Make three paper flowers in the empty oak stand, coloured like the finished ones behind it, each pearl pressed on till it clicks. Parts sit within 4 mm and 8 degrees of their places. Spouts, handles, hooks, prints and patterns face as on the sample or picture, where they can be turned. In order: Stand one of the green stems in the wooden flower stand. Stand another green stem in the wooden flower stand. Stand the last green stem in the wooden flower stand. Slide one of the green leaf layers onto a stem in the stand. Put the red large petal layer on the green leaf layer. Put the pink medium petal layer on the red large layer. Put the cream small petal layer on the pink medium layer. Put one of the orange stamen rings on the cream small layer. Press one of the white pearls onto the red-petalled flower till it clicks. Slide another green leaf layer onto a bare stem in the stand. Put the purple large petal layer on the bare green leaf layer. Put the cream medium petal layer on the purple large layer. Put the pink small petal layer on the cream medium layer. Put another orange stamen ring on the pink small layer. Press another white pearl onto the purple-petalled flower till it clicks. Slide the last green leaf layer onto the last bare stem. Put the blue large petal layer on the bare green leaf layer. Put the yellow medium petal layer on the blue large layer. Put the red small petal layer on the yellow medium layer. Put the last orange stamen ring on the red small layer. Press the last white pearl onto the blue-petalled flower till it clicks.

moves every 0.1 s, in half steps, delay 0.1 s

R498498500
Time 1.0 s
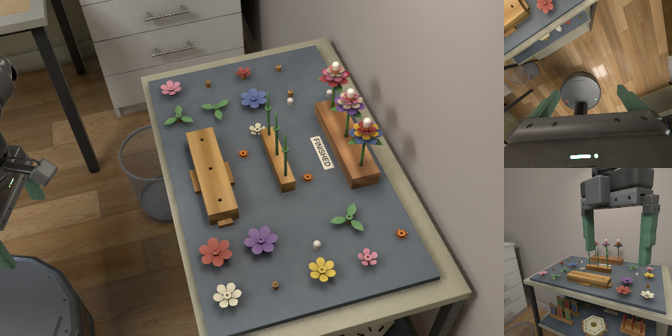C551 R412683370500600500488500401110e341579409

B504500500
B513501500
B525501500
R504502502 B538502501
B549502501
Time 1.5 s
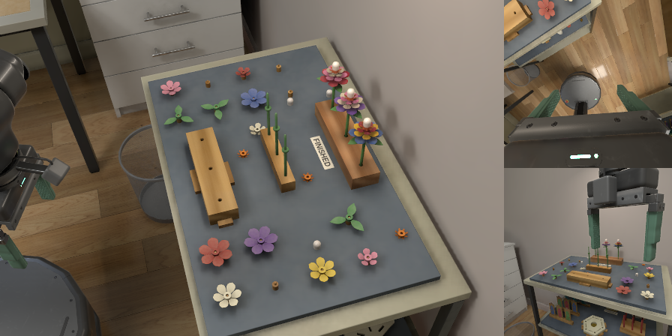C551 R419682369500600500488500401110e346579408

B557503501
B562503500
B565503500
B564503501
B561503501
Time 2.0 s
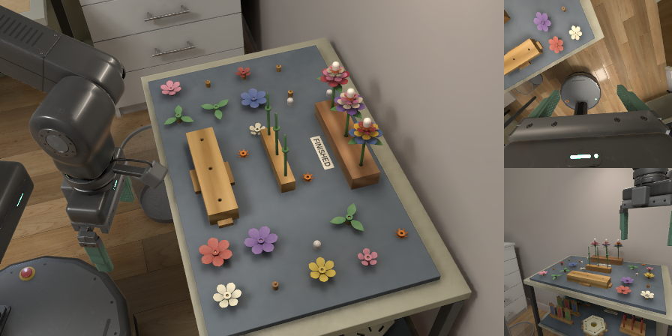C551 R451682367500600500488500401110e376579406

B555502501
B548502500
R496498500 B537502500
B525501500
B512500501
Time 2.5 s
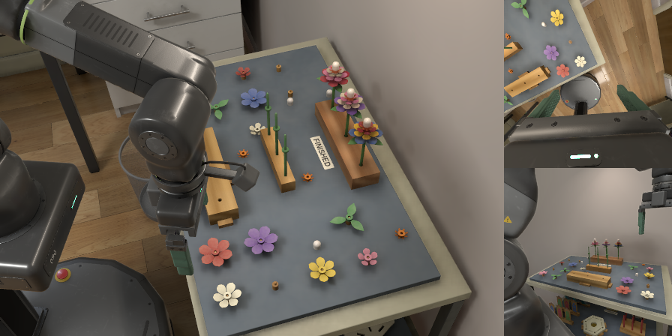C551 R477683365500600500488500401110e404579404

hold
hold
hold
hold
hold
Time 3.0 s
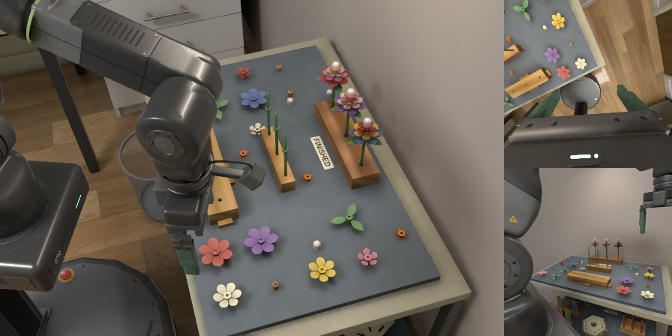C551 R478682365500600500488500401110e407579404

hold
hold
R500500504500500500460
R506502516500498500460
R512506532500496500460
R520514552500492500500
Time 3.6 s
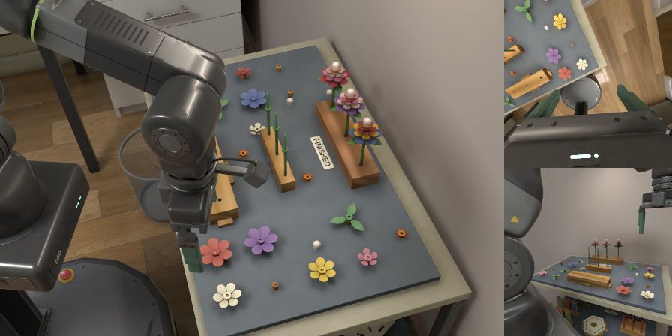C551 R480683367500600500489500401110e408580404

R529520568500490500460
R537524580500488500460
R539528588500486500460
R541530592500486498460
R541530592500486498468
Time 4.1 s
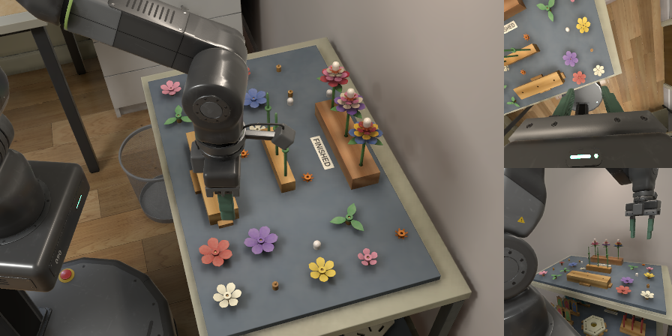C551 R489689387499600499500499400041e413581409

R541528592502486500500
R541528592502486500500
R541528590500486498500
R541528590500486498500
R539528590502486500500
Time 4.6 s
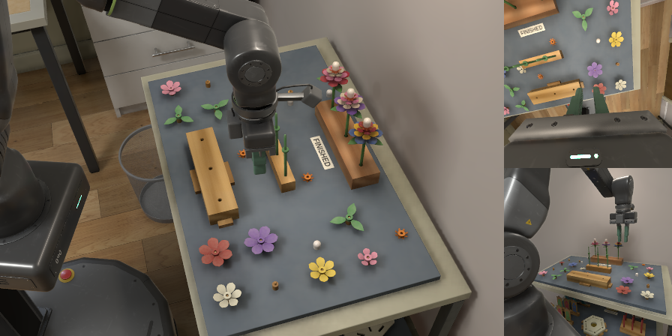C551 R500697411500600499513499401020e423585418

R539528588502486500500
R535526580500488498500
R529520570500490498500
R523514554502492500500
R518510540502494500500
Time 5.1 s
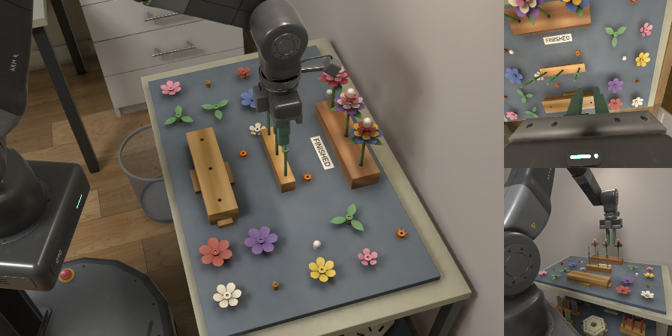C551 R510704433500600499524499403020e433592428

R512506526
R506502516500498498500
R500500508
hold
R498500500
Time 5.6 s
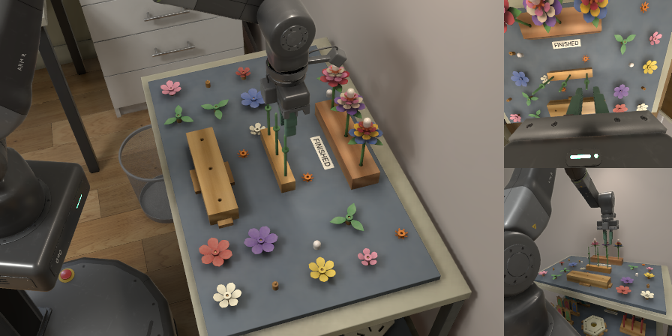C551 R513706438500600499526499403020e436594432

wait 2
R496514500
R492532500502498500500
R492546500
R494548498500500500500
R496542500
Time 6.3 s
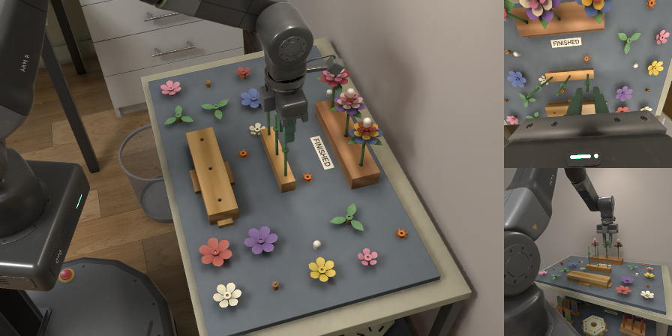C551 R512712438500600500527500404020e439596432

R496532500
R498520500
R498510498
hold
hold
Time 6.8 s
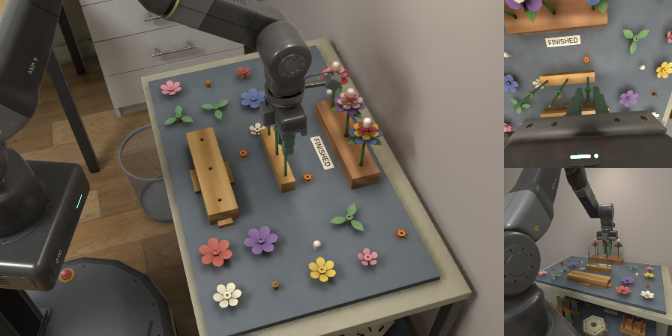C551 R512720439500600500526500404020e442599434

R498498498500500500480
hold
hold
hold
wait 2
R498496500
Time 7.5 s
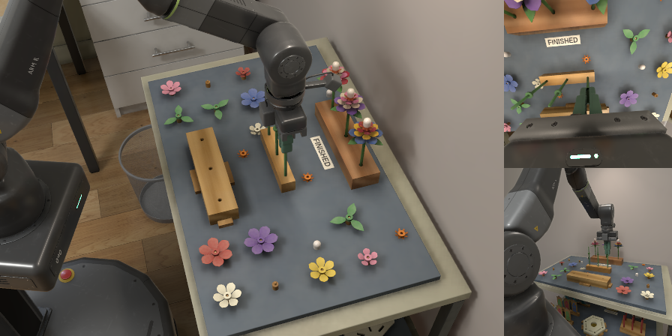C551 R511720438500600500526500404004e442599434

R498488500
R498474498
R498452498
R494438496
R468446484
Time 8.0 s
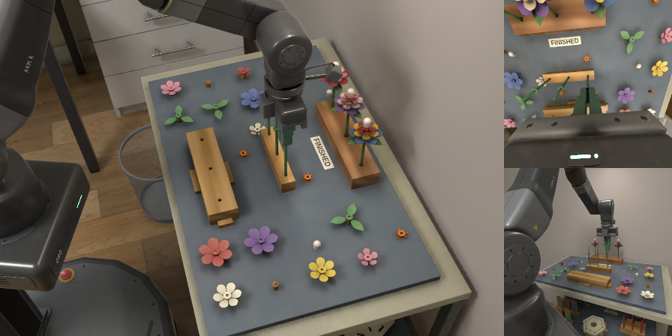C551 R511713438500600500526500404004e440597433

R440464471
R420484461
R412498457
R416504459
R426504465
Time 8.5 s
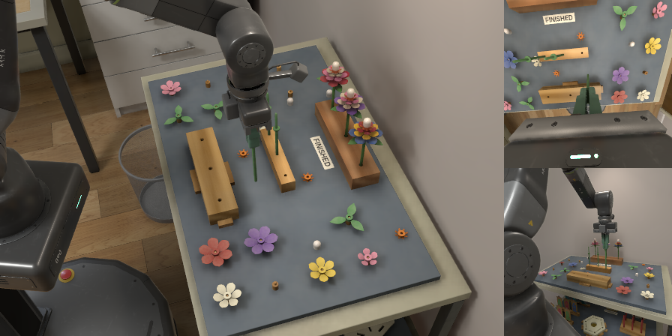C551 R494707430501600500526500404004e426588428

R440502473
R454500478
R470500484
R480500490
R488500494
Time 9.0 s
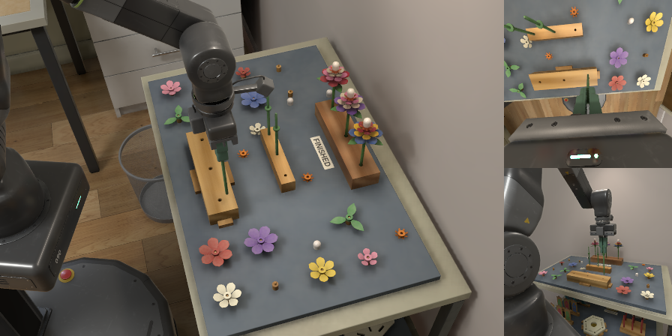C551 R481708424500600500526500404004e417583424

hold
R496498498
hold
hold
R498500500
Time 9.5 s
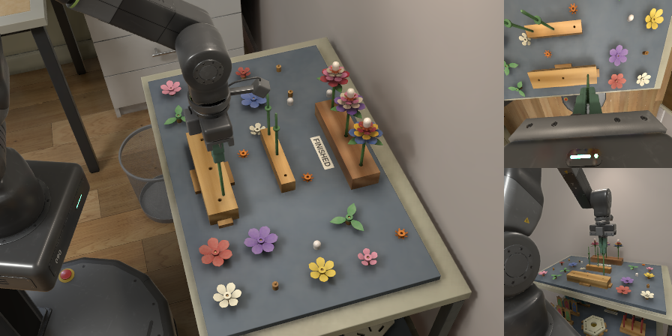C551 R480708423500600500526500404004e416582423

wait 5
R496498498
hold
hold
hold
R496500500
R492502498
R490504498
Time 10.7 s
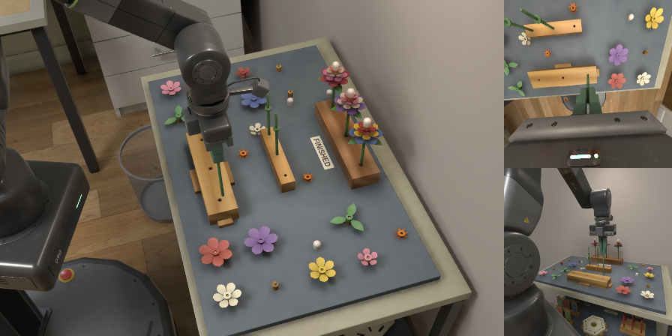C551 R480708423500600500526500404004e415582423

R490506498
R492508498
R496510498
R498512500
R498512500
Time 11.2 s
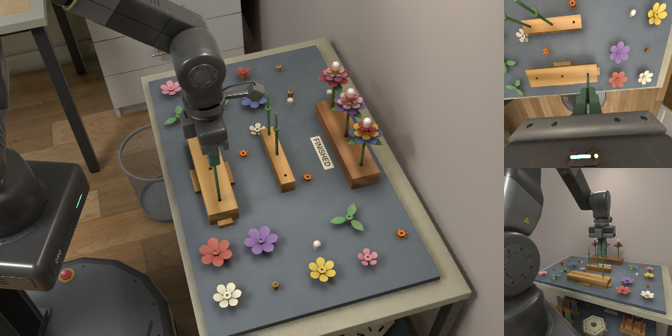C551 R478710423500600500526500404004e416582423

R498510500
R498510498
R498510498
R498510500
R498510500
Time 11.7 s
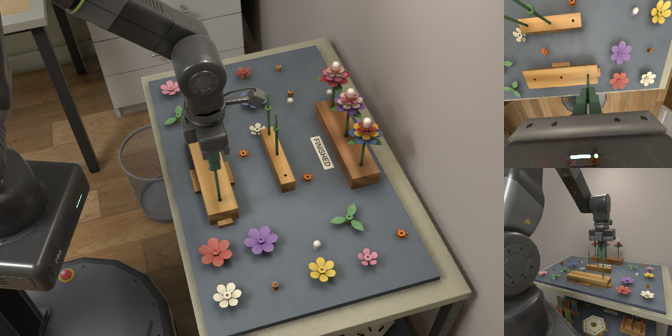C551 R478713423500600500526500404004e418584424

R498510500
R498510500
R498510500
R498512498
R498510498
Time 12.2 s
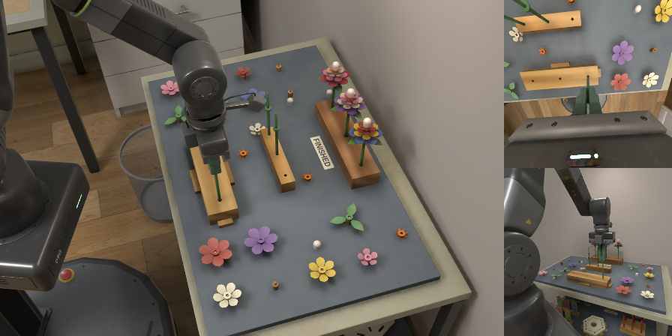C551 R478716423500600500526500404004e421585425

R498506500500500500516
hold
hold
hold
hold
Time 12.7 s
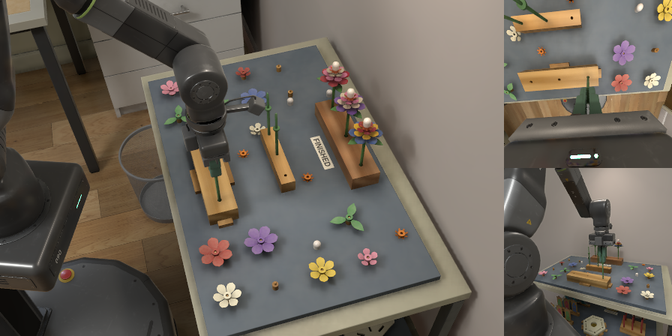C551 R478718423500600500526500404009e422585425

hold
R500500498
hold
hold
R498498500
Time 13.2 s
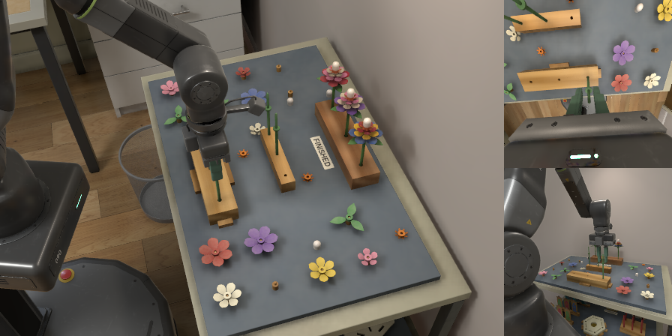C551 R478718423500600500527500404020e422585425

hold
R498488500
R498474500
R500452500
R502432502
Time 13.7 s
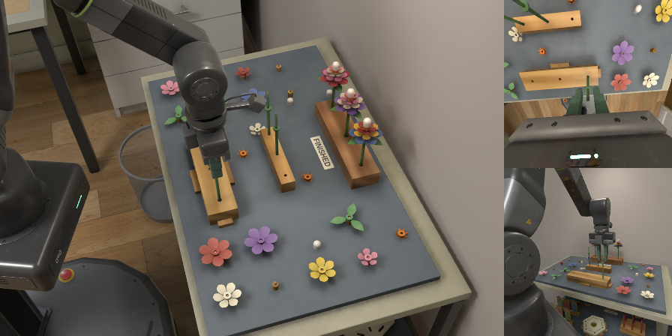C551 R478715423500600500526500404020e420584425

R522440524
R553472555
R575500575
R579510581
R573510577
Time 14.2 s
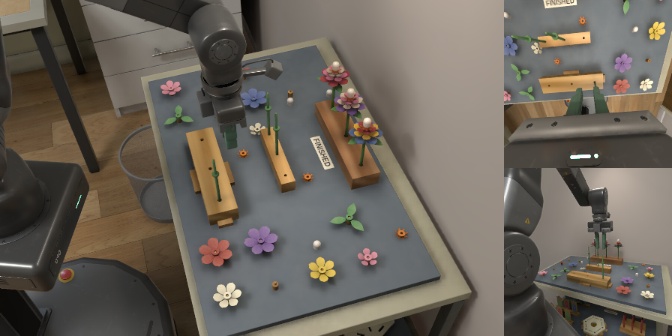C551 R488705433500600500527500404020e419584427

R565508567502500500500
R553506555
R540504544
R528502530
R518500518
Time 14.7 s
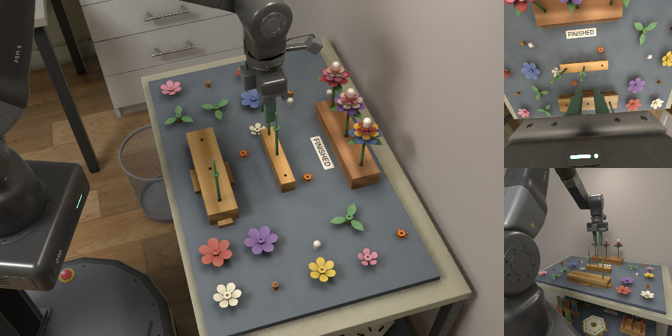C551 R504708450499600500526500404020e432593437

R510500510
R504498506
hold
hold
hold
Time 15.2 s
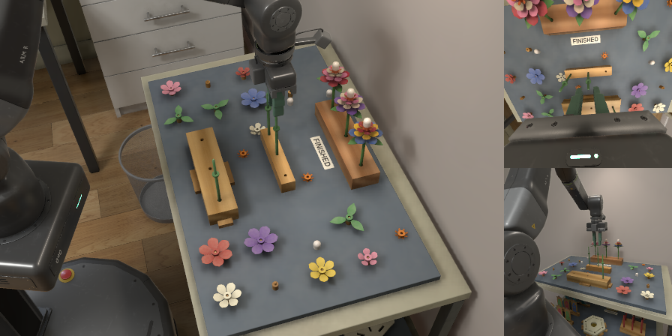C551 R507708453500600500527500404020e434594438

R498512498
R498528498
R498540500
R498542500
R498536498
R498526498
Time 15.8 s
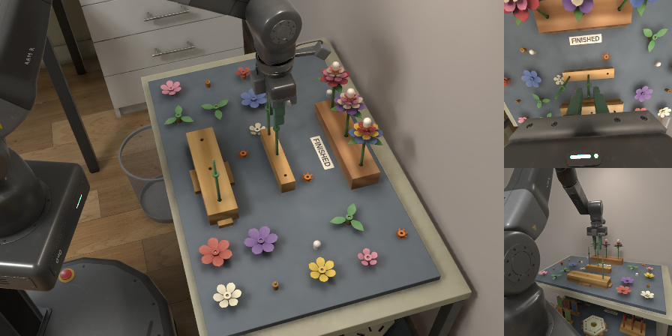C551 R508715453500600500527500404020e438597440

R498514498
R498508498
hold
hold
R498498500500500500480
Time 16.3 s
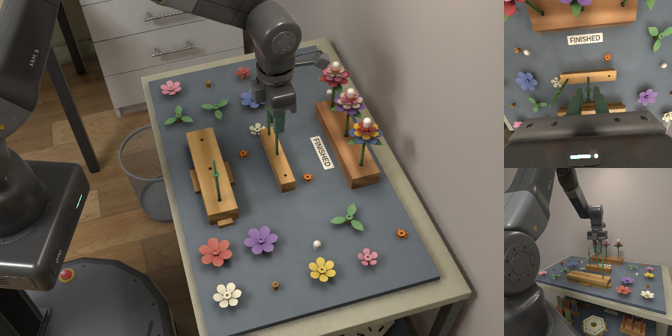C551 R508720453500600500527500404020e440599441

hold
hold
hold
hold
hold
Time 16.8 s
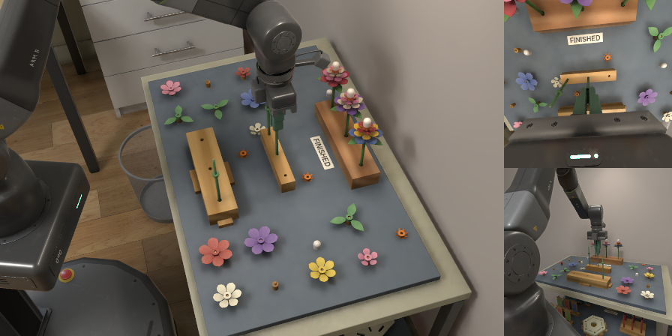C551 R508720453500600500526500404004e440599441

R498496498
R498486498
R496474498
R496454498
R492440498
R468446490
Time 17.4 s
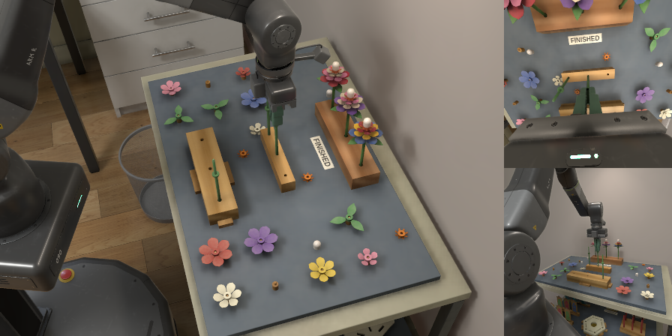C551 R507715453500600500526500404004e437597440

R438464483
R416484475
R406498473
R410504473
R422502477
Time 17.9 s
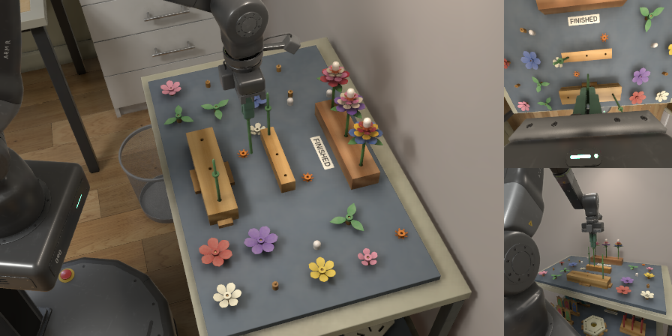C551 R491707449500600500526500404004e423587435

R438502483
R452500486
R466500488
R478500492
R488500496
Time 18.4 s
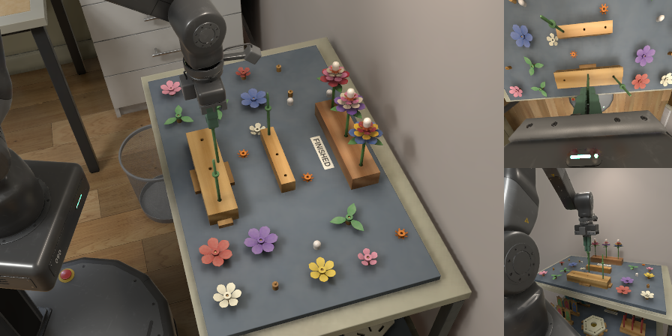C551 R476708444500600500526500404004e413583431

hold
R496498498
hold
hold
hold
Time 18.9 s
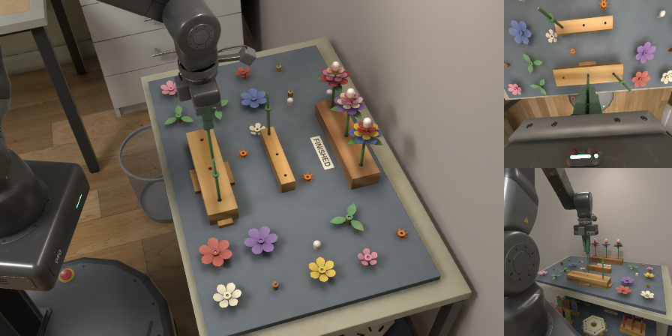C551 R474708444500600500526500404004e412582431

hold
R496502498
R490504496
R488504496
R490506496
R494510498
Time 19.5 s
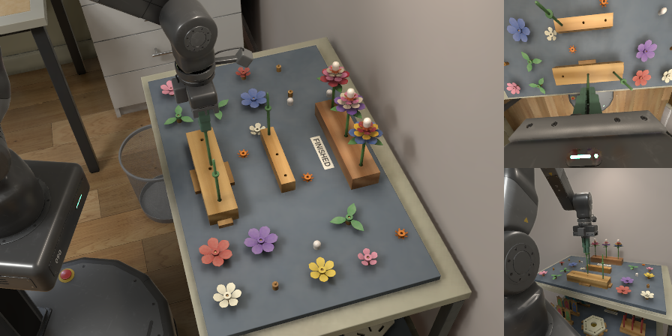C551 R473709444500600500527500404004e412582431

R496510498
R498510498
R498510498
R498512500
R498510500
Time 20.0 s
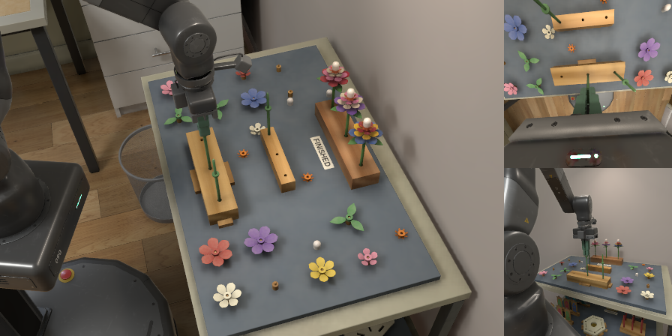C551 R472712443500600500526500404004e413583431

R500510500
R498510498
R498512498
R498512498
R500510500
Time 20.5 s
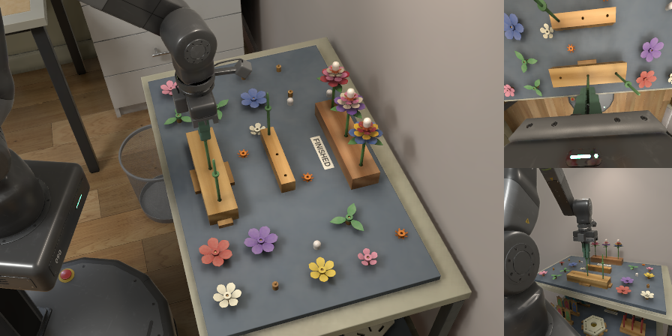C551 R472715443500600500527500404004e415584433

R498510500
R498510498
R498508498
R498504498500500500516
R498502500
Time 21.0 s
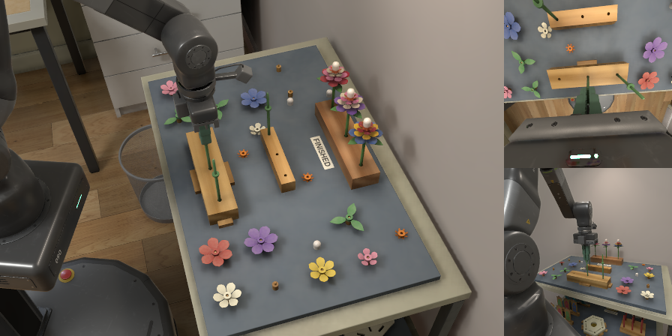C551 R472718443500600500526500404004e418585434

hold
hold
hold
hold
hold
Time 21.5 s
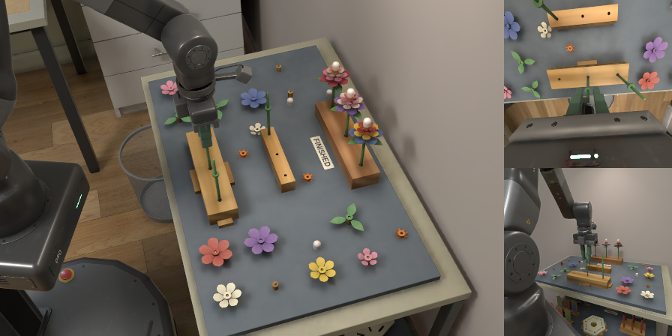C551 R472718444500600500527500404020e418585434

hold
hold
hold
hold
hold
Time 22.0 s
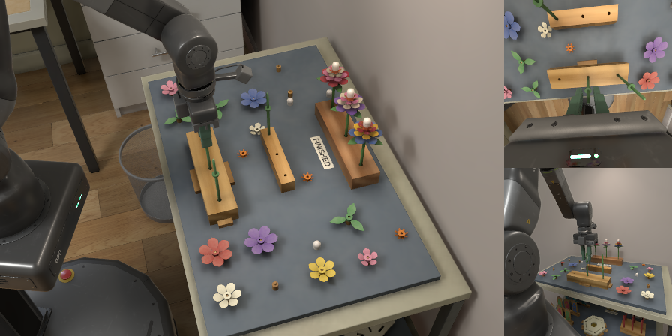C551 R472718444500600500527500404020e418585434

hold
hold
R500498498
R500486498
R498470498
R498446500
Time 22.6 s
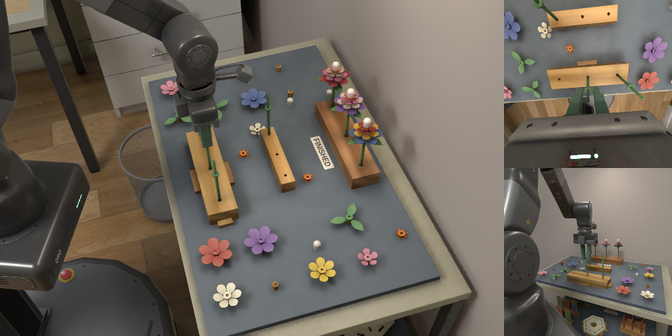C551 R472717443500600500527500404020e417585434

R504432504
R532450524
R562482547
R583504563
R585510565
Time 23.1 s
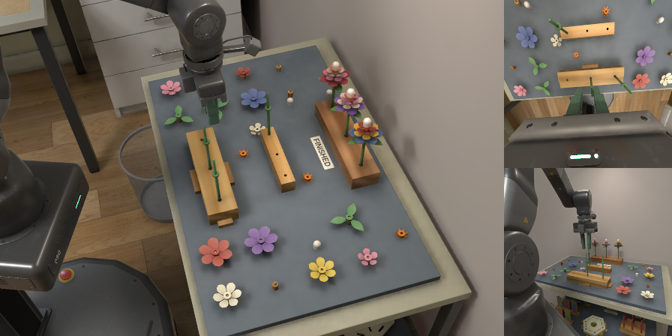C551 R479705449500600500527500404020e414583433

R577510559
R566506551
R552502541
R540502532
R526500520
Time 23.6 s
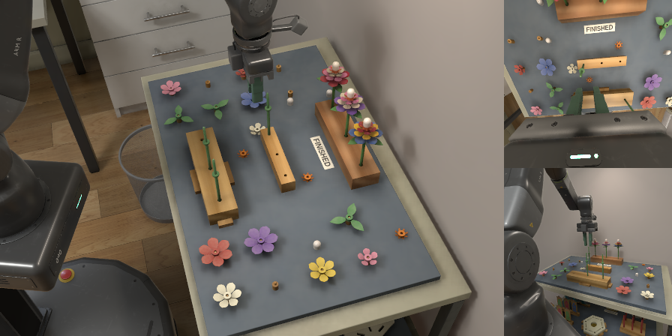C551 R499708464499600500527500404020e428592442

R516500512
R508498506
R504498502
hold
R498498498
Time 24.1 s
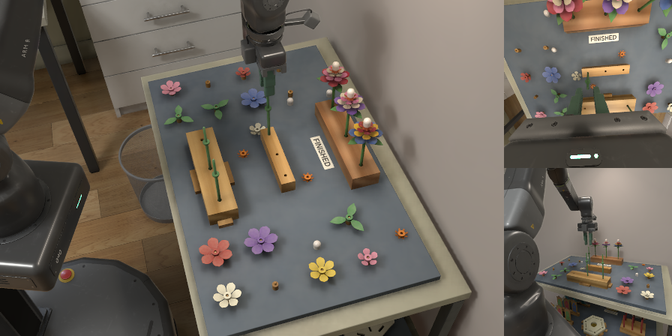C551 R504708468500600500527500404020e432595445

R498498498
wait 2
R496512498500500498500
R496526498
R496538498
R498540498
R498536498
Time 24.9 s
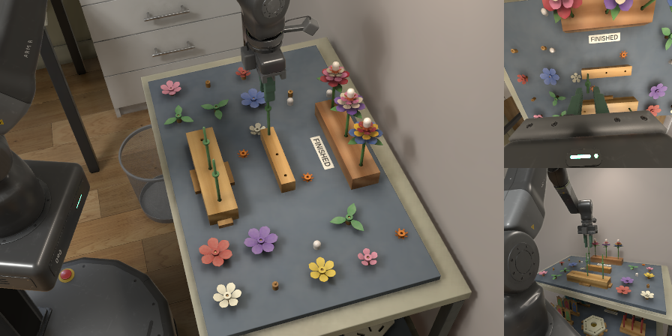C551 R503713468500600500527500404020e434597446

R496526498
R498516498
R498508498
R498502498
hold
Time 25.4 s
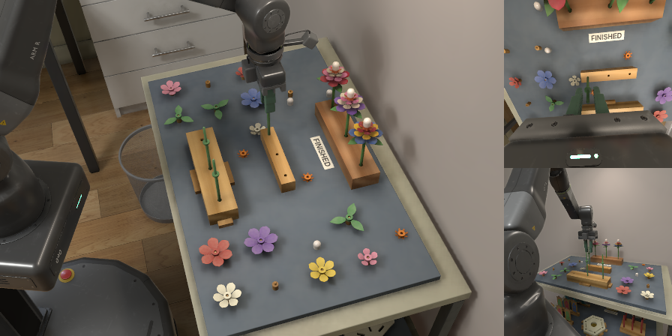C551 R503720467500600500527500404020e437600448

R498498498500500500480
hold
hold
hold
hold
hold
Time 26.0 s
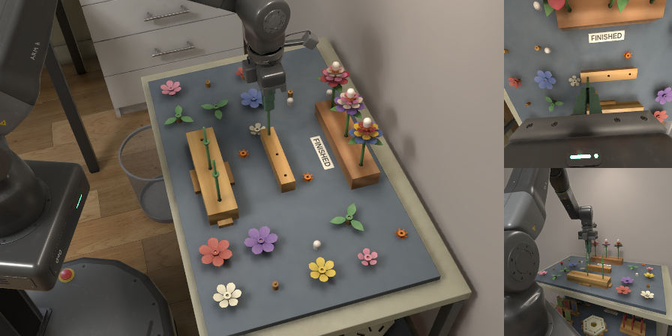C551 R503720468500600500527500404004e437600448

R496496498
R496486498
R498472498
R498452498
R492440498
R464446496
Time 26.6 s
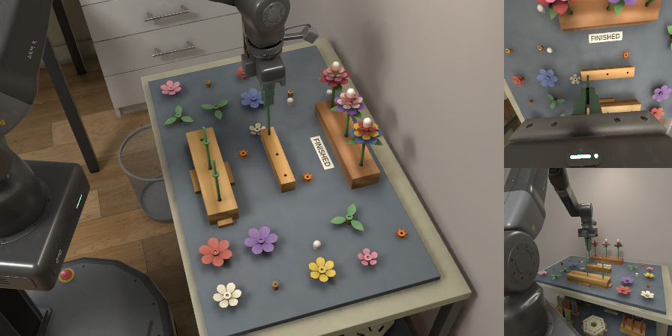C551 R503715467500600500527500404004e434597446

R434464493
R410484491
R402498491
R408504491
R418504491
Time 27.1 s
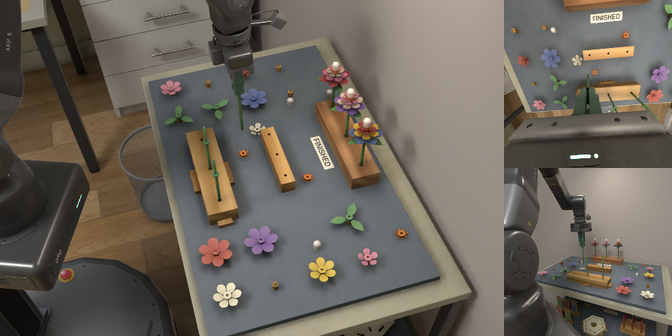C551 R486707466501600500527500404004e420588442

R434502493
R450502494
R466500496
R478500496
R488500496
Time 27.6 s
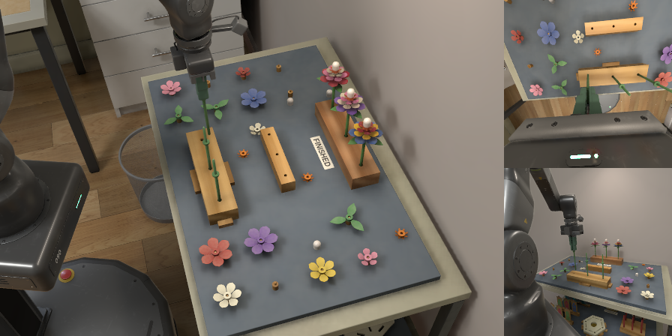C551 R470708465501600500527500404004e410583439

R492500498
R496498498
hold
hold
hold
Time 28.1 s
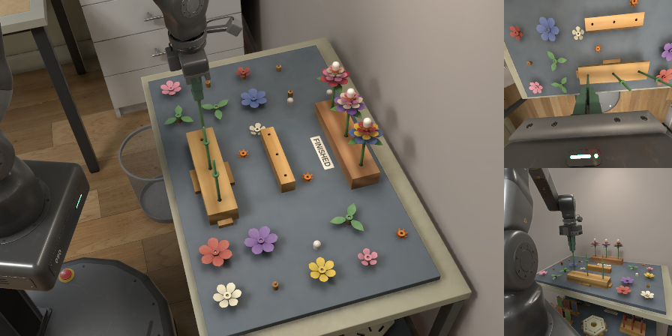C551 R469708464500600500527500404004e409583439

R496500498
R492502498
R490504496
R490506496
R492508496
R496510498
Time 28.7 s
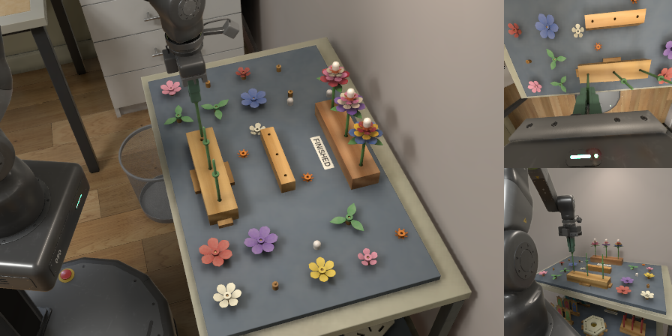C551 R467709464500600500527500404004e409583439

R498510498
R498510498
R498510498
R500510498
R500512498
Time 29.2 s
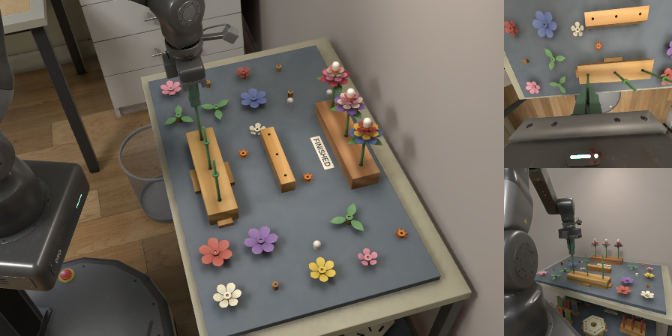C551 R467712464500600500527500404004e410584440

R500512498
R498510498
R498510498
R498510498
R498510500
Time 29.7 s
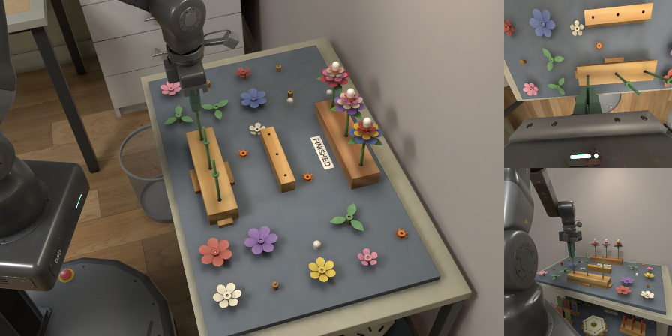C551 R467715464500600500527500404004e412585441

R498510500
R500508498
R500506498502500500516
hold
hold
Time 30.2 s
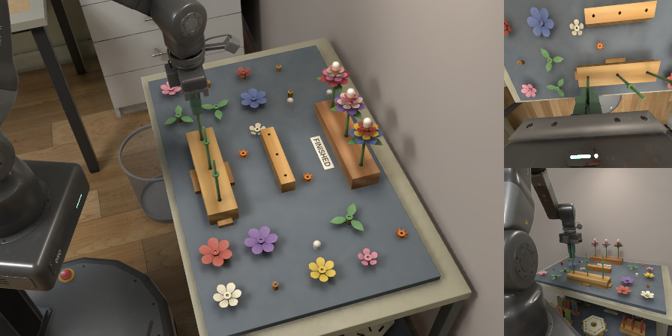C551 R467718464500600500527500404004e414586443

hold
R498498498
hold
hold
hold
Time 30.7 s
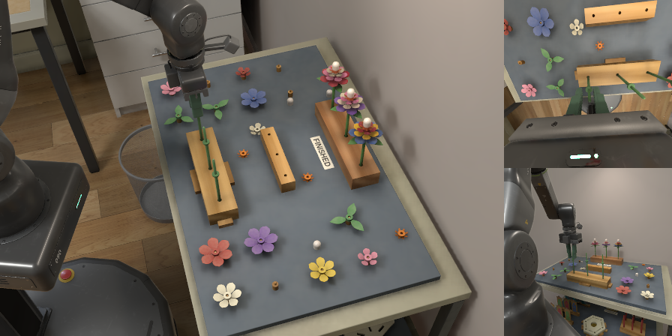C551 R467718464500600500527500404020e414586443

hold
R498494498
R498480498
R500462500500502500500
R498440500
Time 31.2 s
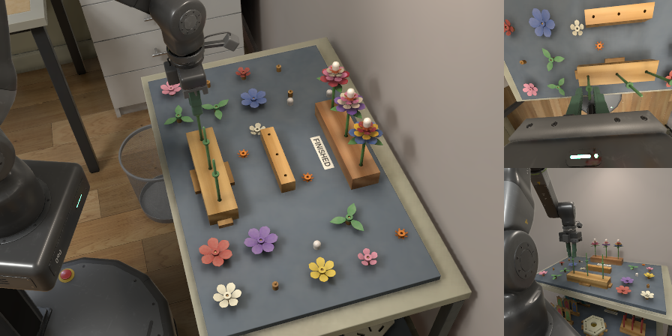C551 R467715464500600500526500404020e413585442

R490438510500504500500
R470460538500506500500
R457498562500508500500
R455540566500508500500
R461570556500508500500
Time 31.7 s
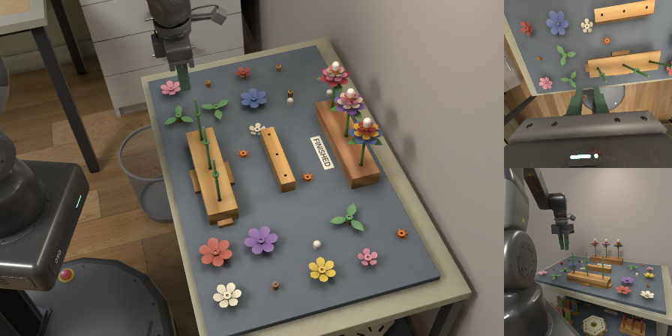C551 R460707474501600500521500402020e404582439

R468586548500508502500
R474588540500508500500
R478584530502508500500
R482572522502506500500
R488556514
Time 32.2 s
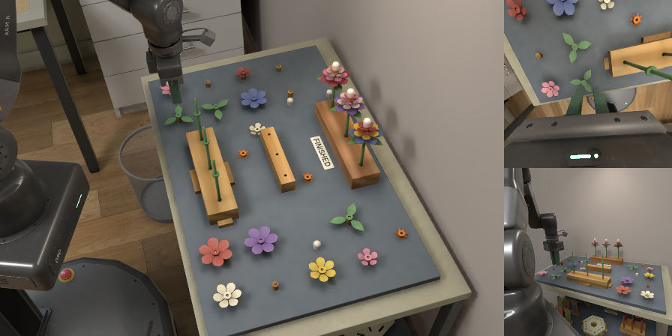C551 R453729485500600500514500401020e412590457

R492540508502502500500
R496526504
R498518502500502500500
R498510500
hold
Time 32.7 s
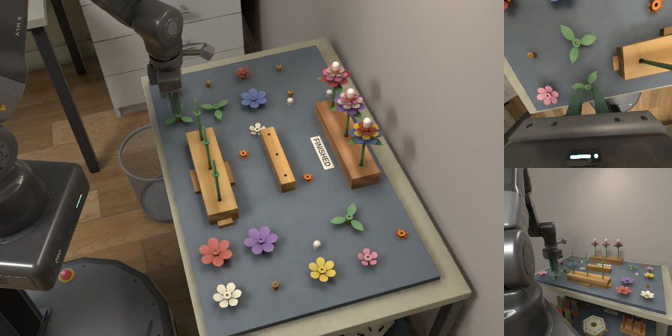C551 R452738487500600500512500401020e416597466

R498500498
hold
hold
R500510498500496500500
R500522498500494500500
R500526498
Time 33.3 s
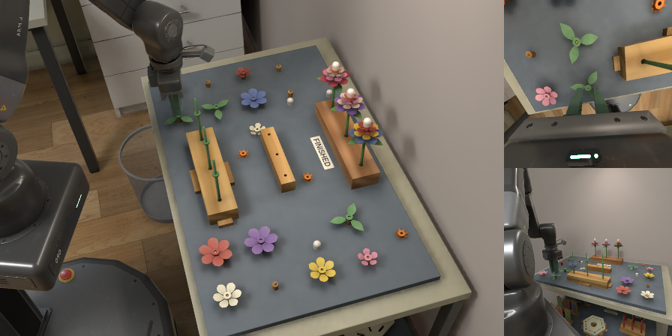C551 R452740487500600500514500401020e416597467

R500524500502498500500
R500518498
R500510498500498500500
hold
hold
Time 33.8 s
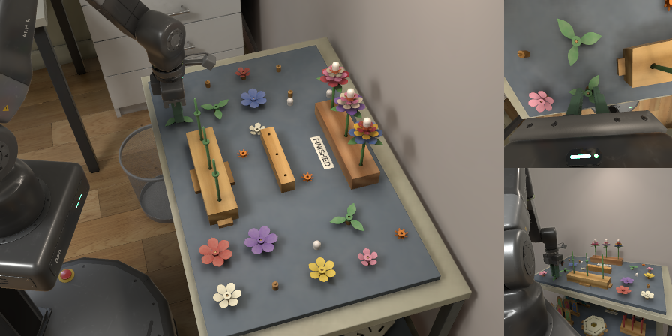C551 R452745487500600500516500401020e419601470

R498500498500500500490
hold
hold
hold
R500498498
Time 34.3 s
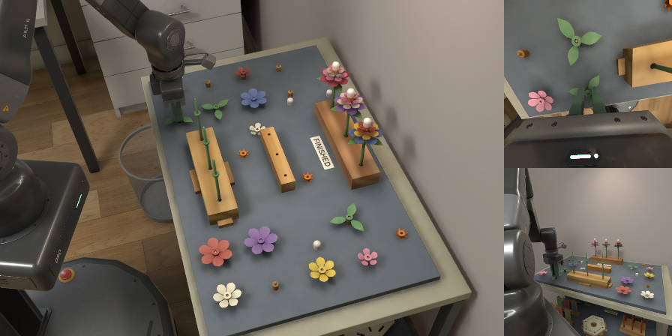C551 R452745487500600500516500401013e419601470

R500488498500502500500
R500474498500504500500
R500456498500510500500
R500440496500520500500
R502426492500530500500
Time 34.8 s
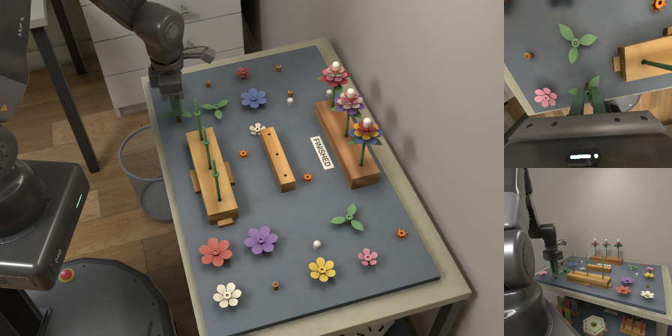C551 R452738487500600500510500401014e417598467

R506418486500536500500
R510418480500538500500
R514420474500538500500
R518422468500538500500
R522426460500540500500
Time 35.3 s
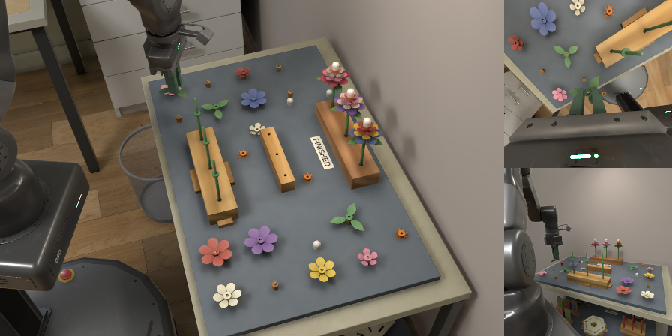C551 R455717482500600500477500403014e408587452

R528434452500540500500
R531444446500538500500
R531462444500534500500
R529480446498530500500
R526496454498524500500
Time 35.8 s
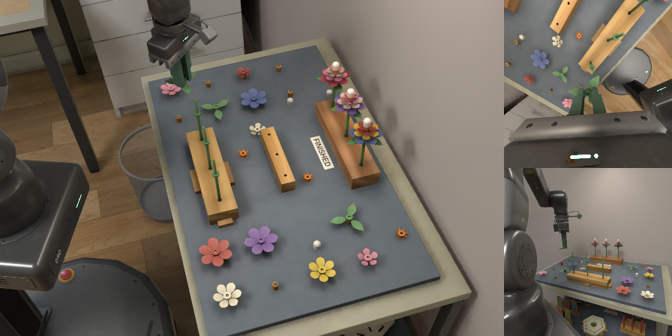C551 R462703469500600501446500416014e403581437

R522504464500520498500
R514506472500514498500
R508506480500508500500
R504504488
R504502494
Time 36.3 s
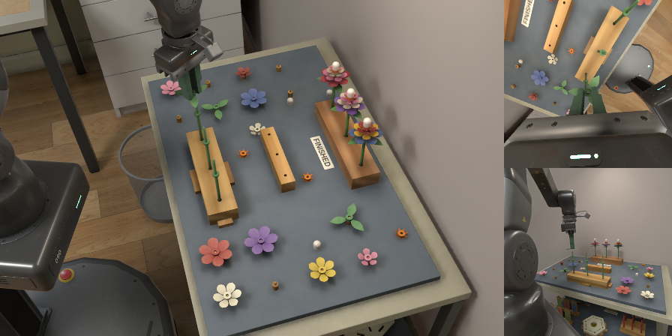C551 R467704461500600500434500425014e405581435

hold
R500500498
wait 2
R498504506500496500500
R496508514500494500500
R498512512500494500500
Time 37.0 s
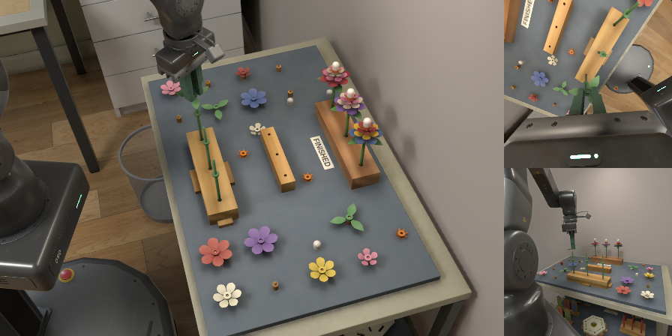C551 R467705462500600500435500424014e406581435

R498512506
R498512502
R498514500
R500518498
R500522498
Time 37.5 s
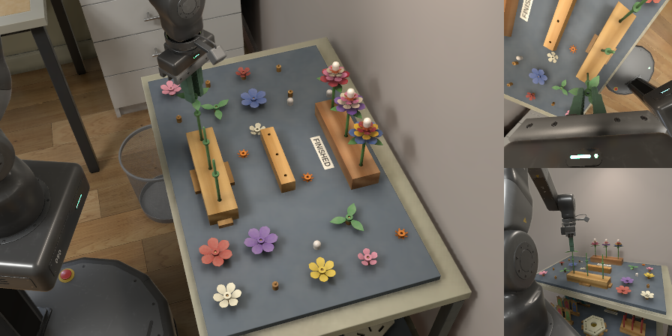C551 R467708464500600500437500422014e408582438

R498524500
R498528500
R498530500
R500530500
R500520498
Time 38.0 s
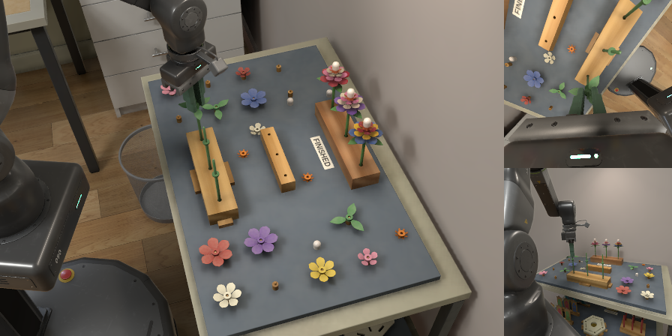C551 R467715464500600500437500422014e413585442

R498508498500500500510
R498500498500500500506
hold
hold
hold
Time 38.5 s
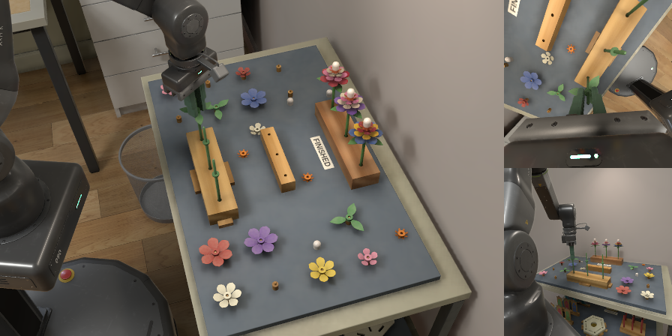C551 R467718464500600500437500422014e415586443

hold
hold
hold
hold
R498492498
R498476498
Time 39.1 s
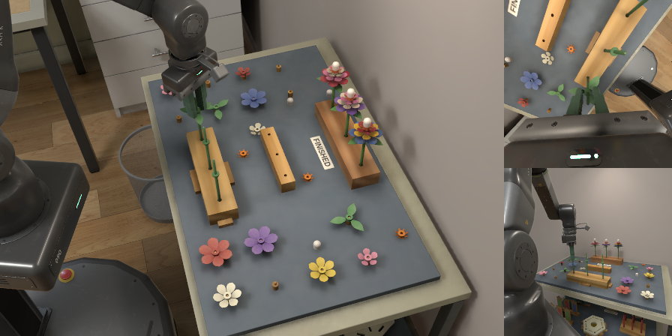C551 R467718464500600500437500422020e415586443

R498454496500498498500
R500430496500494498500
R502430472500490500500
R509450430500488500500
R513474398500486500500
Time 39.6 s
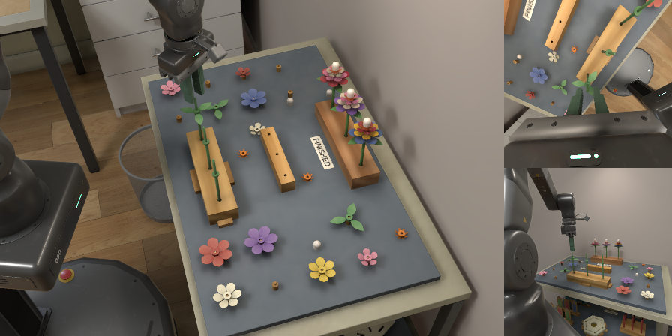C551 R467705462501600500441500420020e407581436

R515486386500486500500
R515494384500486500500
R515502384500486500500
R515512386498486500500
R515520388498486500500
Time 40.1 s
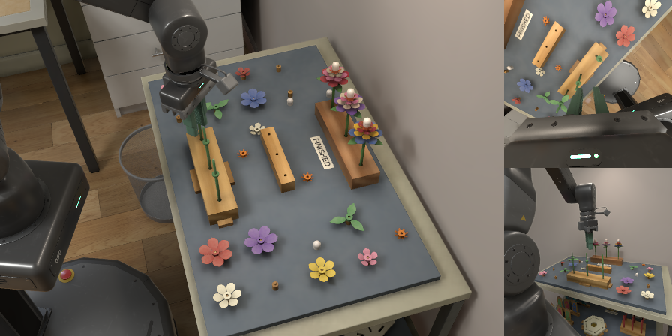C551 R471702433500600501451501413020e405579424

R515534392498486500500
R513548396498486500500
R513564406498486500500
R511580420498486500500
R507588438498486498500
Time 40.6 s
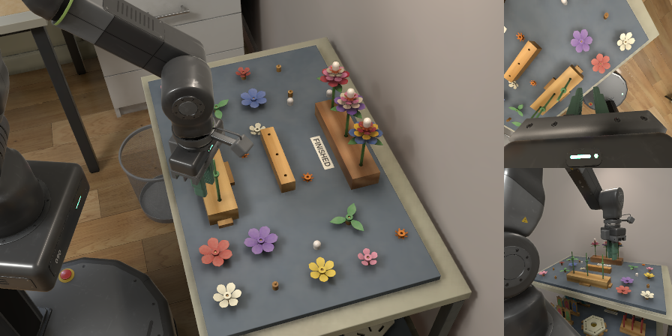C551 R475712406500600501463501407020e417582417

R504588458498486498500
R502578476500490500500
R500562488500492500500
R500544494
R498530498498496498500
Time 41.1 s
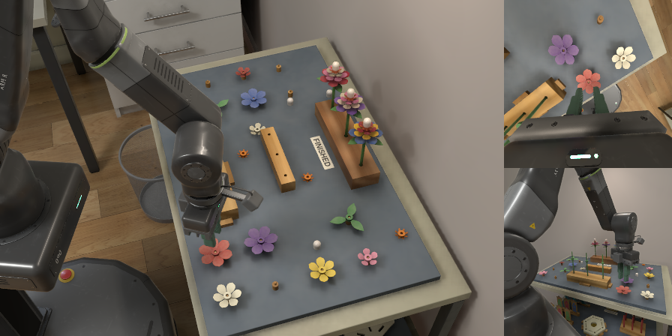C551 R477733396500600501473501404020e437593412

R498518500
R498508500
R498504500
hold
hold
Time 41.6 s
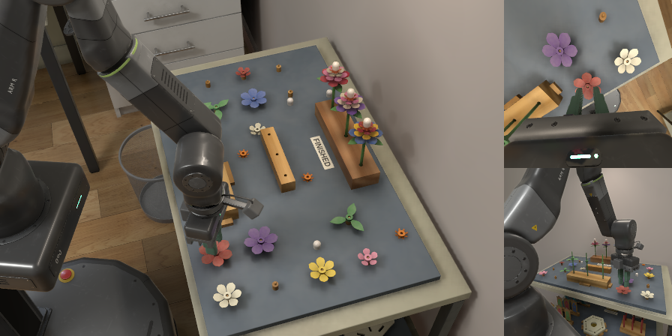C551 R477738395500600500475500403020e441595412

hold
R498510500
R498520500
R498526500
R498524502
R498516502
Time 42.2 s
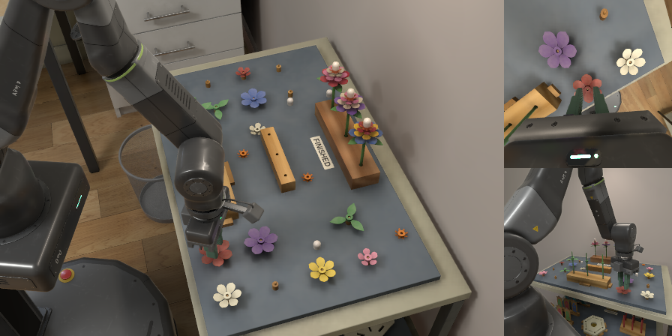C551 R477742395500600500475500403020e444598412

R498508500
hold
hold
R500500500500500500491
hold
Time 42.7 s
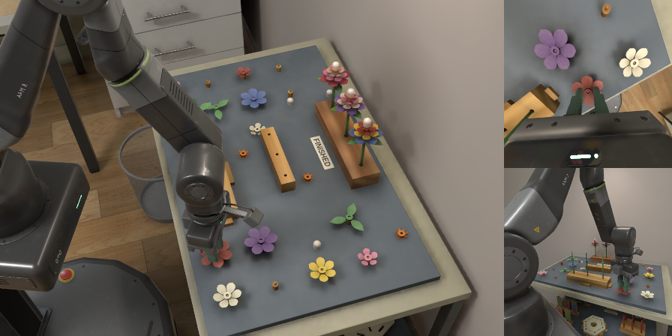C551 R476744395500600500475500403020e446600412

hold
hold
hold
hold
hold
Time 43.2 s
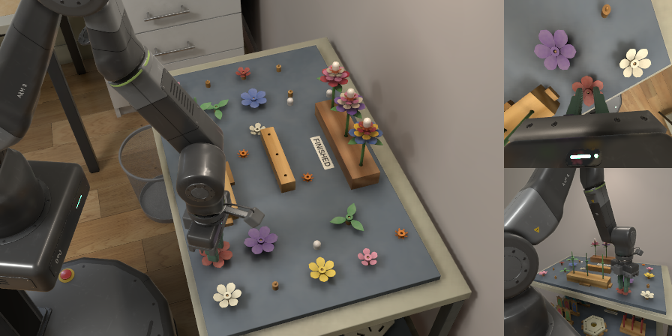C551 R477744395500600500475500403020e446600412

hold
R498496500
R498488500
R496476500500502500500
R496458500500504500500
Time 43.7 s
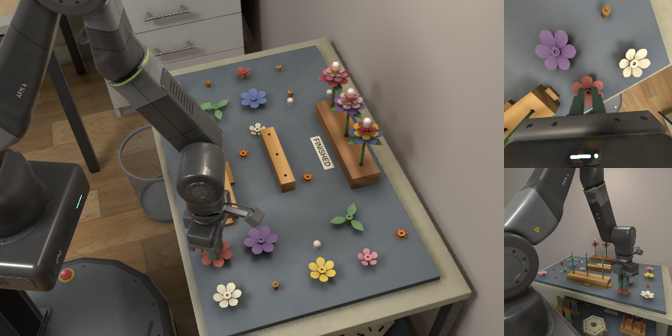C551 R477743395500600500475500403013e445599412

R498438502500508500500
R498418508502512500500
R496404516502516500500
R494400526500518500500
R492406538500518500500
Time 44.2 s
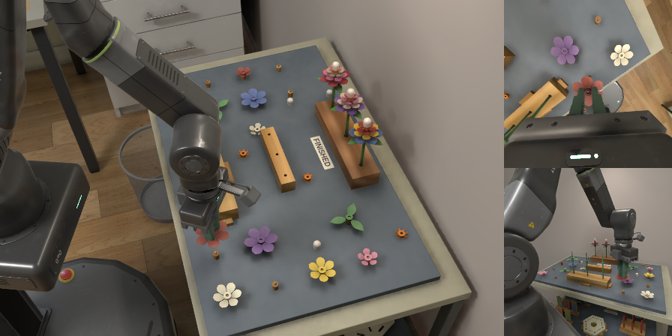C551 R476726397500600501466501406013e430588413

R491416556500518500500
R489428570500518500500
R485446582500518502500
R483462592500518502500
R483478598500518500500
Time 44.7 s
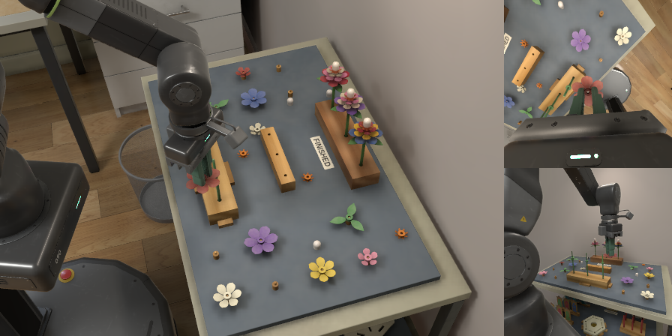C551 R474705413500600500451500413013e409580419

R483490600502518500500
R483500600502518500500
R485504600502516500500
R485506592502514500500
R487508580502514500500
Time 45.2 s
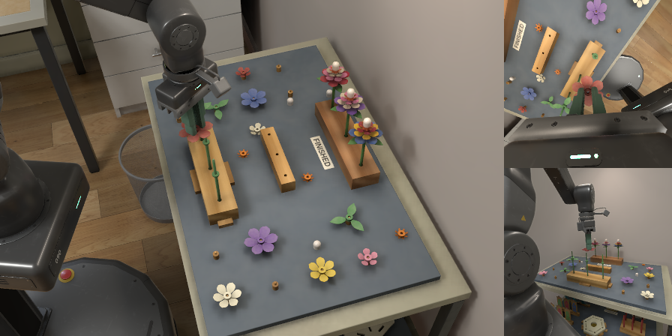C551 R470702439500600499437500422013e404579426

R489506564502512500500
R492504548502508500500
R494502532502506500500
R496502520
R496500510
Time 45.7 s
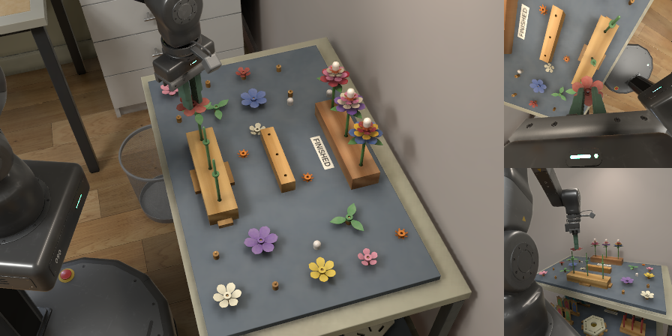C551 R467704455500600500430500429013e405580432

R498498504500500500500
hold
hold
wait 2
R498502512
R498504524
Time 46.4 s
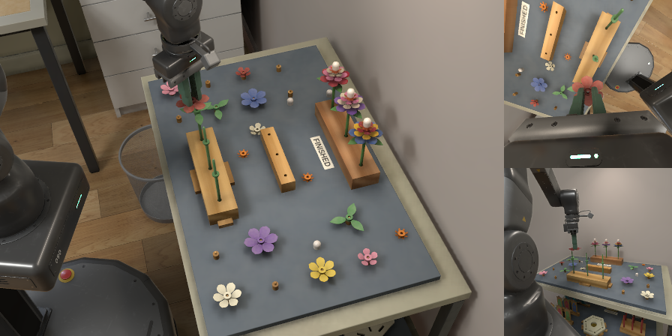C551 R467704457500600500430500429013e405580433

R500506530500498500500
R500508528
R500510518
R498512510
R498512502
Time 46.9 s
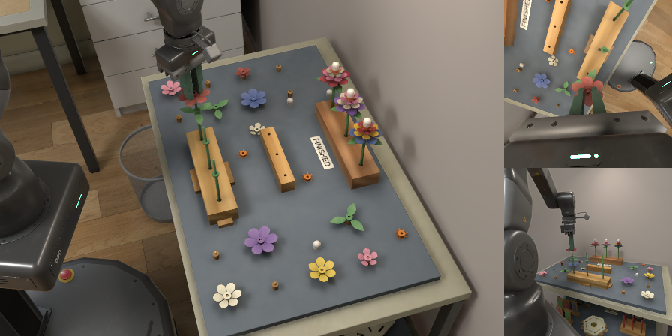C551 R467706464500600500430500428013e407582437

R498512500
R500514498
R498518498
R498522498
R498522498
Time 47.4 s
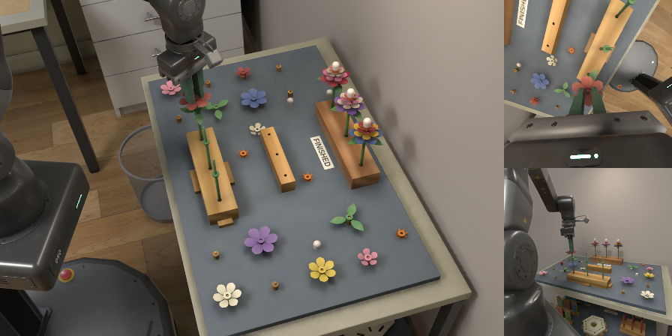C551 R467710464500600500430500428013e409583439

R500524498
R500524498
R500516498
R498508498500500500506
hold
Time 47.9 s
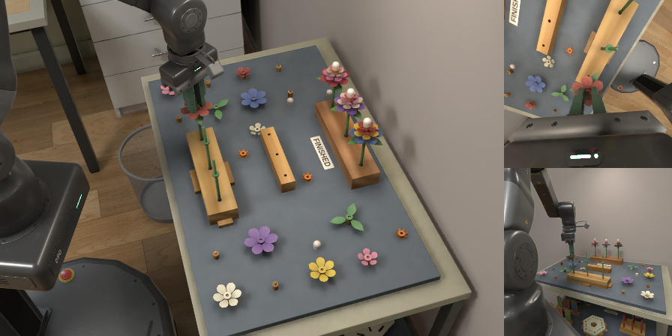C551 R467716464500600500430500428013e413585442

hold
hold
hold
hold
R500492498
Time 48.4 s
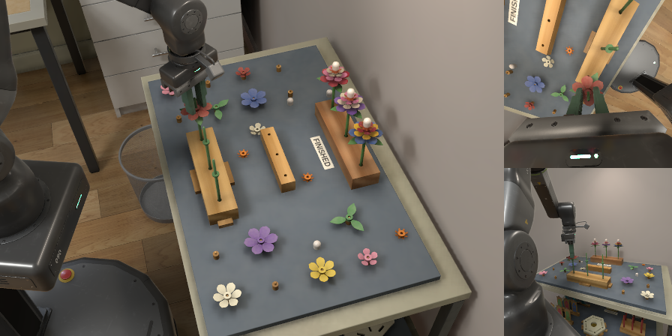C551 R467716464500600500430500428019e413585442

R500478498
R498458500500496500500
R494442504500492500500
R486456524500486500500
R473500554500480500500
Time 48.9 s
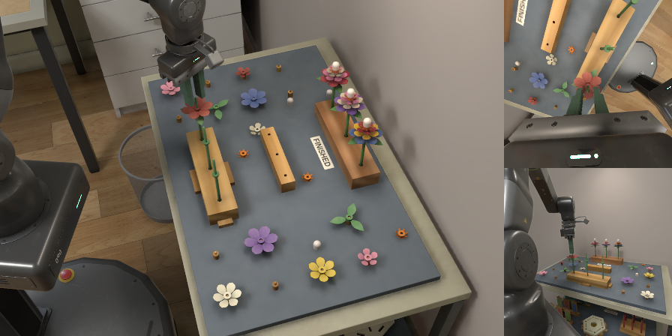C551 R467708465500600500432500426019e408583438

R463538576500476500500
R461552582500476500500
R461552580500476500500
R461552578502476500500
R463554578502478500500
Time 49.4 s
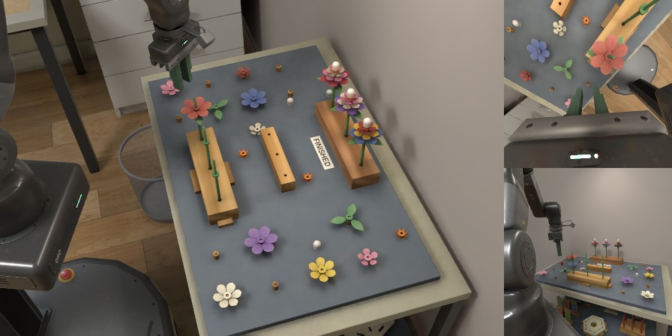C551 R458716483500600499449499414019e408586450

R463556576502478500500
R465554570502478500500
R469548562502480500500
R474542550500484502500
R480536538500486502500
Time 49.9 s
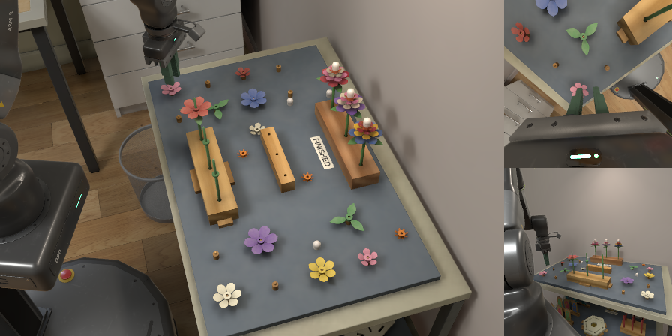C551 R449730503501600500467500406019e409595468

R486528524502490500500
R490518514
R494512506500498500500
R498506504
hold
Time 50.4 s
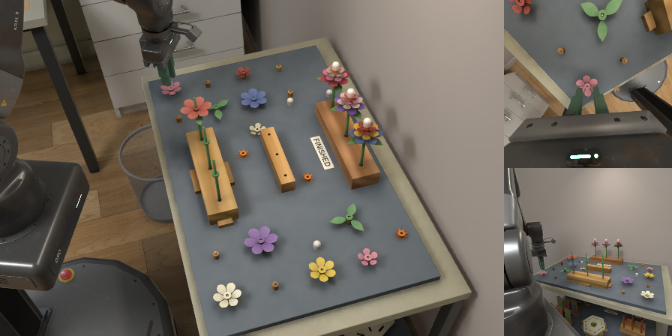C551 R445737510500600500474500403019e409600475

hold
hold
R500500498
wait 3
R500510498
R500522496
R500526496
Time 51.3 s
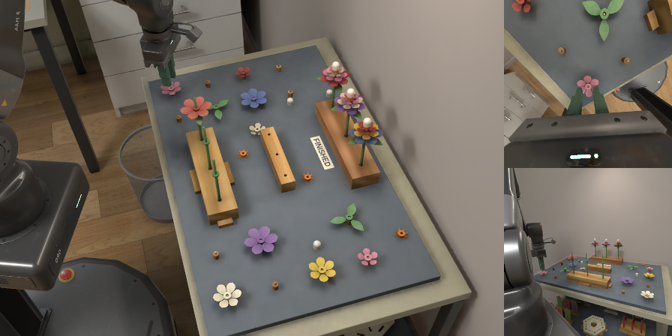C551 R445739510500600500474500403019e410601476

R500524498
R500516498
R500510498
hold
hold
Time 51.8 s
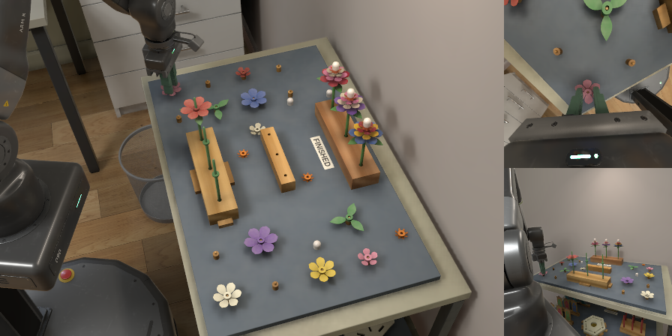C551 R445744510500600500474500403019e411605479

R498498500502500500491
hold
hold
R500500498
R500498498
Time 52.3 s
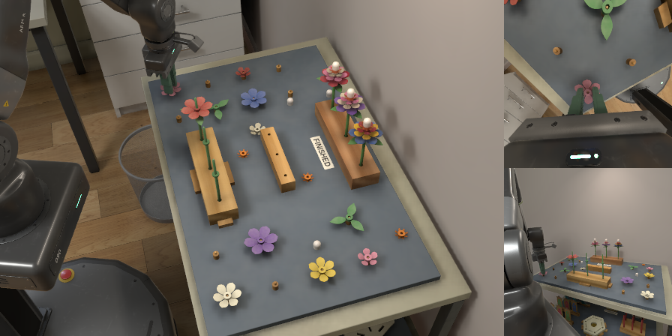C551 R445744510500600501474500403013e411605479

R500490496
R502478494
R510462482
R522452466
R533440448
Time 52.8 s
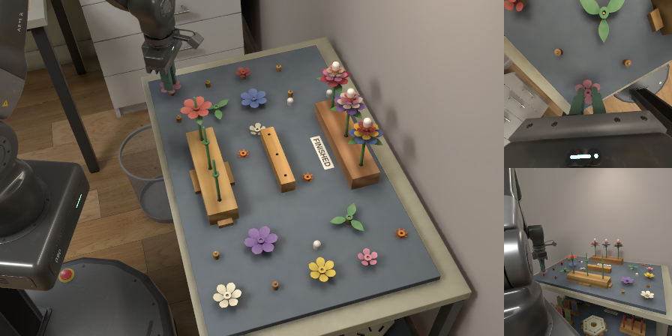C551 R446740508500600500474500403013e411602476

R539434434
R543430428
R543430430
R543430430
R541430432
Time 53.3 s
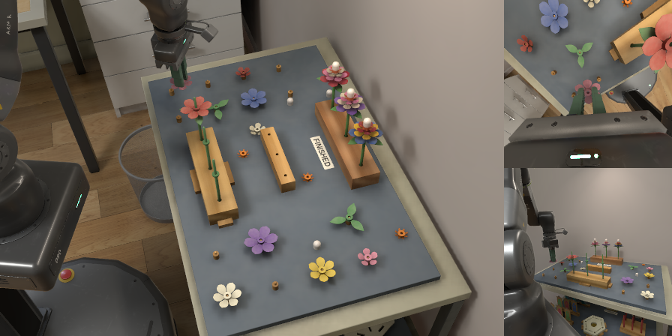C551 R457723492500600501474501403013e411591458

R539436436
R533446444
R528458456
R522468466
R514478476
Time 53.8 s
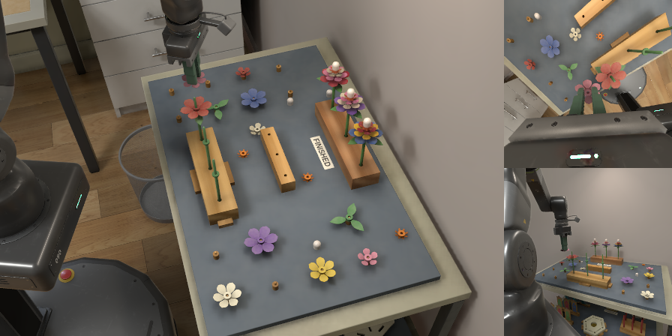C551 R466707477500600501474501403013e409584443

R508486482
R504492488
R502496494
hold
R500498498
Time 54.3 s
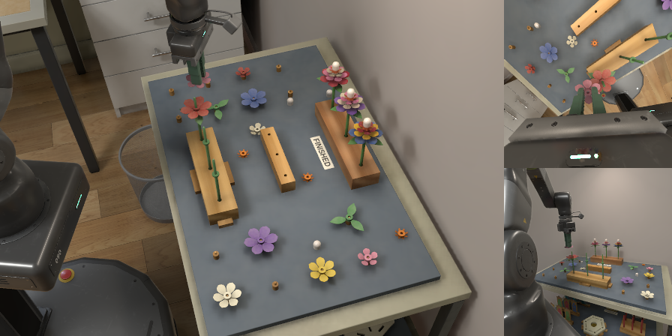C551 R469704473500600501474501403013e408583440

hold
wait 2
R494500484
R492502468500498500500
R490506460
R490508462500498500500
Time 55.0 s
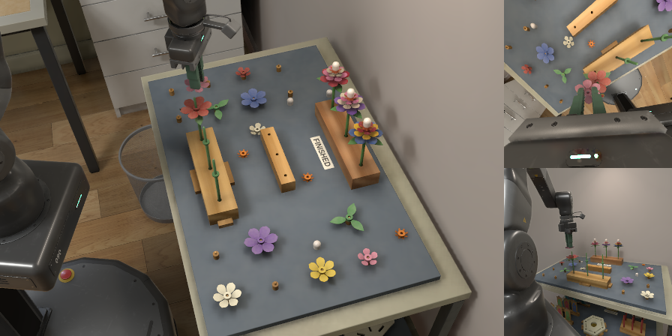C551 R468704469500600501475501403013e408582439

R492510474
R496510486
R498512494
R500512496
R500516498
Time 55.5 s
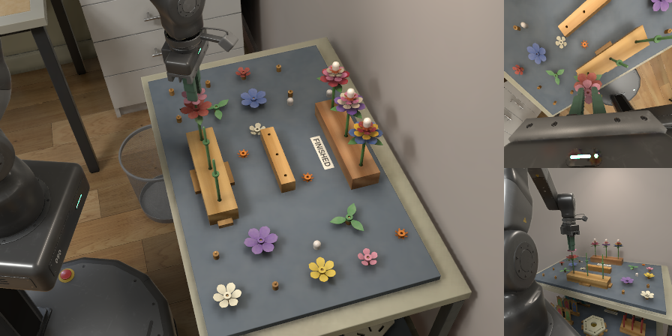C551 R467707464500600500476500403013e408582438

R498522498
R498526498
R498526498
R500518498
R500508498500500498507
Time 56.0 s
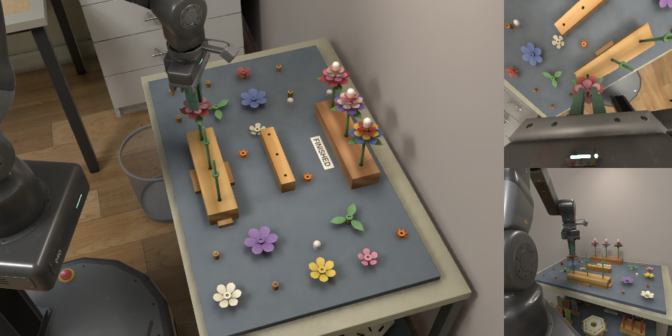C551 R467714464500600500476500403013e412584440

hold
hold
hold
hold
hold
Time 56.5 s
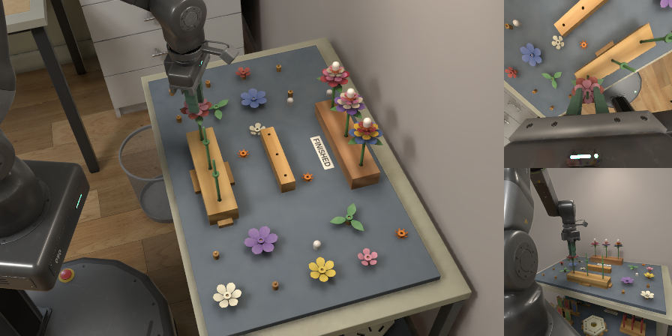C551 R467714464500600500476500403020e412584441

R498492500
R498478500
R504462500500502500500
R516448504500510500500
R538462516500518500524
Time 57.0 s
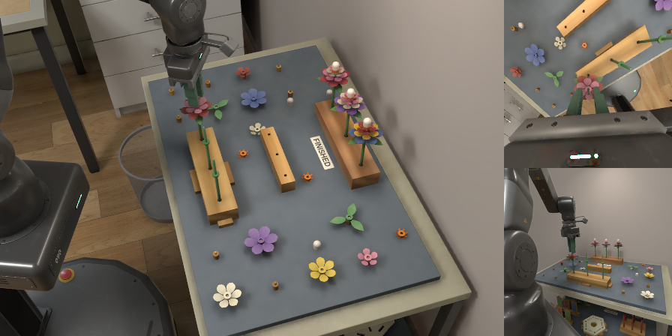C551 R468709464500600500475500403020e410583439

R564498529500524500500
R578540535500528502500
R574566531500530502500
R562580525500530500500
R550588522500530498500
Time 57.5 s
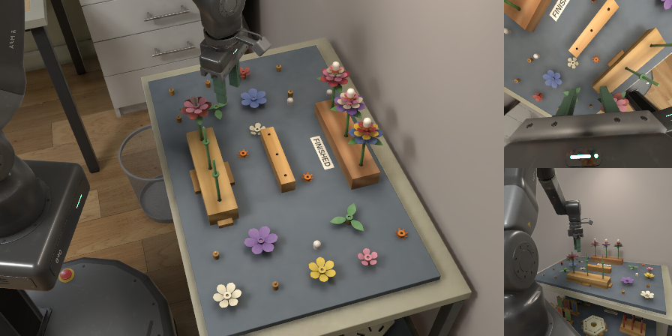C551 R485715472499600500452499412044e422590446

R540588518500528498500
R532582512502526498500
R524568508502522498500
R516552506500516498500
R510538506500510500500
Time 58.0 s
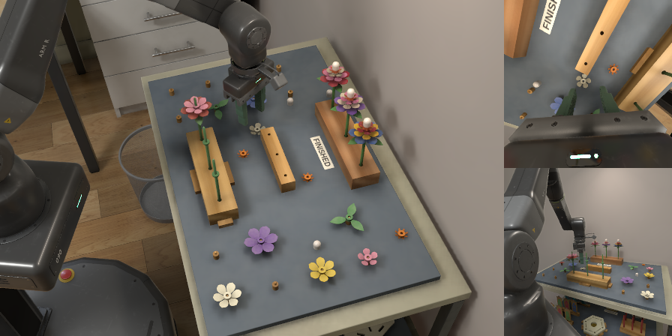C551 R495736476500600500433500426044e438605456

R508524504500506500500
R506514500502504498500
hold
R498502498500500500500
hold
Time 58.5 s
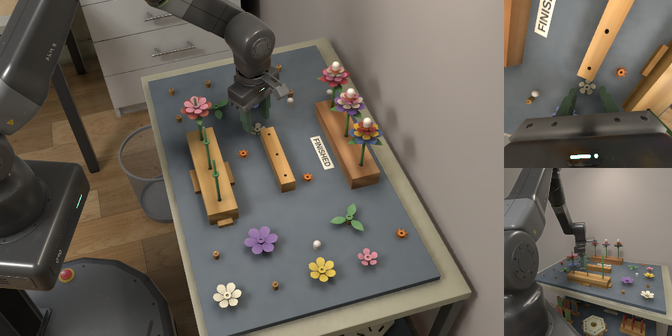C551 R496742477500600500430500429044e442610459

hold
hold
R498508500500496500500
R498520500500492500500
R498524500
R498522500500496500500
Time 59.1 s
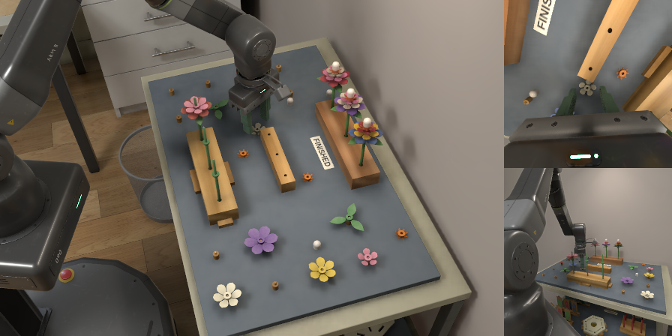C551 R497744477500600500432500427044e444611460

R498516500
R498508498
R500502498
hold
R498498498502500498479
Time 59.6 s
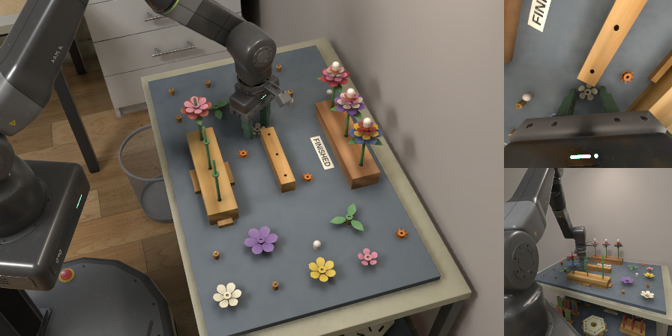C551 R497748477500600500433499426044e445614461

hold
R498498498500500500500
hold
hold
hold
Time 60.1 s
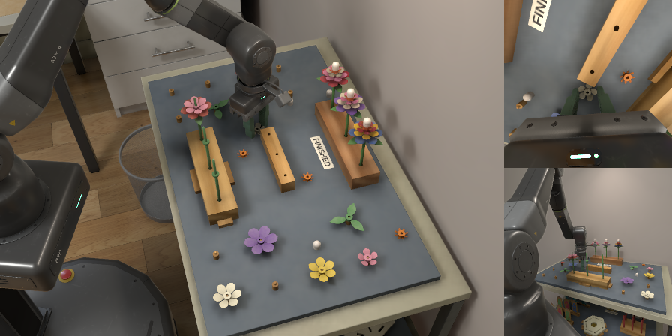C551 R497748477500600500433500425034e445614461

R498494498
R498486498
R498468498
R496448498
R490428496
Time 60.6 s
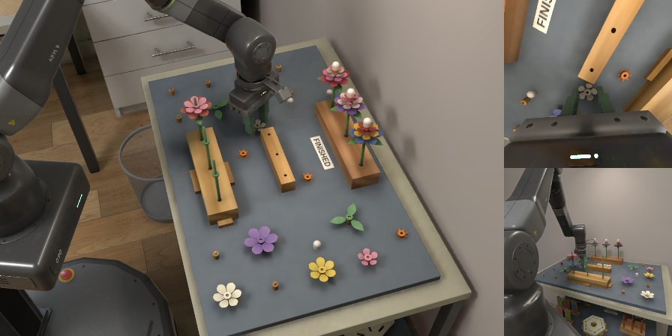C551 R497744477500600500433500425034e444612460

R480416492500498500500
R470410486500496500500
R460410480500496500500
R452416476500496500500
R446420475
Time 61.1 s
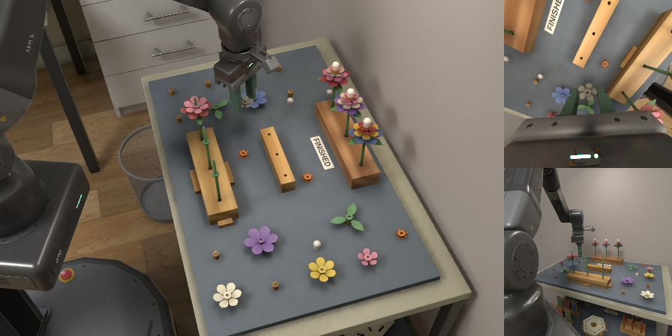C551 R490721474500600500435500424034e431597452

R444428475500498502500
R444440475500496502500
R450456476
R458470478
R468482484
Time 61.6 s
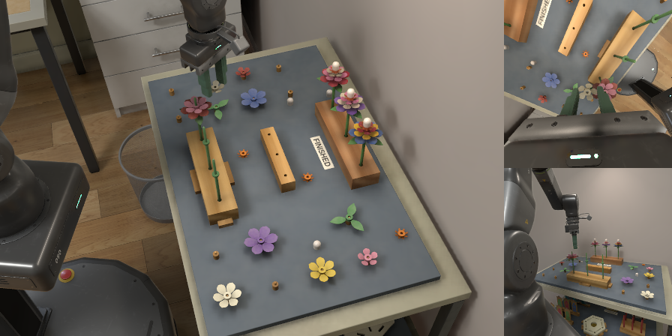C551 R476706468500600500437500422034e414585441

R476492488
R486496492
R492498494
hold
R498498498
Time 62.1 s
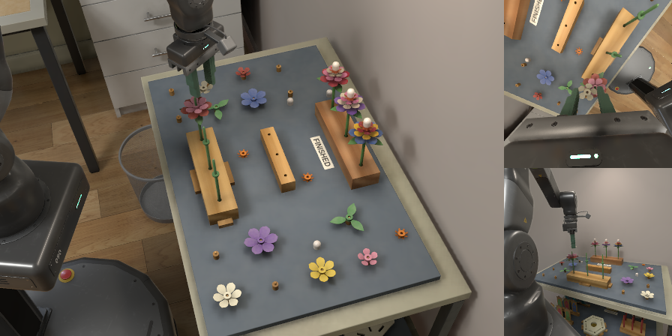C551 R471704465500600500437500422034e409583438

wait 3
R490500496500498500500
R482502492
R478506490500498498500
R480508490500498500500
R486510494500498500500
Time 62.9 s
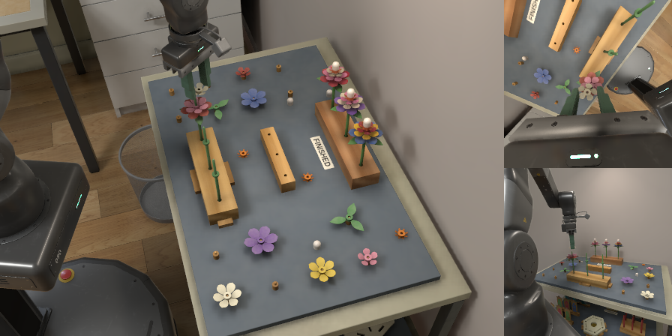C551 R469705464500600500438500422034e407582437

R492510496
R496512498
R498512498
R498514498
R498516498
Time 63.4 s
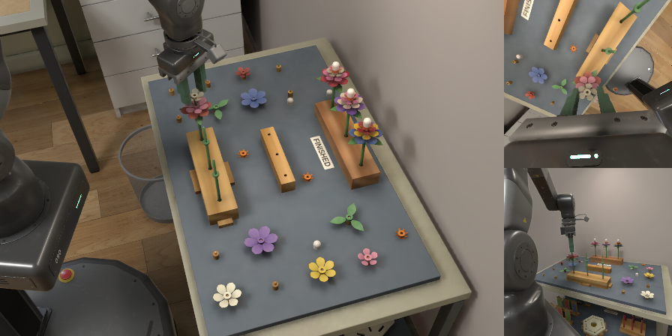C551 R467708464500600500439500421034e408582438

R498518498
R500518498
R500512498
R498506498500500500510
R498502498500500500507
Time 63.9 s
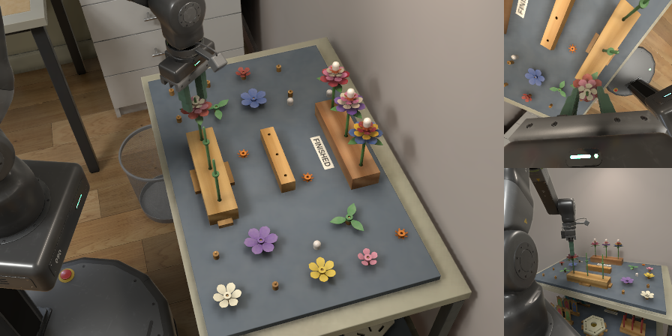C551 R467712464500600500439500421034e411584440

hold
hold
hold
hold
hold
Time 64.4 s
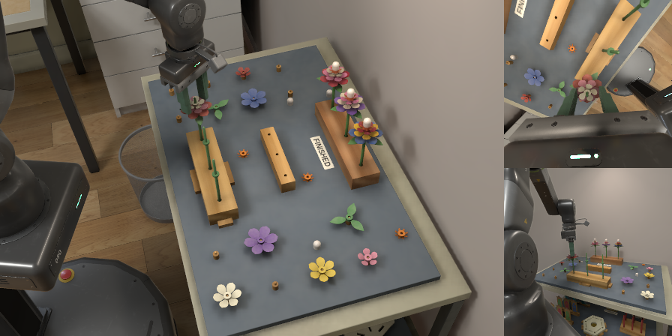C551 R467713464500600500439500421041e411584440

hold
R498492498
R498478498
R506466498
R520458496500504500500
R542474490500508500491
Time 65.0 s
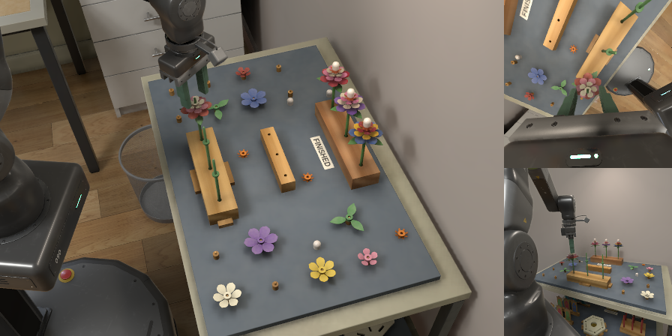C551 R468708464500600500438500421041e409583438

R566506485500512500500
R576542485500514500500
R568566487500514500500
R550580490500514498500
R534588492500514498500
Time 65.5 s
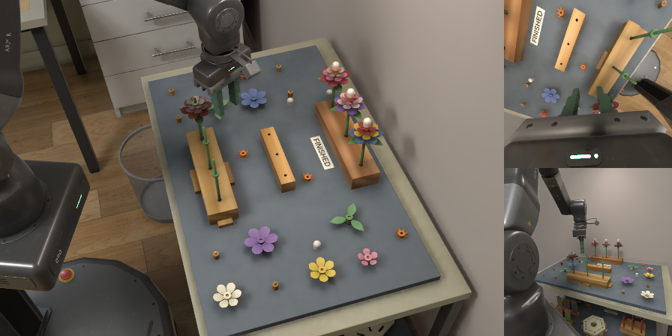C551 R484716461499600500430500429032e421588441

R522586494500514498500
R512580496500512498500
R504566498500510500500
R500552498500508500500
R500536498
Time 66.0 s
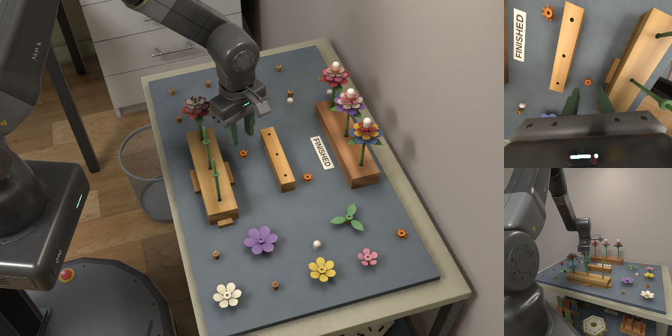C551 R489737460499600500422499437032e437600449

R498524498
R498512498500502498500
R498506498
R498502498
hold
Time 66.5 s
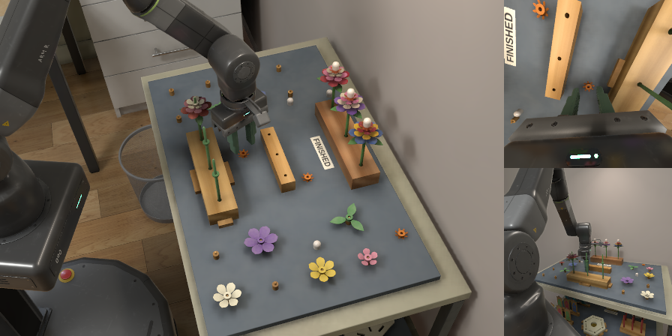C551 R489742460500600500421500439032e441604451

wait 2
R498510498502496500500
R496520496502492500500
R498526496
R498524498500498500500
R498516498
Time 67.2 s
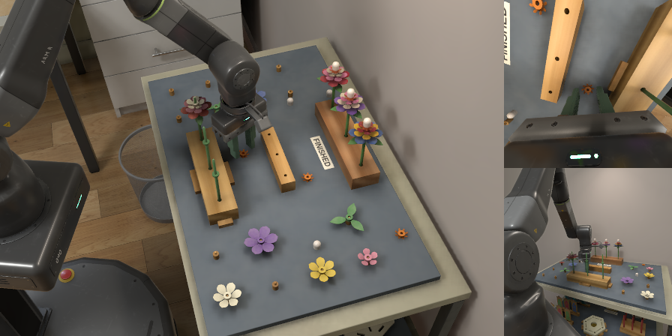C551 R489746459500600500423500436032e443607452

R498508498
hold
hold
R498498500500500500480
hold
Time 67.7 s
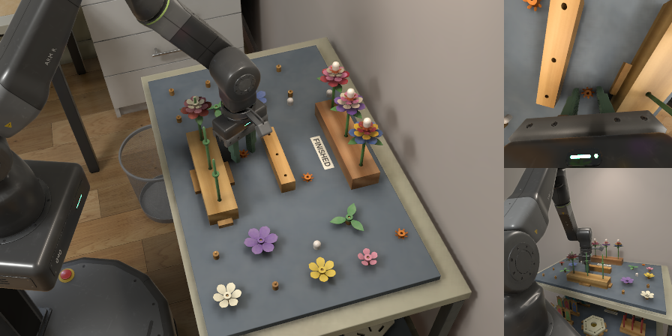C551 R489748459500600500423500436032e445608452

hold
hold
hold
hold
R498496498
R498488498
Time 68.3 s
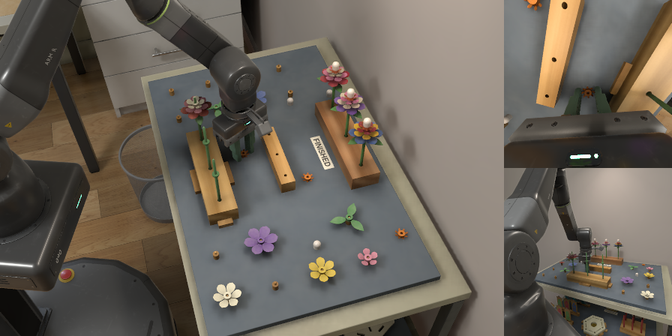C551 R489748460500600500423500436025e445608453

R498478498
R498460498
R496442498500498500500
R494424498500496500500
R492412500500496500500
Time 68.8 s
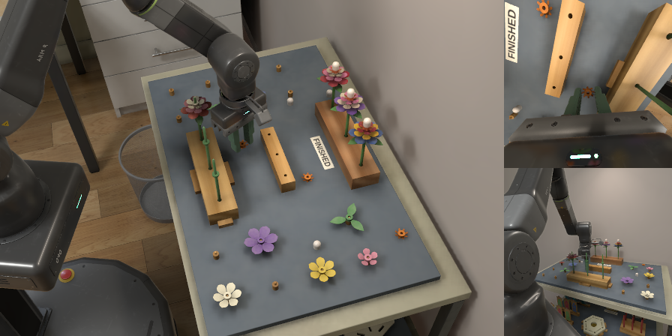C551 R489739459500600500424500435025e440603450

R484408500500494500500
R476408502500494500500
R466412504500494500500
R458418504
R450434504500496502500
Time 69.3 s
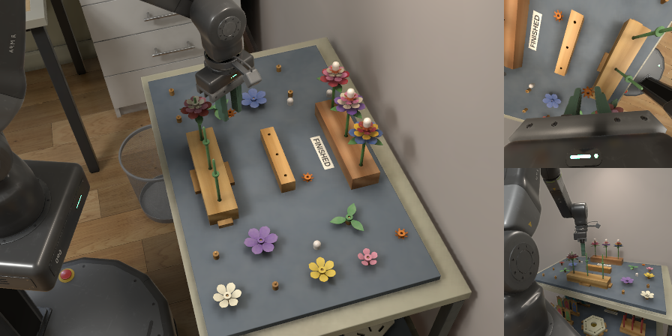C551 R483715460501600500427500431025e424590442

R446450507500496502500
R452466506500496500500
R460480504
R470490502500498500500
R480494502
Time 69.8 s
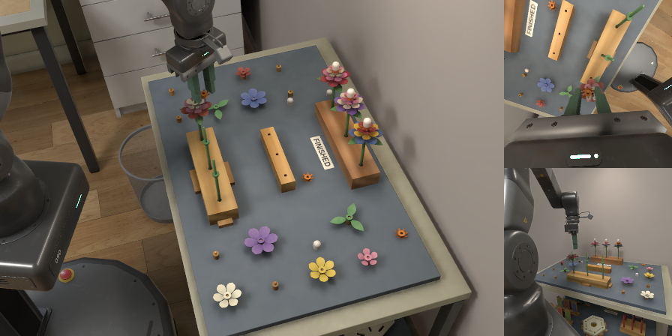C551 R471705462500600500429500429025e410583437

R488496502
R494498500
hold
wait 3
R490504502
R484508506
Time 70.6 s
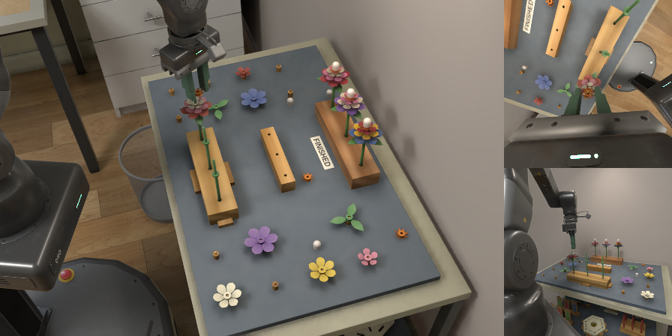C551 R469704463500600500430500429025e407582436

R486510506
R492512504
R496514500
R498514498
R500516498
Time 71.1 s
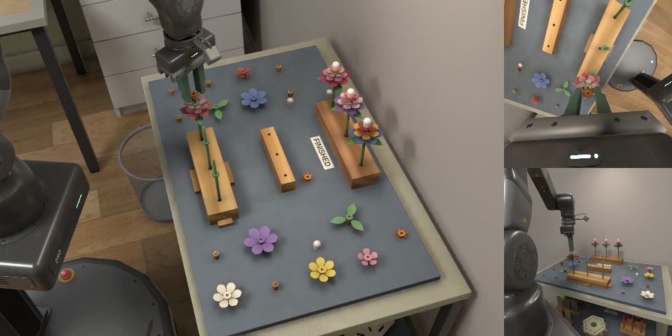C551 R467707464500600500430500429025e408582438

R500518498
R500514498
R498506498500500500510
R498502498500500500505
hold
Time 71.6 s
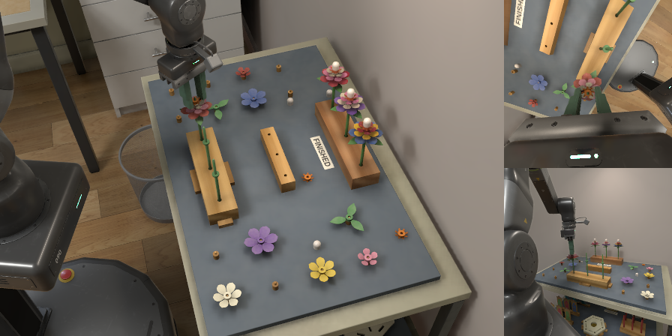C551 R467711464500600500430500429025e410583439

hold
hold
hold
hold
hold
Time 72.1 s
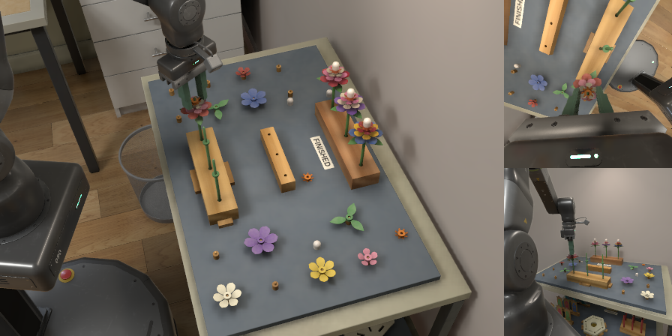C551 R467711464500600500430500429030e410583440

hold
hold
R498490498
R498476498
R512468508500502500500
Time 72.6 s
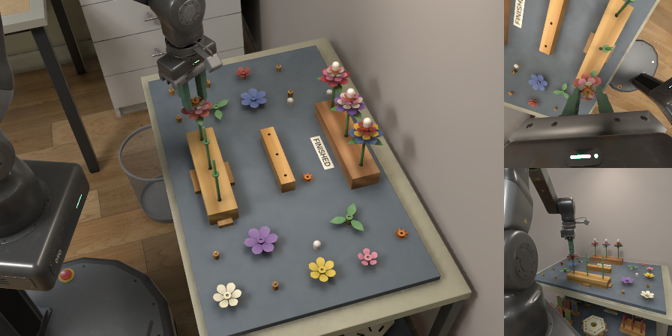C551 R467711464500600500430500429030e410583439

R532470522500504500500
R556490537500508500493
R574516551500512500500
R583538557500514500500
R583548557502514500500
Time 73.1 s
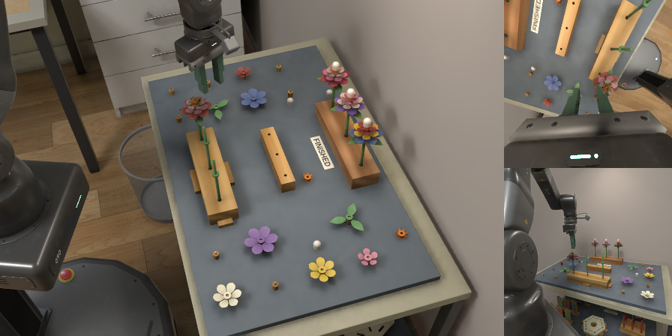C551 R478707471500600500426500433027e415586443

R581552555502514500500
R579558553500514498500
R577562553500516498500
R572566551502516498500
R566564545502514498500
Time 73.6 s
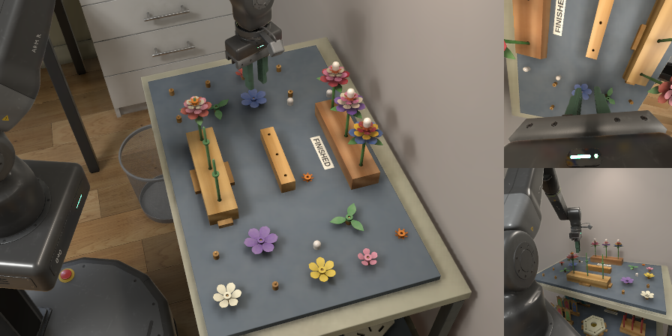C551 R499722487500600499417499444023e435603458

R558560539500512500500
R546552534500510500500
R534544524502508498500
R522530514
R512520508500502498500
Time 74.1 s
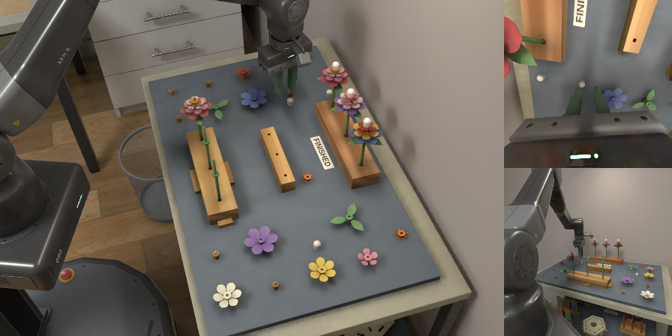C551 R514738497499600500412499453023e448621467

R506514504500502500500
R502508502
hold
hold
hold
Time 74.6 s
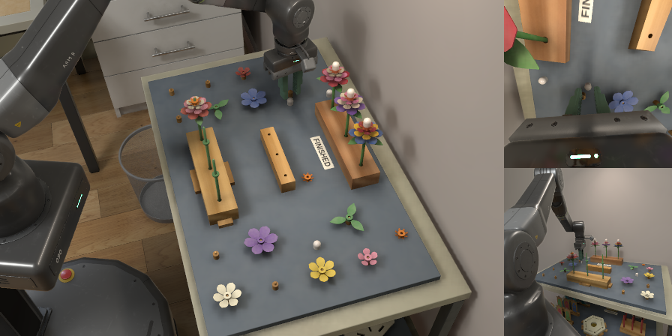C551 R516741498499600500411499454023e450625468

hold
R498510498
R498520498
R498526498
R498522498
R498516498
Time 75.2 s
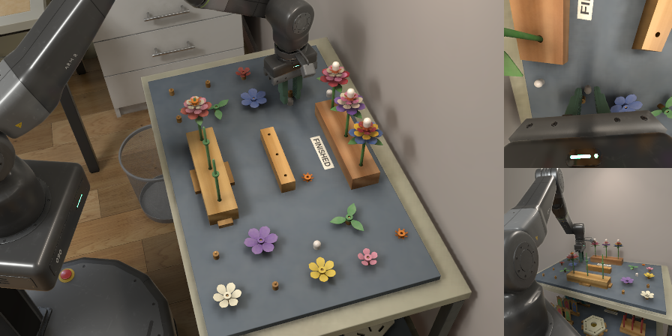C551 R516746498499600500411500454023e451627469

R498510498
hold
hold
R498496500500500498477
hold
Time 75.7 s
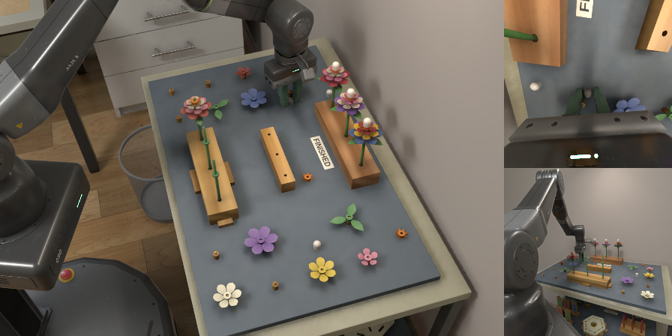C551 R516748498500600500411500454023e452629470

hold
hold
hold
R498498498
R498496498
R498488498
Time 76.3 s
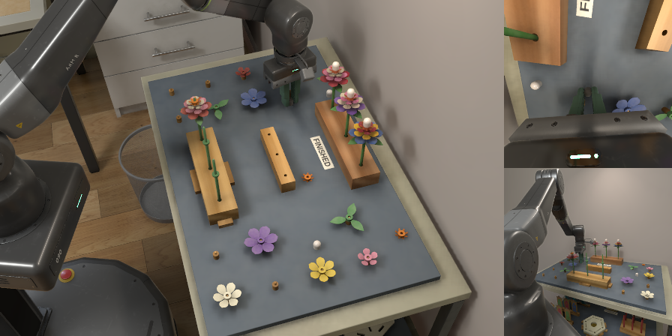C551 R516748498500600500411500454013e452629470

R498476498
R494458494500496500500
R486444490500492500500
R466436476500482500500
R446436463500470500500
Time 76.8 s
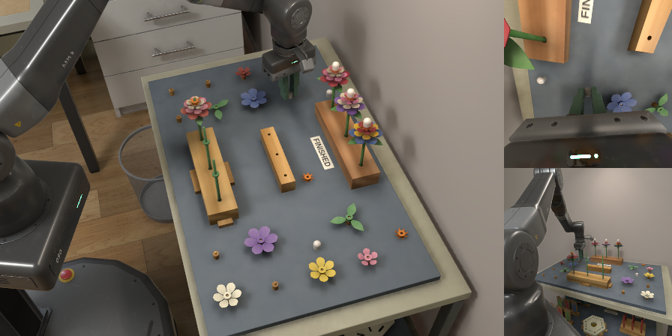C551 R515740497500600500413500451013e449623468

R436440453500466500500
R434444451500466502500
R432446451500466502500
R432446451500466500500
R430448451500466500500
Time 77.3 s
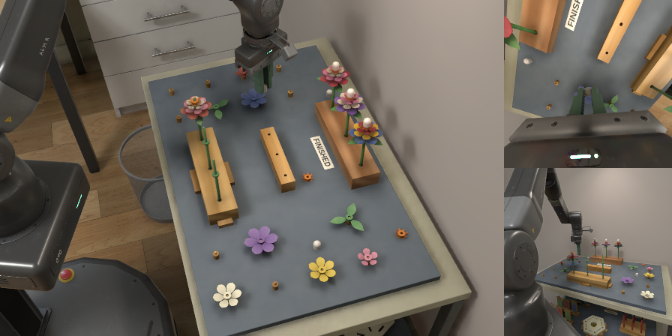C551 R499725486500600500431500428013e436604458

R430450451498466502500
R430450449498466502500
R432452451500466500500
R436456455500470500500
R444462461500474500500
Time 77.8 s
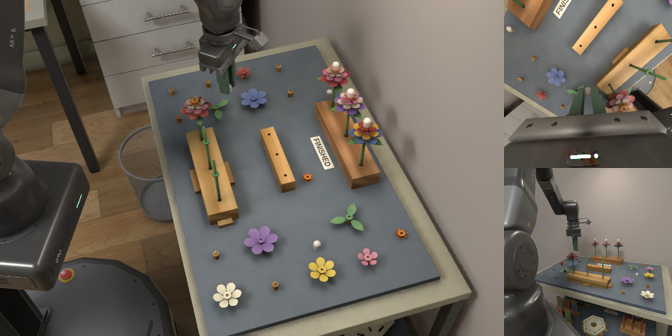C551 R481711473500600500457501410013e419589446

R454470466498478500500
R464478472498484502500
R476486482500490502500
R484492488500494500500
R490494492
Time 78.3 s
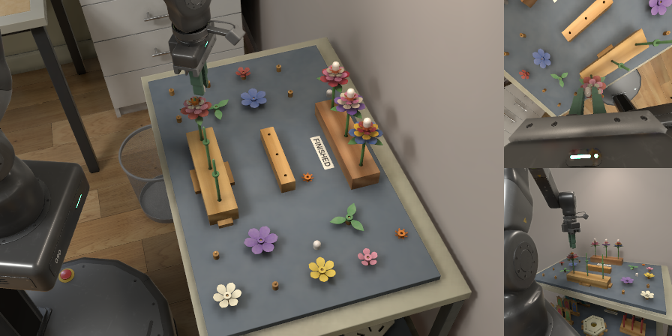C551 R470704465500600500473500404013e408582438

R494496496
hold
hold
hold
R492504494
R486508492
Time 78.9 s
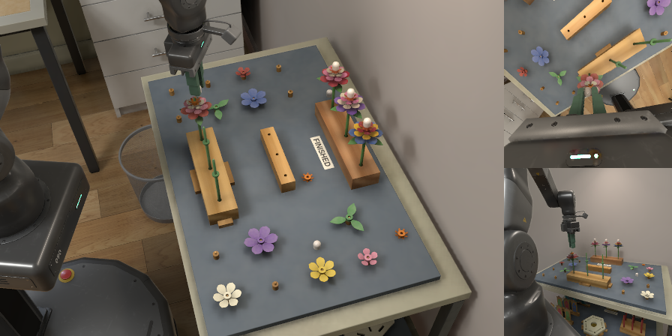C551 R469704465500600500475500403013e407582437

R488510494
R494512496
R498514498
R498514498
R498512498
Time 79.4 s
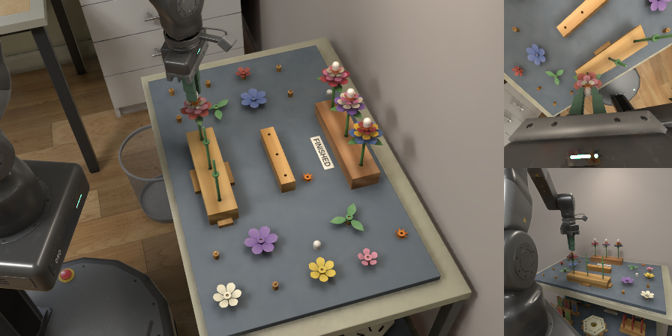C551 R467707464500600500474500403013e407582437

R500510498
R500510500
R500510500
R498512498
R498514498
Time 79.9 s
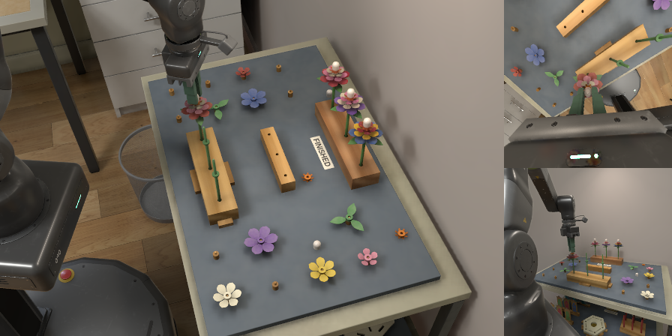C551 R467709464501600500475500403013e409583439

R498514498
hold
R498508498
R498504498500500502510
R500502498500500502506
R500502496500500500500
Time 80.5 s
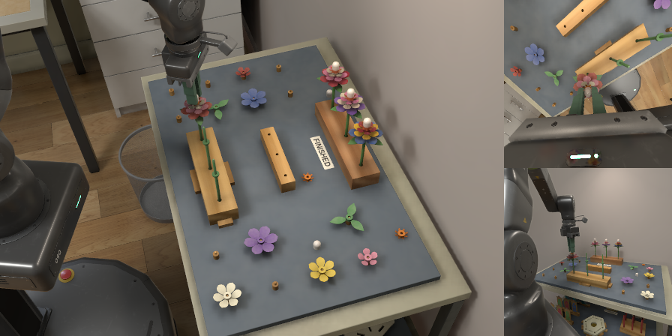C551 R467709464500600500475500403013e409583439

hold
R498502498
hold
hold
hold
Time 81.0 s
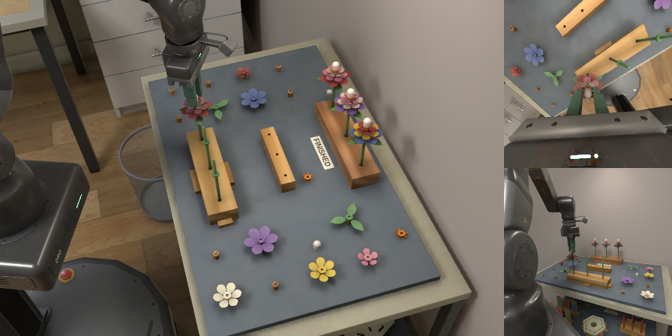C551 R467710464500600500475500403019e409583439

hold
hold
hold
hold
R498492498
R498478498
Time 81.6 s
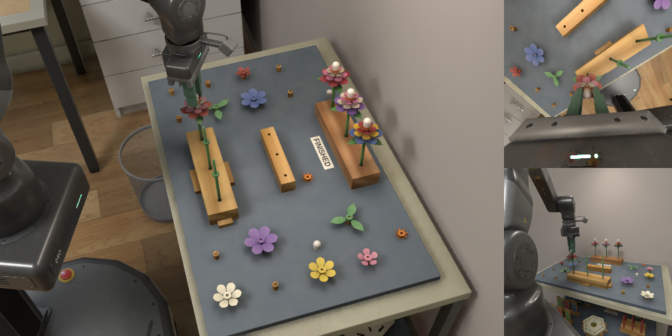C551 R467709464500600500475500403019e409583439

R500466508500502500500
R504462524500508500500
R510478548500516500500
R515510570500522500500
R517542578500524500500
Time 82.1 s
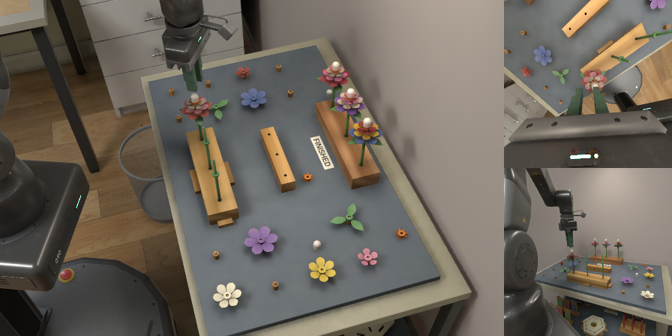C551 R468703469500600500469500405019e407582438

R515564572500524500500
R513576560502526500500
R510584550502526500500
R508584538502524500500
R504578530502522500500
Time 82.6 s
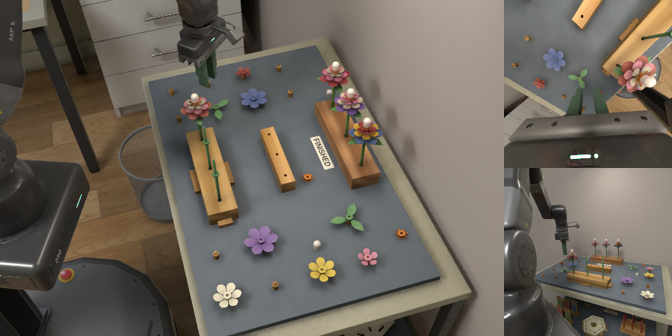C551 R472720487500600500448500415019e418592455

R502566520502518498500
R502552512500514498500
R500536506500508500500
R500524502500506500500
R500514500
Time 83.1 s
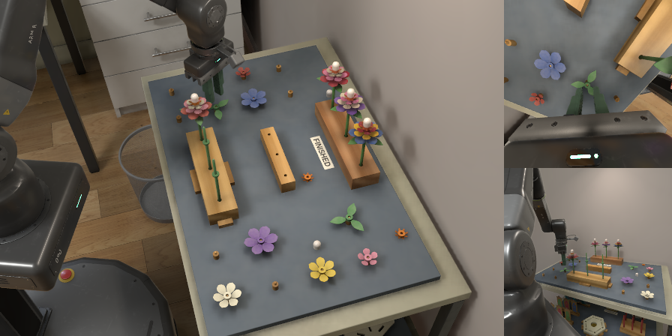C551 R473736493500600500436500423019e426602466

R498506500
R498502500
hold
hold
hold
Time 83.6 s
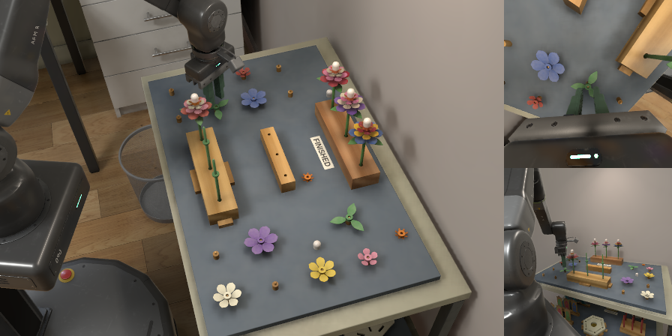C551 R473738493500600500434500424019e427604467

R498510498
R498522498
R498526498
R500524500
R498518498
R498510498
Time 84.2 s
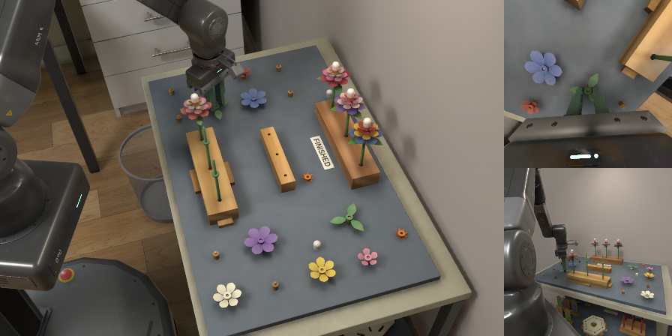C551 R473744493500600500435500424019e429607469

hold
hold
R500500498502500500491
hold
hold
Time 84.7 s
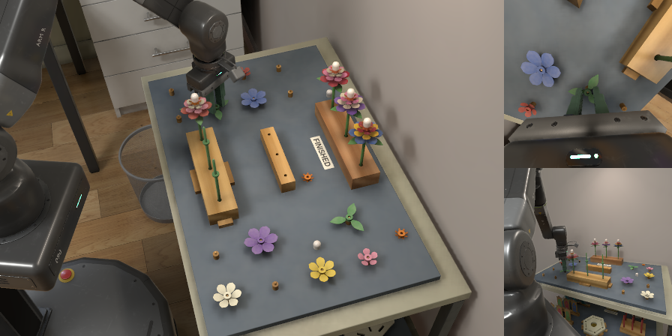C551 R473745493500600500435500424019e430607470

hold
R498498500
R498488500
R498474498
R498452496500496500500
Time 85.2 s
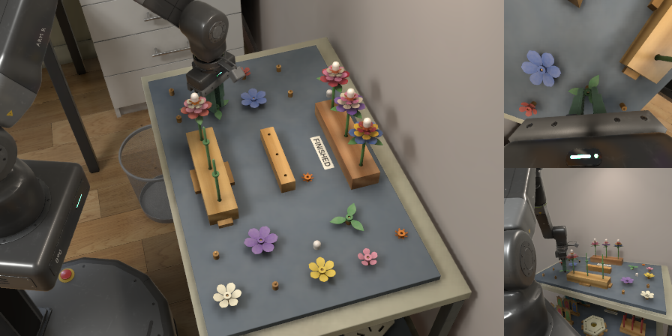C551 R473744493500600500435500424014e430607470

R498432496500492500500
R500408492500488500500
R500394486500486500500
R500390474500484500500
R500394462498484500500
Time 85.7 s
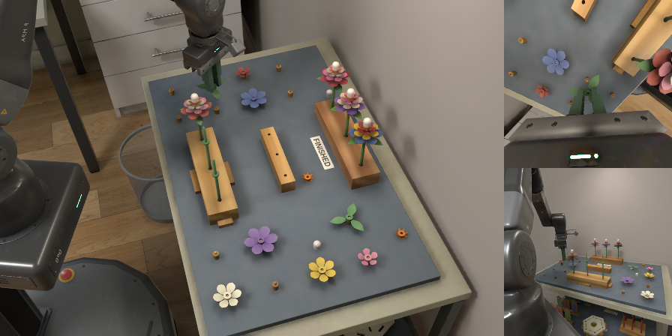C551 R473725491500600501441501419013e421596460

R501406442498484500500
R503420424500484500500
R503446406500484500500
R503472396500486500500
R503494400498486500500
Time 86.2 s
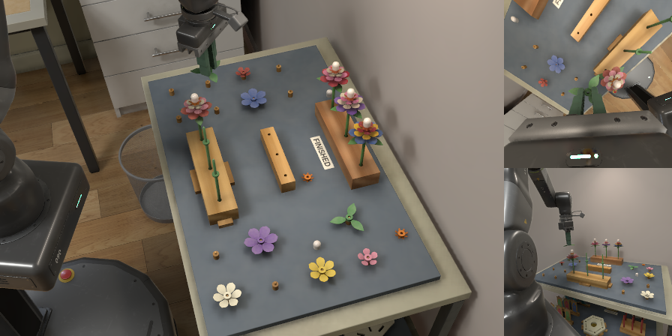C551 R474702475500600501454501411014e411584442

R503508412498488500500
R503514430498490500500
R501512446500492500500
R500508464
R500506476500498500500
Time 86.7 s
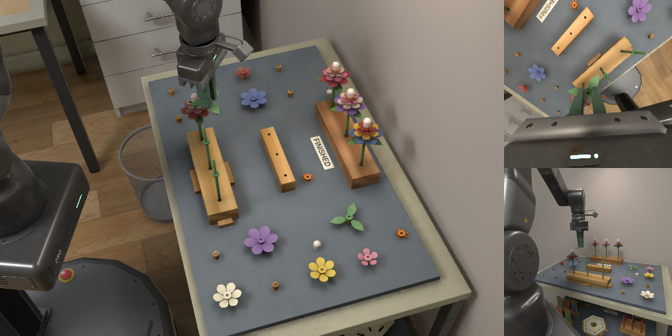C551 R475703454500600500463500407014e410582433

R500504486
R498502492
R498500496
hold
hold
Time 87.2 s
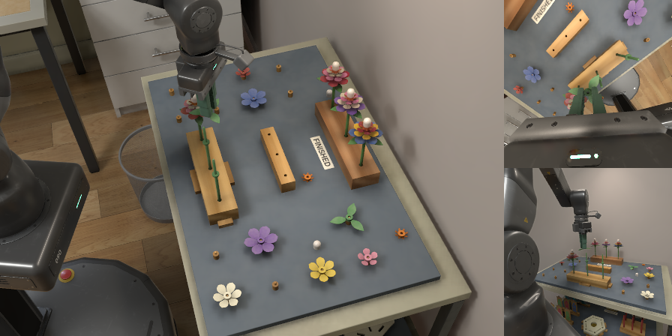C551 R475704450500600500464500407014e411582432

R494500488500498500500
R488502476500496500500
R486504468500496500500
R488506470500496498500
R490510480
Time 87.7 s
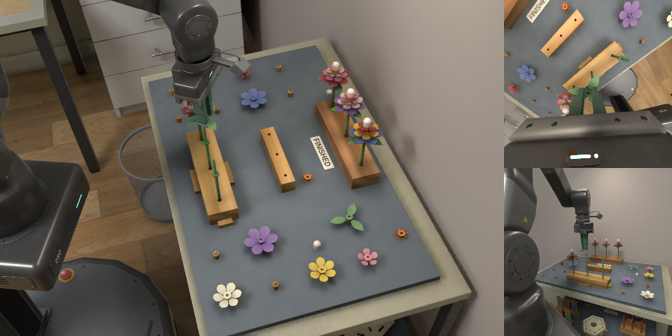C551 R473705446500600500466500406014e410581430

R494510490
R498512496
R498514498
R498518498
R500520498
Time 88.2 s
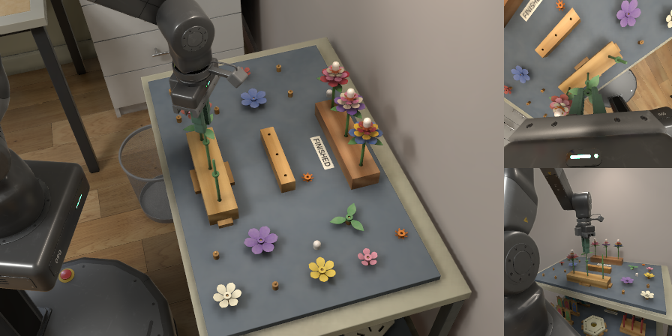C551 R472709444500600500467500406014e411582430

R500524498
R500528498
R498530500
R498530500
R498520498
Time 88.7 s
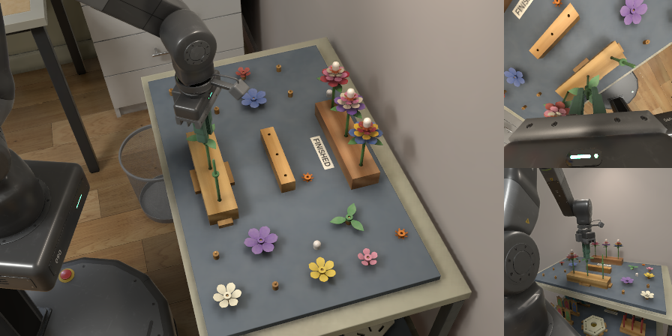C551 R472716443500600500467500406014e416584433

R500508498500500500510
R498502498500500500506
hold
hold
hold
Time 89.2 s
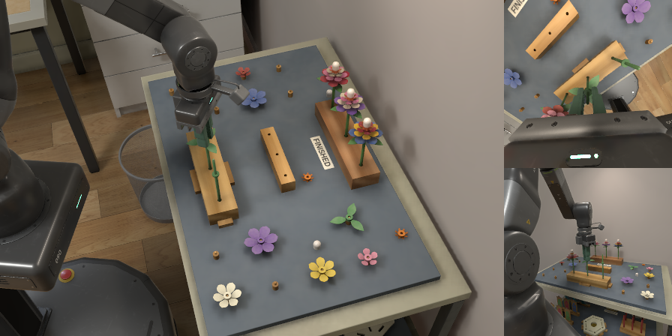C551 R472718443500600500467500406016e418585434

hold
hold
hold
hold
R498490500
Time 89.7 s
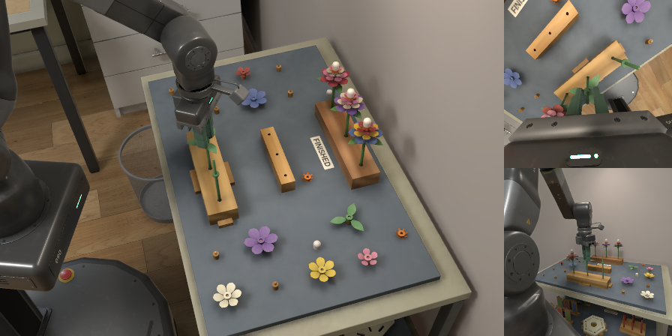C551 R472718443500600500467500406020e418585434

R498476500
R500454498500496500500
R500432496500490500500
R512432476500482500500
R533454442500476500500
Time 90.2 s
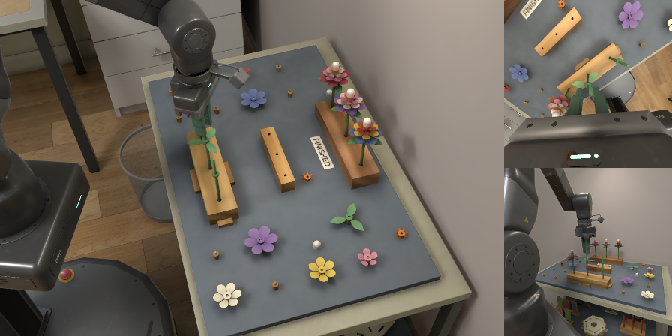C551 R473707443500600500472500404020e411582431

R551488416500472500500
R555518409500470500500
R553542411498470500500
R549558418498470500500
R547570424500472500500
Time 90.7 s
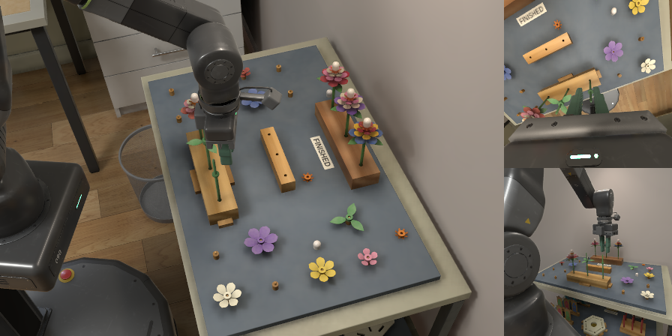C551 R486709422500600500498500400020e419584424

R543578430500472500500
R535578438498478498500
R530574448498488498500
R522564460
R516552472
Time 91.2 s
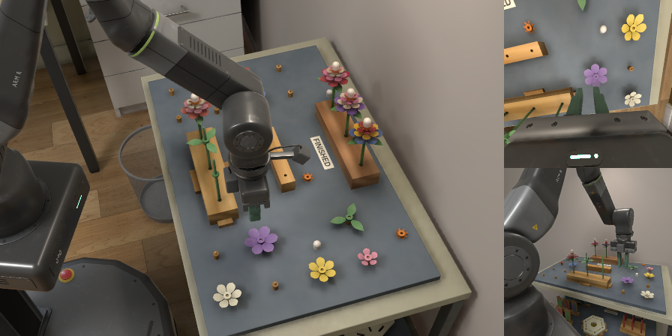C551 R496729405499600500516500401020e440595418

R510538482
R504526490
R500516496
R500508498
hold
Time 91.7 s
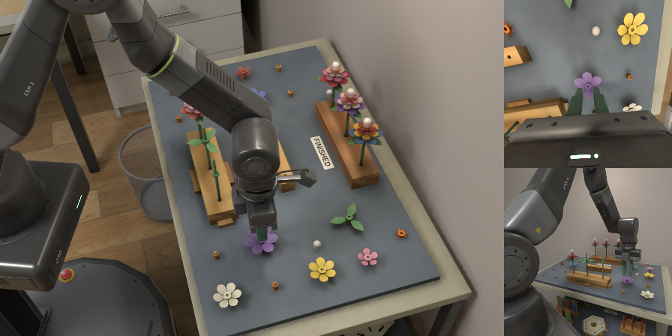C551 R498738401500600500516500401020e448602416

hold
R498500500
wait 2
R498498500
hold
R498504500500498500500
R498514500500496500500
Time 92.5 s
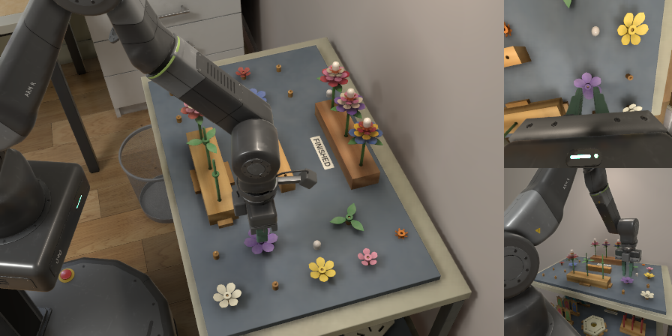C551 R498738401500600500516500401020e449602416

R498524500
R498526500
R498520500
R498512500
R498506500
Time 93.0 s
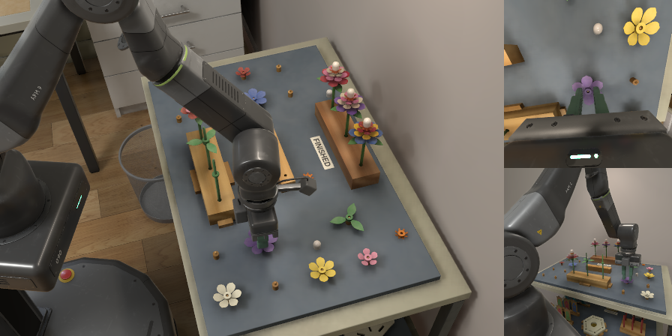C551 R498744401500600500518500402020e453605416

hold
hold
R498498500500498500491
hold
hold
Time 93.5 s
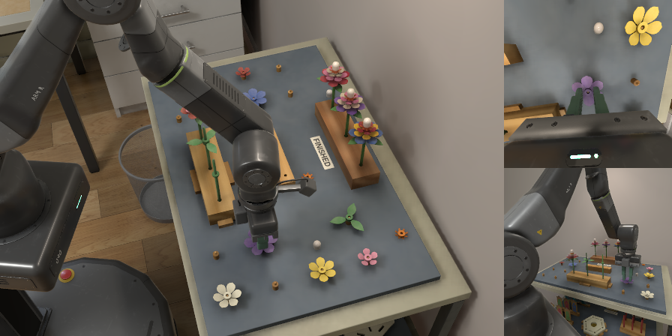C551 R498744401500600500518500402020e453606416

R498500500
R498498500
R498488500
R498476500
R498456502500496500500
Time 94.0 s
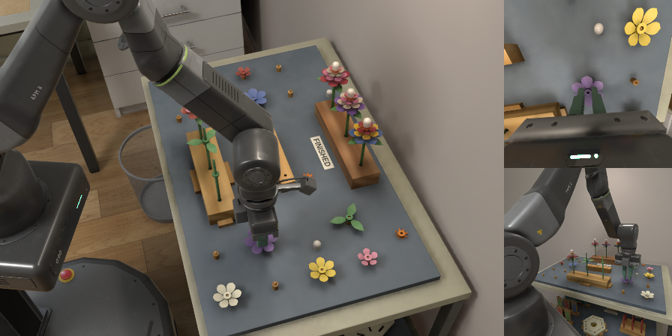C551 R498743401500600500518500402013e453605416

R496436506500492500500
R490416514500486500500
R486404524500482500500
R480404538500480500500
R474410550500480500500
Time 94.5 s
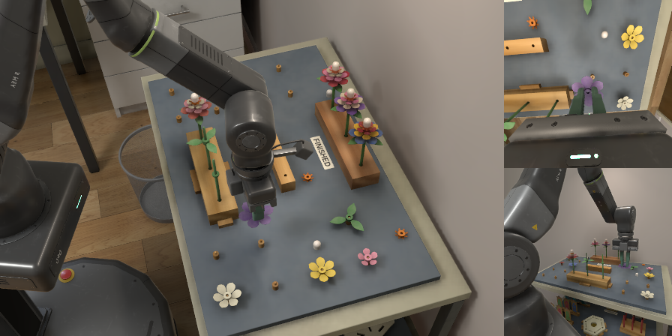C551 R496723405500600500529500404013e440595417

R469420562500480500500
R467428570500480500500
R463442578502480500500
R459456584502480500500
R459476580500482500500
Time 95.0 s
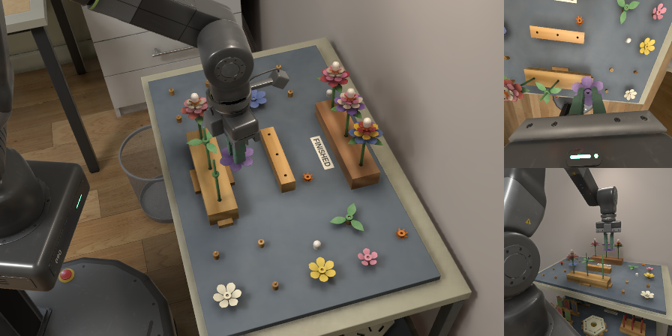C551 R488704424500600500547500412013e420584423

R463490574500484502500
R471502558502488502500
R478506544502490500500
R484506530
R490504518500498500500
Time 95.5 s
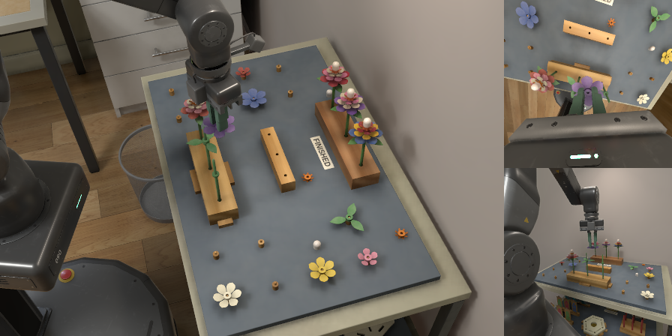C551 R480703440500600500557500418013e413582428

R494504510500498500500
hold
R498500500
R498500500
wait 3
R486500500
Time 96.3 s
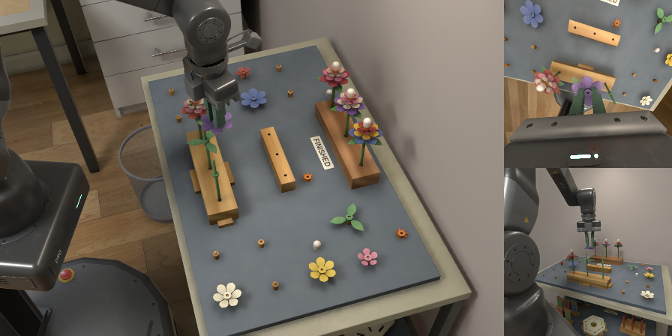C551 R479704442500600500558500419013e413582430

R474502502
R470504504
R472506504
R480508502
R488510500
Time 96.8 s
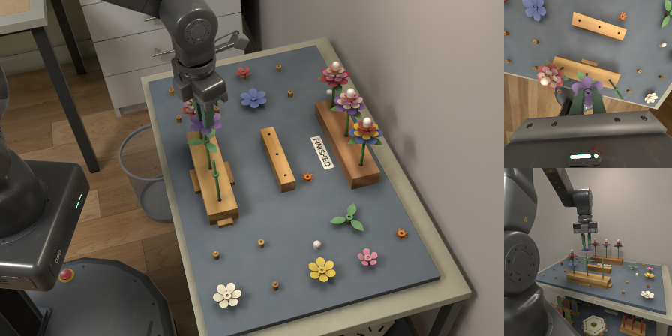C551 R473705443500600500558500418013e410581429

R494512500
R498514500500498500500
R498516500
R498518498
R498520498
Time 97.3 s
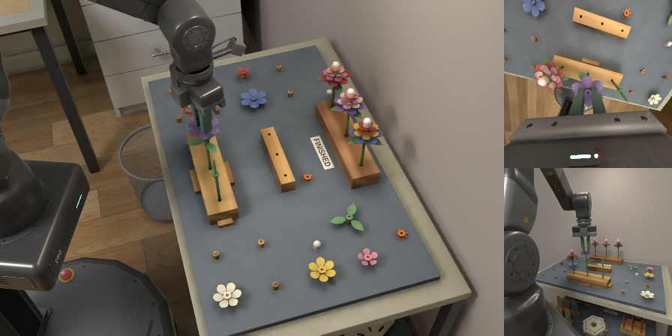C551 R472709444500600500559500419013e411582431

R498522498
R500524500
R500524500
R498518498
R498508498500500500506
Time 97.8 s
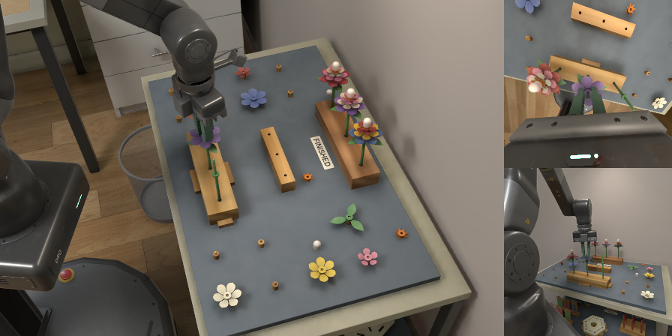C551 R472715444500600500559500419013e416584433

hold
hold
hold
hold
hold
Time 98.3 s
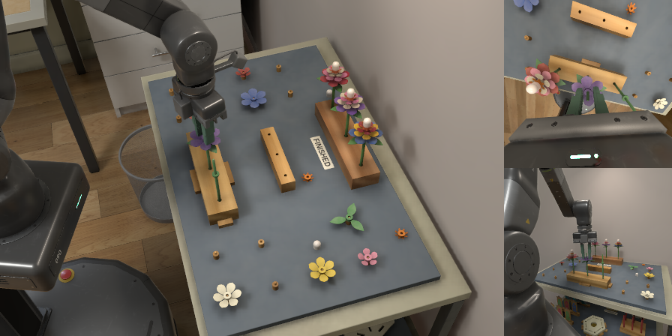C551 R472716444500600500559500419019e416584433

hold
hold
R498492500
R498478500
R500458496502502500500
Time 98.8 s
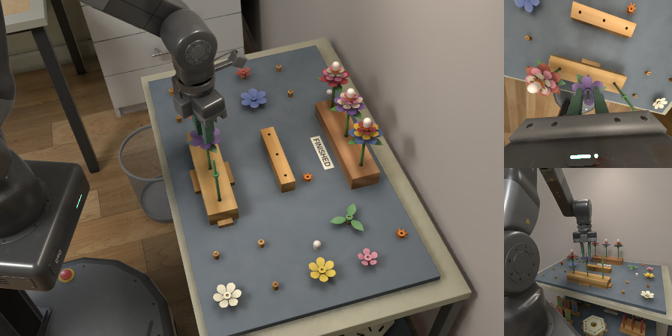C551 R472715444500600500559500419019e416584433

R500438492502506500500
R504440468500510500500
R507462430500512500500
R513488404500516500500
R515504396500516500500
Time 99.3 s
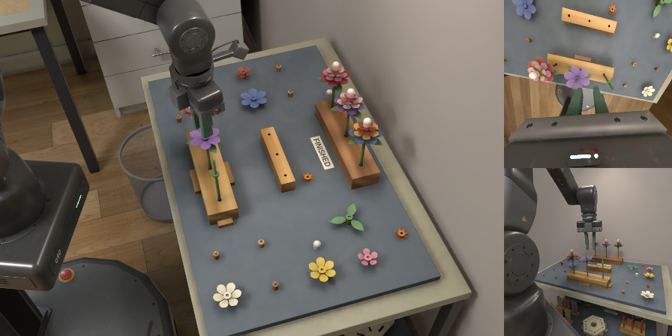C551 R474703434500600501552501415019e408580426

R515516396498516500500
R513526398498516500500
R513534402498516500500
R513542404500516500500
R513548406500516500500
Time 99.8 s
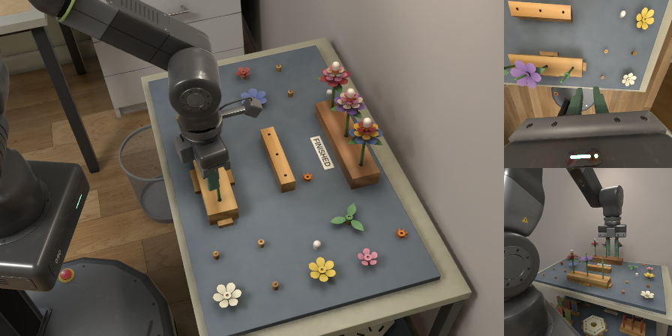C551 R478709407500600501539501408019e415582418

R511554410498516500500
R511558414498516500500
R511562418498516500500
R509564426498514498500
R507560436498512498500
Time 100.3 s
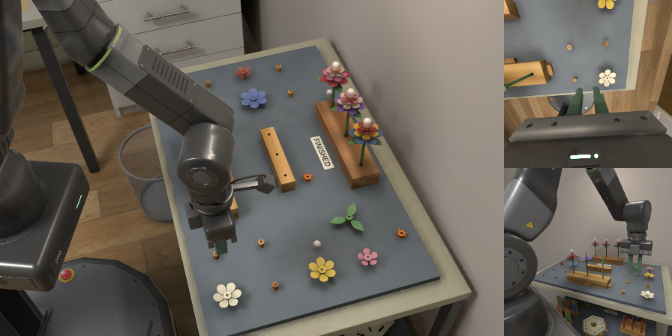C551 R481724384499600501525501403019e431589407

R506552450500512500500
R504542464500510500500
R502532476
R500522486498502498500
R500514494
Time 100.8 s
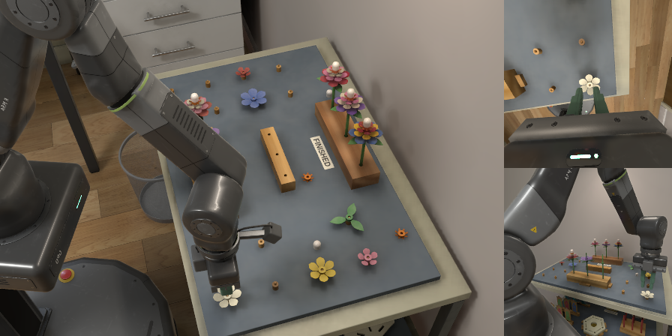C551 R483737373500600501517501401019e442598399

R498506498500502500500
hold
R498500500
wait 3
R500510502498498500500
R500520502
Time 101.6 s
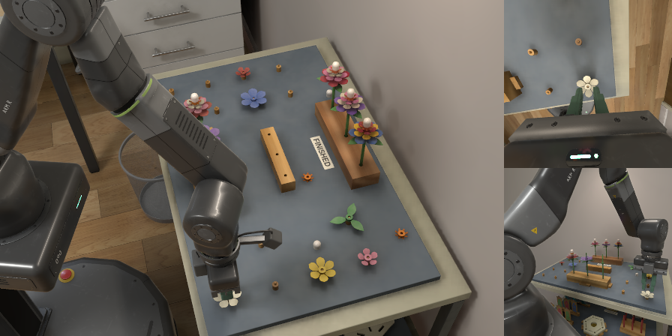C551 R483738372500600501516501401019e444599398

R498526502500498500500
R498522500
R498516500
R498508502
R498504502
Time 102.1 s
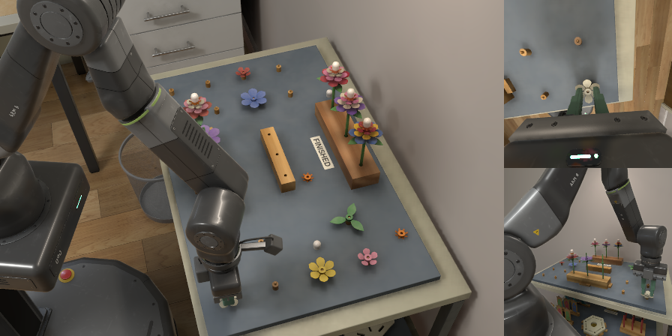C551 R483744372500600500518500402019e448603397

hold
hold
R500498500500500500491
hold
hold
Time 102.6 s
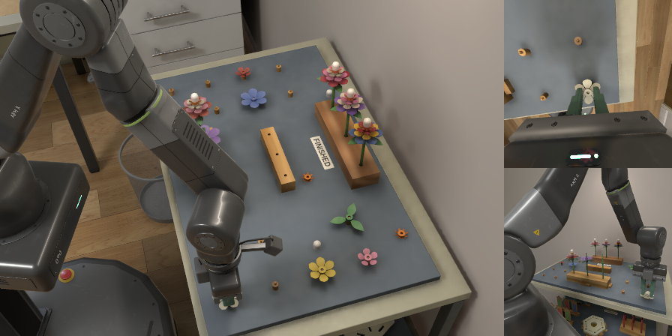C551 R483744373500600500518500402019e449603397

hold
hold
hold
R498498500
R498488500
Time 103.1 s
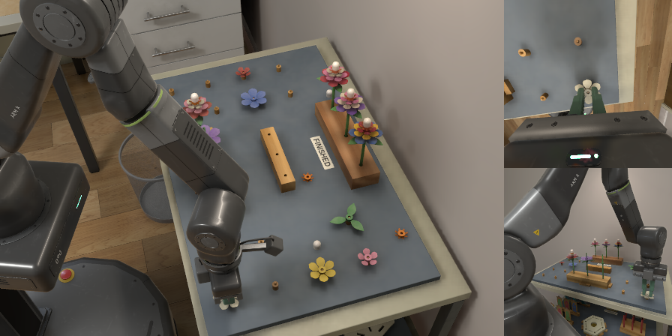C551 R483744373500600500518500402013e449603397

R498474502
R496454508
R496434518
R494420540500502500500
R493412560500504500500
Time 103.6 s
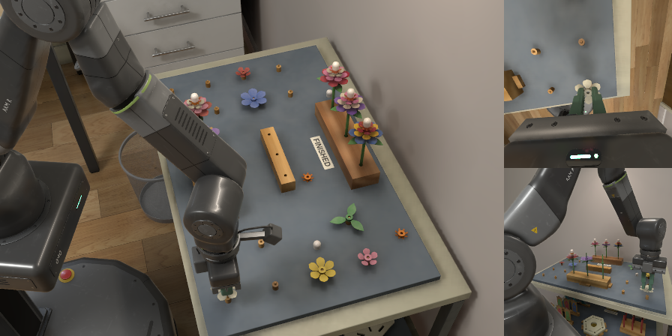C551 R483735374500600500518500402013e442597399

R491416574500504500500
R491422582500504500500
R491430588
R489438594502502500500
R487446598502504500500
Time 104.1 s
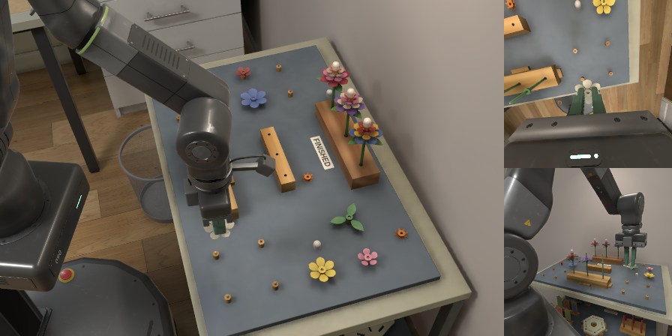C551 R481714394500600500514500401013e423585412

R487454602
R489464606500504500500
R489474608
R489486600502502500500
R491496588502502500500
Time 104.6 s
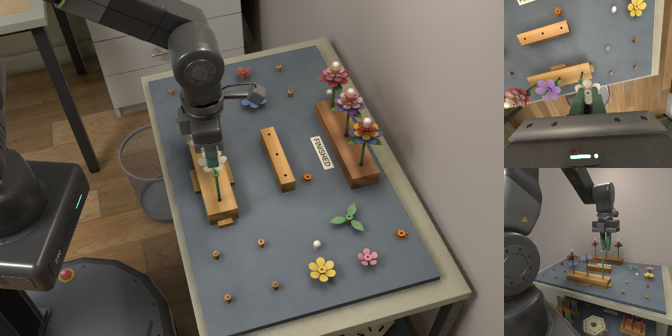C551 R478703421500600499511499401013e411581422

R493504570
R495506552502502500500
R496504534
R496504522
R498502512
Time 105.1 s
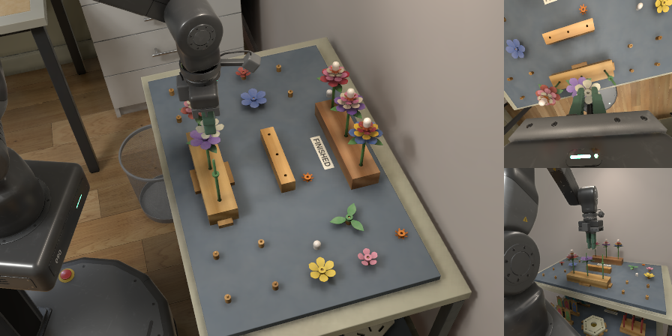C551 R476703438500600500510500400013e410581427

R498502506
R498500502
hold
hold
R492500504
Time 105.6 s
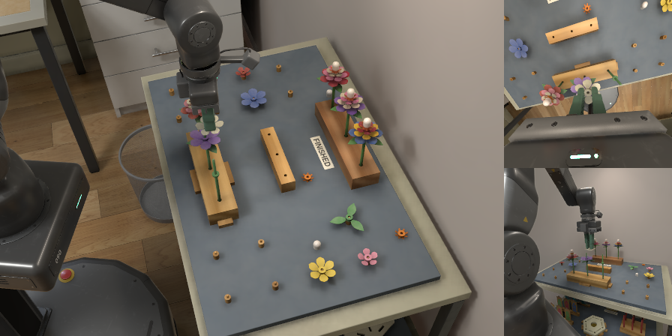C551 R476704441500600500510500400013e410581428

R486502510
R482506514
R482508512
R488510508
R494510504
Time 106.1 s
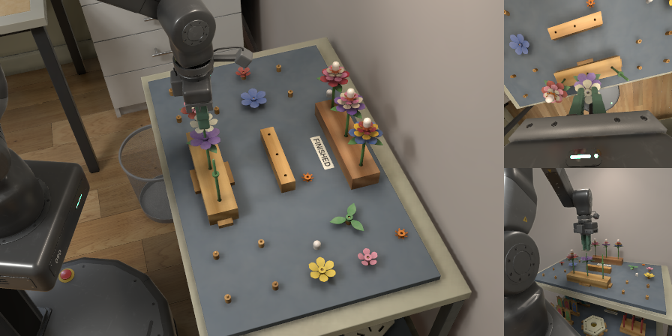C551 R473705443500600500510500400013e409581429

R496512500
R498514500
R498518498
R500520498
R500524498
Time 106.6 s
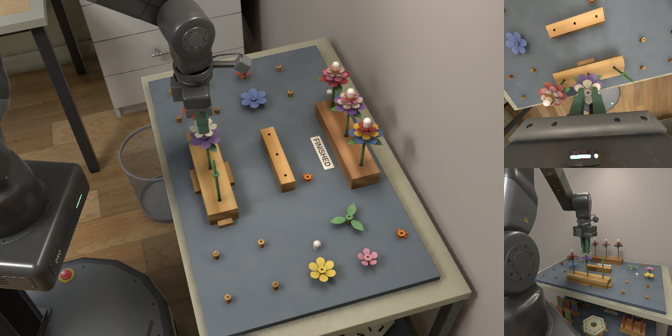C551 R472710444500600500510500400013e411582431

R498526500
R498520500
R498508498500500500507
R500502498
hold
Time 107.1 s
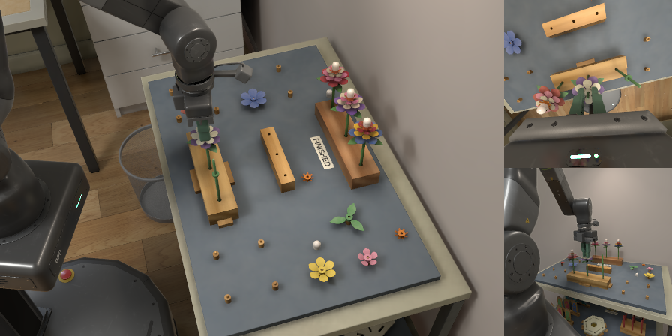C551 R472714444500600500510500400013e415584433

hold
hold
hold
hold
hold
R498492498
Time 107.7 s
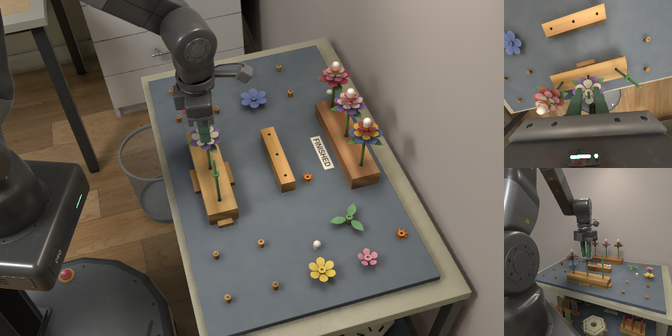C551 R473714444500600500510500400020e415584433

R498478498
R504462496
R514452488
R534468474500502500524
R560502455
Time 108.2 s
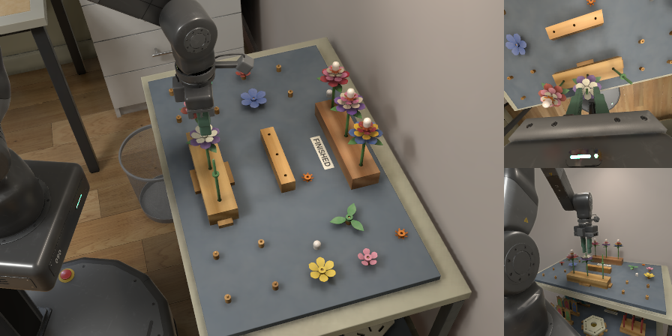C551 R474707443500600500510500400020e411582430

R577528445
R581538441
R579538441498502500500
R577536441
R577536443
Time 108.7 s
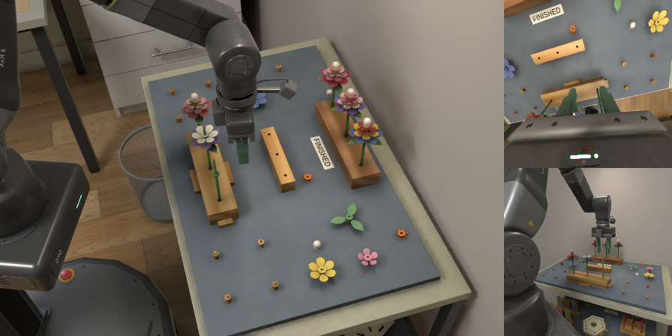C551 R493713429500600500508500400044e428589428

R577536443
R579538443500502498500
R579536441
R577536443
R577536443
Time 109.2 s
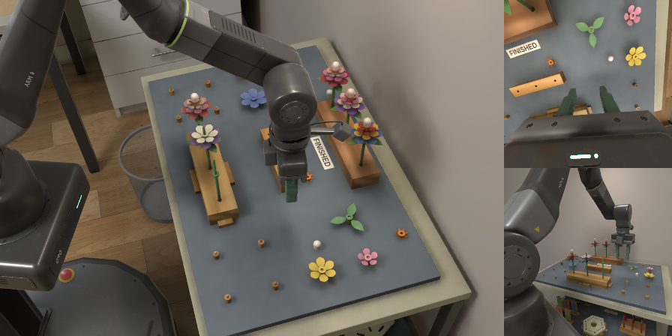C551 R515723414500600500507500400044e448601422

R577538443
R577536441500502500500
R573534445
R568530451
R556524459
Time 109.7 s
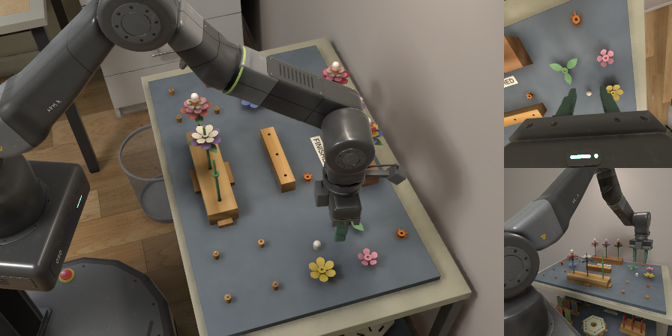C551 R536733399499600500506500400044e464618414

R544516470
R530510478500502498500
R520506486
R512502490
R506500494
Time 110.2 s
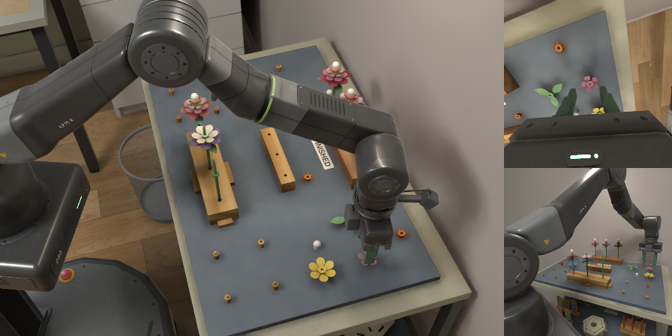C551 R547738391499600500505500400044e471629410

hold
hold
hold
hold
R500510500500498500500
R500520502500496500500
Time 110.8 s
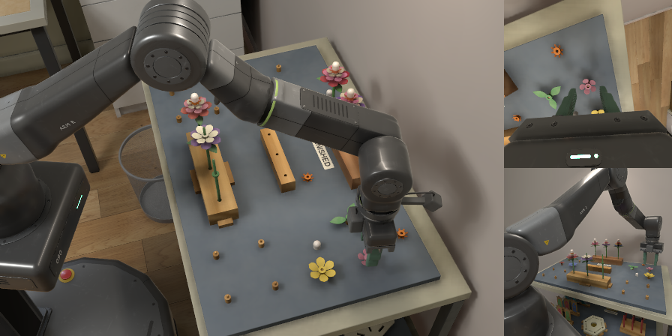C551 R548738390500600500506500400044e471630410

R498526502
R498522502
R498516500
R498510500
hold
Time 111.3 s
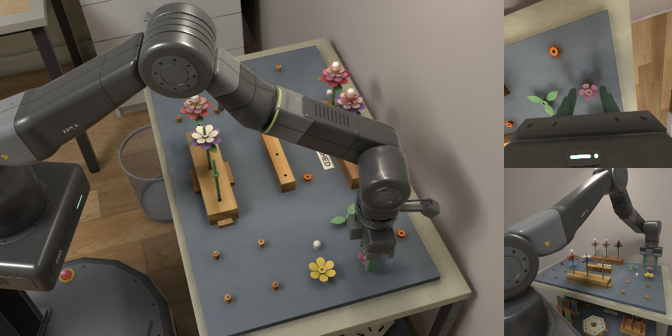C551 R548744391500600500507500400044e473634410

hold
R498498500500498500479
hold
hold
hold
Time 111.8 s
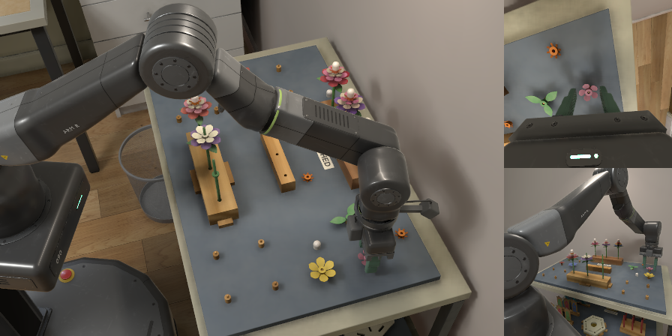C551 R548745391500600500508500400043e473634410

hold
hold
R498496500
R498488500
R494476504
R476468514
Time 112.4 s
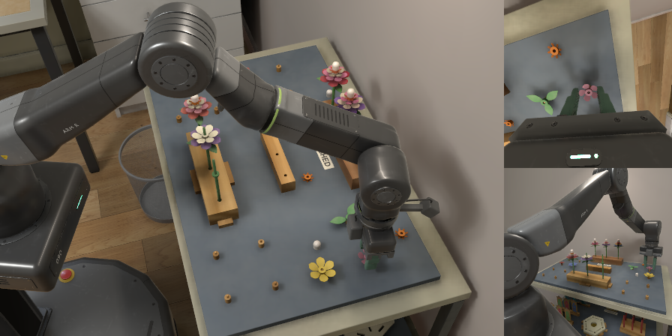C551 R548743391500600500508500400034e473633410

R456462530500496498500
R436458545500494500500
R423456555500492500500
R415456559500492500500
R415456561500492500500
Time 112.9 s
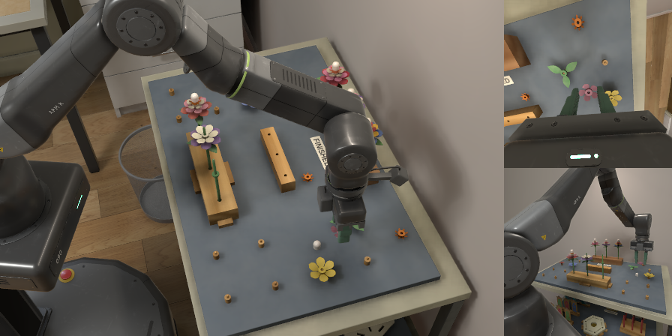C551 R533733401501600500513500401034e464618415

R415456561500494502500
R415456559500494502500
R415454559500492502500
R415454559500492500500
R417454559500492500500
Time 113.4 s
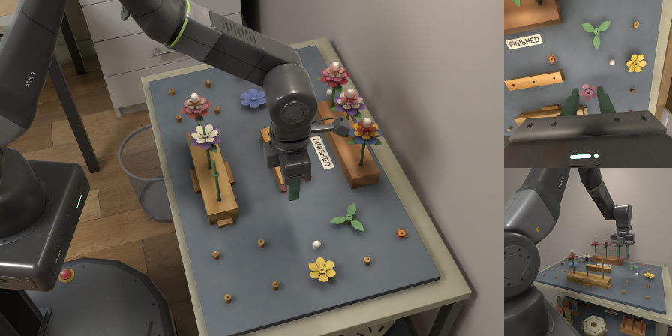C551 R511722417500600500519499402034e446600423

R417454559502492502500
R417456559502492502500
R417458557500492500500
R423460553500494500500
R432466547500494502500
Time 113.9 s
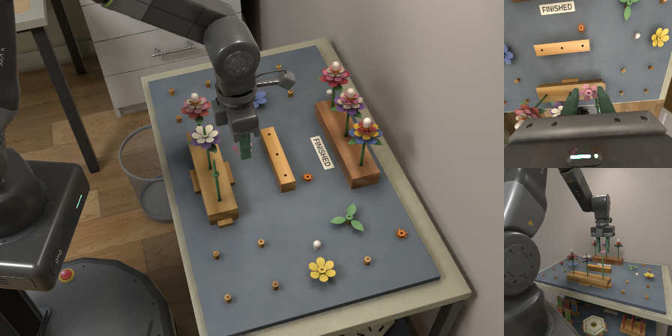C551 R489710433501600499526499404034e425587428

R446474537
R458480528502496500500
R470486518
R480492512
R490496506500500502500
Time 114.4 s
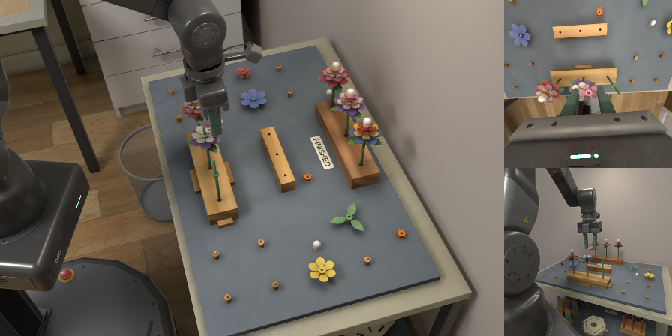C551 R477705441501600500529500404034e412582429

R496496504
R498498502
hold
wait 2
R490500502
R482502504
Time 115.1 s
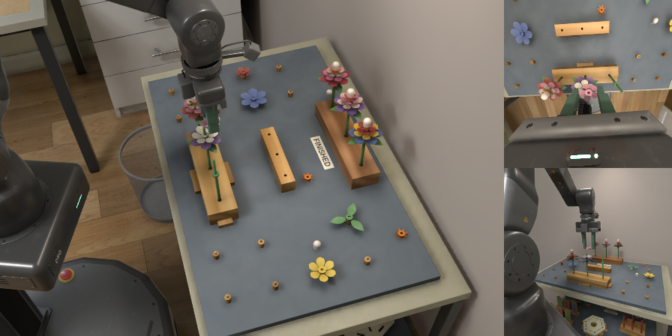C551 R476704442500600500529500404034e411581429

R480504506
R482508506
R486510504500498500500
R492510502
R496512502
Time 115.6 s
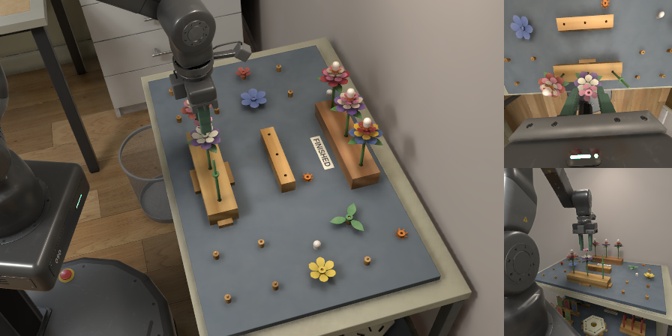C551 R472706444500600500530500405034e409581430

R498514500
R498514498
R498514498
R500518498
R500518500
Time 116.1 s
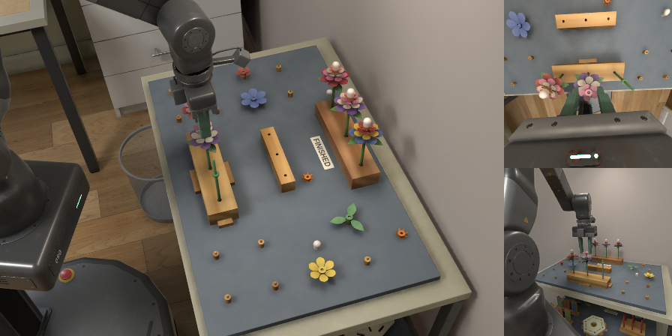C551 R472710444500600500530500405034e412582431

R498514500
R498506500500500498510
R498502498500500498507
hold
hold
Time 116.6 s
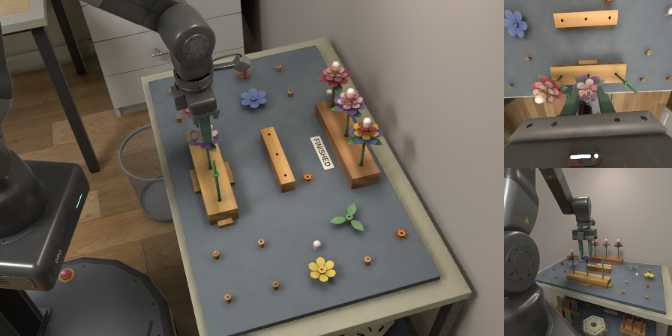C551 R472713444500600500530500405035e414583432

hold
hold
hold
hold
hold
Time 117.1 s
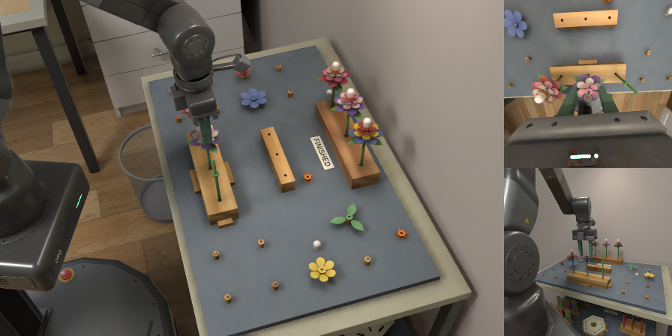C551 R472713444500600500530500405041e414583432

R500490498
R500476498
R508466498
R524460500500502500500
R548478498500502502491
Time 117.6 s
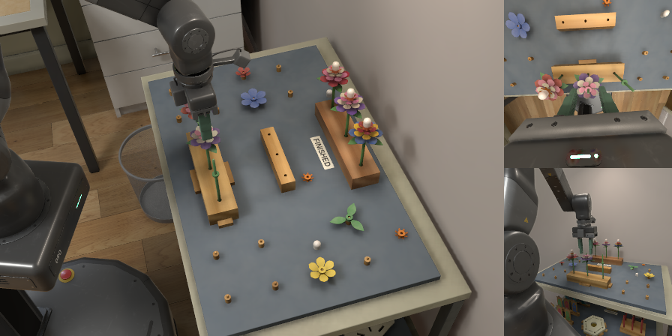C551 R473709444501600500530500405041e411582431

R574510495
R588542495500502500500
R588556495
R582562495500502498500
R578564495
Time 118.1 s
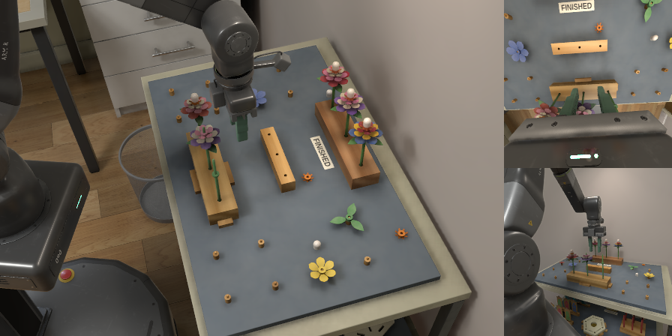C551 R492713443499600500529500404032e427589434

R576568495500502498500
R574570495
R570566495
R562560495500502498500
R550550496
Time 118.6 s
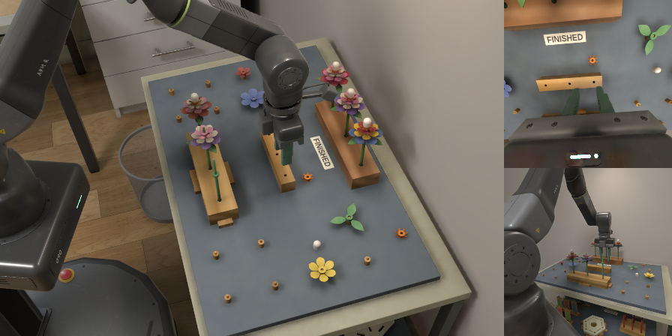C551 R512731442500600500528500404032e448605438

R538538498
R528524498
R518514498
R510508498
R506504498
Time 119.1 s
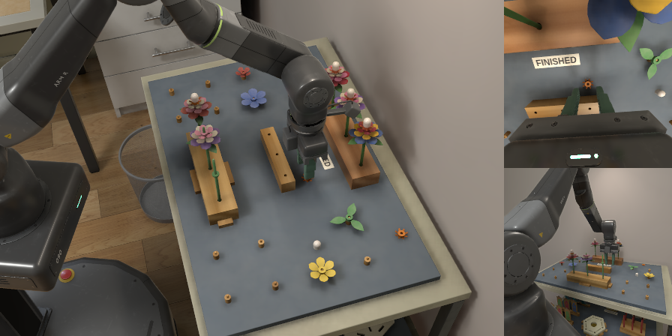C551 R522741442500600500527500404032e458615439

R502502498
hold
hold
hold
R498510500502498500500
R498520500502496500500
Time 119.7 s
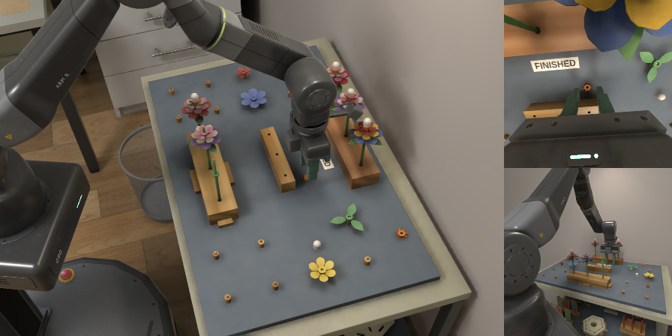C551 R523742442500600500527500404032e459616439

R498526500
R498522500500498500500
R498516500
R498510498
hold
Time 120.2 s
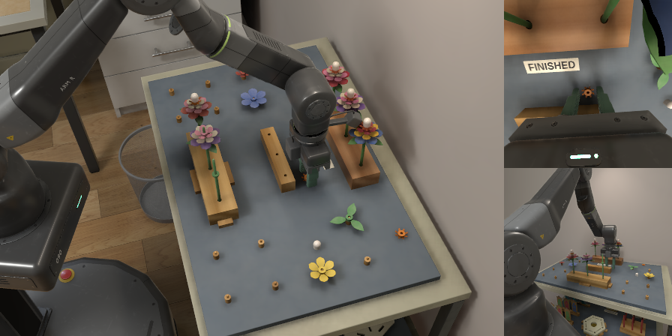C551 R523748442500600500529500404032e461620439

hold
R498498500500500500480
hold
hold
hold
hold
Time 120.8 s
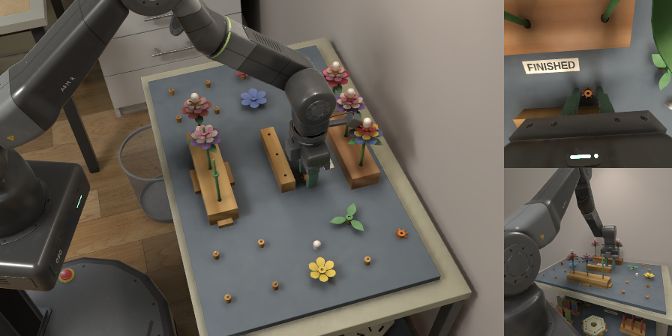C551 R523748442500600500529500404032e461621439

hold
R498496498
R498488498
R496476498
R492458498500504500500
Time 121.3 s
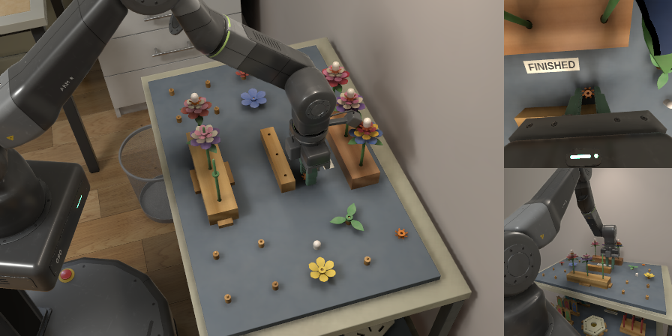C551 R523747442500600500529500404023e461620439

R482442500500508500500
R460430500500510500500
R440424501500514500500
R428426501500516500500
R424432503500514500500
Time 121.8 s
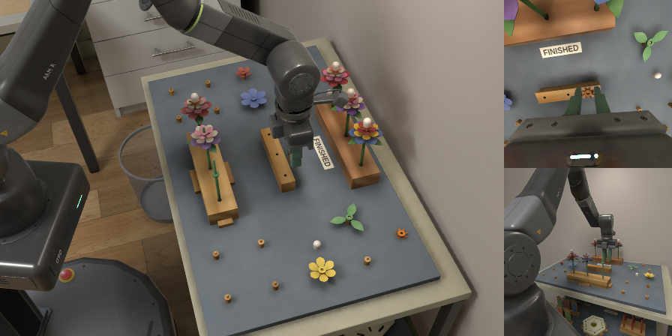C551 R514730442500600500520500402023e451607437

R420436503500514502500
R416438501500516502500
R414440501500516500500
R416444501500514500500
R422452503500514502500
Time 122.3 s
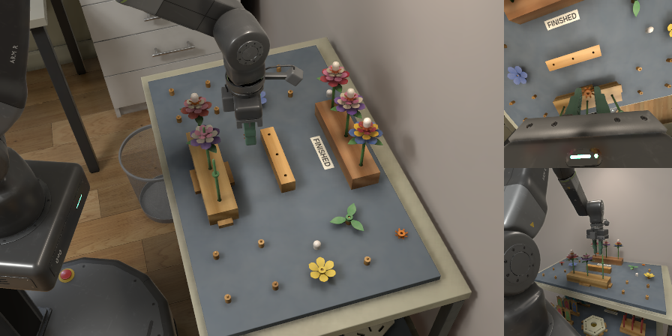C551 R492714443501600500506500400023e430591434

R430458503500512502500
R444468501500510502500
R456476500500508500500
R470484500
R480490500
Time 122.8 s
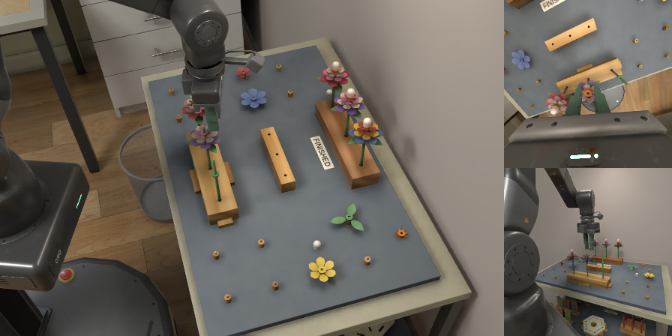C551 R477705443500600500496500400023e413582430

R488494498
R494496500
hold
hold
R498500498500502500500
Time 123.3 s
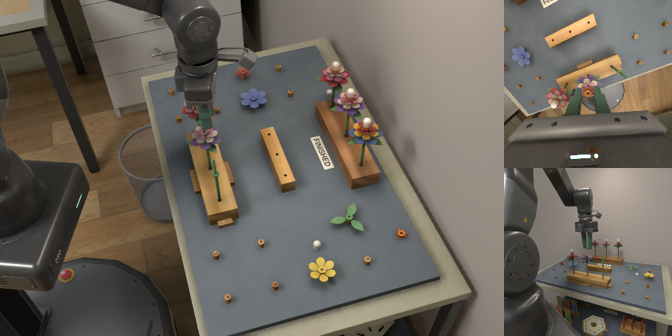C551 R475704444500600500497500400023e410581429

hold
hold
hold
R492502498500498500500
R484508498500496500500
R484512500
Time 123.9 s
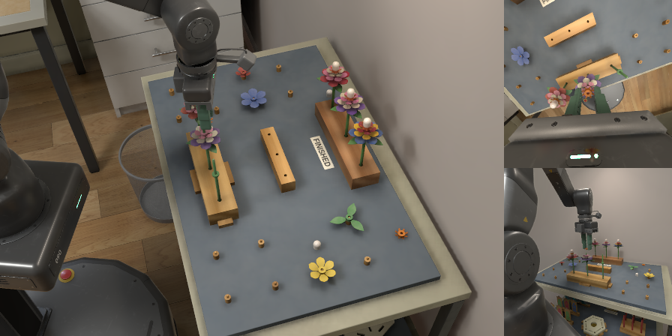C551 R474705443500600500497500400023e410581429

R490514500
R496514500
R498514498
R498516498
R498518500
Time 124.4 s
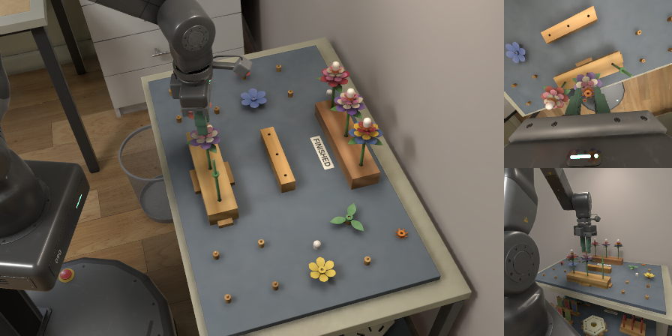C551 R472709443500600500497500400023e411582430

R500514500
R500506500500498500510
R500500498502498500507
hold
hold
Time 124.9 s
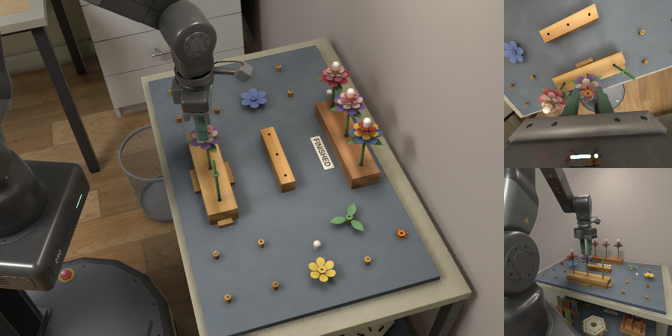C551 R472711443500600500498500400033e413583431

hold
hold
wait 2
R498492500
R498476500
R508468510498506498500
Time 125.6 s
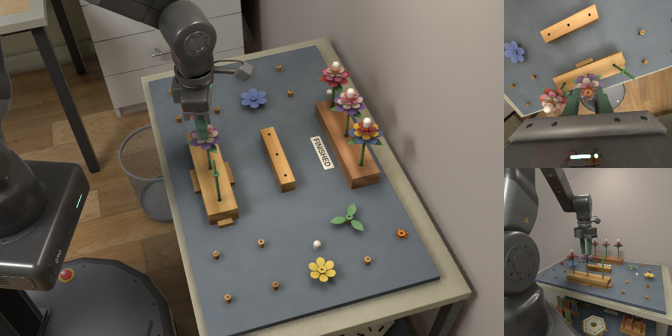C551 R473710444500600501498501400030e413582431

R524468526498514498500
R544480550500522496493
R563494567500530494500
R573506575498534492500
R575510577498536492500
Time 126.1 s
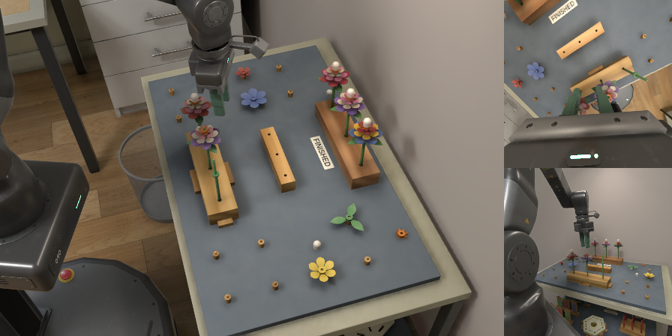C551 R483705455503600499480500402030e414584435

R575514577498536492500
R575516577498536492500
R573518577498536492500
R573520575498536492500
R573524573498536492500
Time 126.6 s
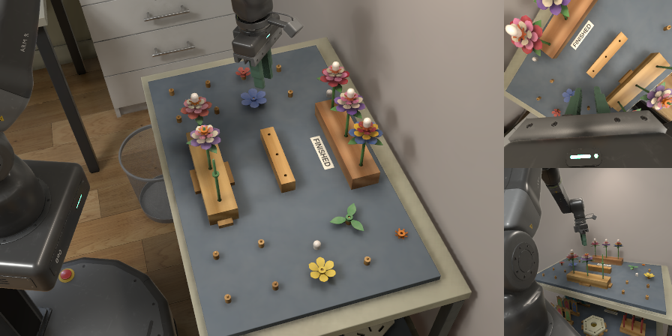C551 R504709476509599494448499414023e429595449

R573528571496536492500
R573532569496534492500
R573538567496534492500
R571546563496532494500
R567556559496528496500
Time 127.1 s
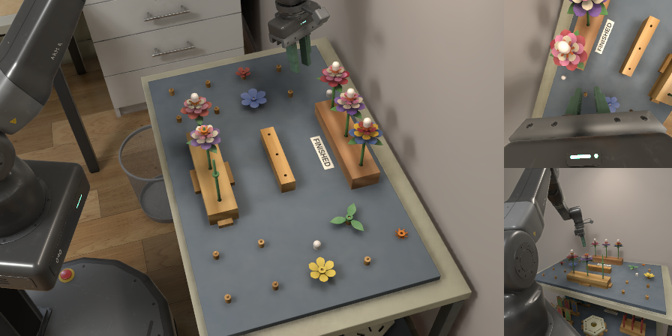C551 R524719495511598486424499436023e443615465

R560564547496520496500
R548568532
R534562518
R522552506502500498500
R512540500
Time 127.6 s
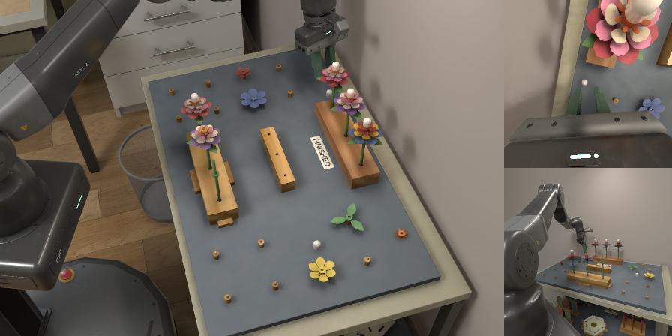C551 R537736505511598482416499445023e455641476

R506526498
R502514498
R498508498
R498502498
R498498498
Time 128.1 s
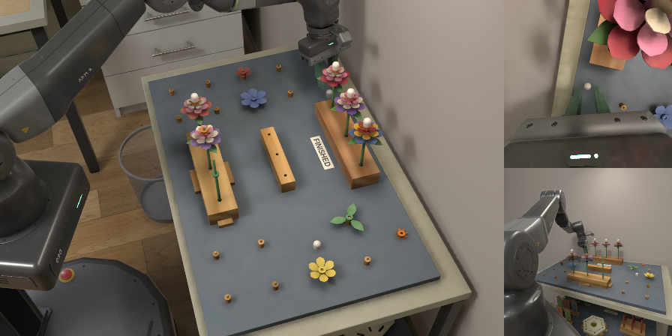C551 R539742505511598482416500445023e457647476

hold
R498498498
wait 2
R500508496
R502520494
R502524492
R500522494
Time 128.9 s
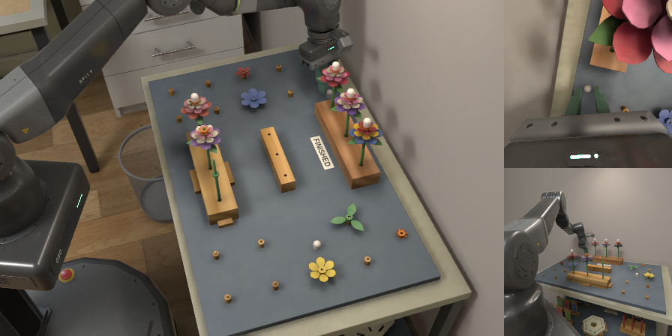C551 R539745505511598482416500445023e458648476

R500516496
R500508496
hold
R498498498
hold
R498498500500500500477
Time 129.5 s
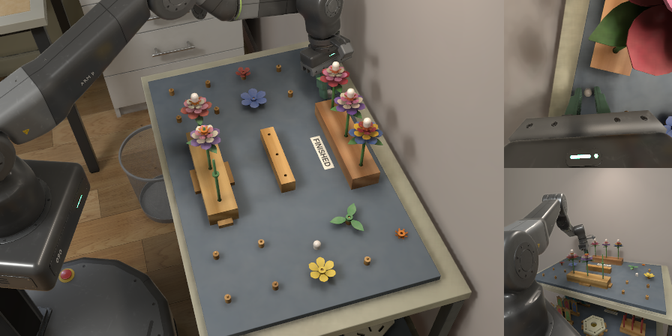C551 R540748504511598482416500445023e459650476

hold
R496498498
hold
hold
hold
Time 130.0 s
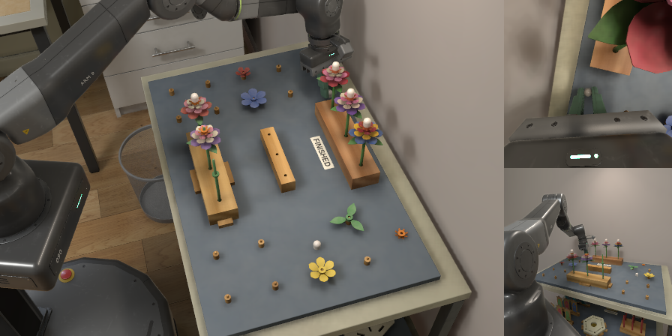C551 R540748504511598482416500445014e459650476

R498492500
R496482502
R494464504
R490444506
R482424504
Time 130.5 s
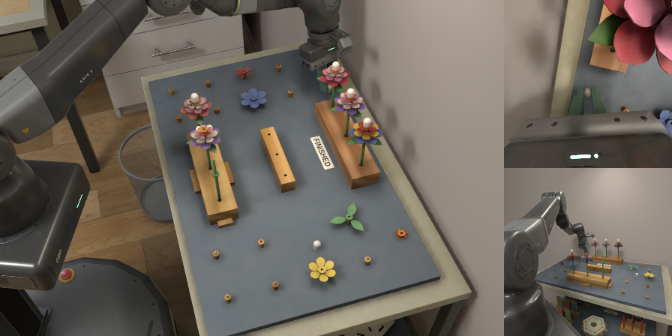C551 R539743505511598482416500445013e458648476

R472406498
R462404484500494500500
R454410474500482500500
R448422464500472500500
R442434457500466500500
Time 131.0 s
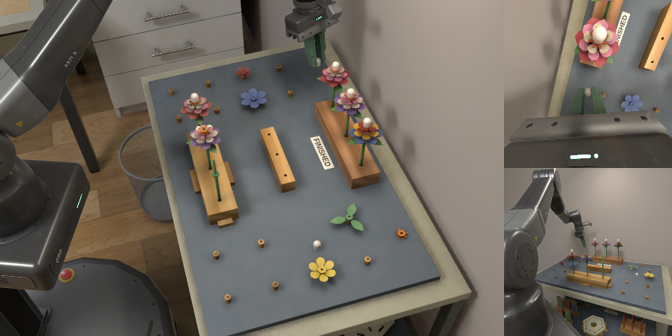C551 R530720502513598484422500438013e449628472

R440446449500464502500
R437456445500464502500
R437464441500464500500
R435468439500464500500
R435472437498464500500
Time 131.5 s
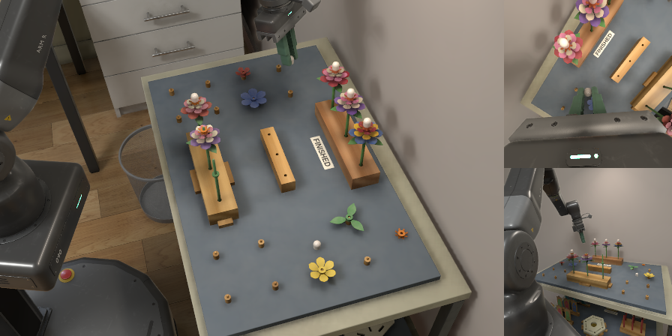C551 R514708488518598489446501416013e435604460

R435478435498462500500
R435484433500462500500
R435486433500464502500
R435490433500464502500
R435492431500464500500
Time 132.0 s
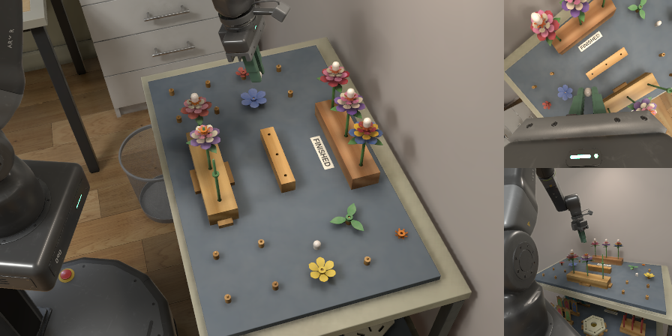C551 R497703471520598496478500402013e421589446

R435496431500464500500
R437498431498464500500
R441500435498464500500
R445500441500468500500
R454502450500474500500
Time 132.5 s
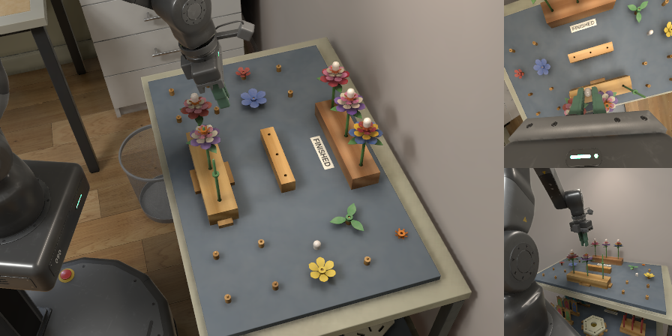C551 R481703453521598502511500401013e408581433

R466502460500480502500
R474502470500486502500
R482502480498492500500
R488500488498496500500
R494498494500498500500
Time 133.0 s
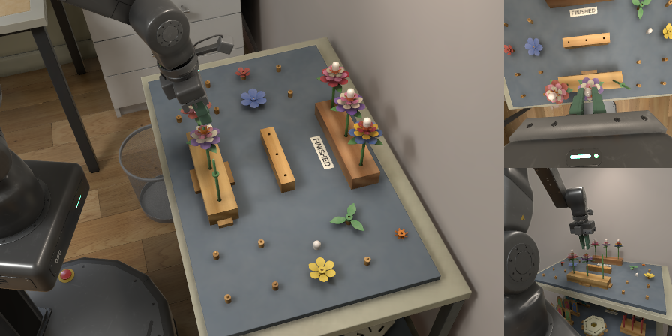C551 R474704445520598505525500403013e401578427

R496500494
hold
hold
hold
R496502498
R494508496
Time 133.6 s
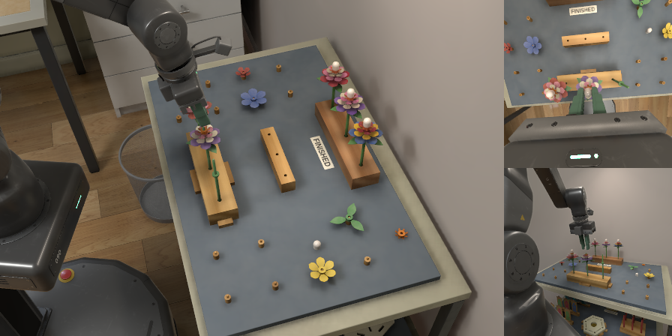C551 R473704444520598505526500403013e401578426

R494512494
R498514496
R498512498
R498512498
R500512500
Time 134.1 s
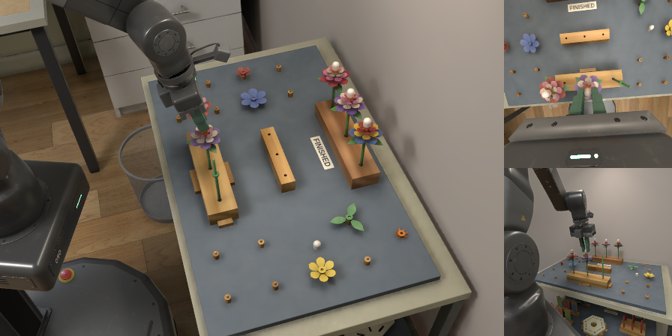C551 R472707443520598505526500403013e403579427

R500512500
R500510500
R498510498
R498512498
R498514498
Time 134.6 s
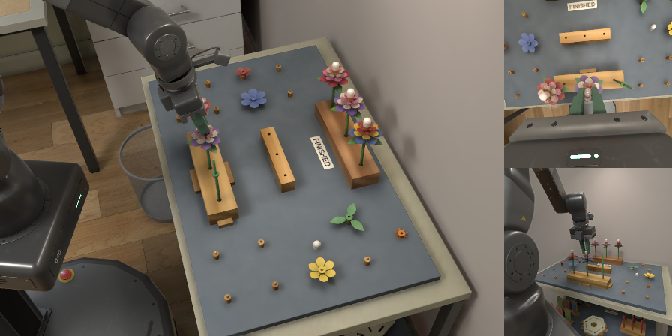C551 R472709444521598506526500403013e405579428

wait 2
R498510498
R498504498500500502510
R500504498500498502506
R500504500
hold
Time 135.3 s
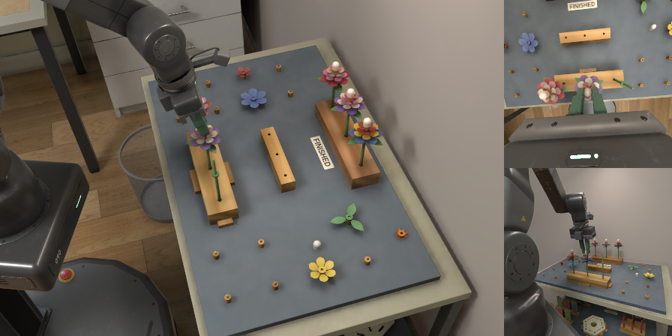C551 R472709443520598506527500404024e404579428

hold
hold
hold
hold
hold
R500486498
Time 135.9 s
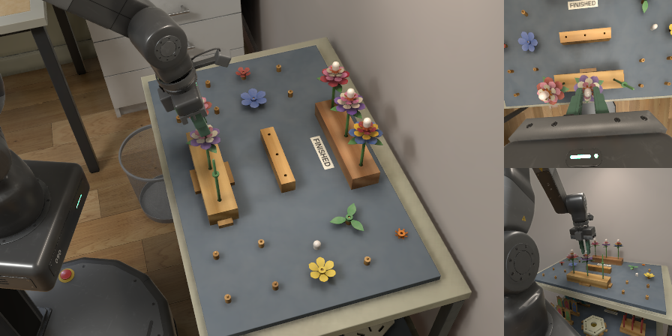C551 R472710444520598506527500404019e405580428

R500474498
R498466498498500504500
R498468498496500512500
R500478500494502518500
R500492500494502522500
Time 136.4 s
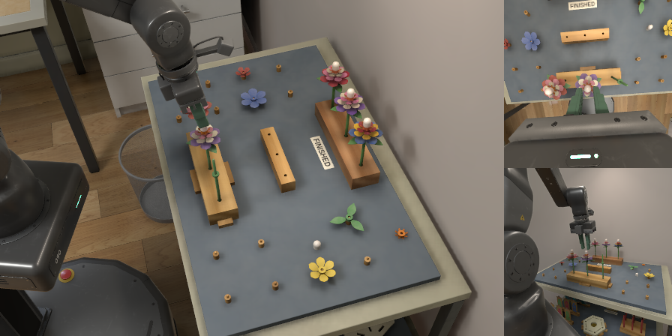C551 R472703443515599504527500404019e401578426

R500500500494500522500
R500502500496500518500
R500506498
R498510498498500504500
R498510498
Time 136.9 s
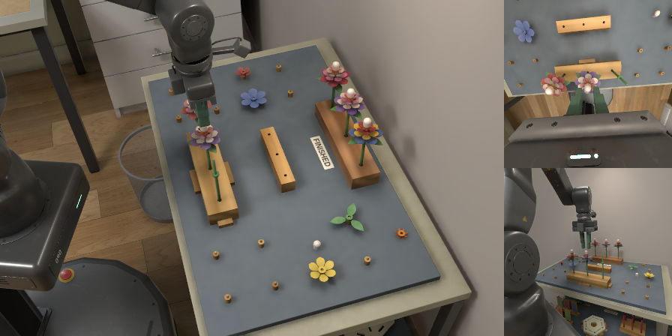C551 R473703443500600500526500403019e407580428

hold
R498502500
R498500500502500498480
hold
R498500498500500500500
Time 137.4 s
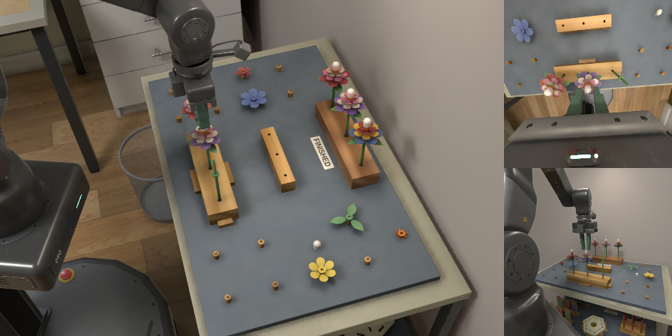C551 R473705444500600500526500404019e408581429

hold
hold
hold
hold
R500502498
R500504498
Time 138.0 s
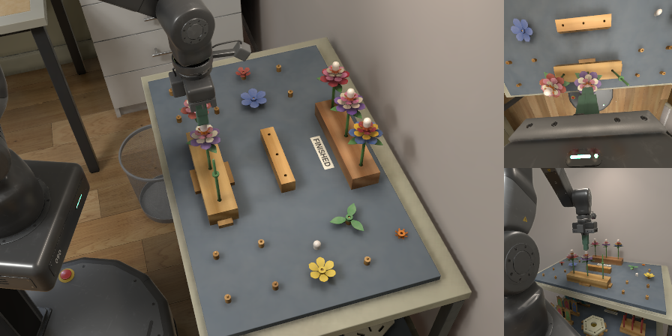C551 R472705443500600500526500404000e408581429

R498506500
R498506500
R498510498
R498516498
R498520498
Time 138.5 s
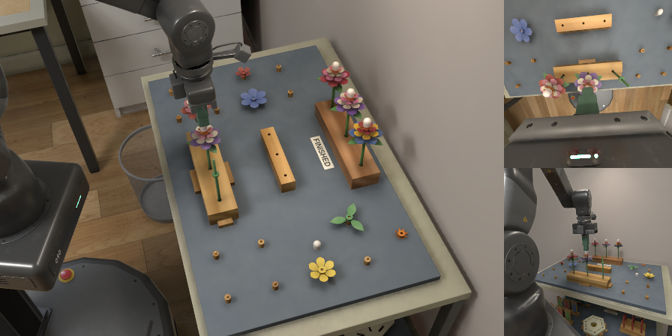C551 R473706443500600500526500404000e409581430

R498524498
R498524498
hold
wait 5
R498514498
R498500498
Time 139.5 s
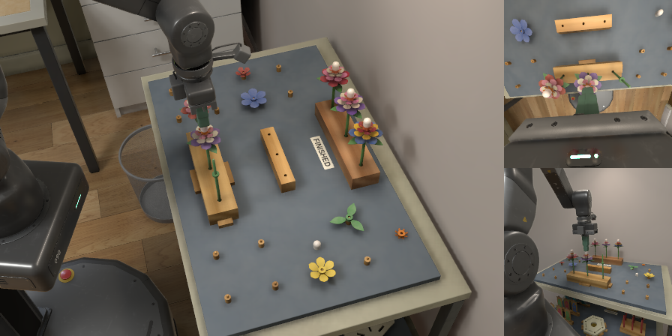C551 R473706444501600500526500404000e410581430

R510490494500504502500
R534488484500508500500
R560502473500514500520
R578526465500518500500
R590544459500522500500
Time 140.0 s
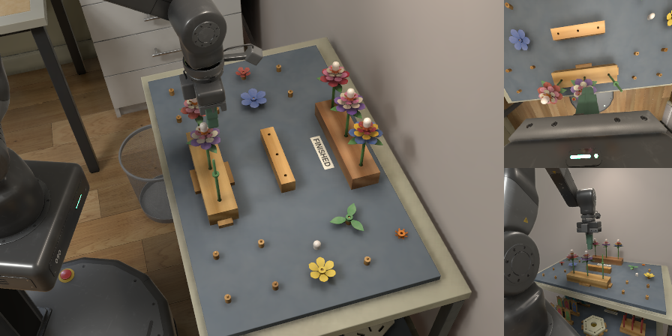C551 R479705441500600500521500402000e414583429

R592550457500522500500
R592552457500522498500
R590550459500522498500
R590550459500522498500
R590550459498522498500
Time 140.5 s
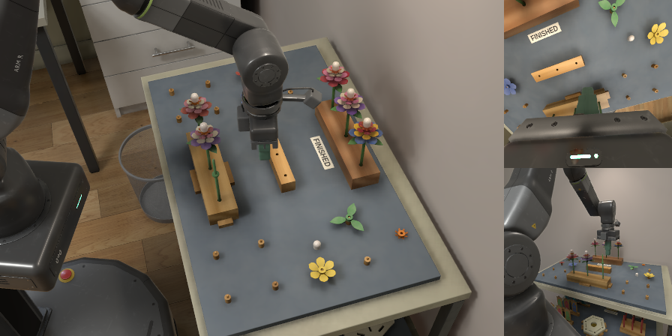C551 R504718430499600500501500400000e438595429

R590550459498522498500
R590548459500522498500
R584546461500520498500
R576542463500518500500
R564534471500514498500
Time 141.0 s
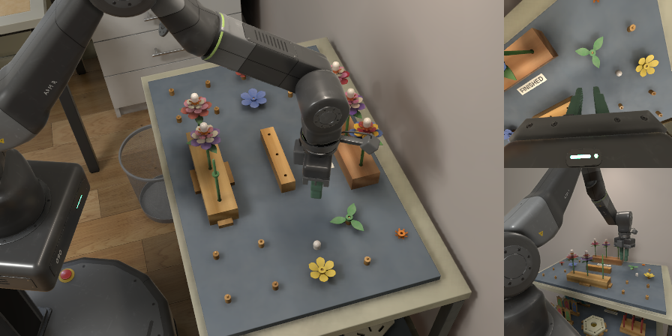C551 R528732419500600500481500402020e458612425

R550524478500512498500
R534514484500508498500
R522510488500506500500
R514506492
R508502496
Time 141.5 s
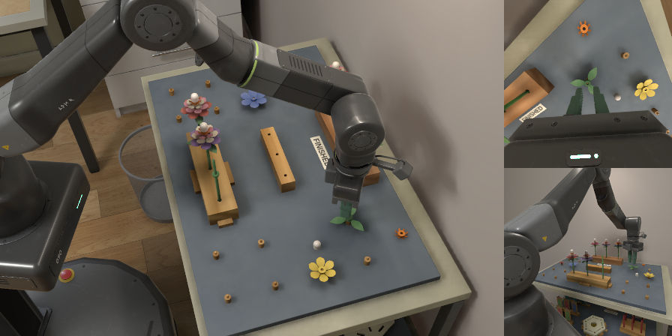C551 R540738413499600500471500404020e467623422

hold
R500498500
hold
hold
hold
R498510500500498498500
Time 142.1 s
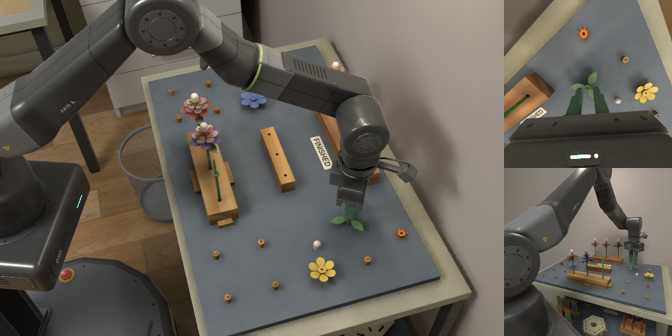C551 R542739413500600500471500404020e468625422

R498522502500496498500
R498526502
R498524500
R498516498
R498510500
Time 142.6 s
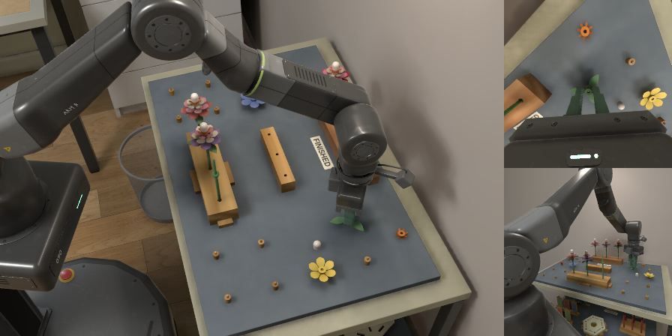C551 R542744413500600500472500404020e469627423

hold
R498500500
R498500500500500500490
hold
hold
hold
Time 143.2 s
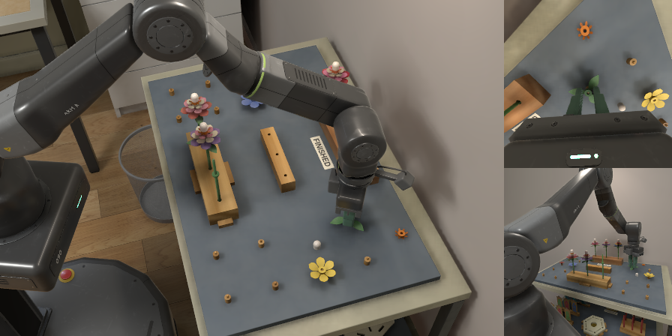C551 R542745413500600500472500404020e470628423

hold
hold
R498498500
R498490500
R496478500
R482464502500496500500
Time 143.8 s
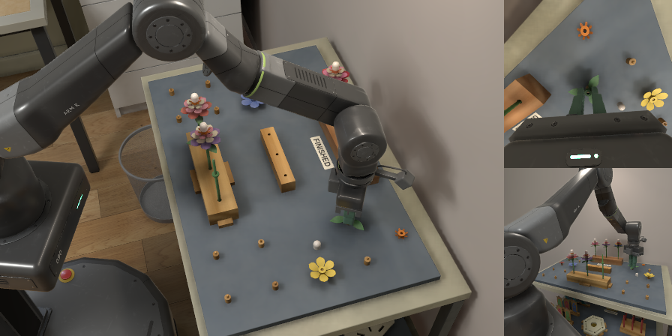C551 R542744413500600500472500404013e470628423

R462454504500494500500
R444442507500492500500
R430434507500492500500
R424434509500490502500
R422434509500490502500
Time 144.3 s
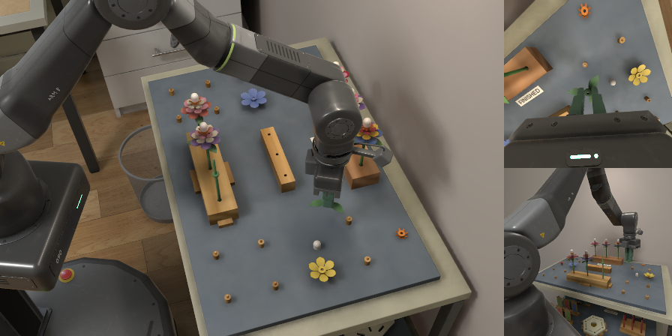C551 R529730415501600500479500402013e460614423

R422436511500490500500
R420438511500490500500
R418442511500490502500
R418444509500490502500
R414448511500490502500
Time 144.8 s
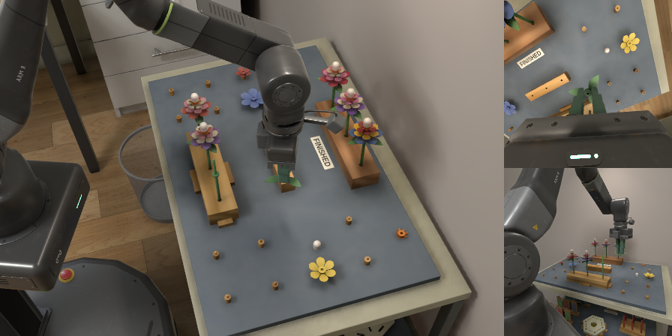C551 R508714418500600500488500401013e440596423

R412454511500490500500
R418466509500492500500
R426476509500492502500
R440486509500494502500
R452494506500496500500
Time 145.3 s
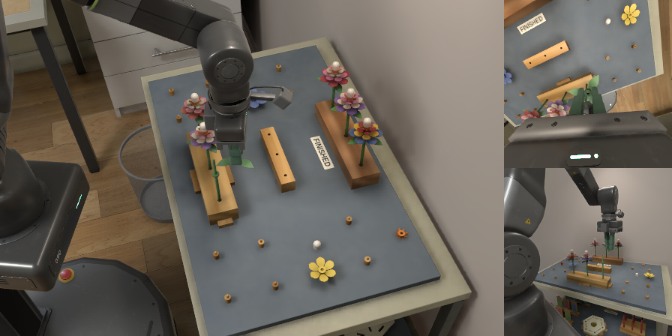C551 R487704421500600500496500400013e420584422

R466500502502496500500
R478500502
R488500500
R492500500
hold
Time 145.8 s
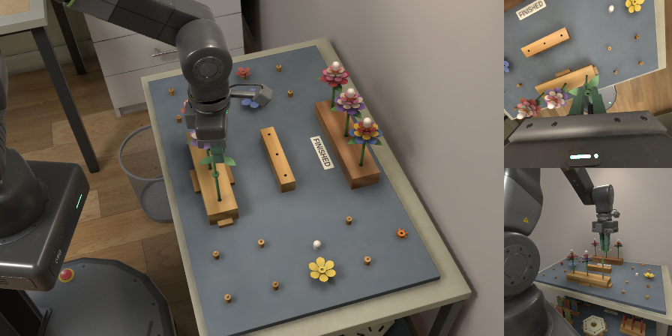C551 R481704421500600500498500400013e414582422

hold
R498498500
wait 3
R492504504
R484508508498498500500
R486510508
R490512504500498500500
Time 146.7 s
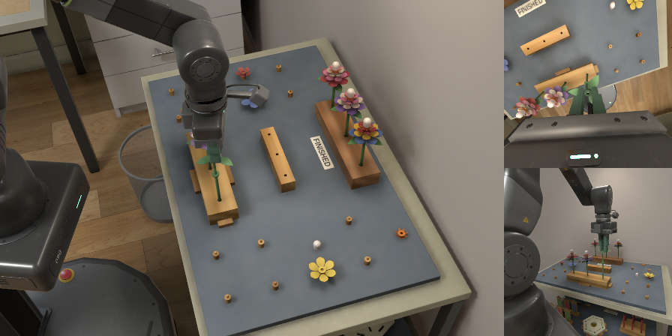C551 R479705422500600500499500400013e413581422

R494514502
R498514500
R500516500
R498522498
R498526498
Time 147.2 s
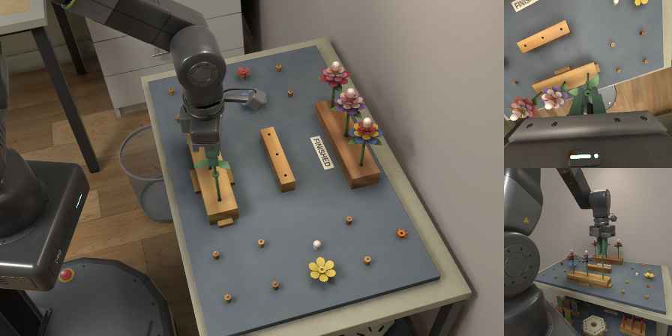C551 R478709423500600500500500400013e415582423

R498528500
R498530500
R498530500
R500520498
R498508498500500500510
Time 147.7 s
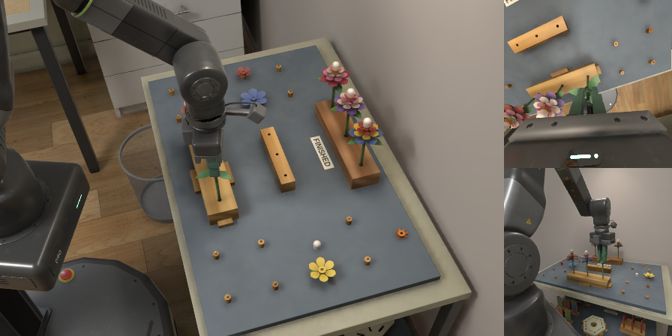C551 R478717423500600500500500400013e421585425

R498502500500500500506
hold
hold
hold
hold
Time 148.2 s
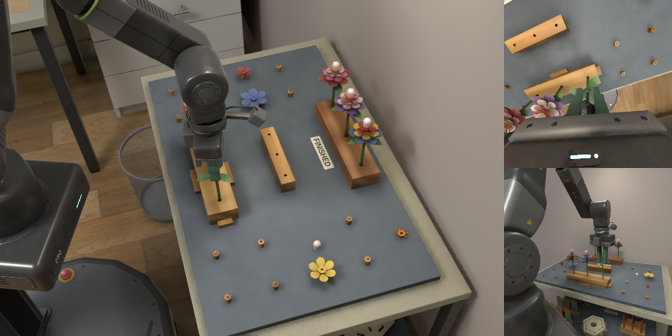C551 R478718423500600500500500400019e423586425

R498490498
R498476498
R498456500500498498500
R498434502500494500500
R504438522500488500500
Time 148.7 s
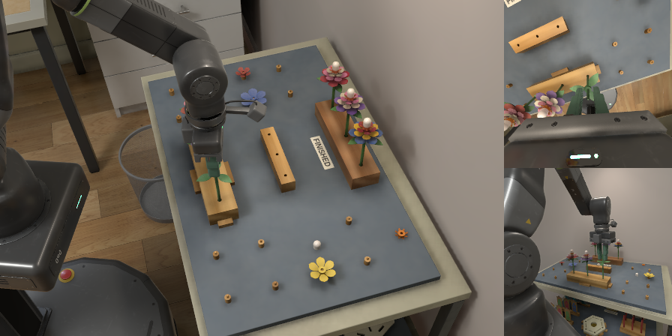C551 R478714423500600500500500400019e419584424

R513466560500484500500
R519498592500480500500
R521520602500480500500
R521532600500480500500
R521538598502480500500
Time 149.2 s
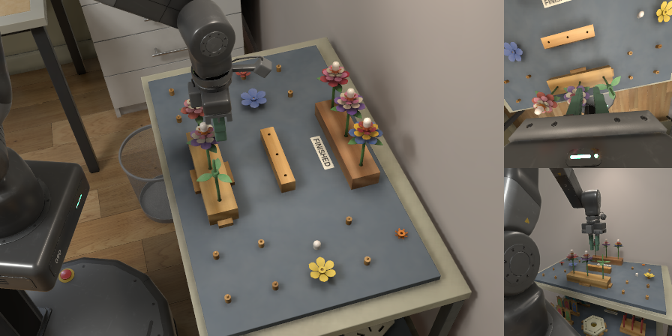C551 R482707440500600499515499401019e416584430

R521542598502480500500
R521546596502480500500
R519548594502480500500
R519550592502480500500
R519552590500480500500
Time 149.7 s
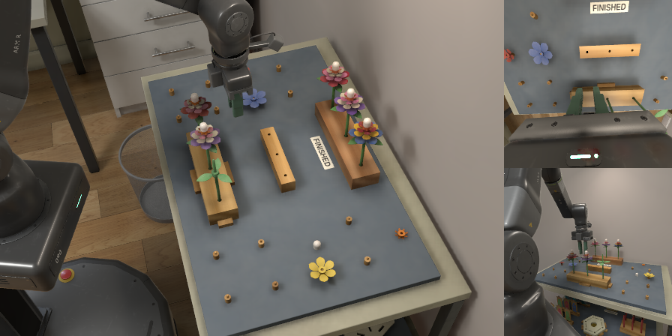C551 R488719466500600500533500406019e427593446

R519552590500480498500
R517550586502480498500
R515544576502482500500
R513536562502486500500
R510528548502490500500
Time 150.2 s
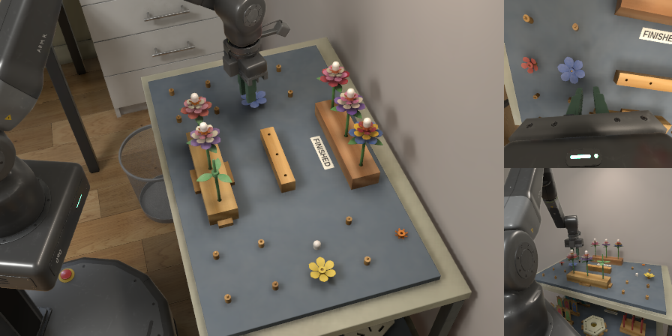C551 R493733489500600499549500413019e435606462

R506518534500494498500
R502510524500496498500
R500504516
R500502506502498500500
R500500502
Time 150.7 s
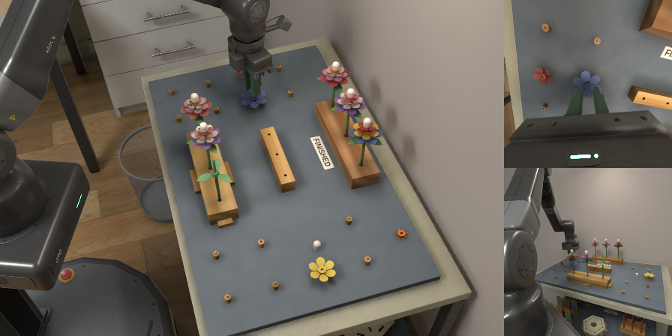C551 R495738498500600499554499416019e437612468

hold
hold
hold
R500508498500496500500
R500520500500494500500
R500526500500496500500
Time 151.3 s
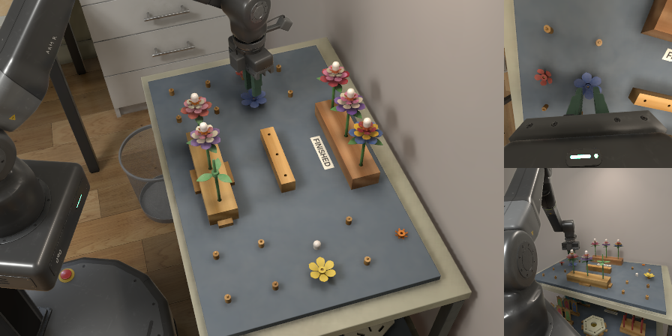C551 R495739499500600500556500417019e438613469

R498524498500498500500
R498516498500498500500
R498508498
hold
hold
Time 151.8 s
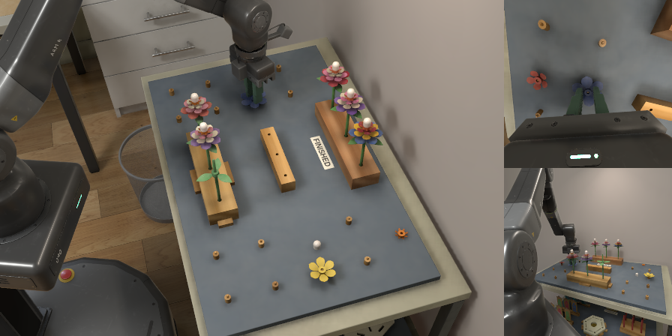C551 R495744499500600500558500419019e440616471

R498498498500500500491
hold
hold
hold
hold
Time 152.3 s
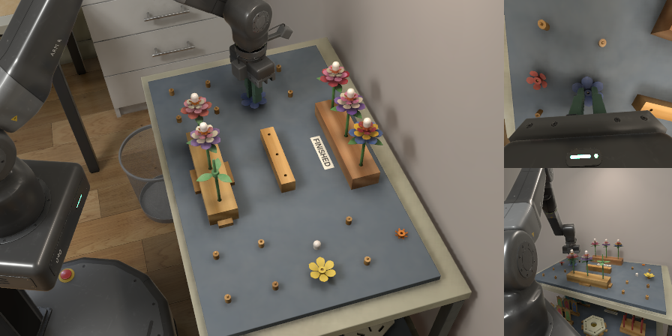C551 R495744499500600500558500419013e440616471

hold
R498494498
R498484498
R498466496
R496448490500496500500
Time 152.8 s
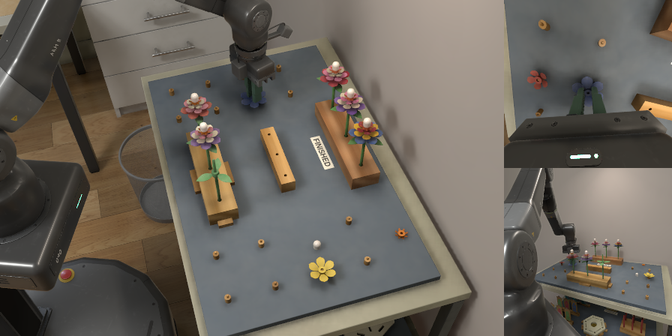C551 R495743499500600500558500419013e440616470

R494432478500492500500
R490422460500490500500
R485418442500490500500
R483422432500488500500
R483430424500488500500
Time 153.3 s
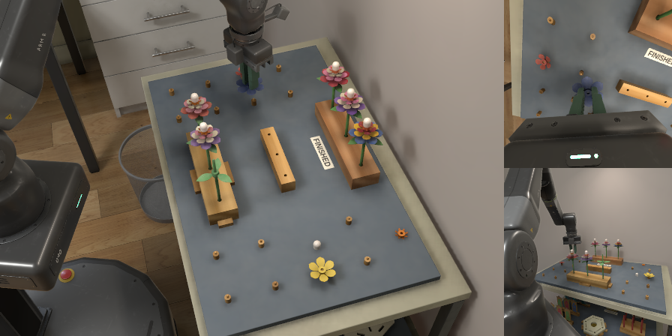C551 R493726491500600500563500423013e433603461

R483438420500488500500
R481444416500488500500
R479448414498488500500
R479454410498488500500
R479462406500488500500
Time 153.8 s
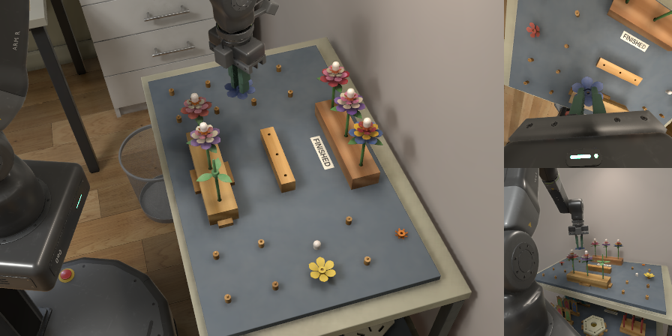C551 R489709470500600500572500430013e423590445

R479470404500488500500
R477478402498488500500
R479486406498490500500
R481496414500490500500
R483502430500492500500
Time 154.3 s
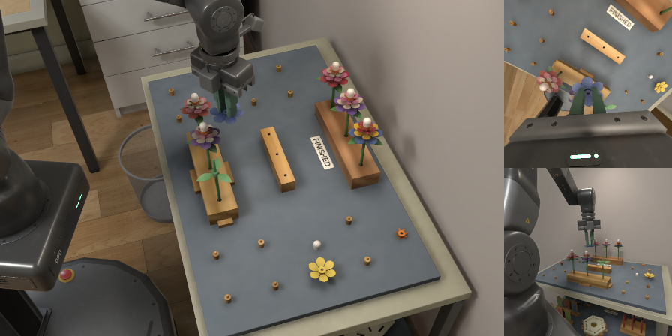C551 R484702445500600500579500438013e415583431

R485504444498494500500
R490504460498496500500
R494504474
R496502484500498500500
R498500490
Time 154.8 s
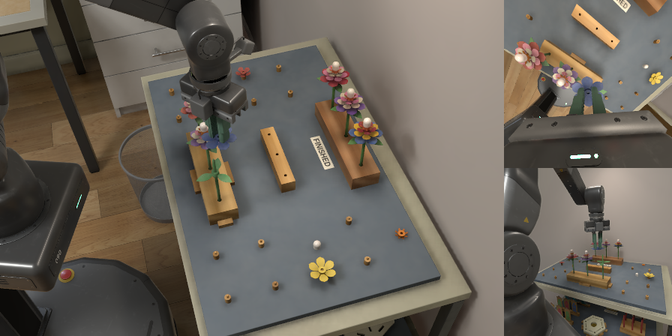C551 R481703432500600500582500442013e413582426

hold
R498500498
hold
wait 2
R494500488
R490502474
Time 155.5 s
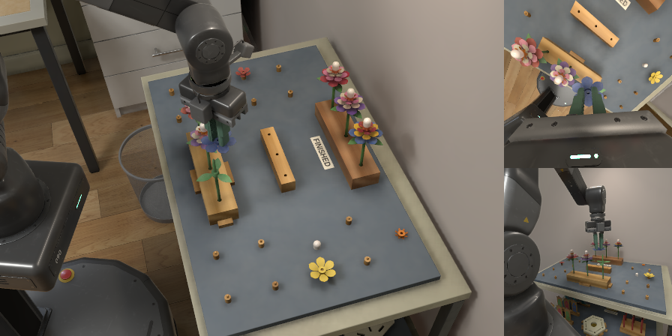C551 R481704430500600500582500443013e413582425

R486506468500498500500
R488508470
R492510478
R494510486
R496512494
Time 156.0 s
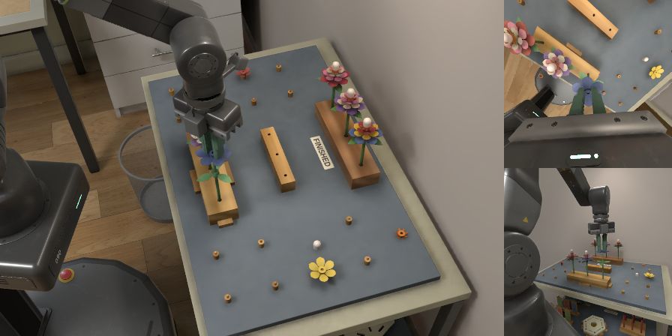C551 R478706424500600500583500444013e413581423

R498512500
R500516500
R498518500
R498520500
R498522500
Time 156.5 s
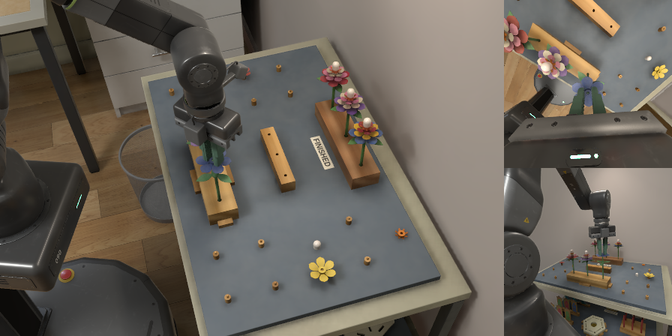C551 R478710423500600500583500444013e416582423

R498524498
R500524498
R500518500
R500508500500498500507
hold
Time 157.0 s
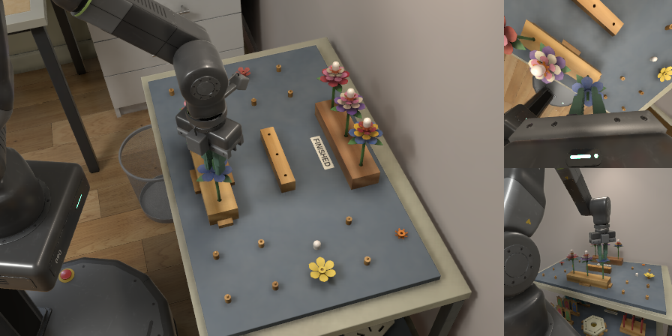C551 R478716423500600500583500444013e421585425

hold
R498500500
hold
hold
hold
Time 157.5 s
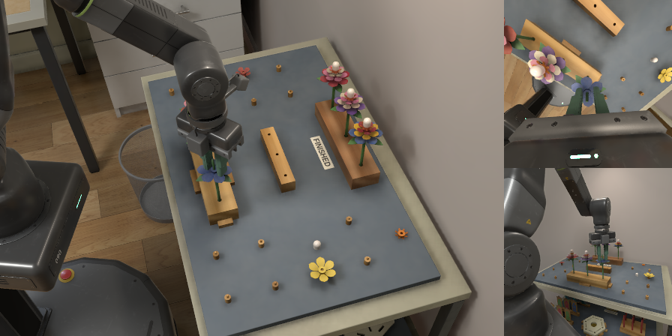C551 R478716423500600500583500445020e421585425

hold
R498492500
R498478500
R500458498500502500500
R504440494500506500500
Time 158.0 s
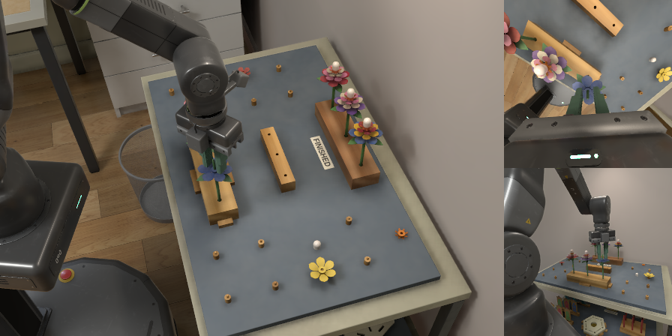C551 R478713423500600500583500444020e419584424

R522450480500510500500
R550482458500514500500
R569516441500516500500
R573534439500516500500
R571542441500516500500
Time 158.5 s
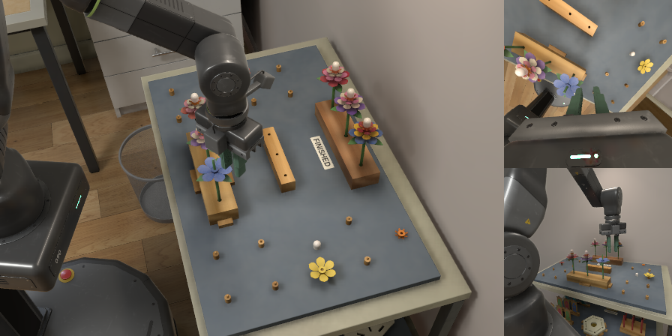C551 R490708414500600500576500435020e421584421

R567548441500516498500
R565552443500516498500
R565552445500514498500
R566556447500514498500
R563558447498516498500
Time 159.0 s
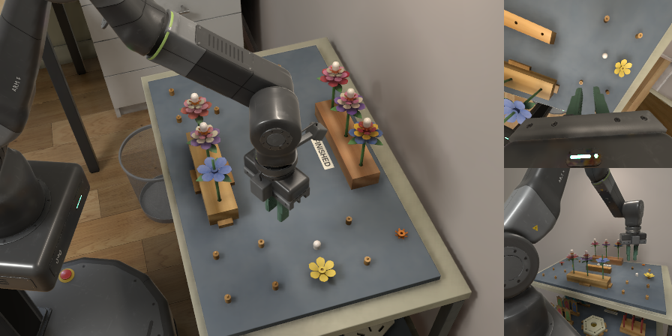C551 R508721399500600501567501425020e442596415

R558554449498516500500
R552550456500514500500
R544542464500510498500
R534532472500508498500
R524520480500506498500
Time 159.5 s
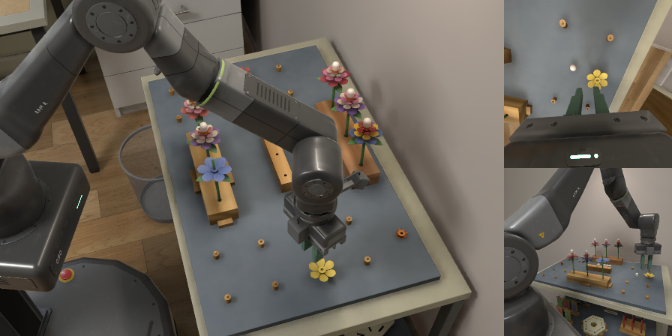C551 R522735387500600500557500418020e458611408

R516512486
R508506490500502500500
R504502496
R502500498
hold
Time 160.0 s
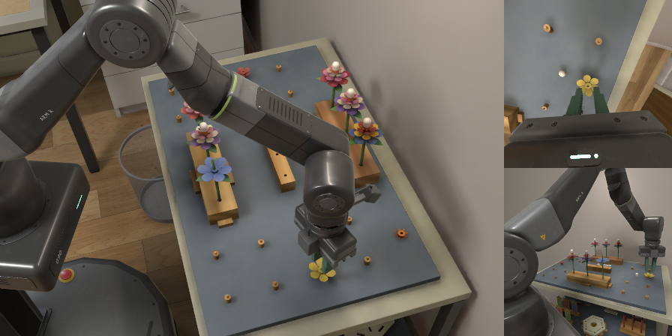C551 R526738384500600501555501416020e462616406

hold
hold
R500510502498498500500
R500522504498494500500
R500526504
R498522500
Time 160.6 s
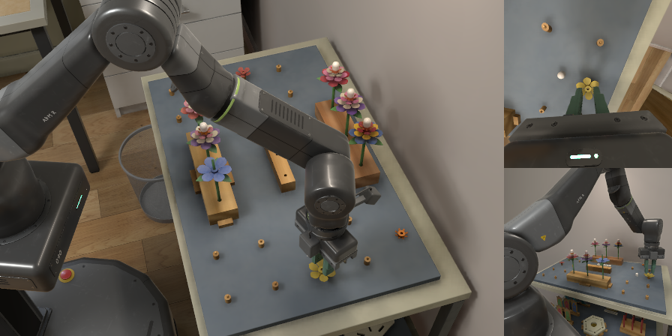C551 R526741385500600500557500418020e463618406

R498516500
R498510500
hold
hold
R498500500500500498490
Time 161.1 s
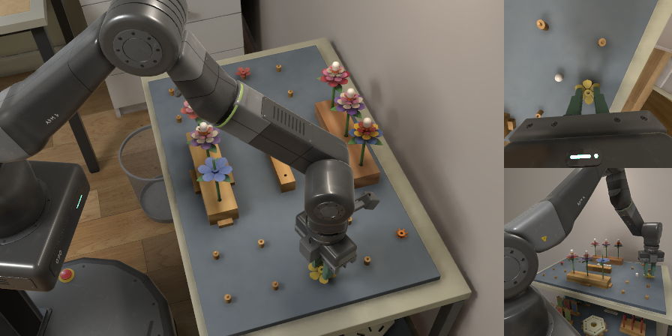C551 R526744385500600500557500418020e465620406

hold
hold
hold
R498496500
R498488500
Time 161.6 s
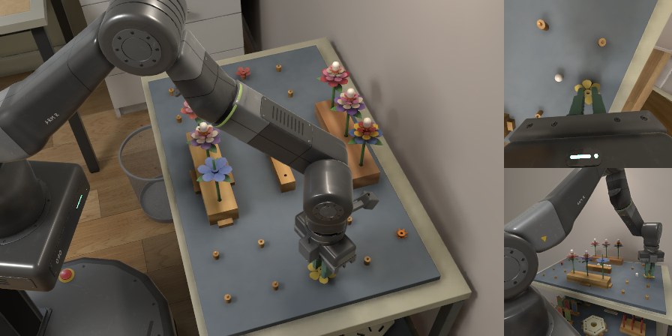C551 R526744385500600500557499418013e464620406

R496476502
R484462512
R468450526500504500500
R450440540500506500500
R440432549500506502500
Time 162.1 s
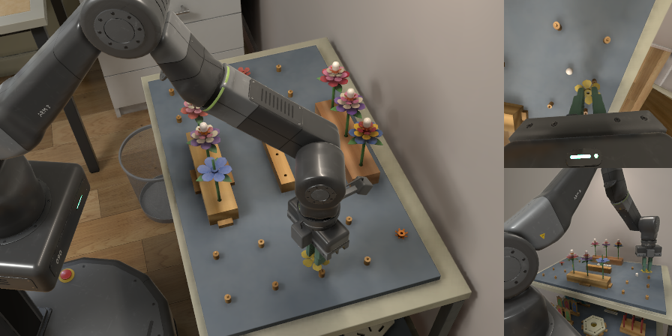C551 R522736388501600500555499417013e460613408

R435430555500508502500
R435432555502508500500
R433434555502508500500
R433434555500508502500
R431438559500508502500
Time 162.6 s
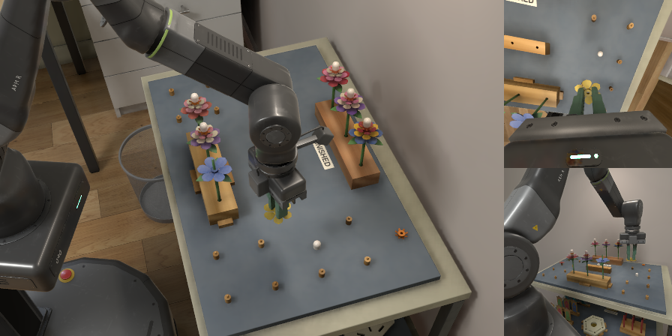C551 R505718402501600500550500413013e441596415

R431444559500508500500
R433454555500506500500
R440464549502506502500
R450476540502506502500
R460486530
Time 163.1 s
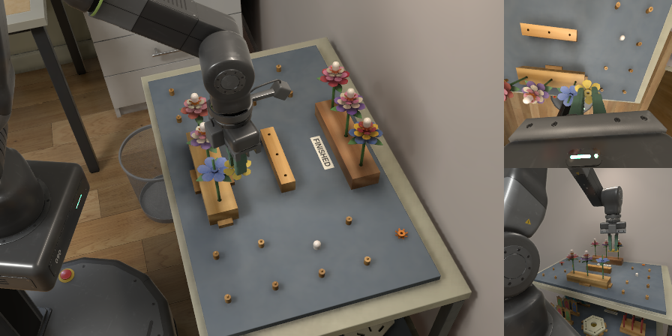C551 R488705417500600500544500410013e421585421

R472492520500502500500
R482496514
R490498508
R494498504
hold
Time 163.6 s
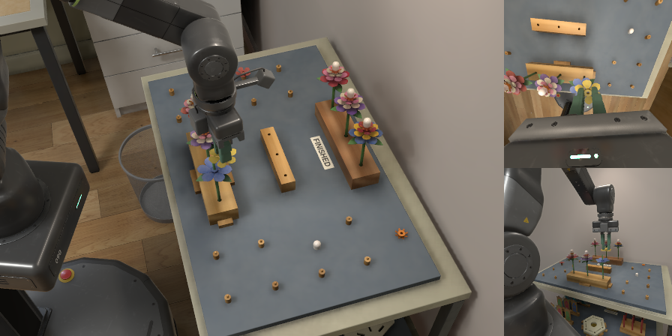C551 R483704421500600500543500410013e415582422

hold
R498500500
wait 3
R490500502
R482502504500502500500
R478504506
R480506506500502500500
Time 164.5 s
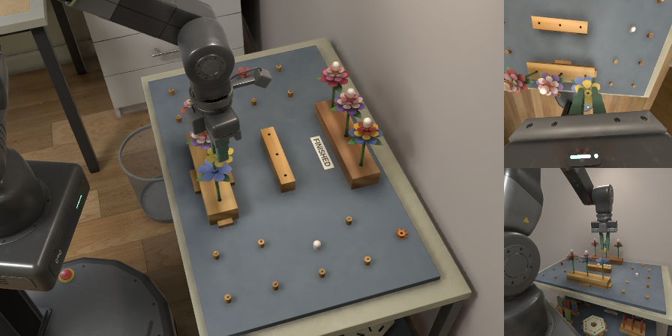C551 R481704422500600500542500409013e414582422

R486508504
R490510502
R494512500
R498514500
R500518500
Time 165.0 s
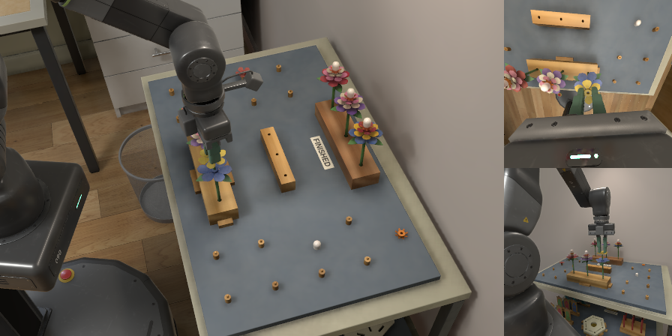C551 R478707423500600500541500409013e414582423

R500522500
R500526498
R498526498
R498518498
R498508500500500500510
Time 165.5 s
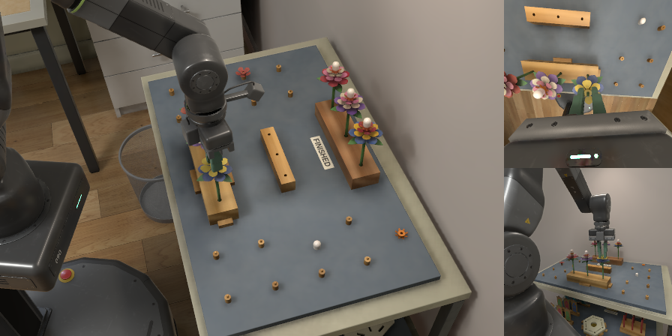C551 R478713423500600500541500409013e419584424

R498500500500500500506
hold
hold
hold
hold
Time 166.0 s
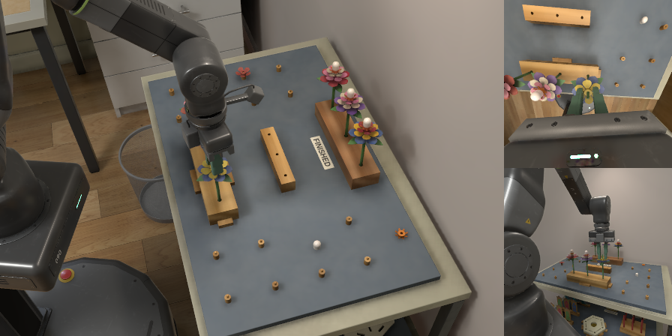C551 R478714423500600500541500409019e419584424

hold
hold
R498492500
R498478500
R500462506
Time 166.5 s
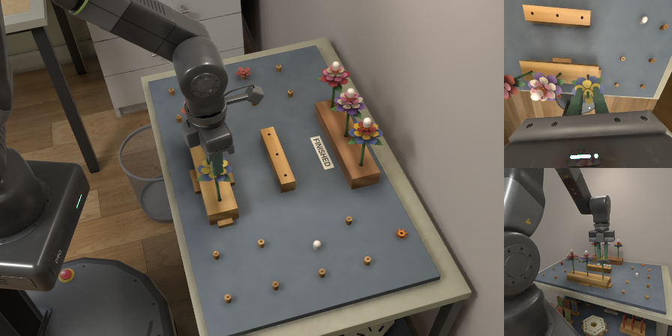C551 R478714423500600500541500409019e419584424

R500448516
R502450540500500500525
R507470574
R509492598500498500500
R511502604
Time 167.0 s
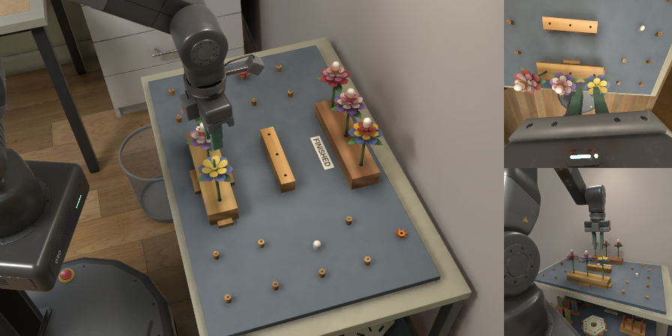C551 R479703432500600500541500409019e412581426

R511508602
R509514602502498500500
R509520600
R509526600
R509532598
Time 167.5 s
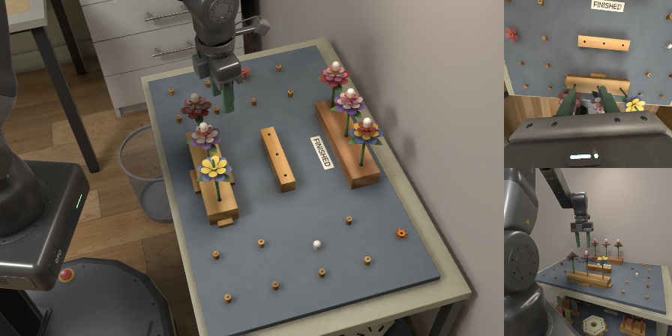C551 R482706460500600499543500410044e417585438

R509534596502498500500
R509538594
R509542592
R509546590500498498500
R509548588
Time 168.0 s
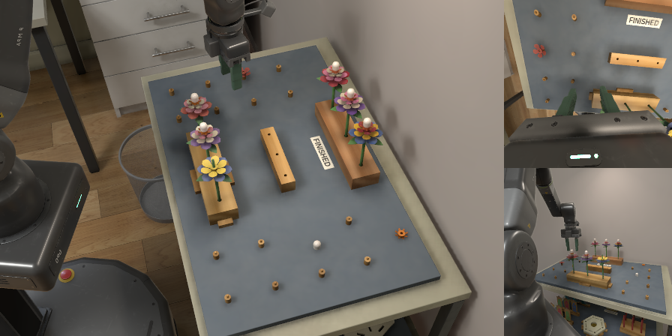C551 R485716486499600500544500410044e424595454

R509550588
R509552586502498500500
R507552580
R505548572
R505540560
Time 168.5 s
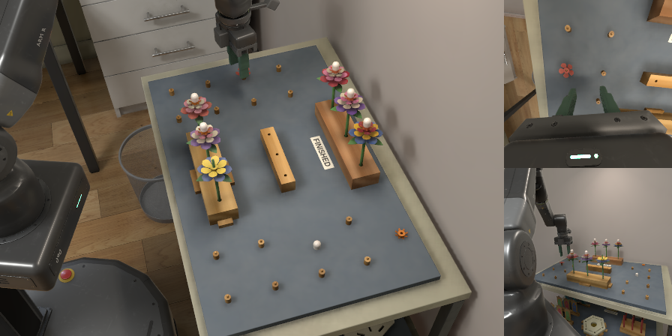C551 R487730509500600499545499411044e430609471

R504530546
R502518532
R500510520
R500506512
R500502506
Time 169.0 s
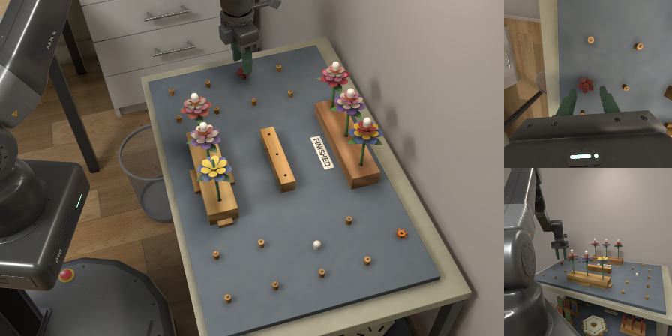C551 R489738521500600500545500411044e433618479

R498500504
hold
R498498500500498500500
hold
hold
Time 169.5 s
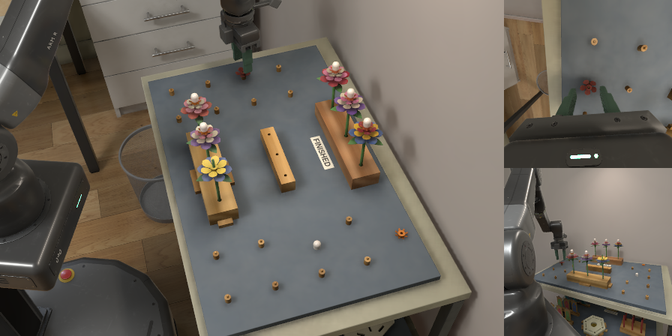C551 R489738522500600500546500411044e433619480

hold
R498510496500496500500
R498520496502494500500
R498524496502494500500
R498522498
R498516498
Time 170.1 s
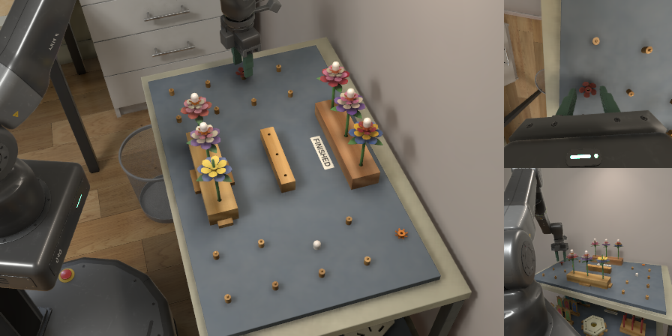C551 R489742522500600500549500413044e434621481

R498508498
R498502498
hold
R500498500500500500479
hold
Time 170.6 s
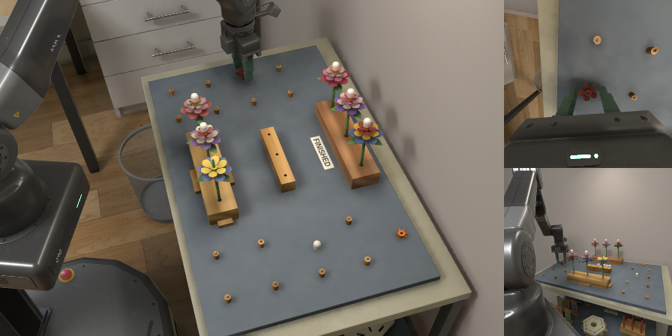C551 R489745522500600500549500413044e434622482

R498498498
hold
hold
hold
R498496498
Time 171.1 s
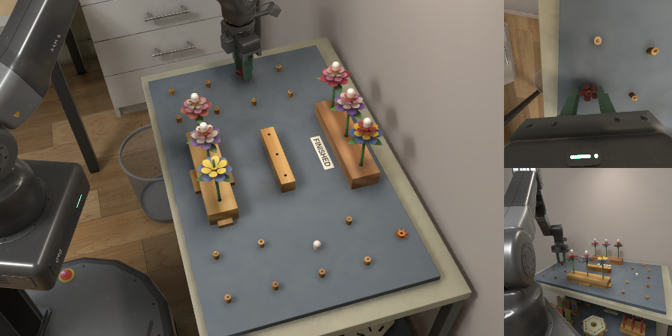C551 R489745522500600500549500413034e434622482

R498488496
R498476492
R496462474500498498500
R494452456
R491442432500496500500
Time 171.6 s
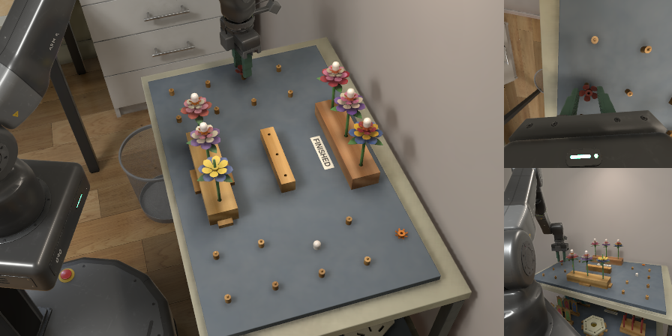C551 R489741520500600500550500413034e433619480

R491436418
R489434410498496500500
R489436408498496500500
R489438406498496500500
R489442406500496500500
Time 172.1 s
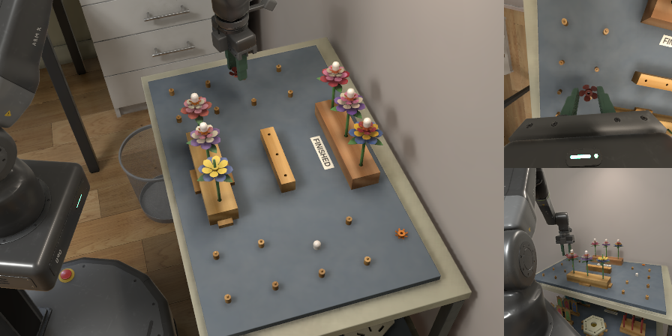C551 R486725499501600500553500415034e428602464

R487446404500496500500
R487450400
R489454398498496502500
R489458396
R489464396498496500500
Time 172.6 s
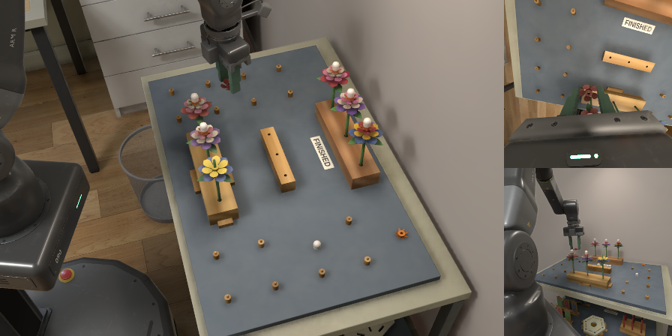C551 R484711473500600500555500417034e421590446

R487468394500496498500
R487476392500496500500
R487484392500496500500
R489492402498496500500
R491496412
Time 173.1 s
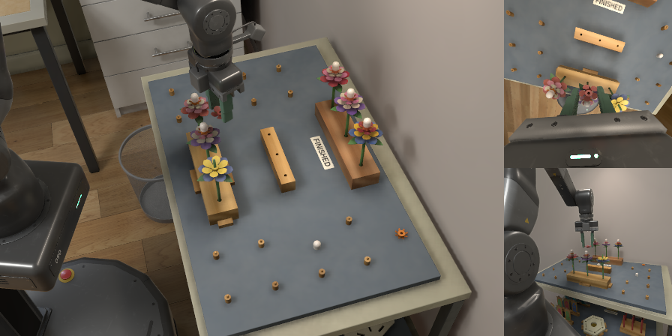C551 R481704445500600501559501419034e414583431

R493502430498498500500
R494504448
R494504464500498500500
R496502476
R498500486
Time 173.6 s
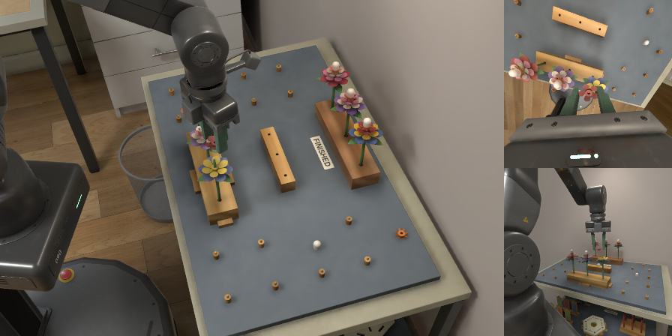C551 R479704428500600500560500420034e412581424

hold
R498500498
hold
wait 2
R496502490
R494506482
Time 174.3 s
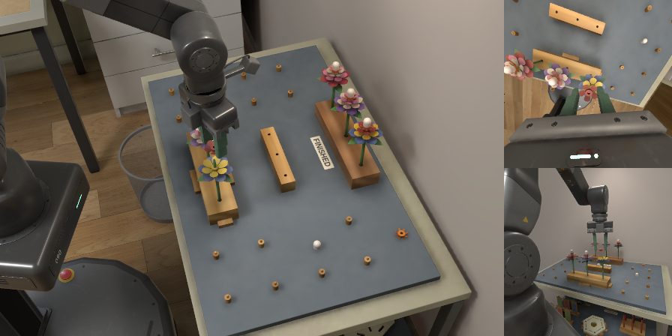C551 R479704426500600500560500420034e412581424

R494510482
R496514488
R498514496
R498512500
R498514500
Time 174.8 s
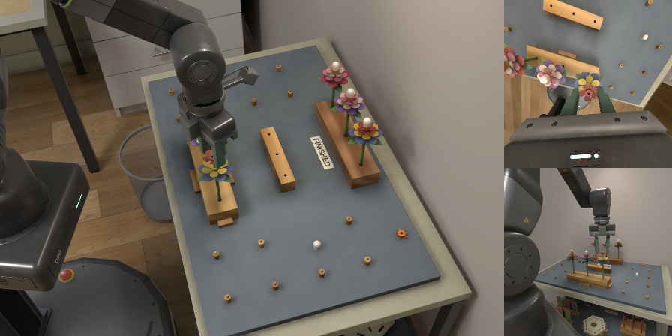C551 R478708423500600500560500420034e414582423

R498516498
R498518500
R498518500
R498514500
R498506498500498500510
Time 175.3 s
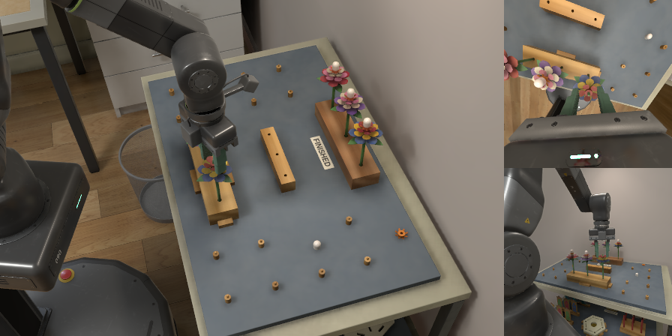C551 R478712423500600500560500420034e417583424

R498502500500498500507
R498500500
hold
hold
hold
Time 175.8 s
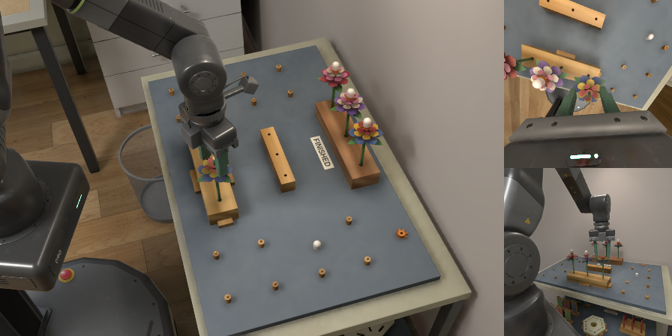C551 R478713423500600500561500421044e418583424

hold
hold
hold
hold
hold
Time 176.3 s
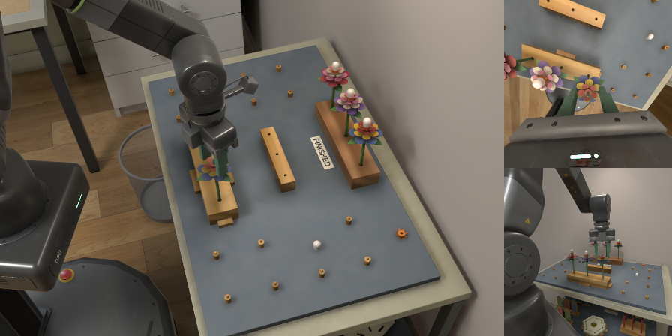C551 R478713423500600500561500421041e418583424

hold
R498490498
R498478498
R508468498
R524464496
R548480490500500500491
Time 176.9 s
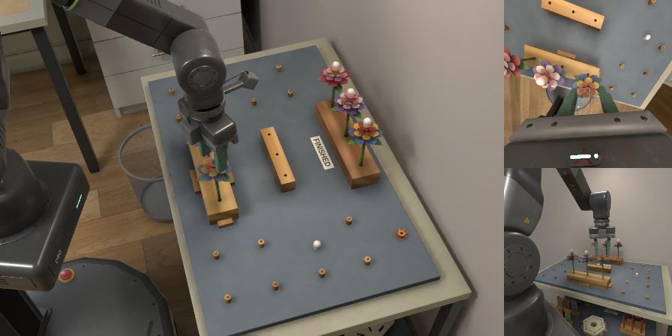C551 R478709423500600500561500421041e416582423

R574510483
R590534479
R594542479
R592542479
R590540481
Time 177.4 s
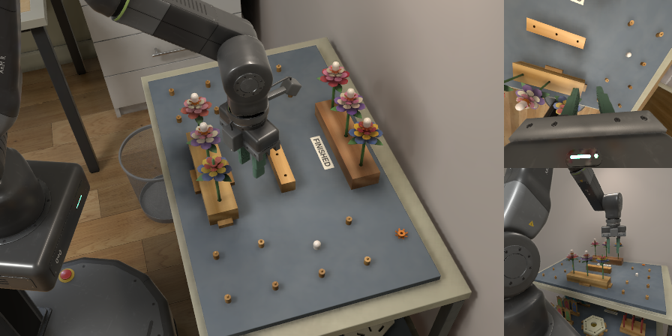C551 R498712419499600500561501421032e431590423

R590540481
R592540481
R592540479
R590540479
R590540479
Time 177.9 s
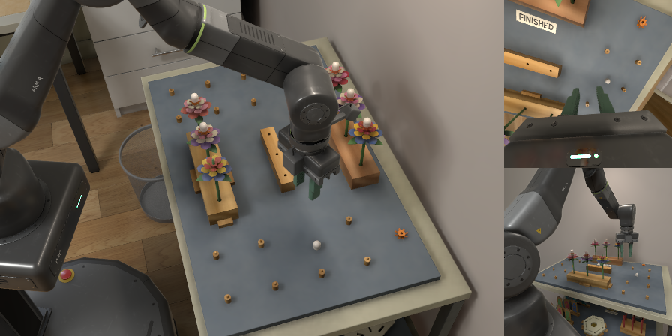C551 R523723414499600500561501421032e452605422

R590540481
R592540481
R592538481
R586536481
R576532483
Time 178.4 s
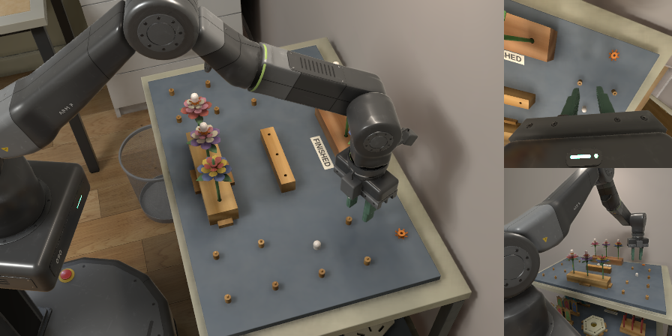C551 R548734409499600500561501421032e470627419

R564526485
R550518488
R536512492
R524508494
R514504498
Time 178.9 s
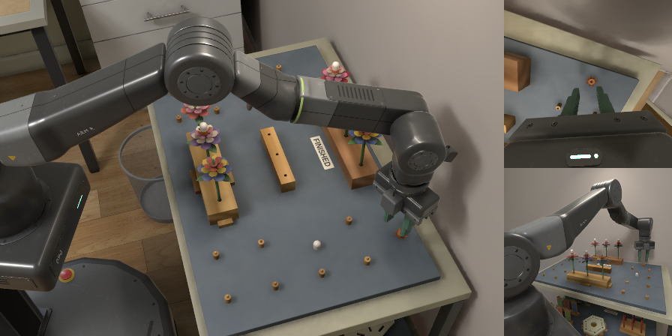C551 R564741405499600500561501421032e479647418

R506500498
hold
R500498500
hold
hold
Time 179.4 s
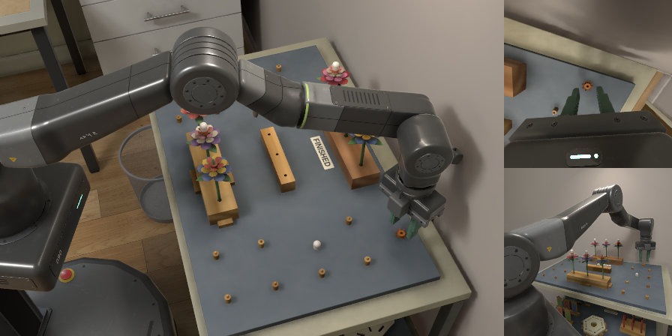C551 R566742405500600500561500421032e480650417

hold
R498510500500506500500
R498520502500512500500
R498526502500510500500
R498524502
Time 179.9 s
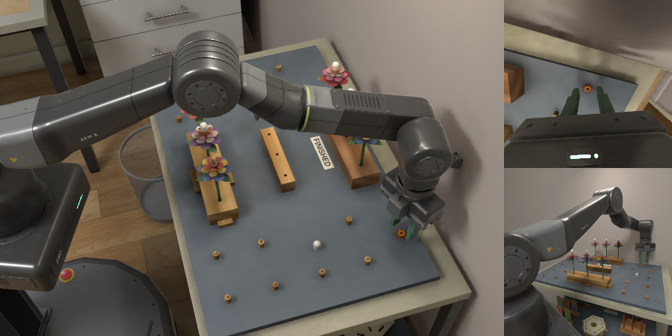C551 R566745405500600500557500418032e481652418

R498518500500502498500
R498508500
R498500500
hold
R498498500500500500480
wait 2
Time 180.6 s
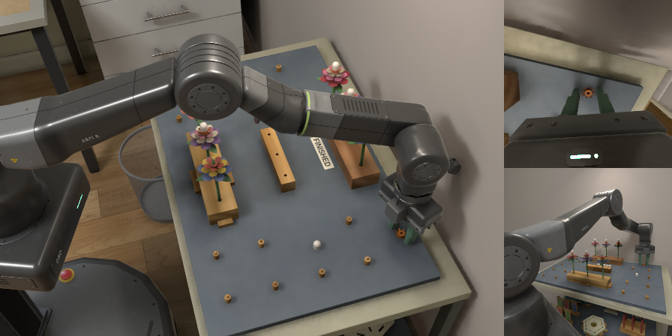C551 R566748405500600500556500417032e481654418

hold
hold
R498488498
R496476500
R486460502
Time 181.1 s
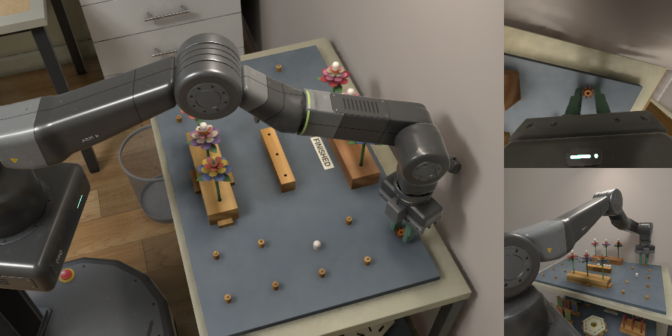C551 R566747405500600500556500417023e481653418

R472452506500502500500
R444450511500506500500
R418456515500508500500
R406458519500508500500
R404458519500508502500
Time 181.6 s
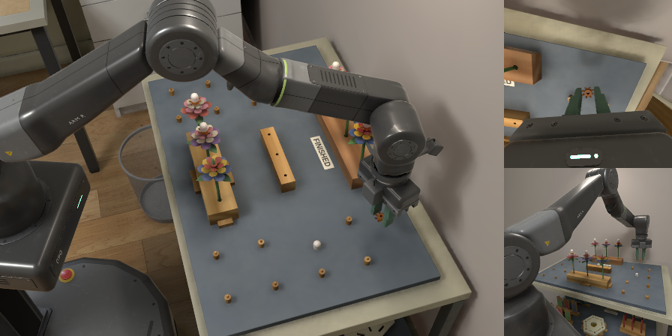C551 R553736408501600500552500415023e474634419

R406460519500510502500
R406458519500510502500
R406458519500508502500
R406458519500508502500
R406458519500508500500
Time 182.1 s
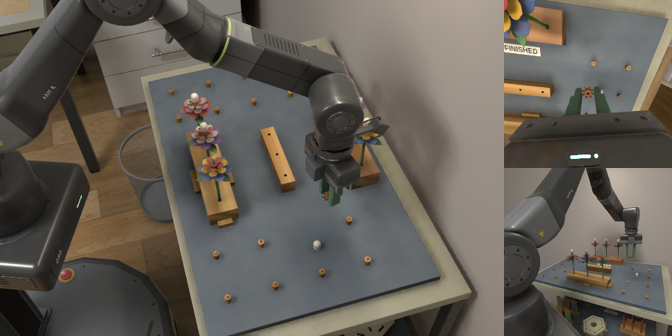C551 R528725413500600500545500411023e457611422

R406458519500508500500
R406458519500508500500
R406458519500510502500
R406458517500510502500
R408460519500508502500
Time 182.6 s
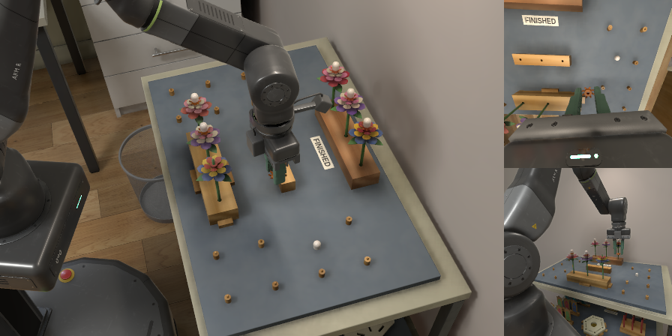C551 R504714418501600500537499407023e438594423

R416462517500508500500
R426468515500506500500
R440476511500506502500
R454482508
R468488506502502500500
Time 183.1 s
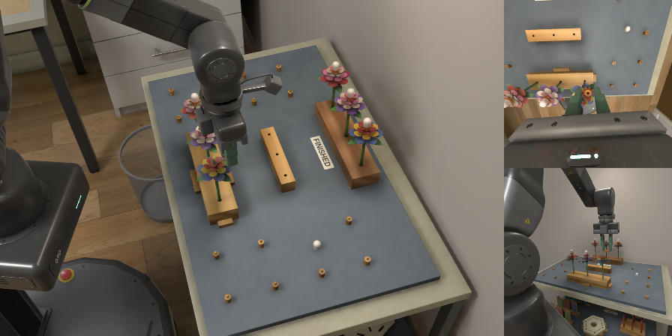C551 R484706422500600499531499405023e419584423

R478492504
R488496502500502500500
R494498500
R496498500
hold
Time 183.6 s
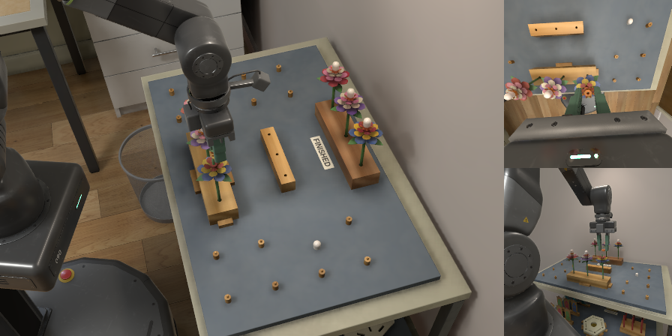C551 R480705423500600500530500405023e414582423

hold
hold
R492502498
R486508498
R486510500
R490512500
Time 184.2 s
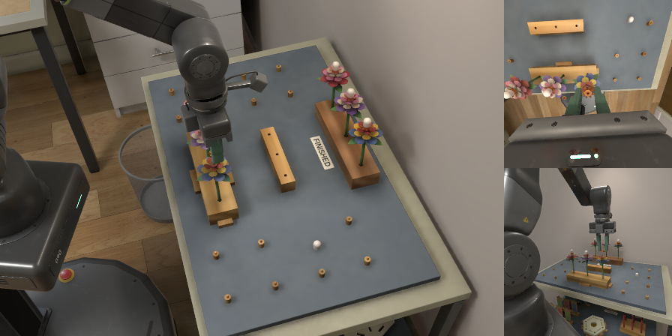C551 R479705423500600500530500405023e413581423

R496514500
R498514500
R498516498
R498518498
R500514498
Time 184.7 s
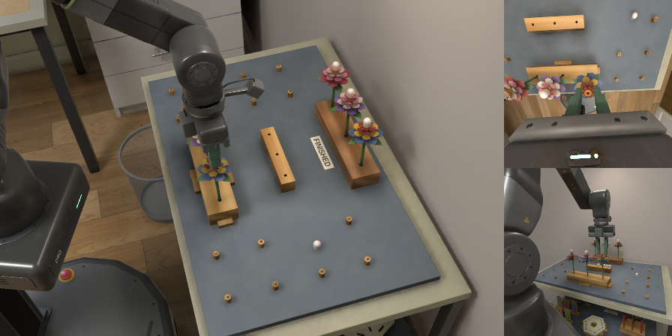C551 R478709423500600500530500405023e415582423

R500508500500498500510
R498502500500498500507
hold
hold
hold
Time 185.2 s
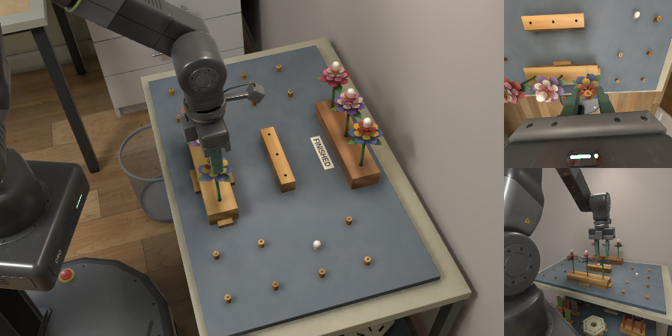C551 R478711423500600500531500405030e417583424

hold
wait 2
R498490498
R498478498
R510470494
R530470484500502500500
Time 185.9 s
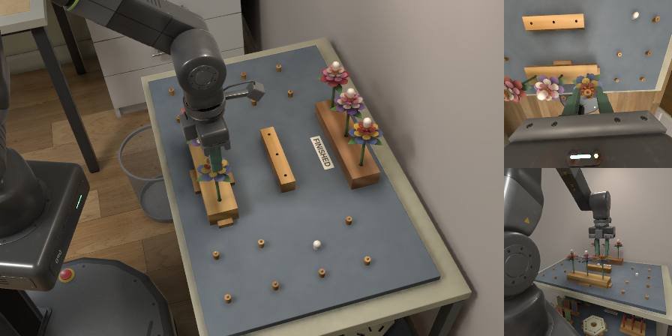C551 R478709423500600500531500405030e415582423

R552490474500502500493
R570518463500502500500
R578542459500502500500
R578554459
R574560461500502498500
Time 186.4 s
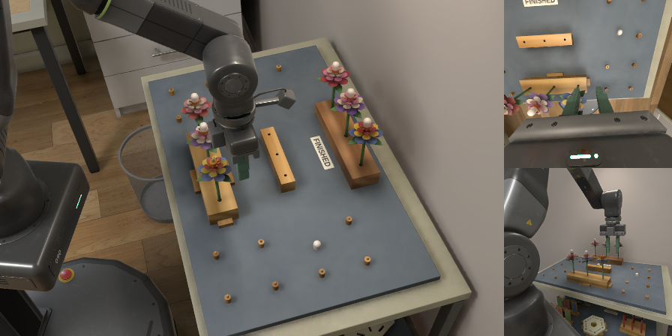C551 R492710416500600500530500404030e426587421

R572562463500502498500
R568566465
R566568465500502498500
R562564467500504498500
R556558471
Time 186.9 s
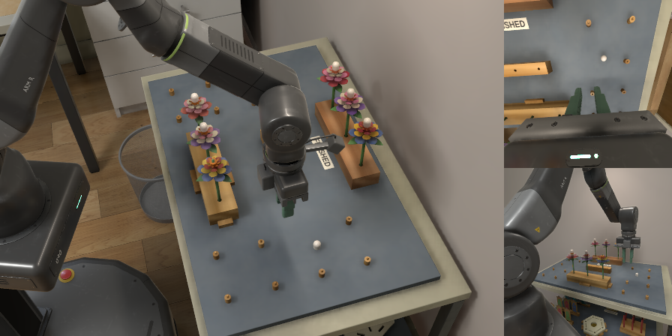C551 R512728406500600500528500404023e449602418

R546548476
R536536480
R526524486
R516516492
R508508494
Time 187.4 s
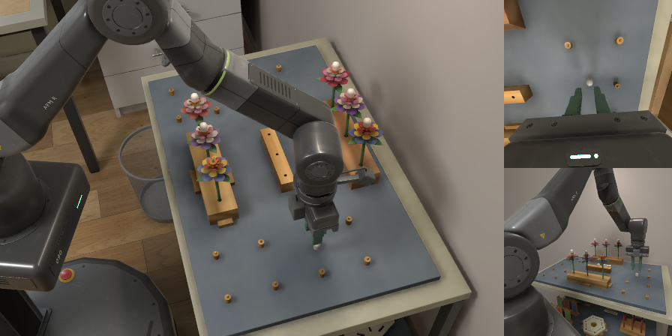C551 R524740400500600500527500404023e461614415

R506502496
R502500498500502500500
hold
R498500500
hold
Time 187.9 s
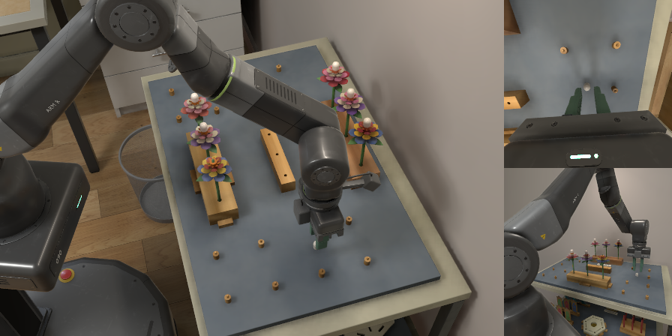C551 R525741399500600500526500403023e462616414

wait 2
R496510502
R494520504
R496526504
R498524502
R498516500
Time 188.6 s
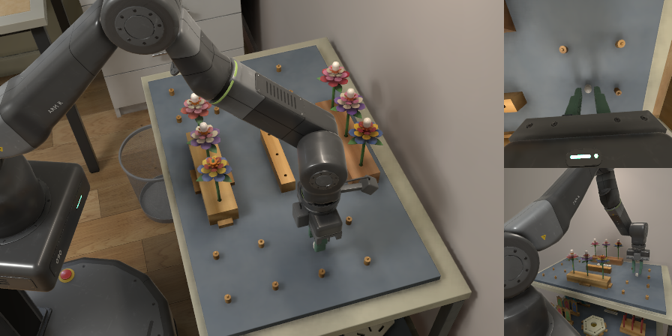C551 R525745400500600500526500403023e464618415

R498508500
R498502500
hold
R498498500500500500477
hold
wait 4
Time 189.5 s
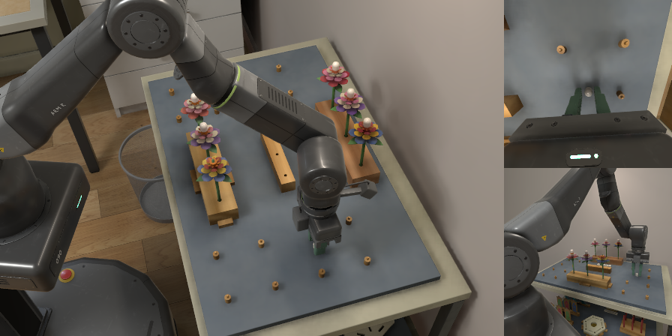C551 R525748400500600500526500403023e465620415

hold
hold
hold
R498490500
R494478500
R482460506
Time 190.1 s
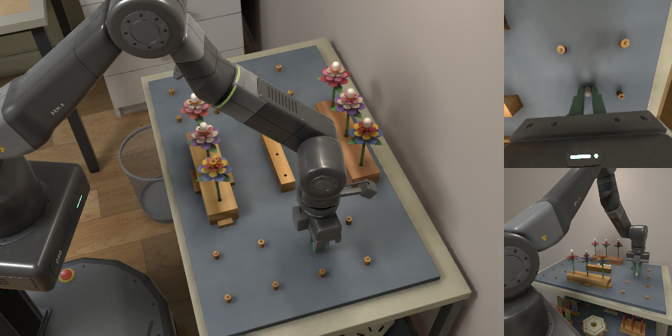C551 R525747400500600500526500403013e465619415

R468448514
R454436524
R442428531
R436424533
R434426531
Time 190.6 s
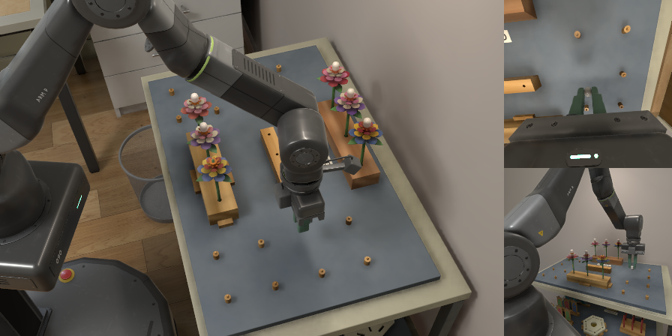C551 R516733405500600500526500403013e453606417

R432428533
R430430533
R428432535
R428436537
R430446535
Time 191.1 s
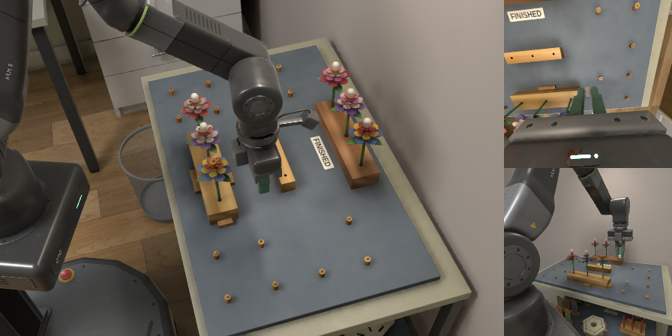C551 R498714413500600500526500403013e432590421

R436458531
R448472524
R458484520
R470492514
R480496510
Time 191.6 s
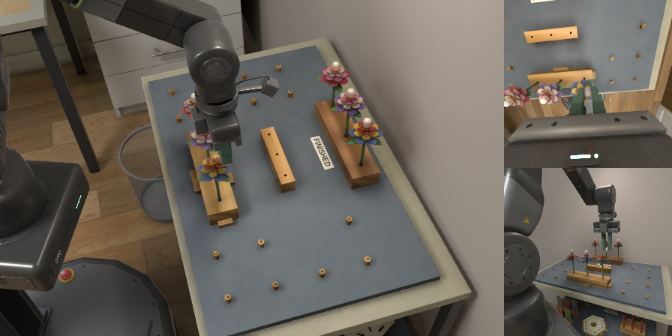C551 R483704421500600500526500403013e415582422

R488498504
R492498502
hold
hold
hold
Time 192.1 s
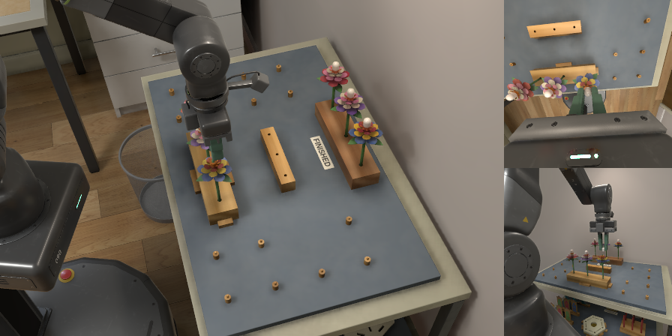C551 R480704423500600500526500403013e413581422

R492504500
R486508502
R488510502
R492512502
R494514500
R498514500
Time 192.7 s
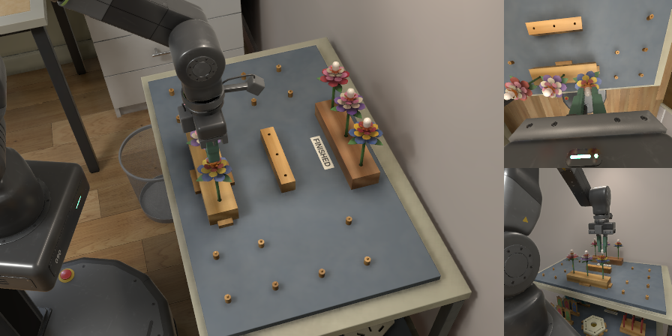C551 R478706423500600500526500403013e413581423

R500512500
R500510500
R500510498
R498510498
R498514500
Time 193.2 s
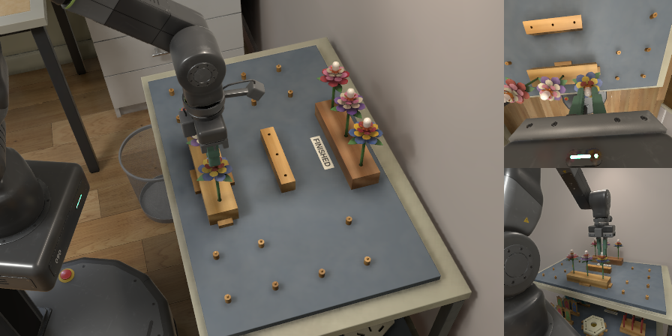C551 R478709423500600500526500403013e415582423

R498516500
hold
hold
R498510500
R498504500500500500510
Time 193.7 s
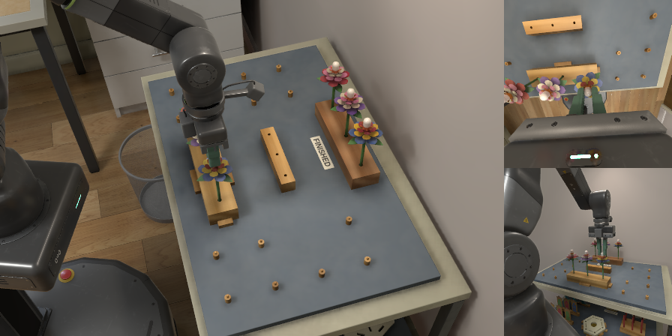C551 R478709423500600500526500403013e415582423

R498504500500500500506
R498504498
hold
hold
R498498500
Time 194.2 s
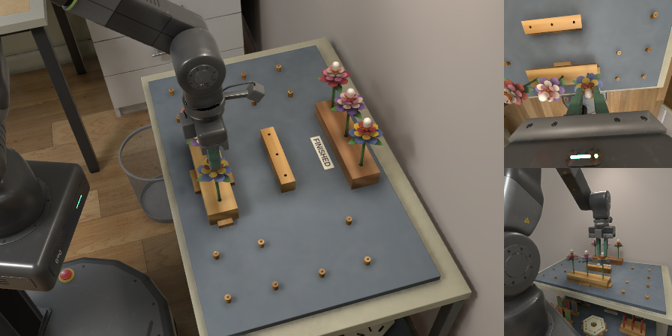C551 R478710423500600500526500403019e416582423

hold
hold
hold
hold
hold
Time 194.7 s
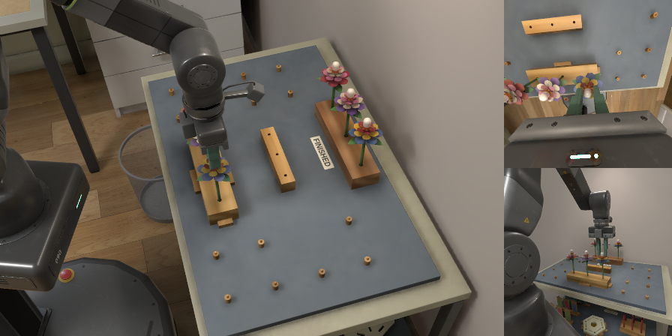C551 R478710423500600500526500403019e415582423

hold
hold
hold
R498496500
R498486500
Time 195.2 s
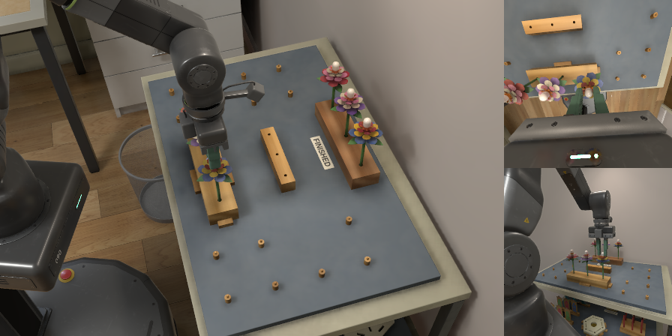C551 R478710423500600500526500403019e415582423

R500472500
R506456500
R516446504500500500521
R524446506
R530450508
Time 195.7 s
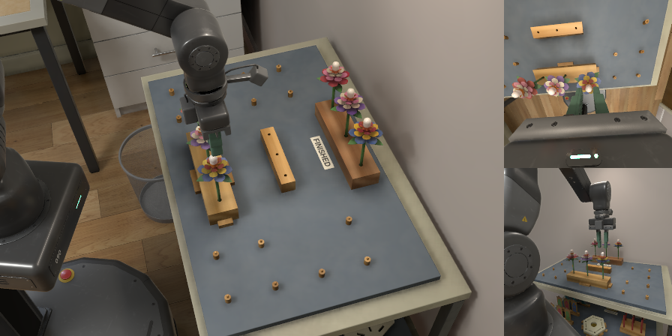C551 R480700424500600500526500403019e411580422

R526458508
R518468506
R510478504
R506486500
R504492500
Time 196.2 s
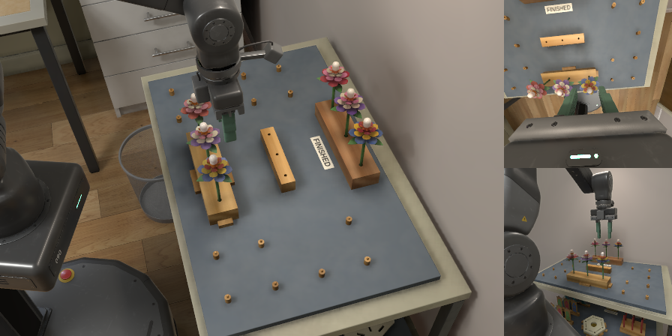C551 R486691426500600500526500403040e409580422

R500496500
R498498500
hold
hold
hold
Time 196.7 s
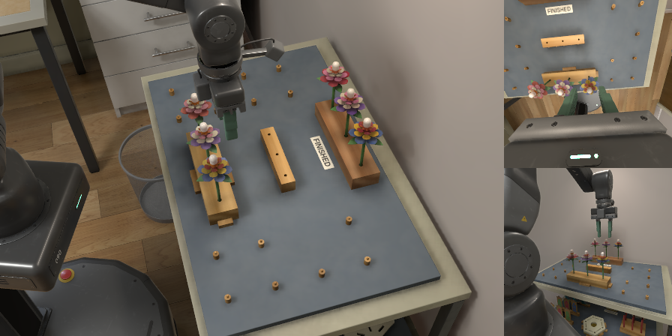C551 R486690426500600500526500403040e409580422

hold
hold
hold
hold
hold
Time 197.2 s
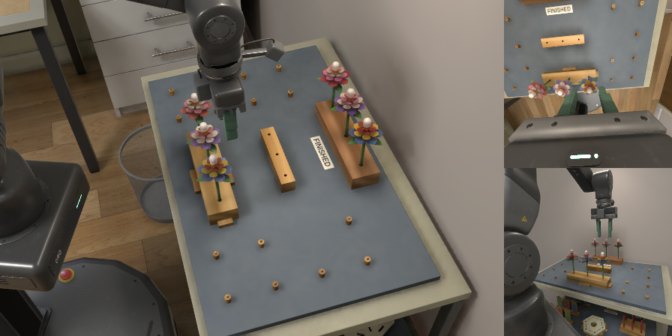C551 R486690426500600500526500403040e409580422

done
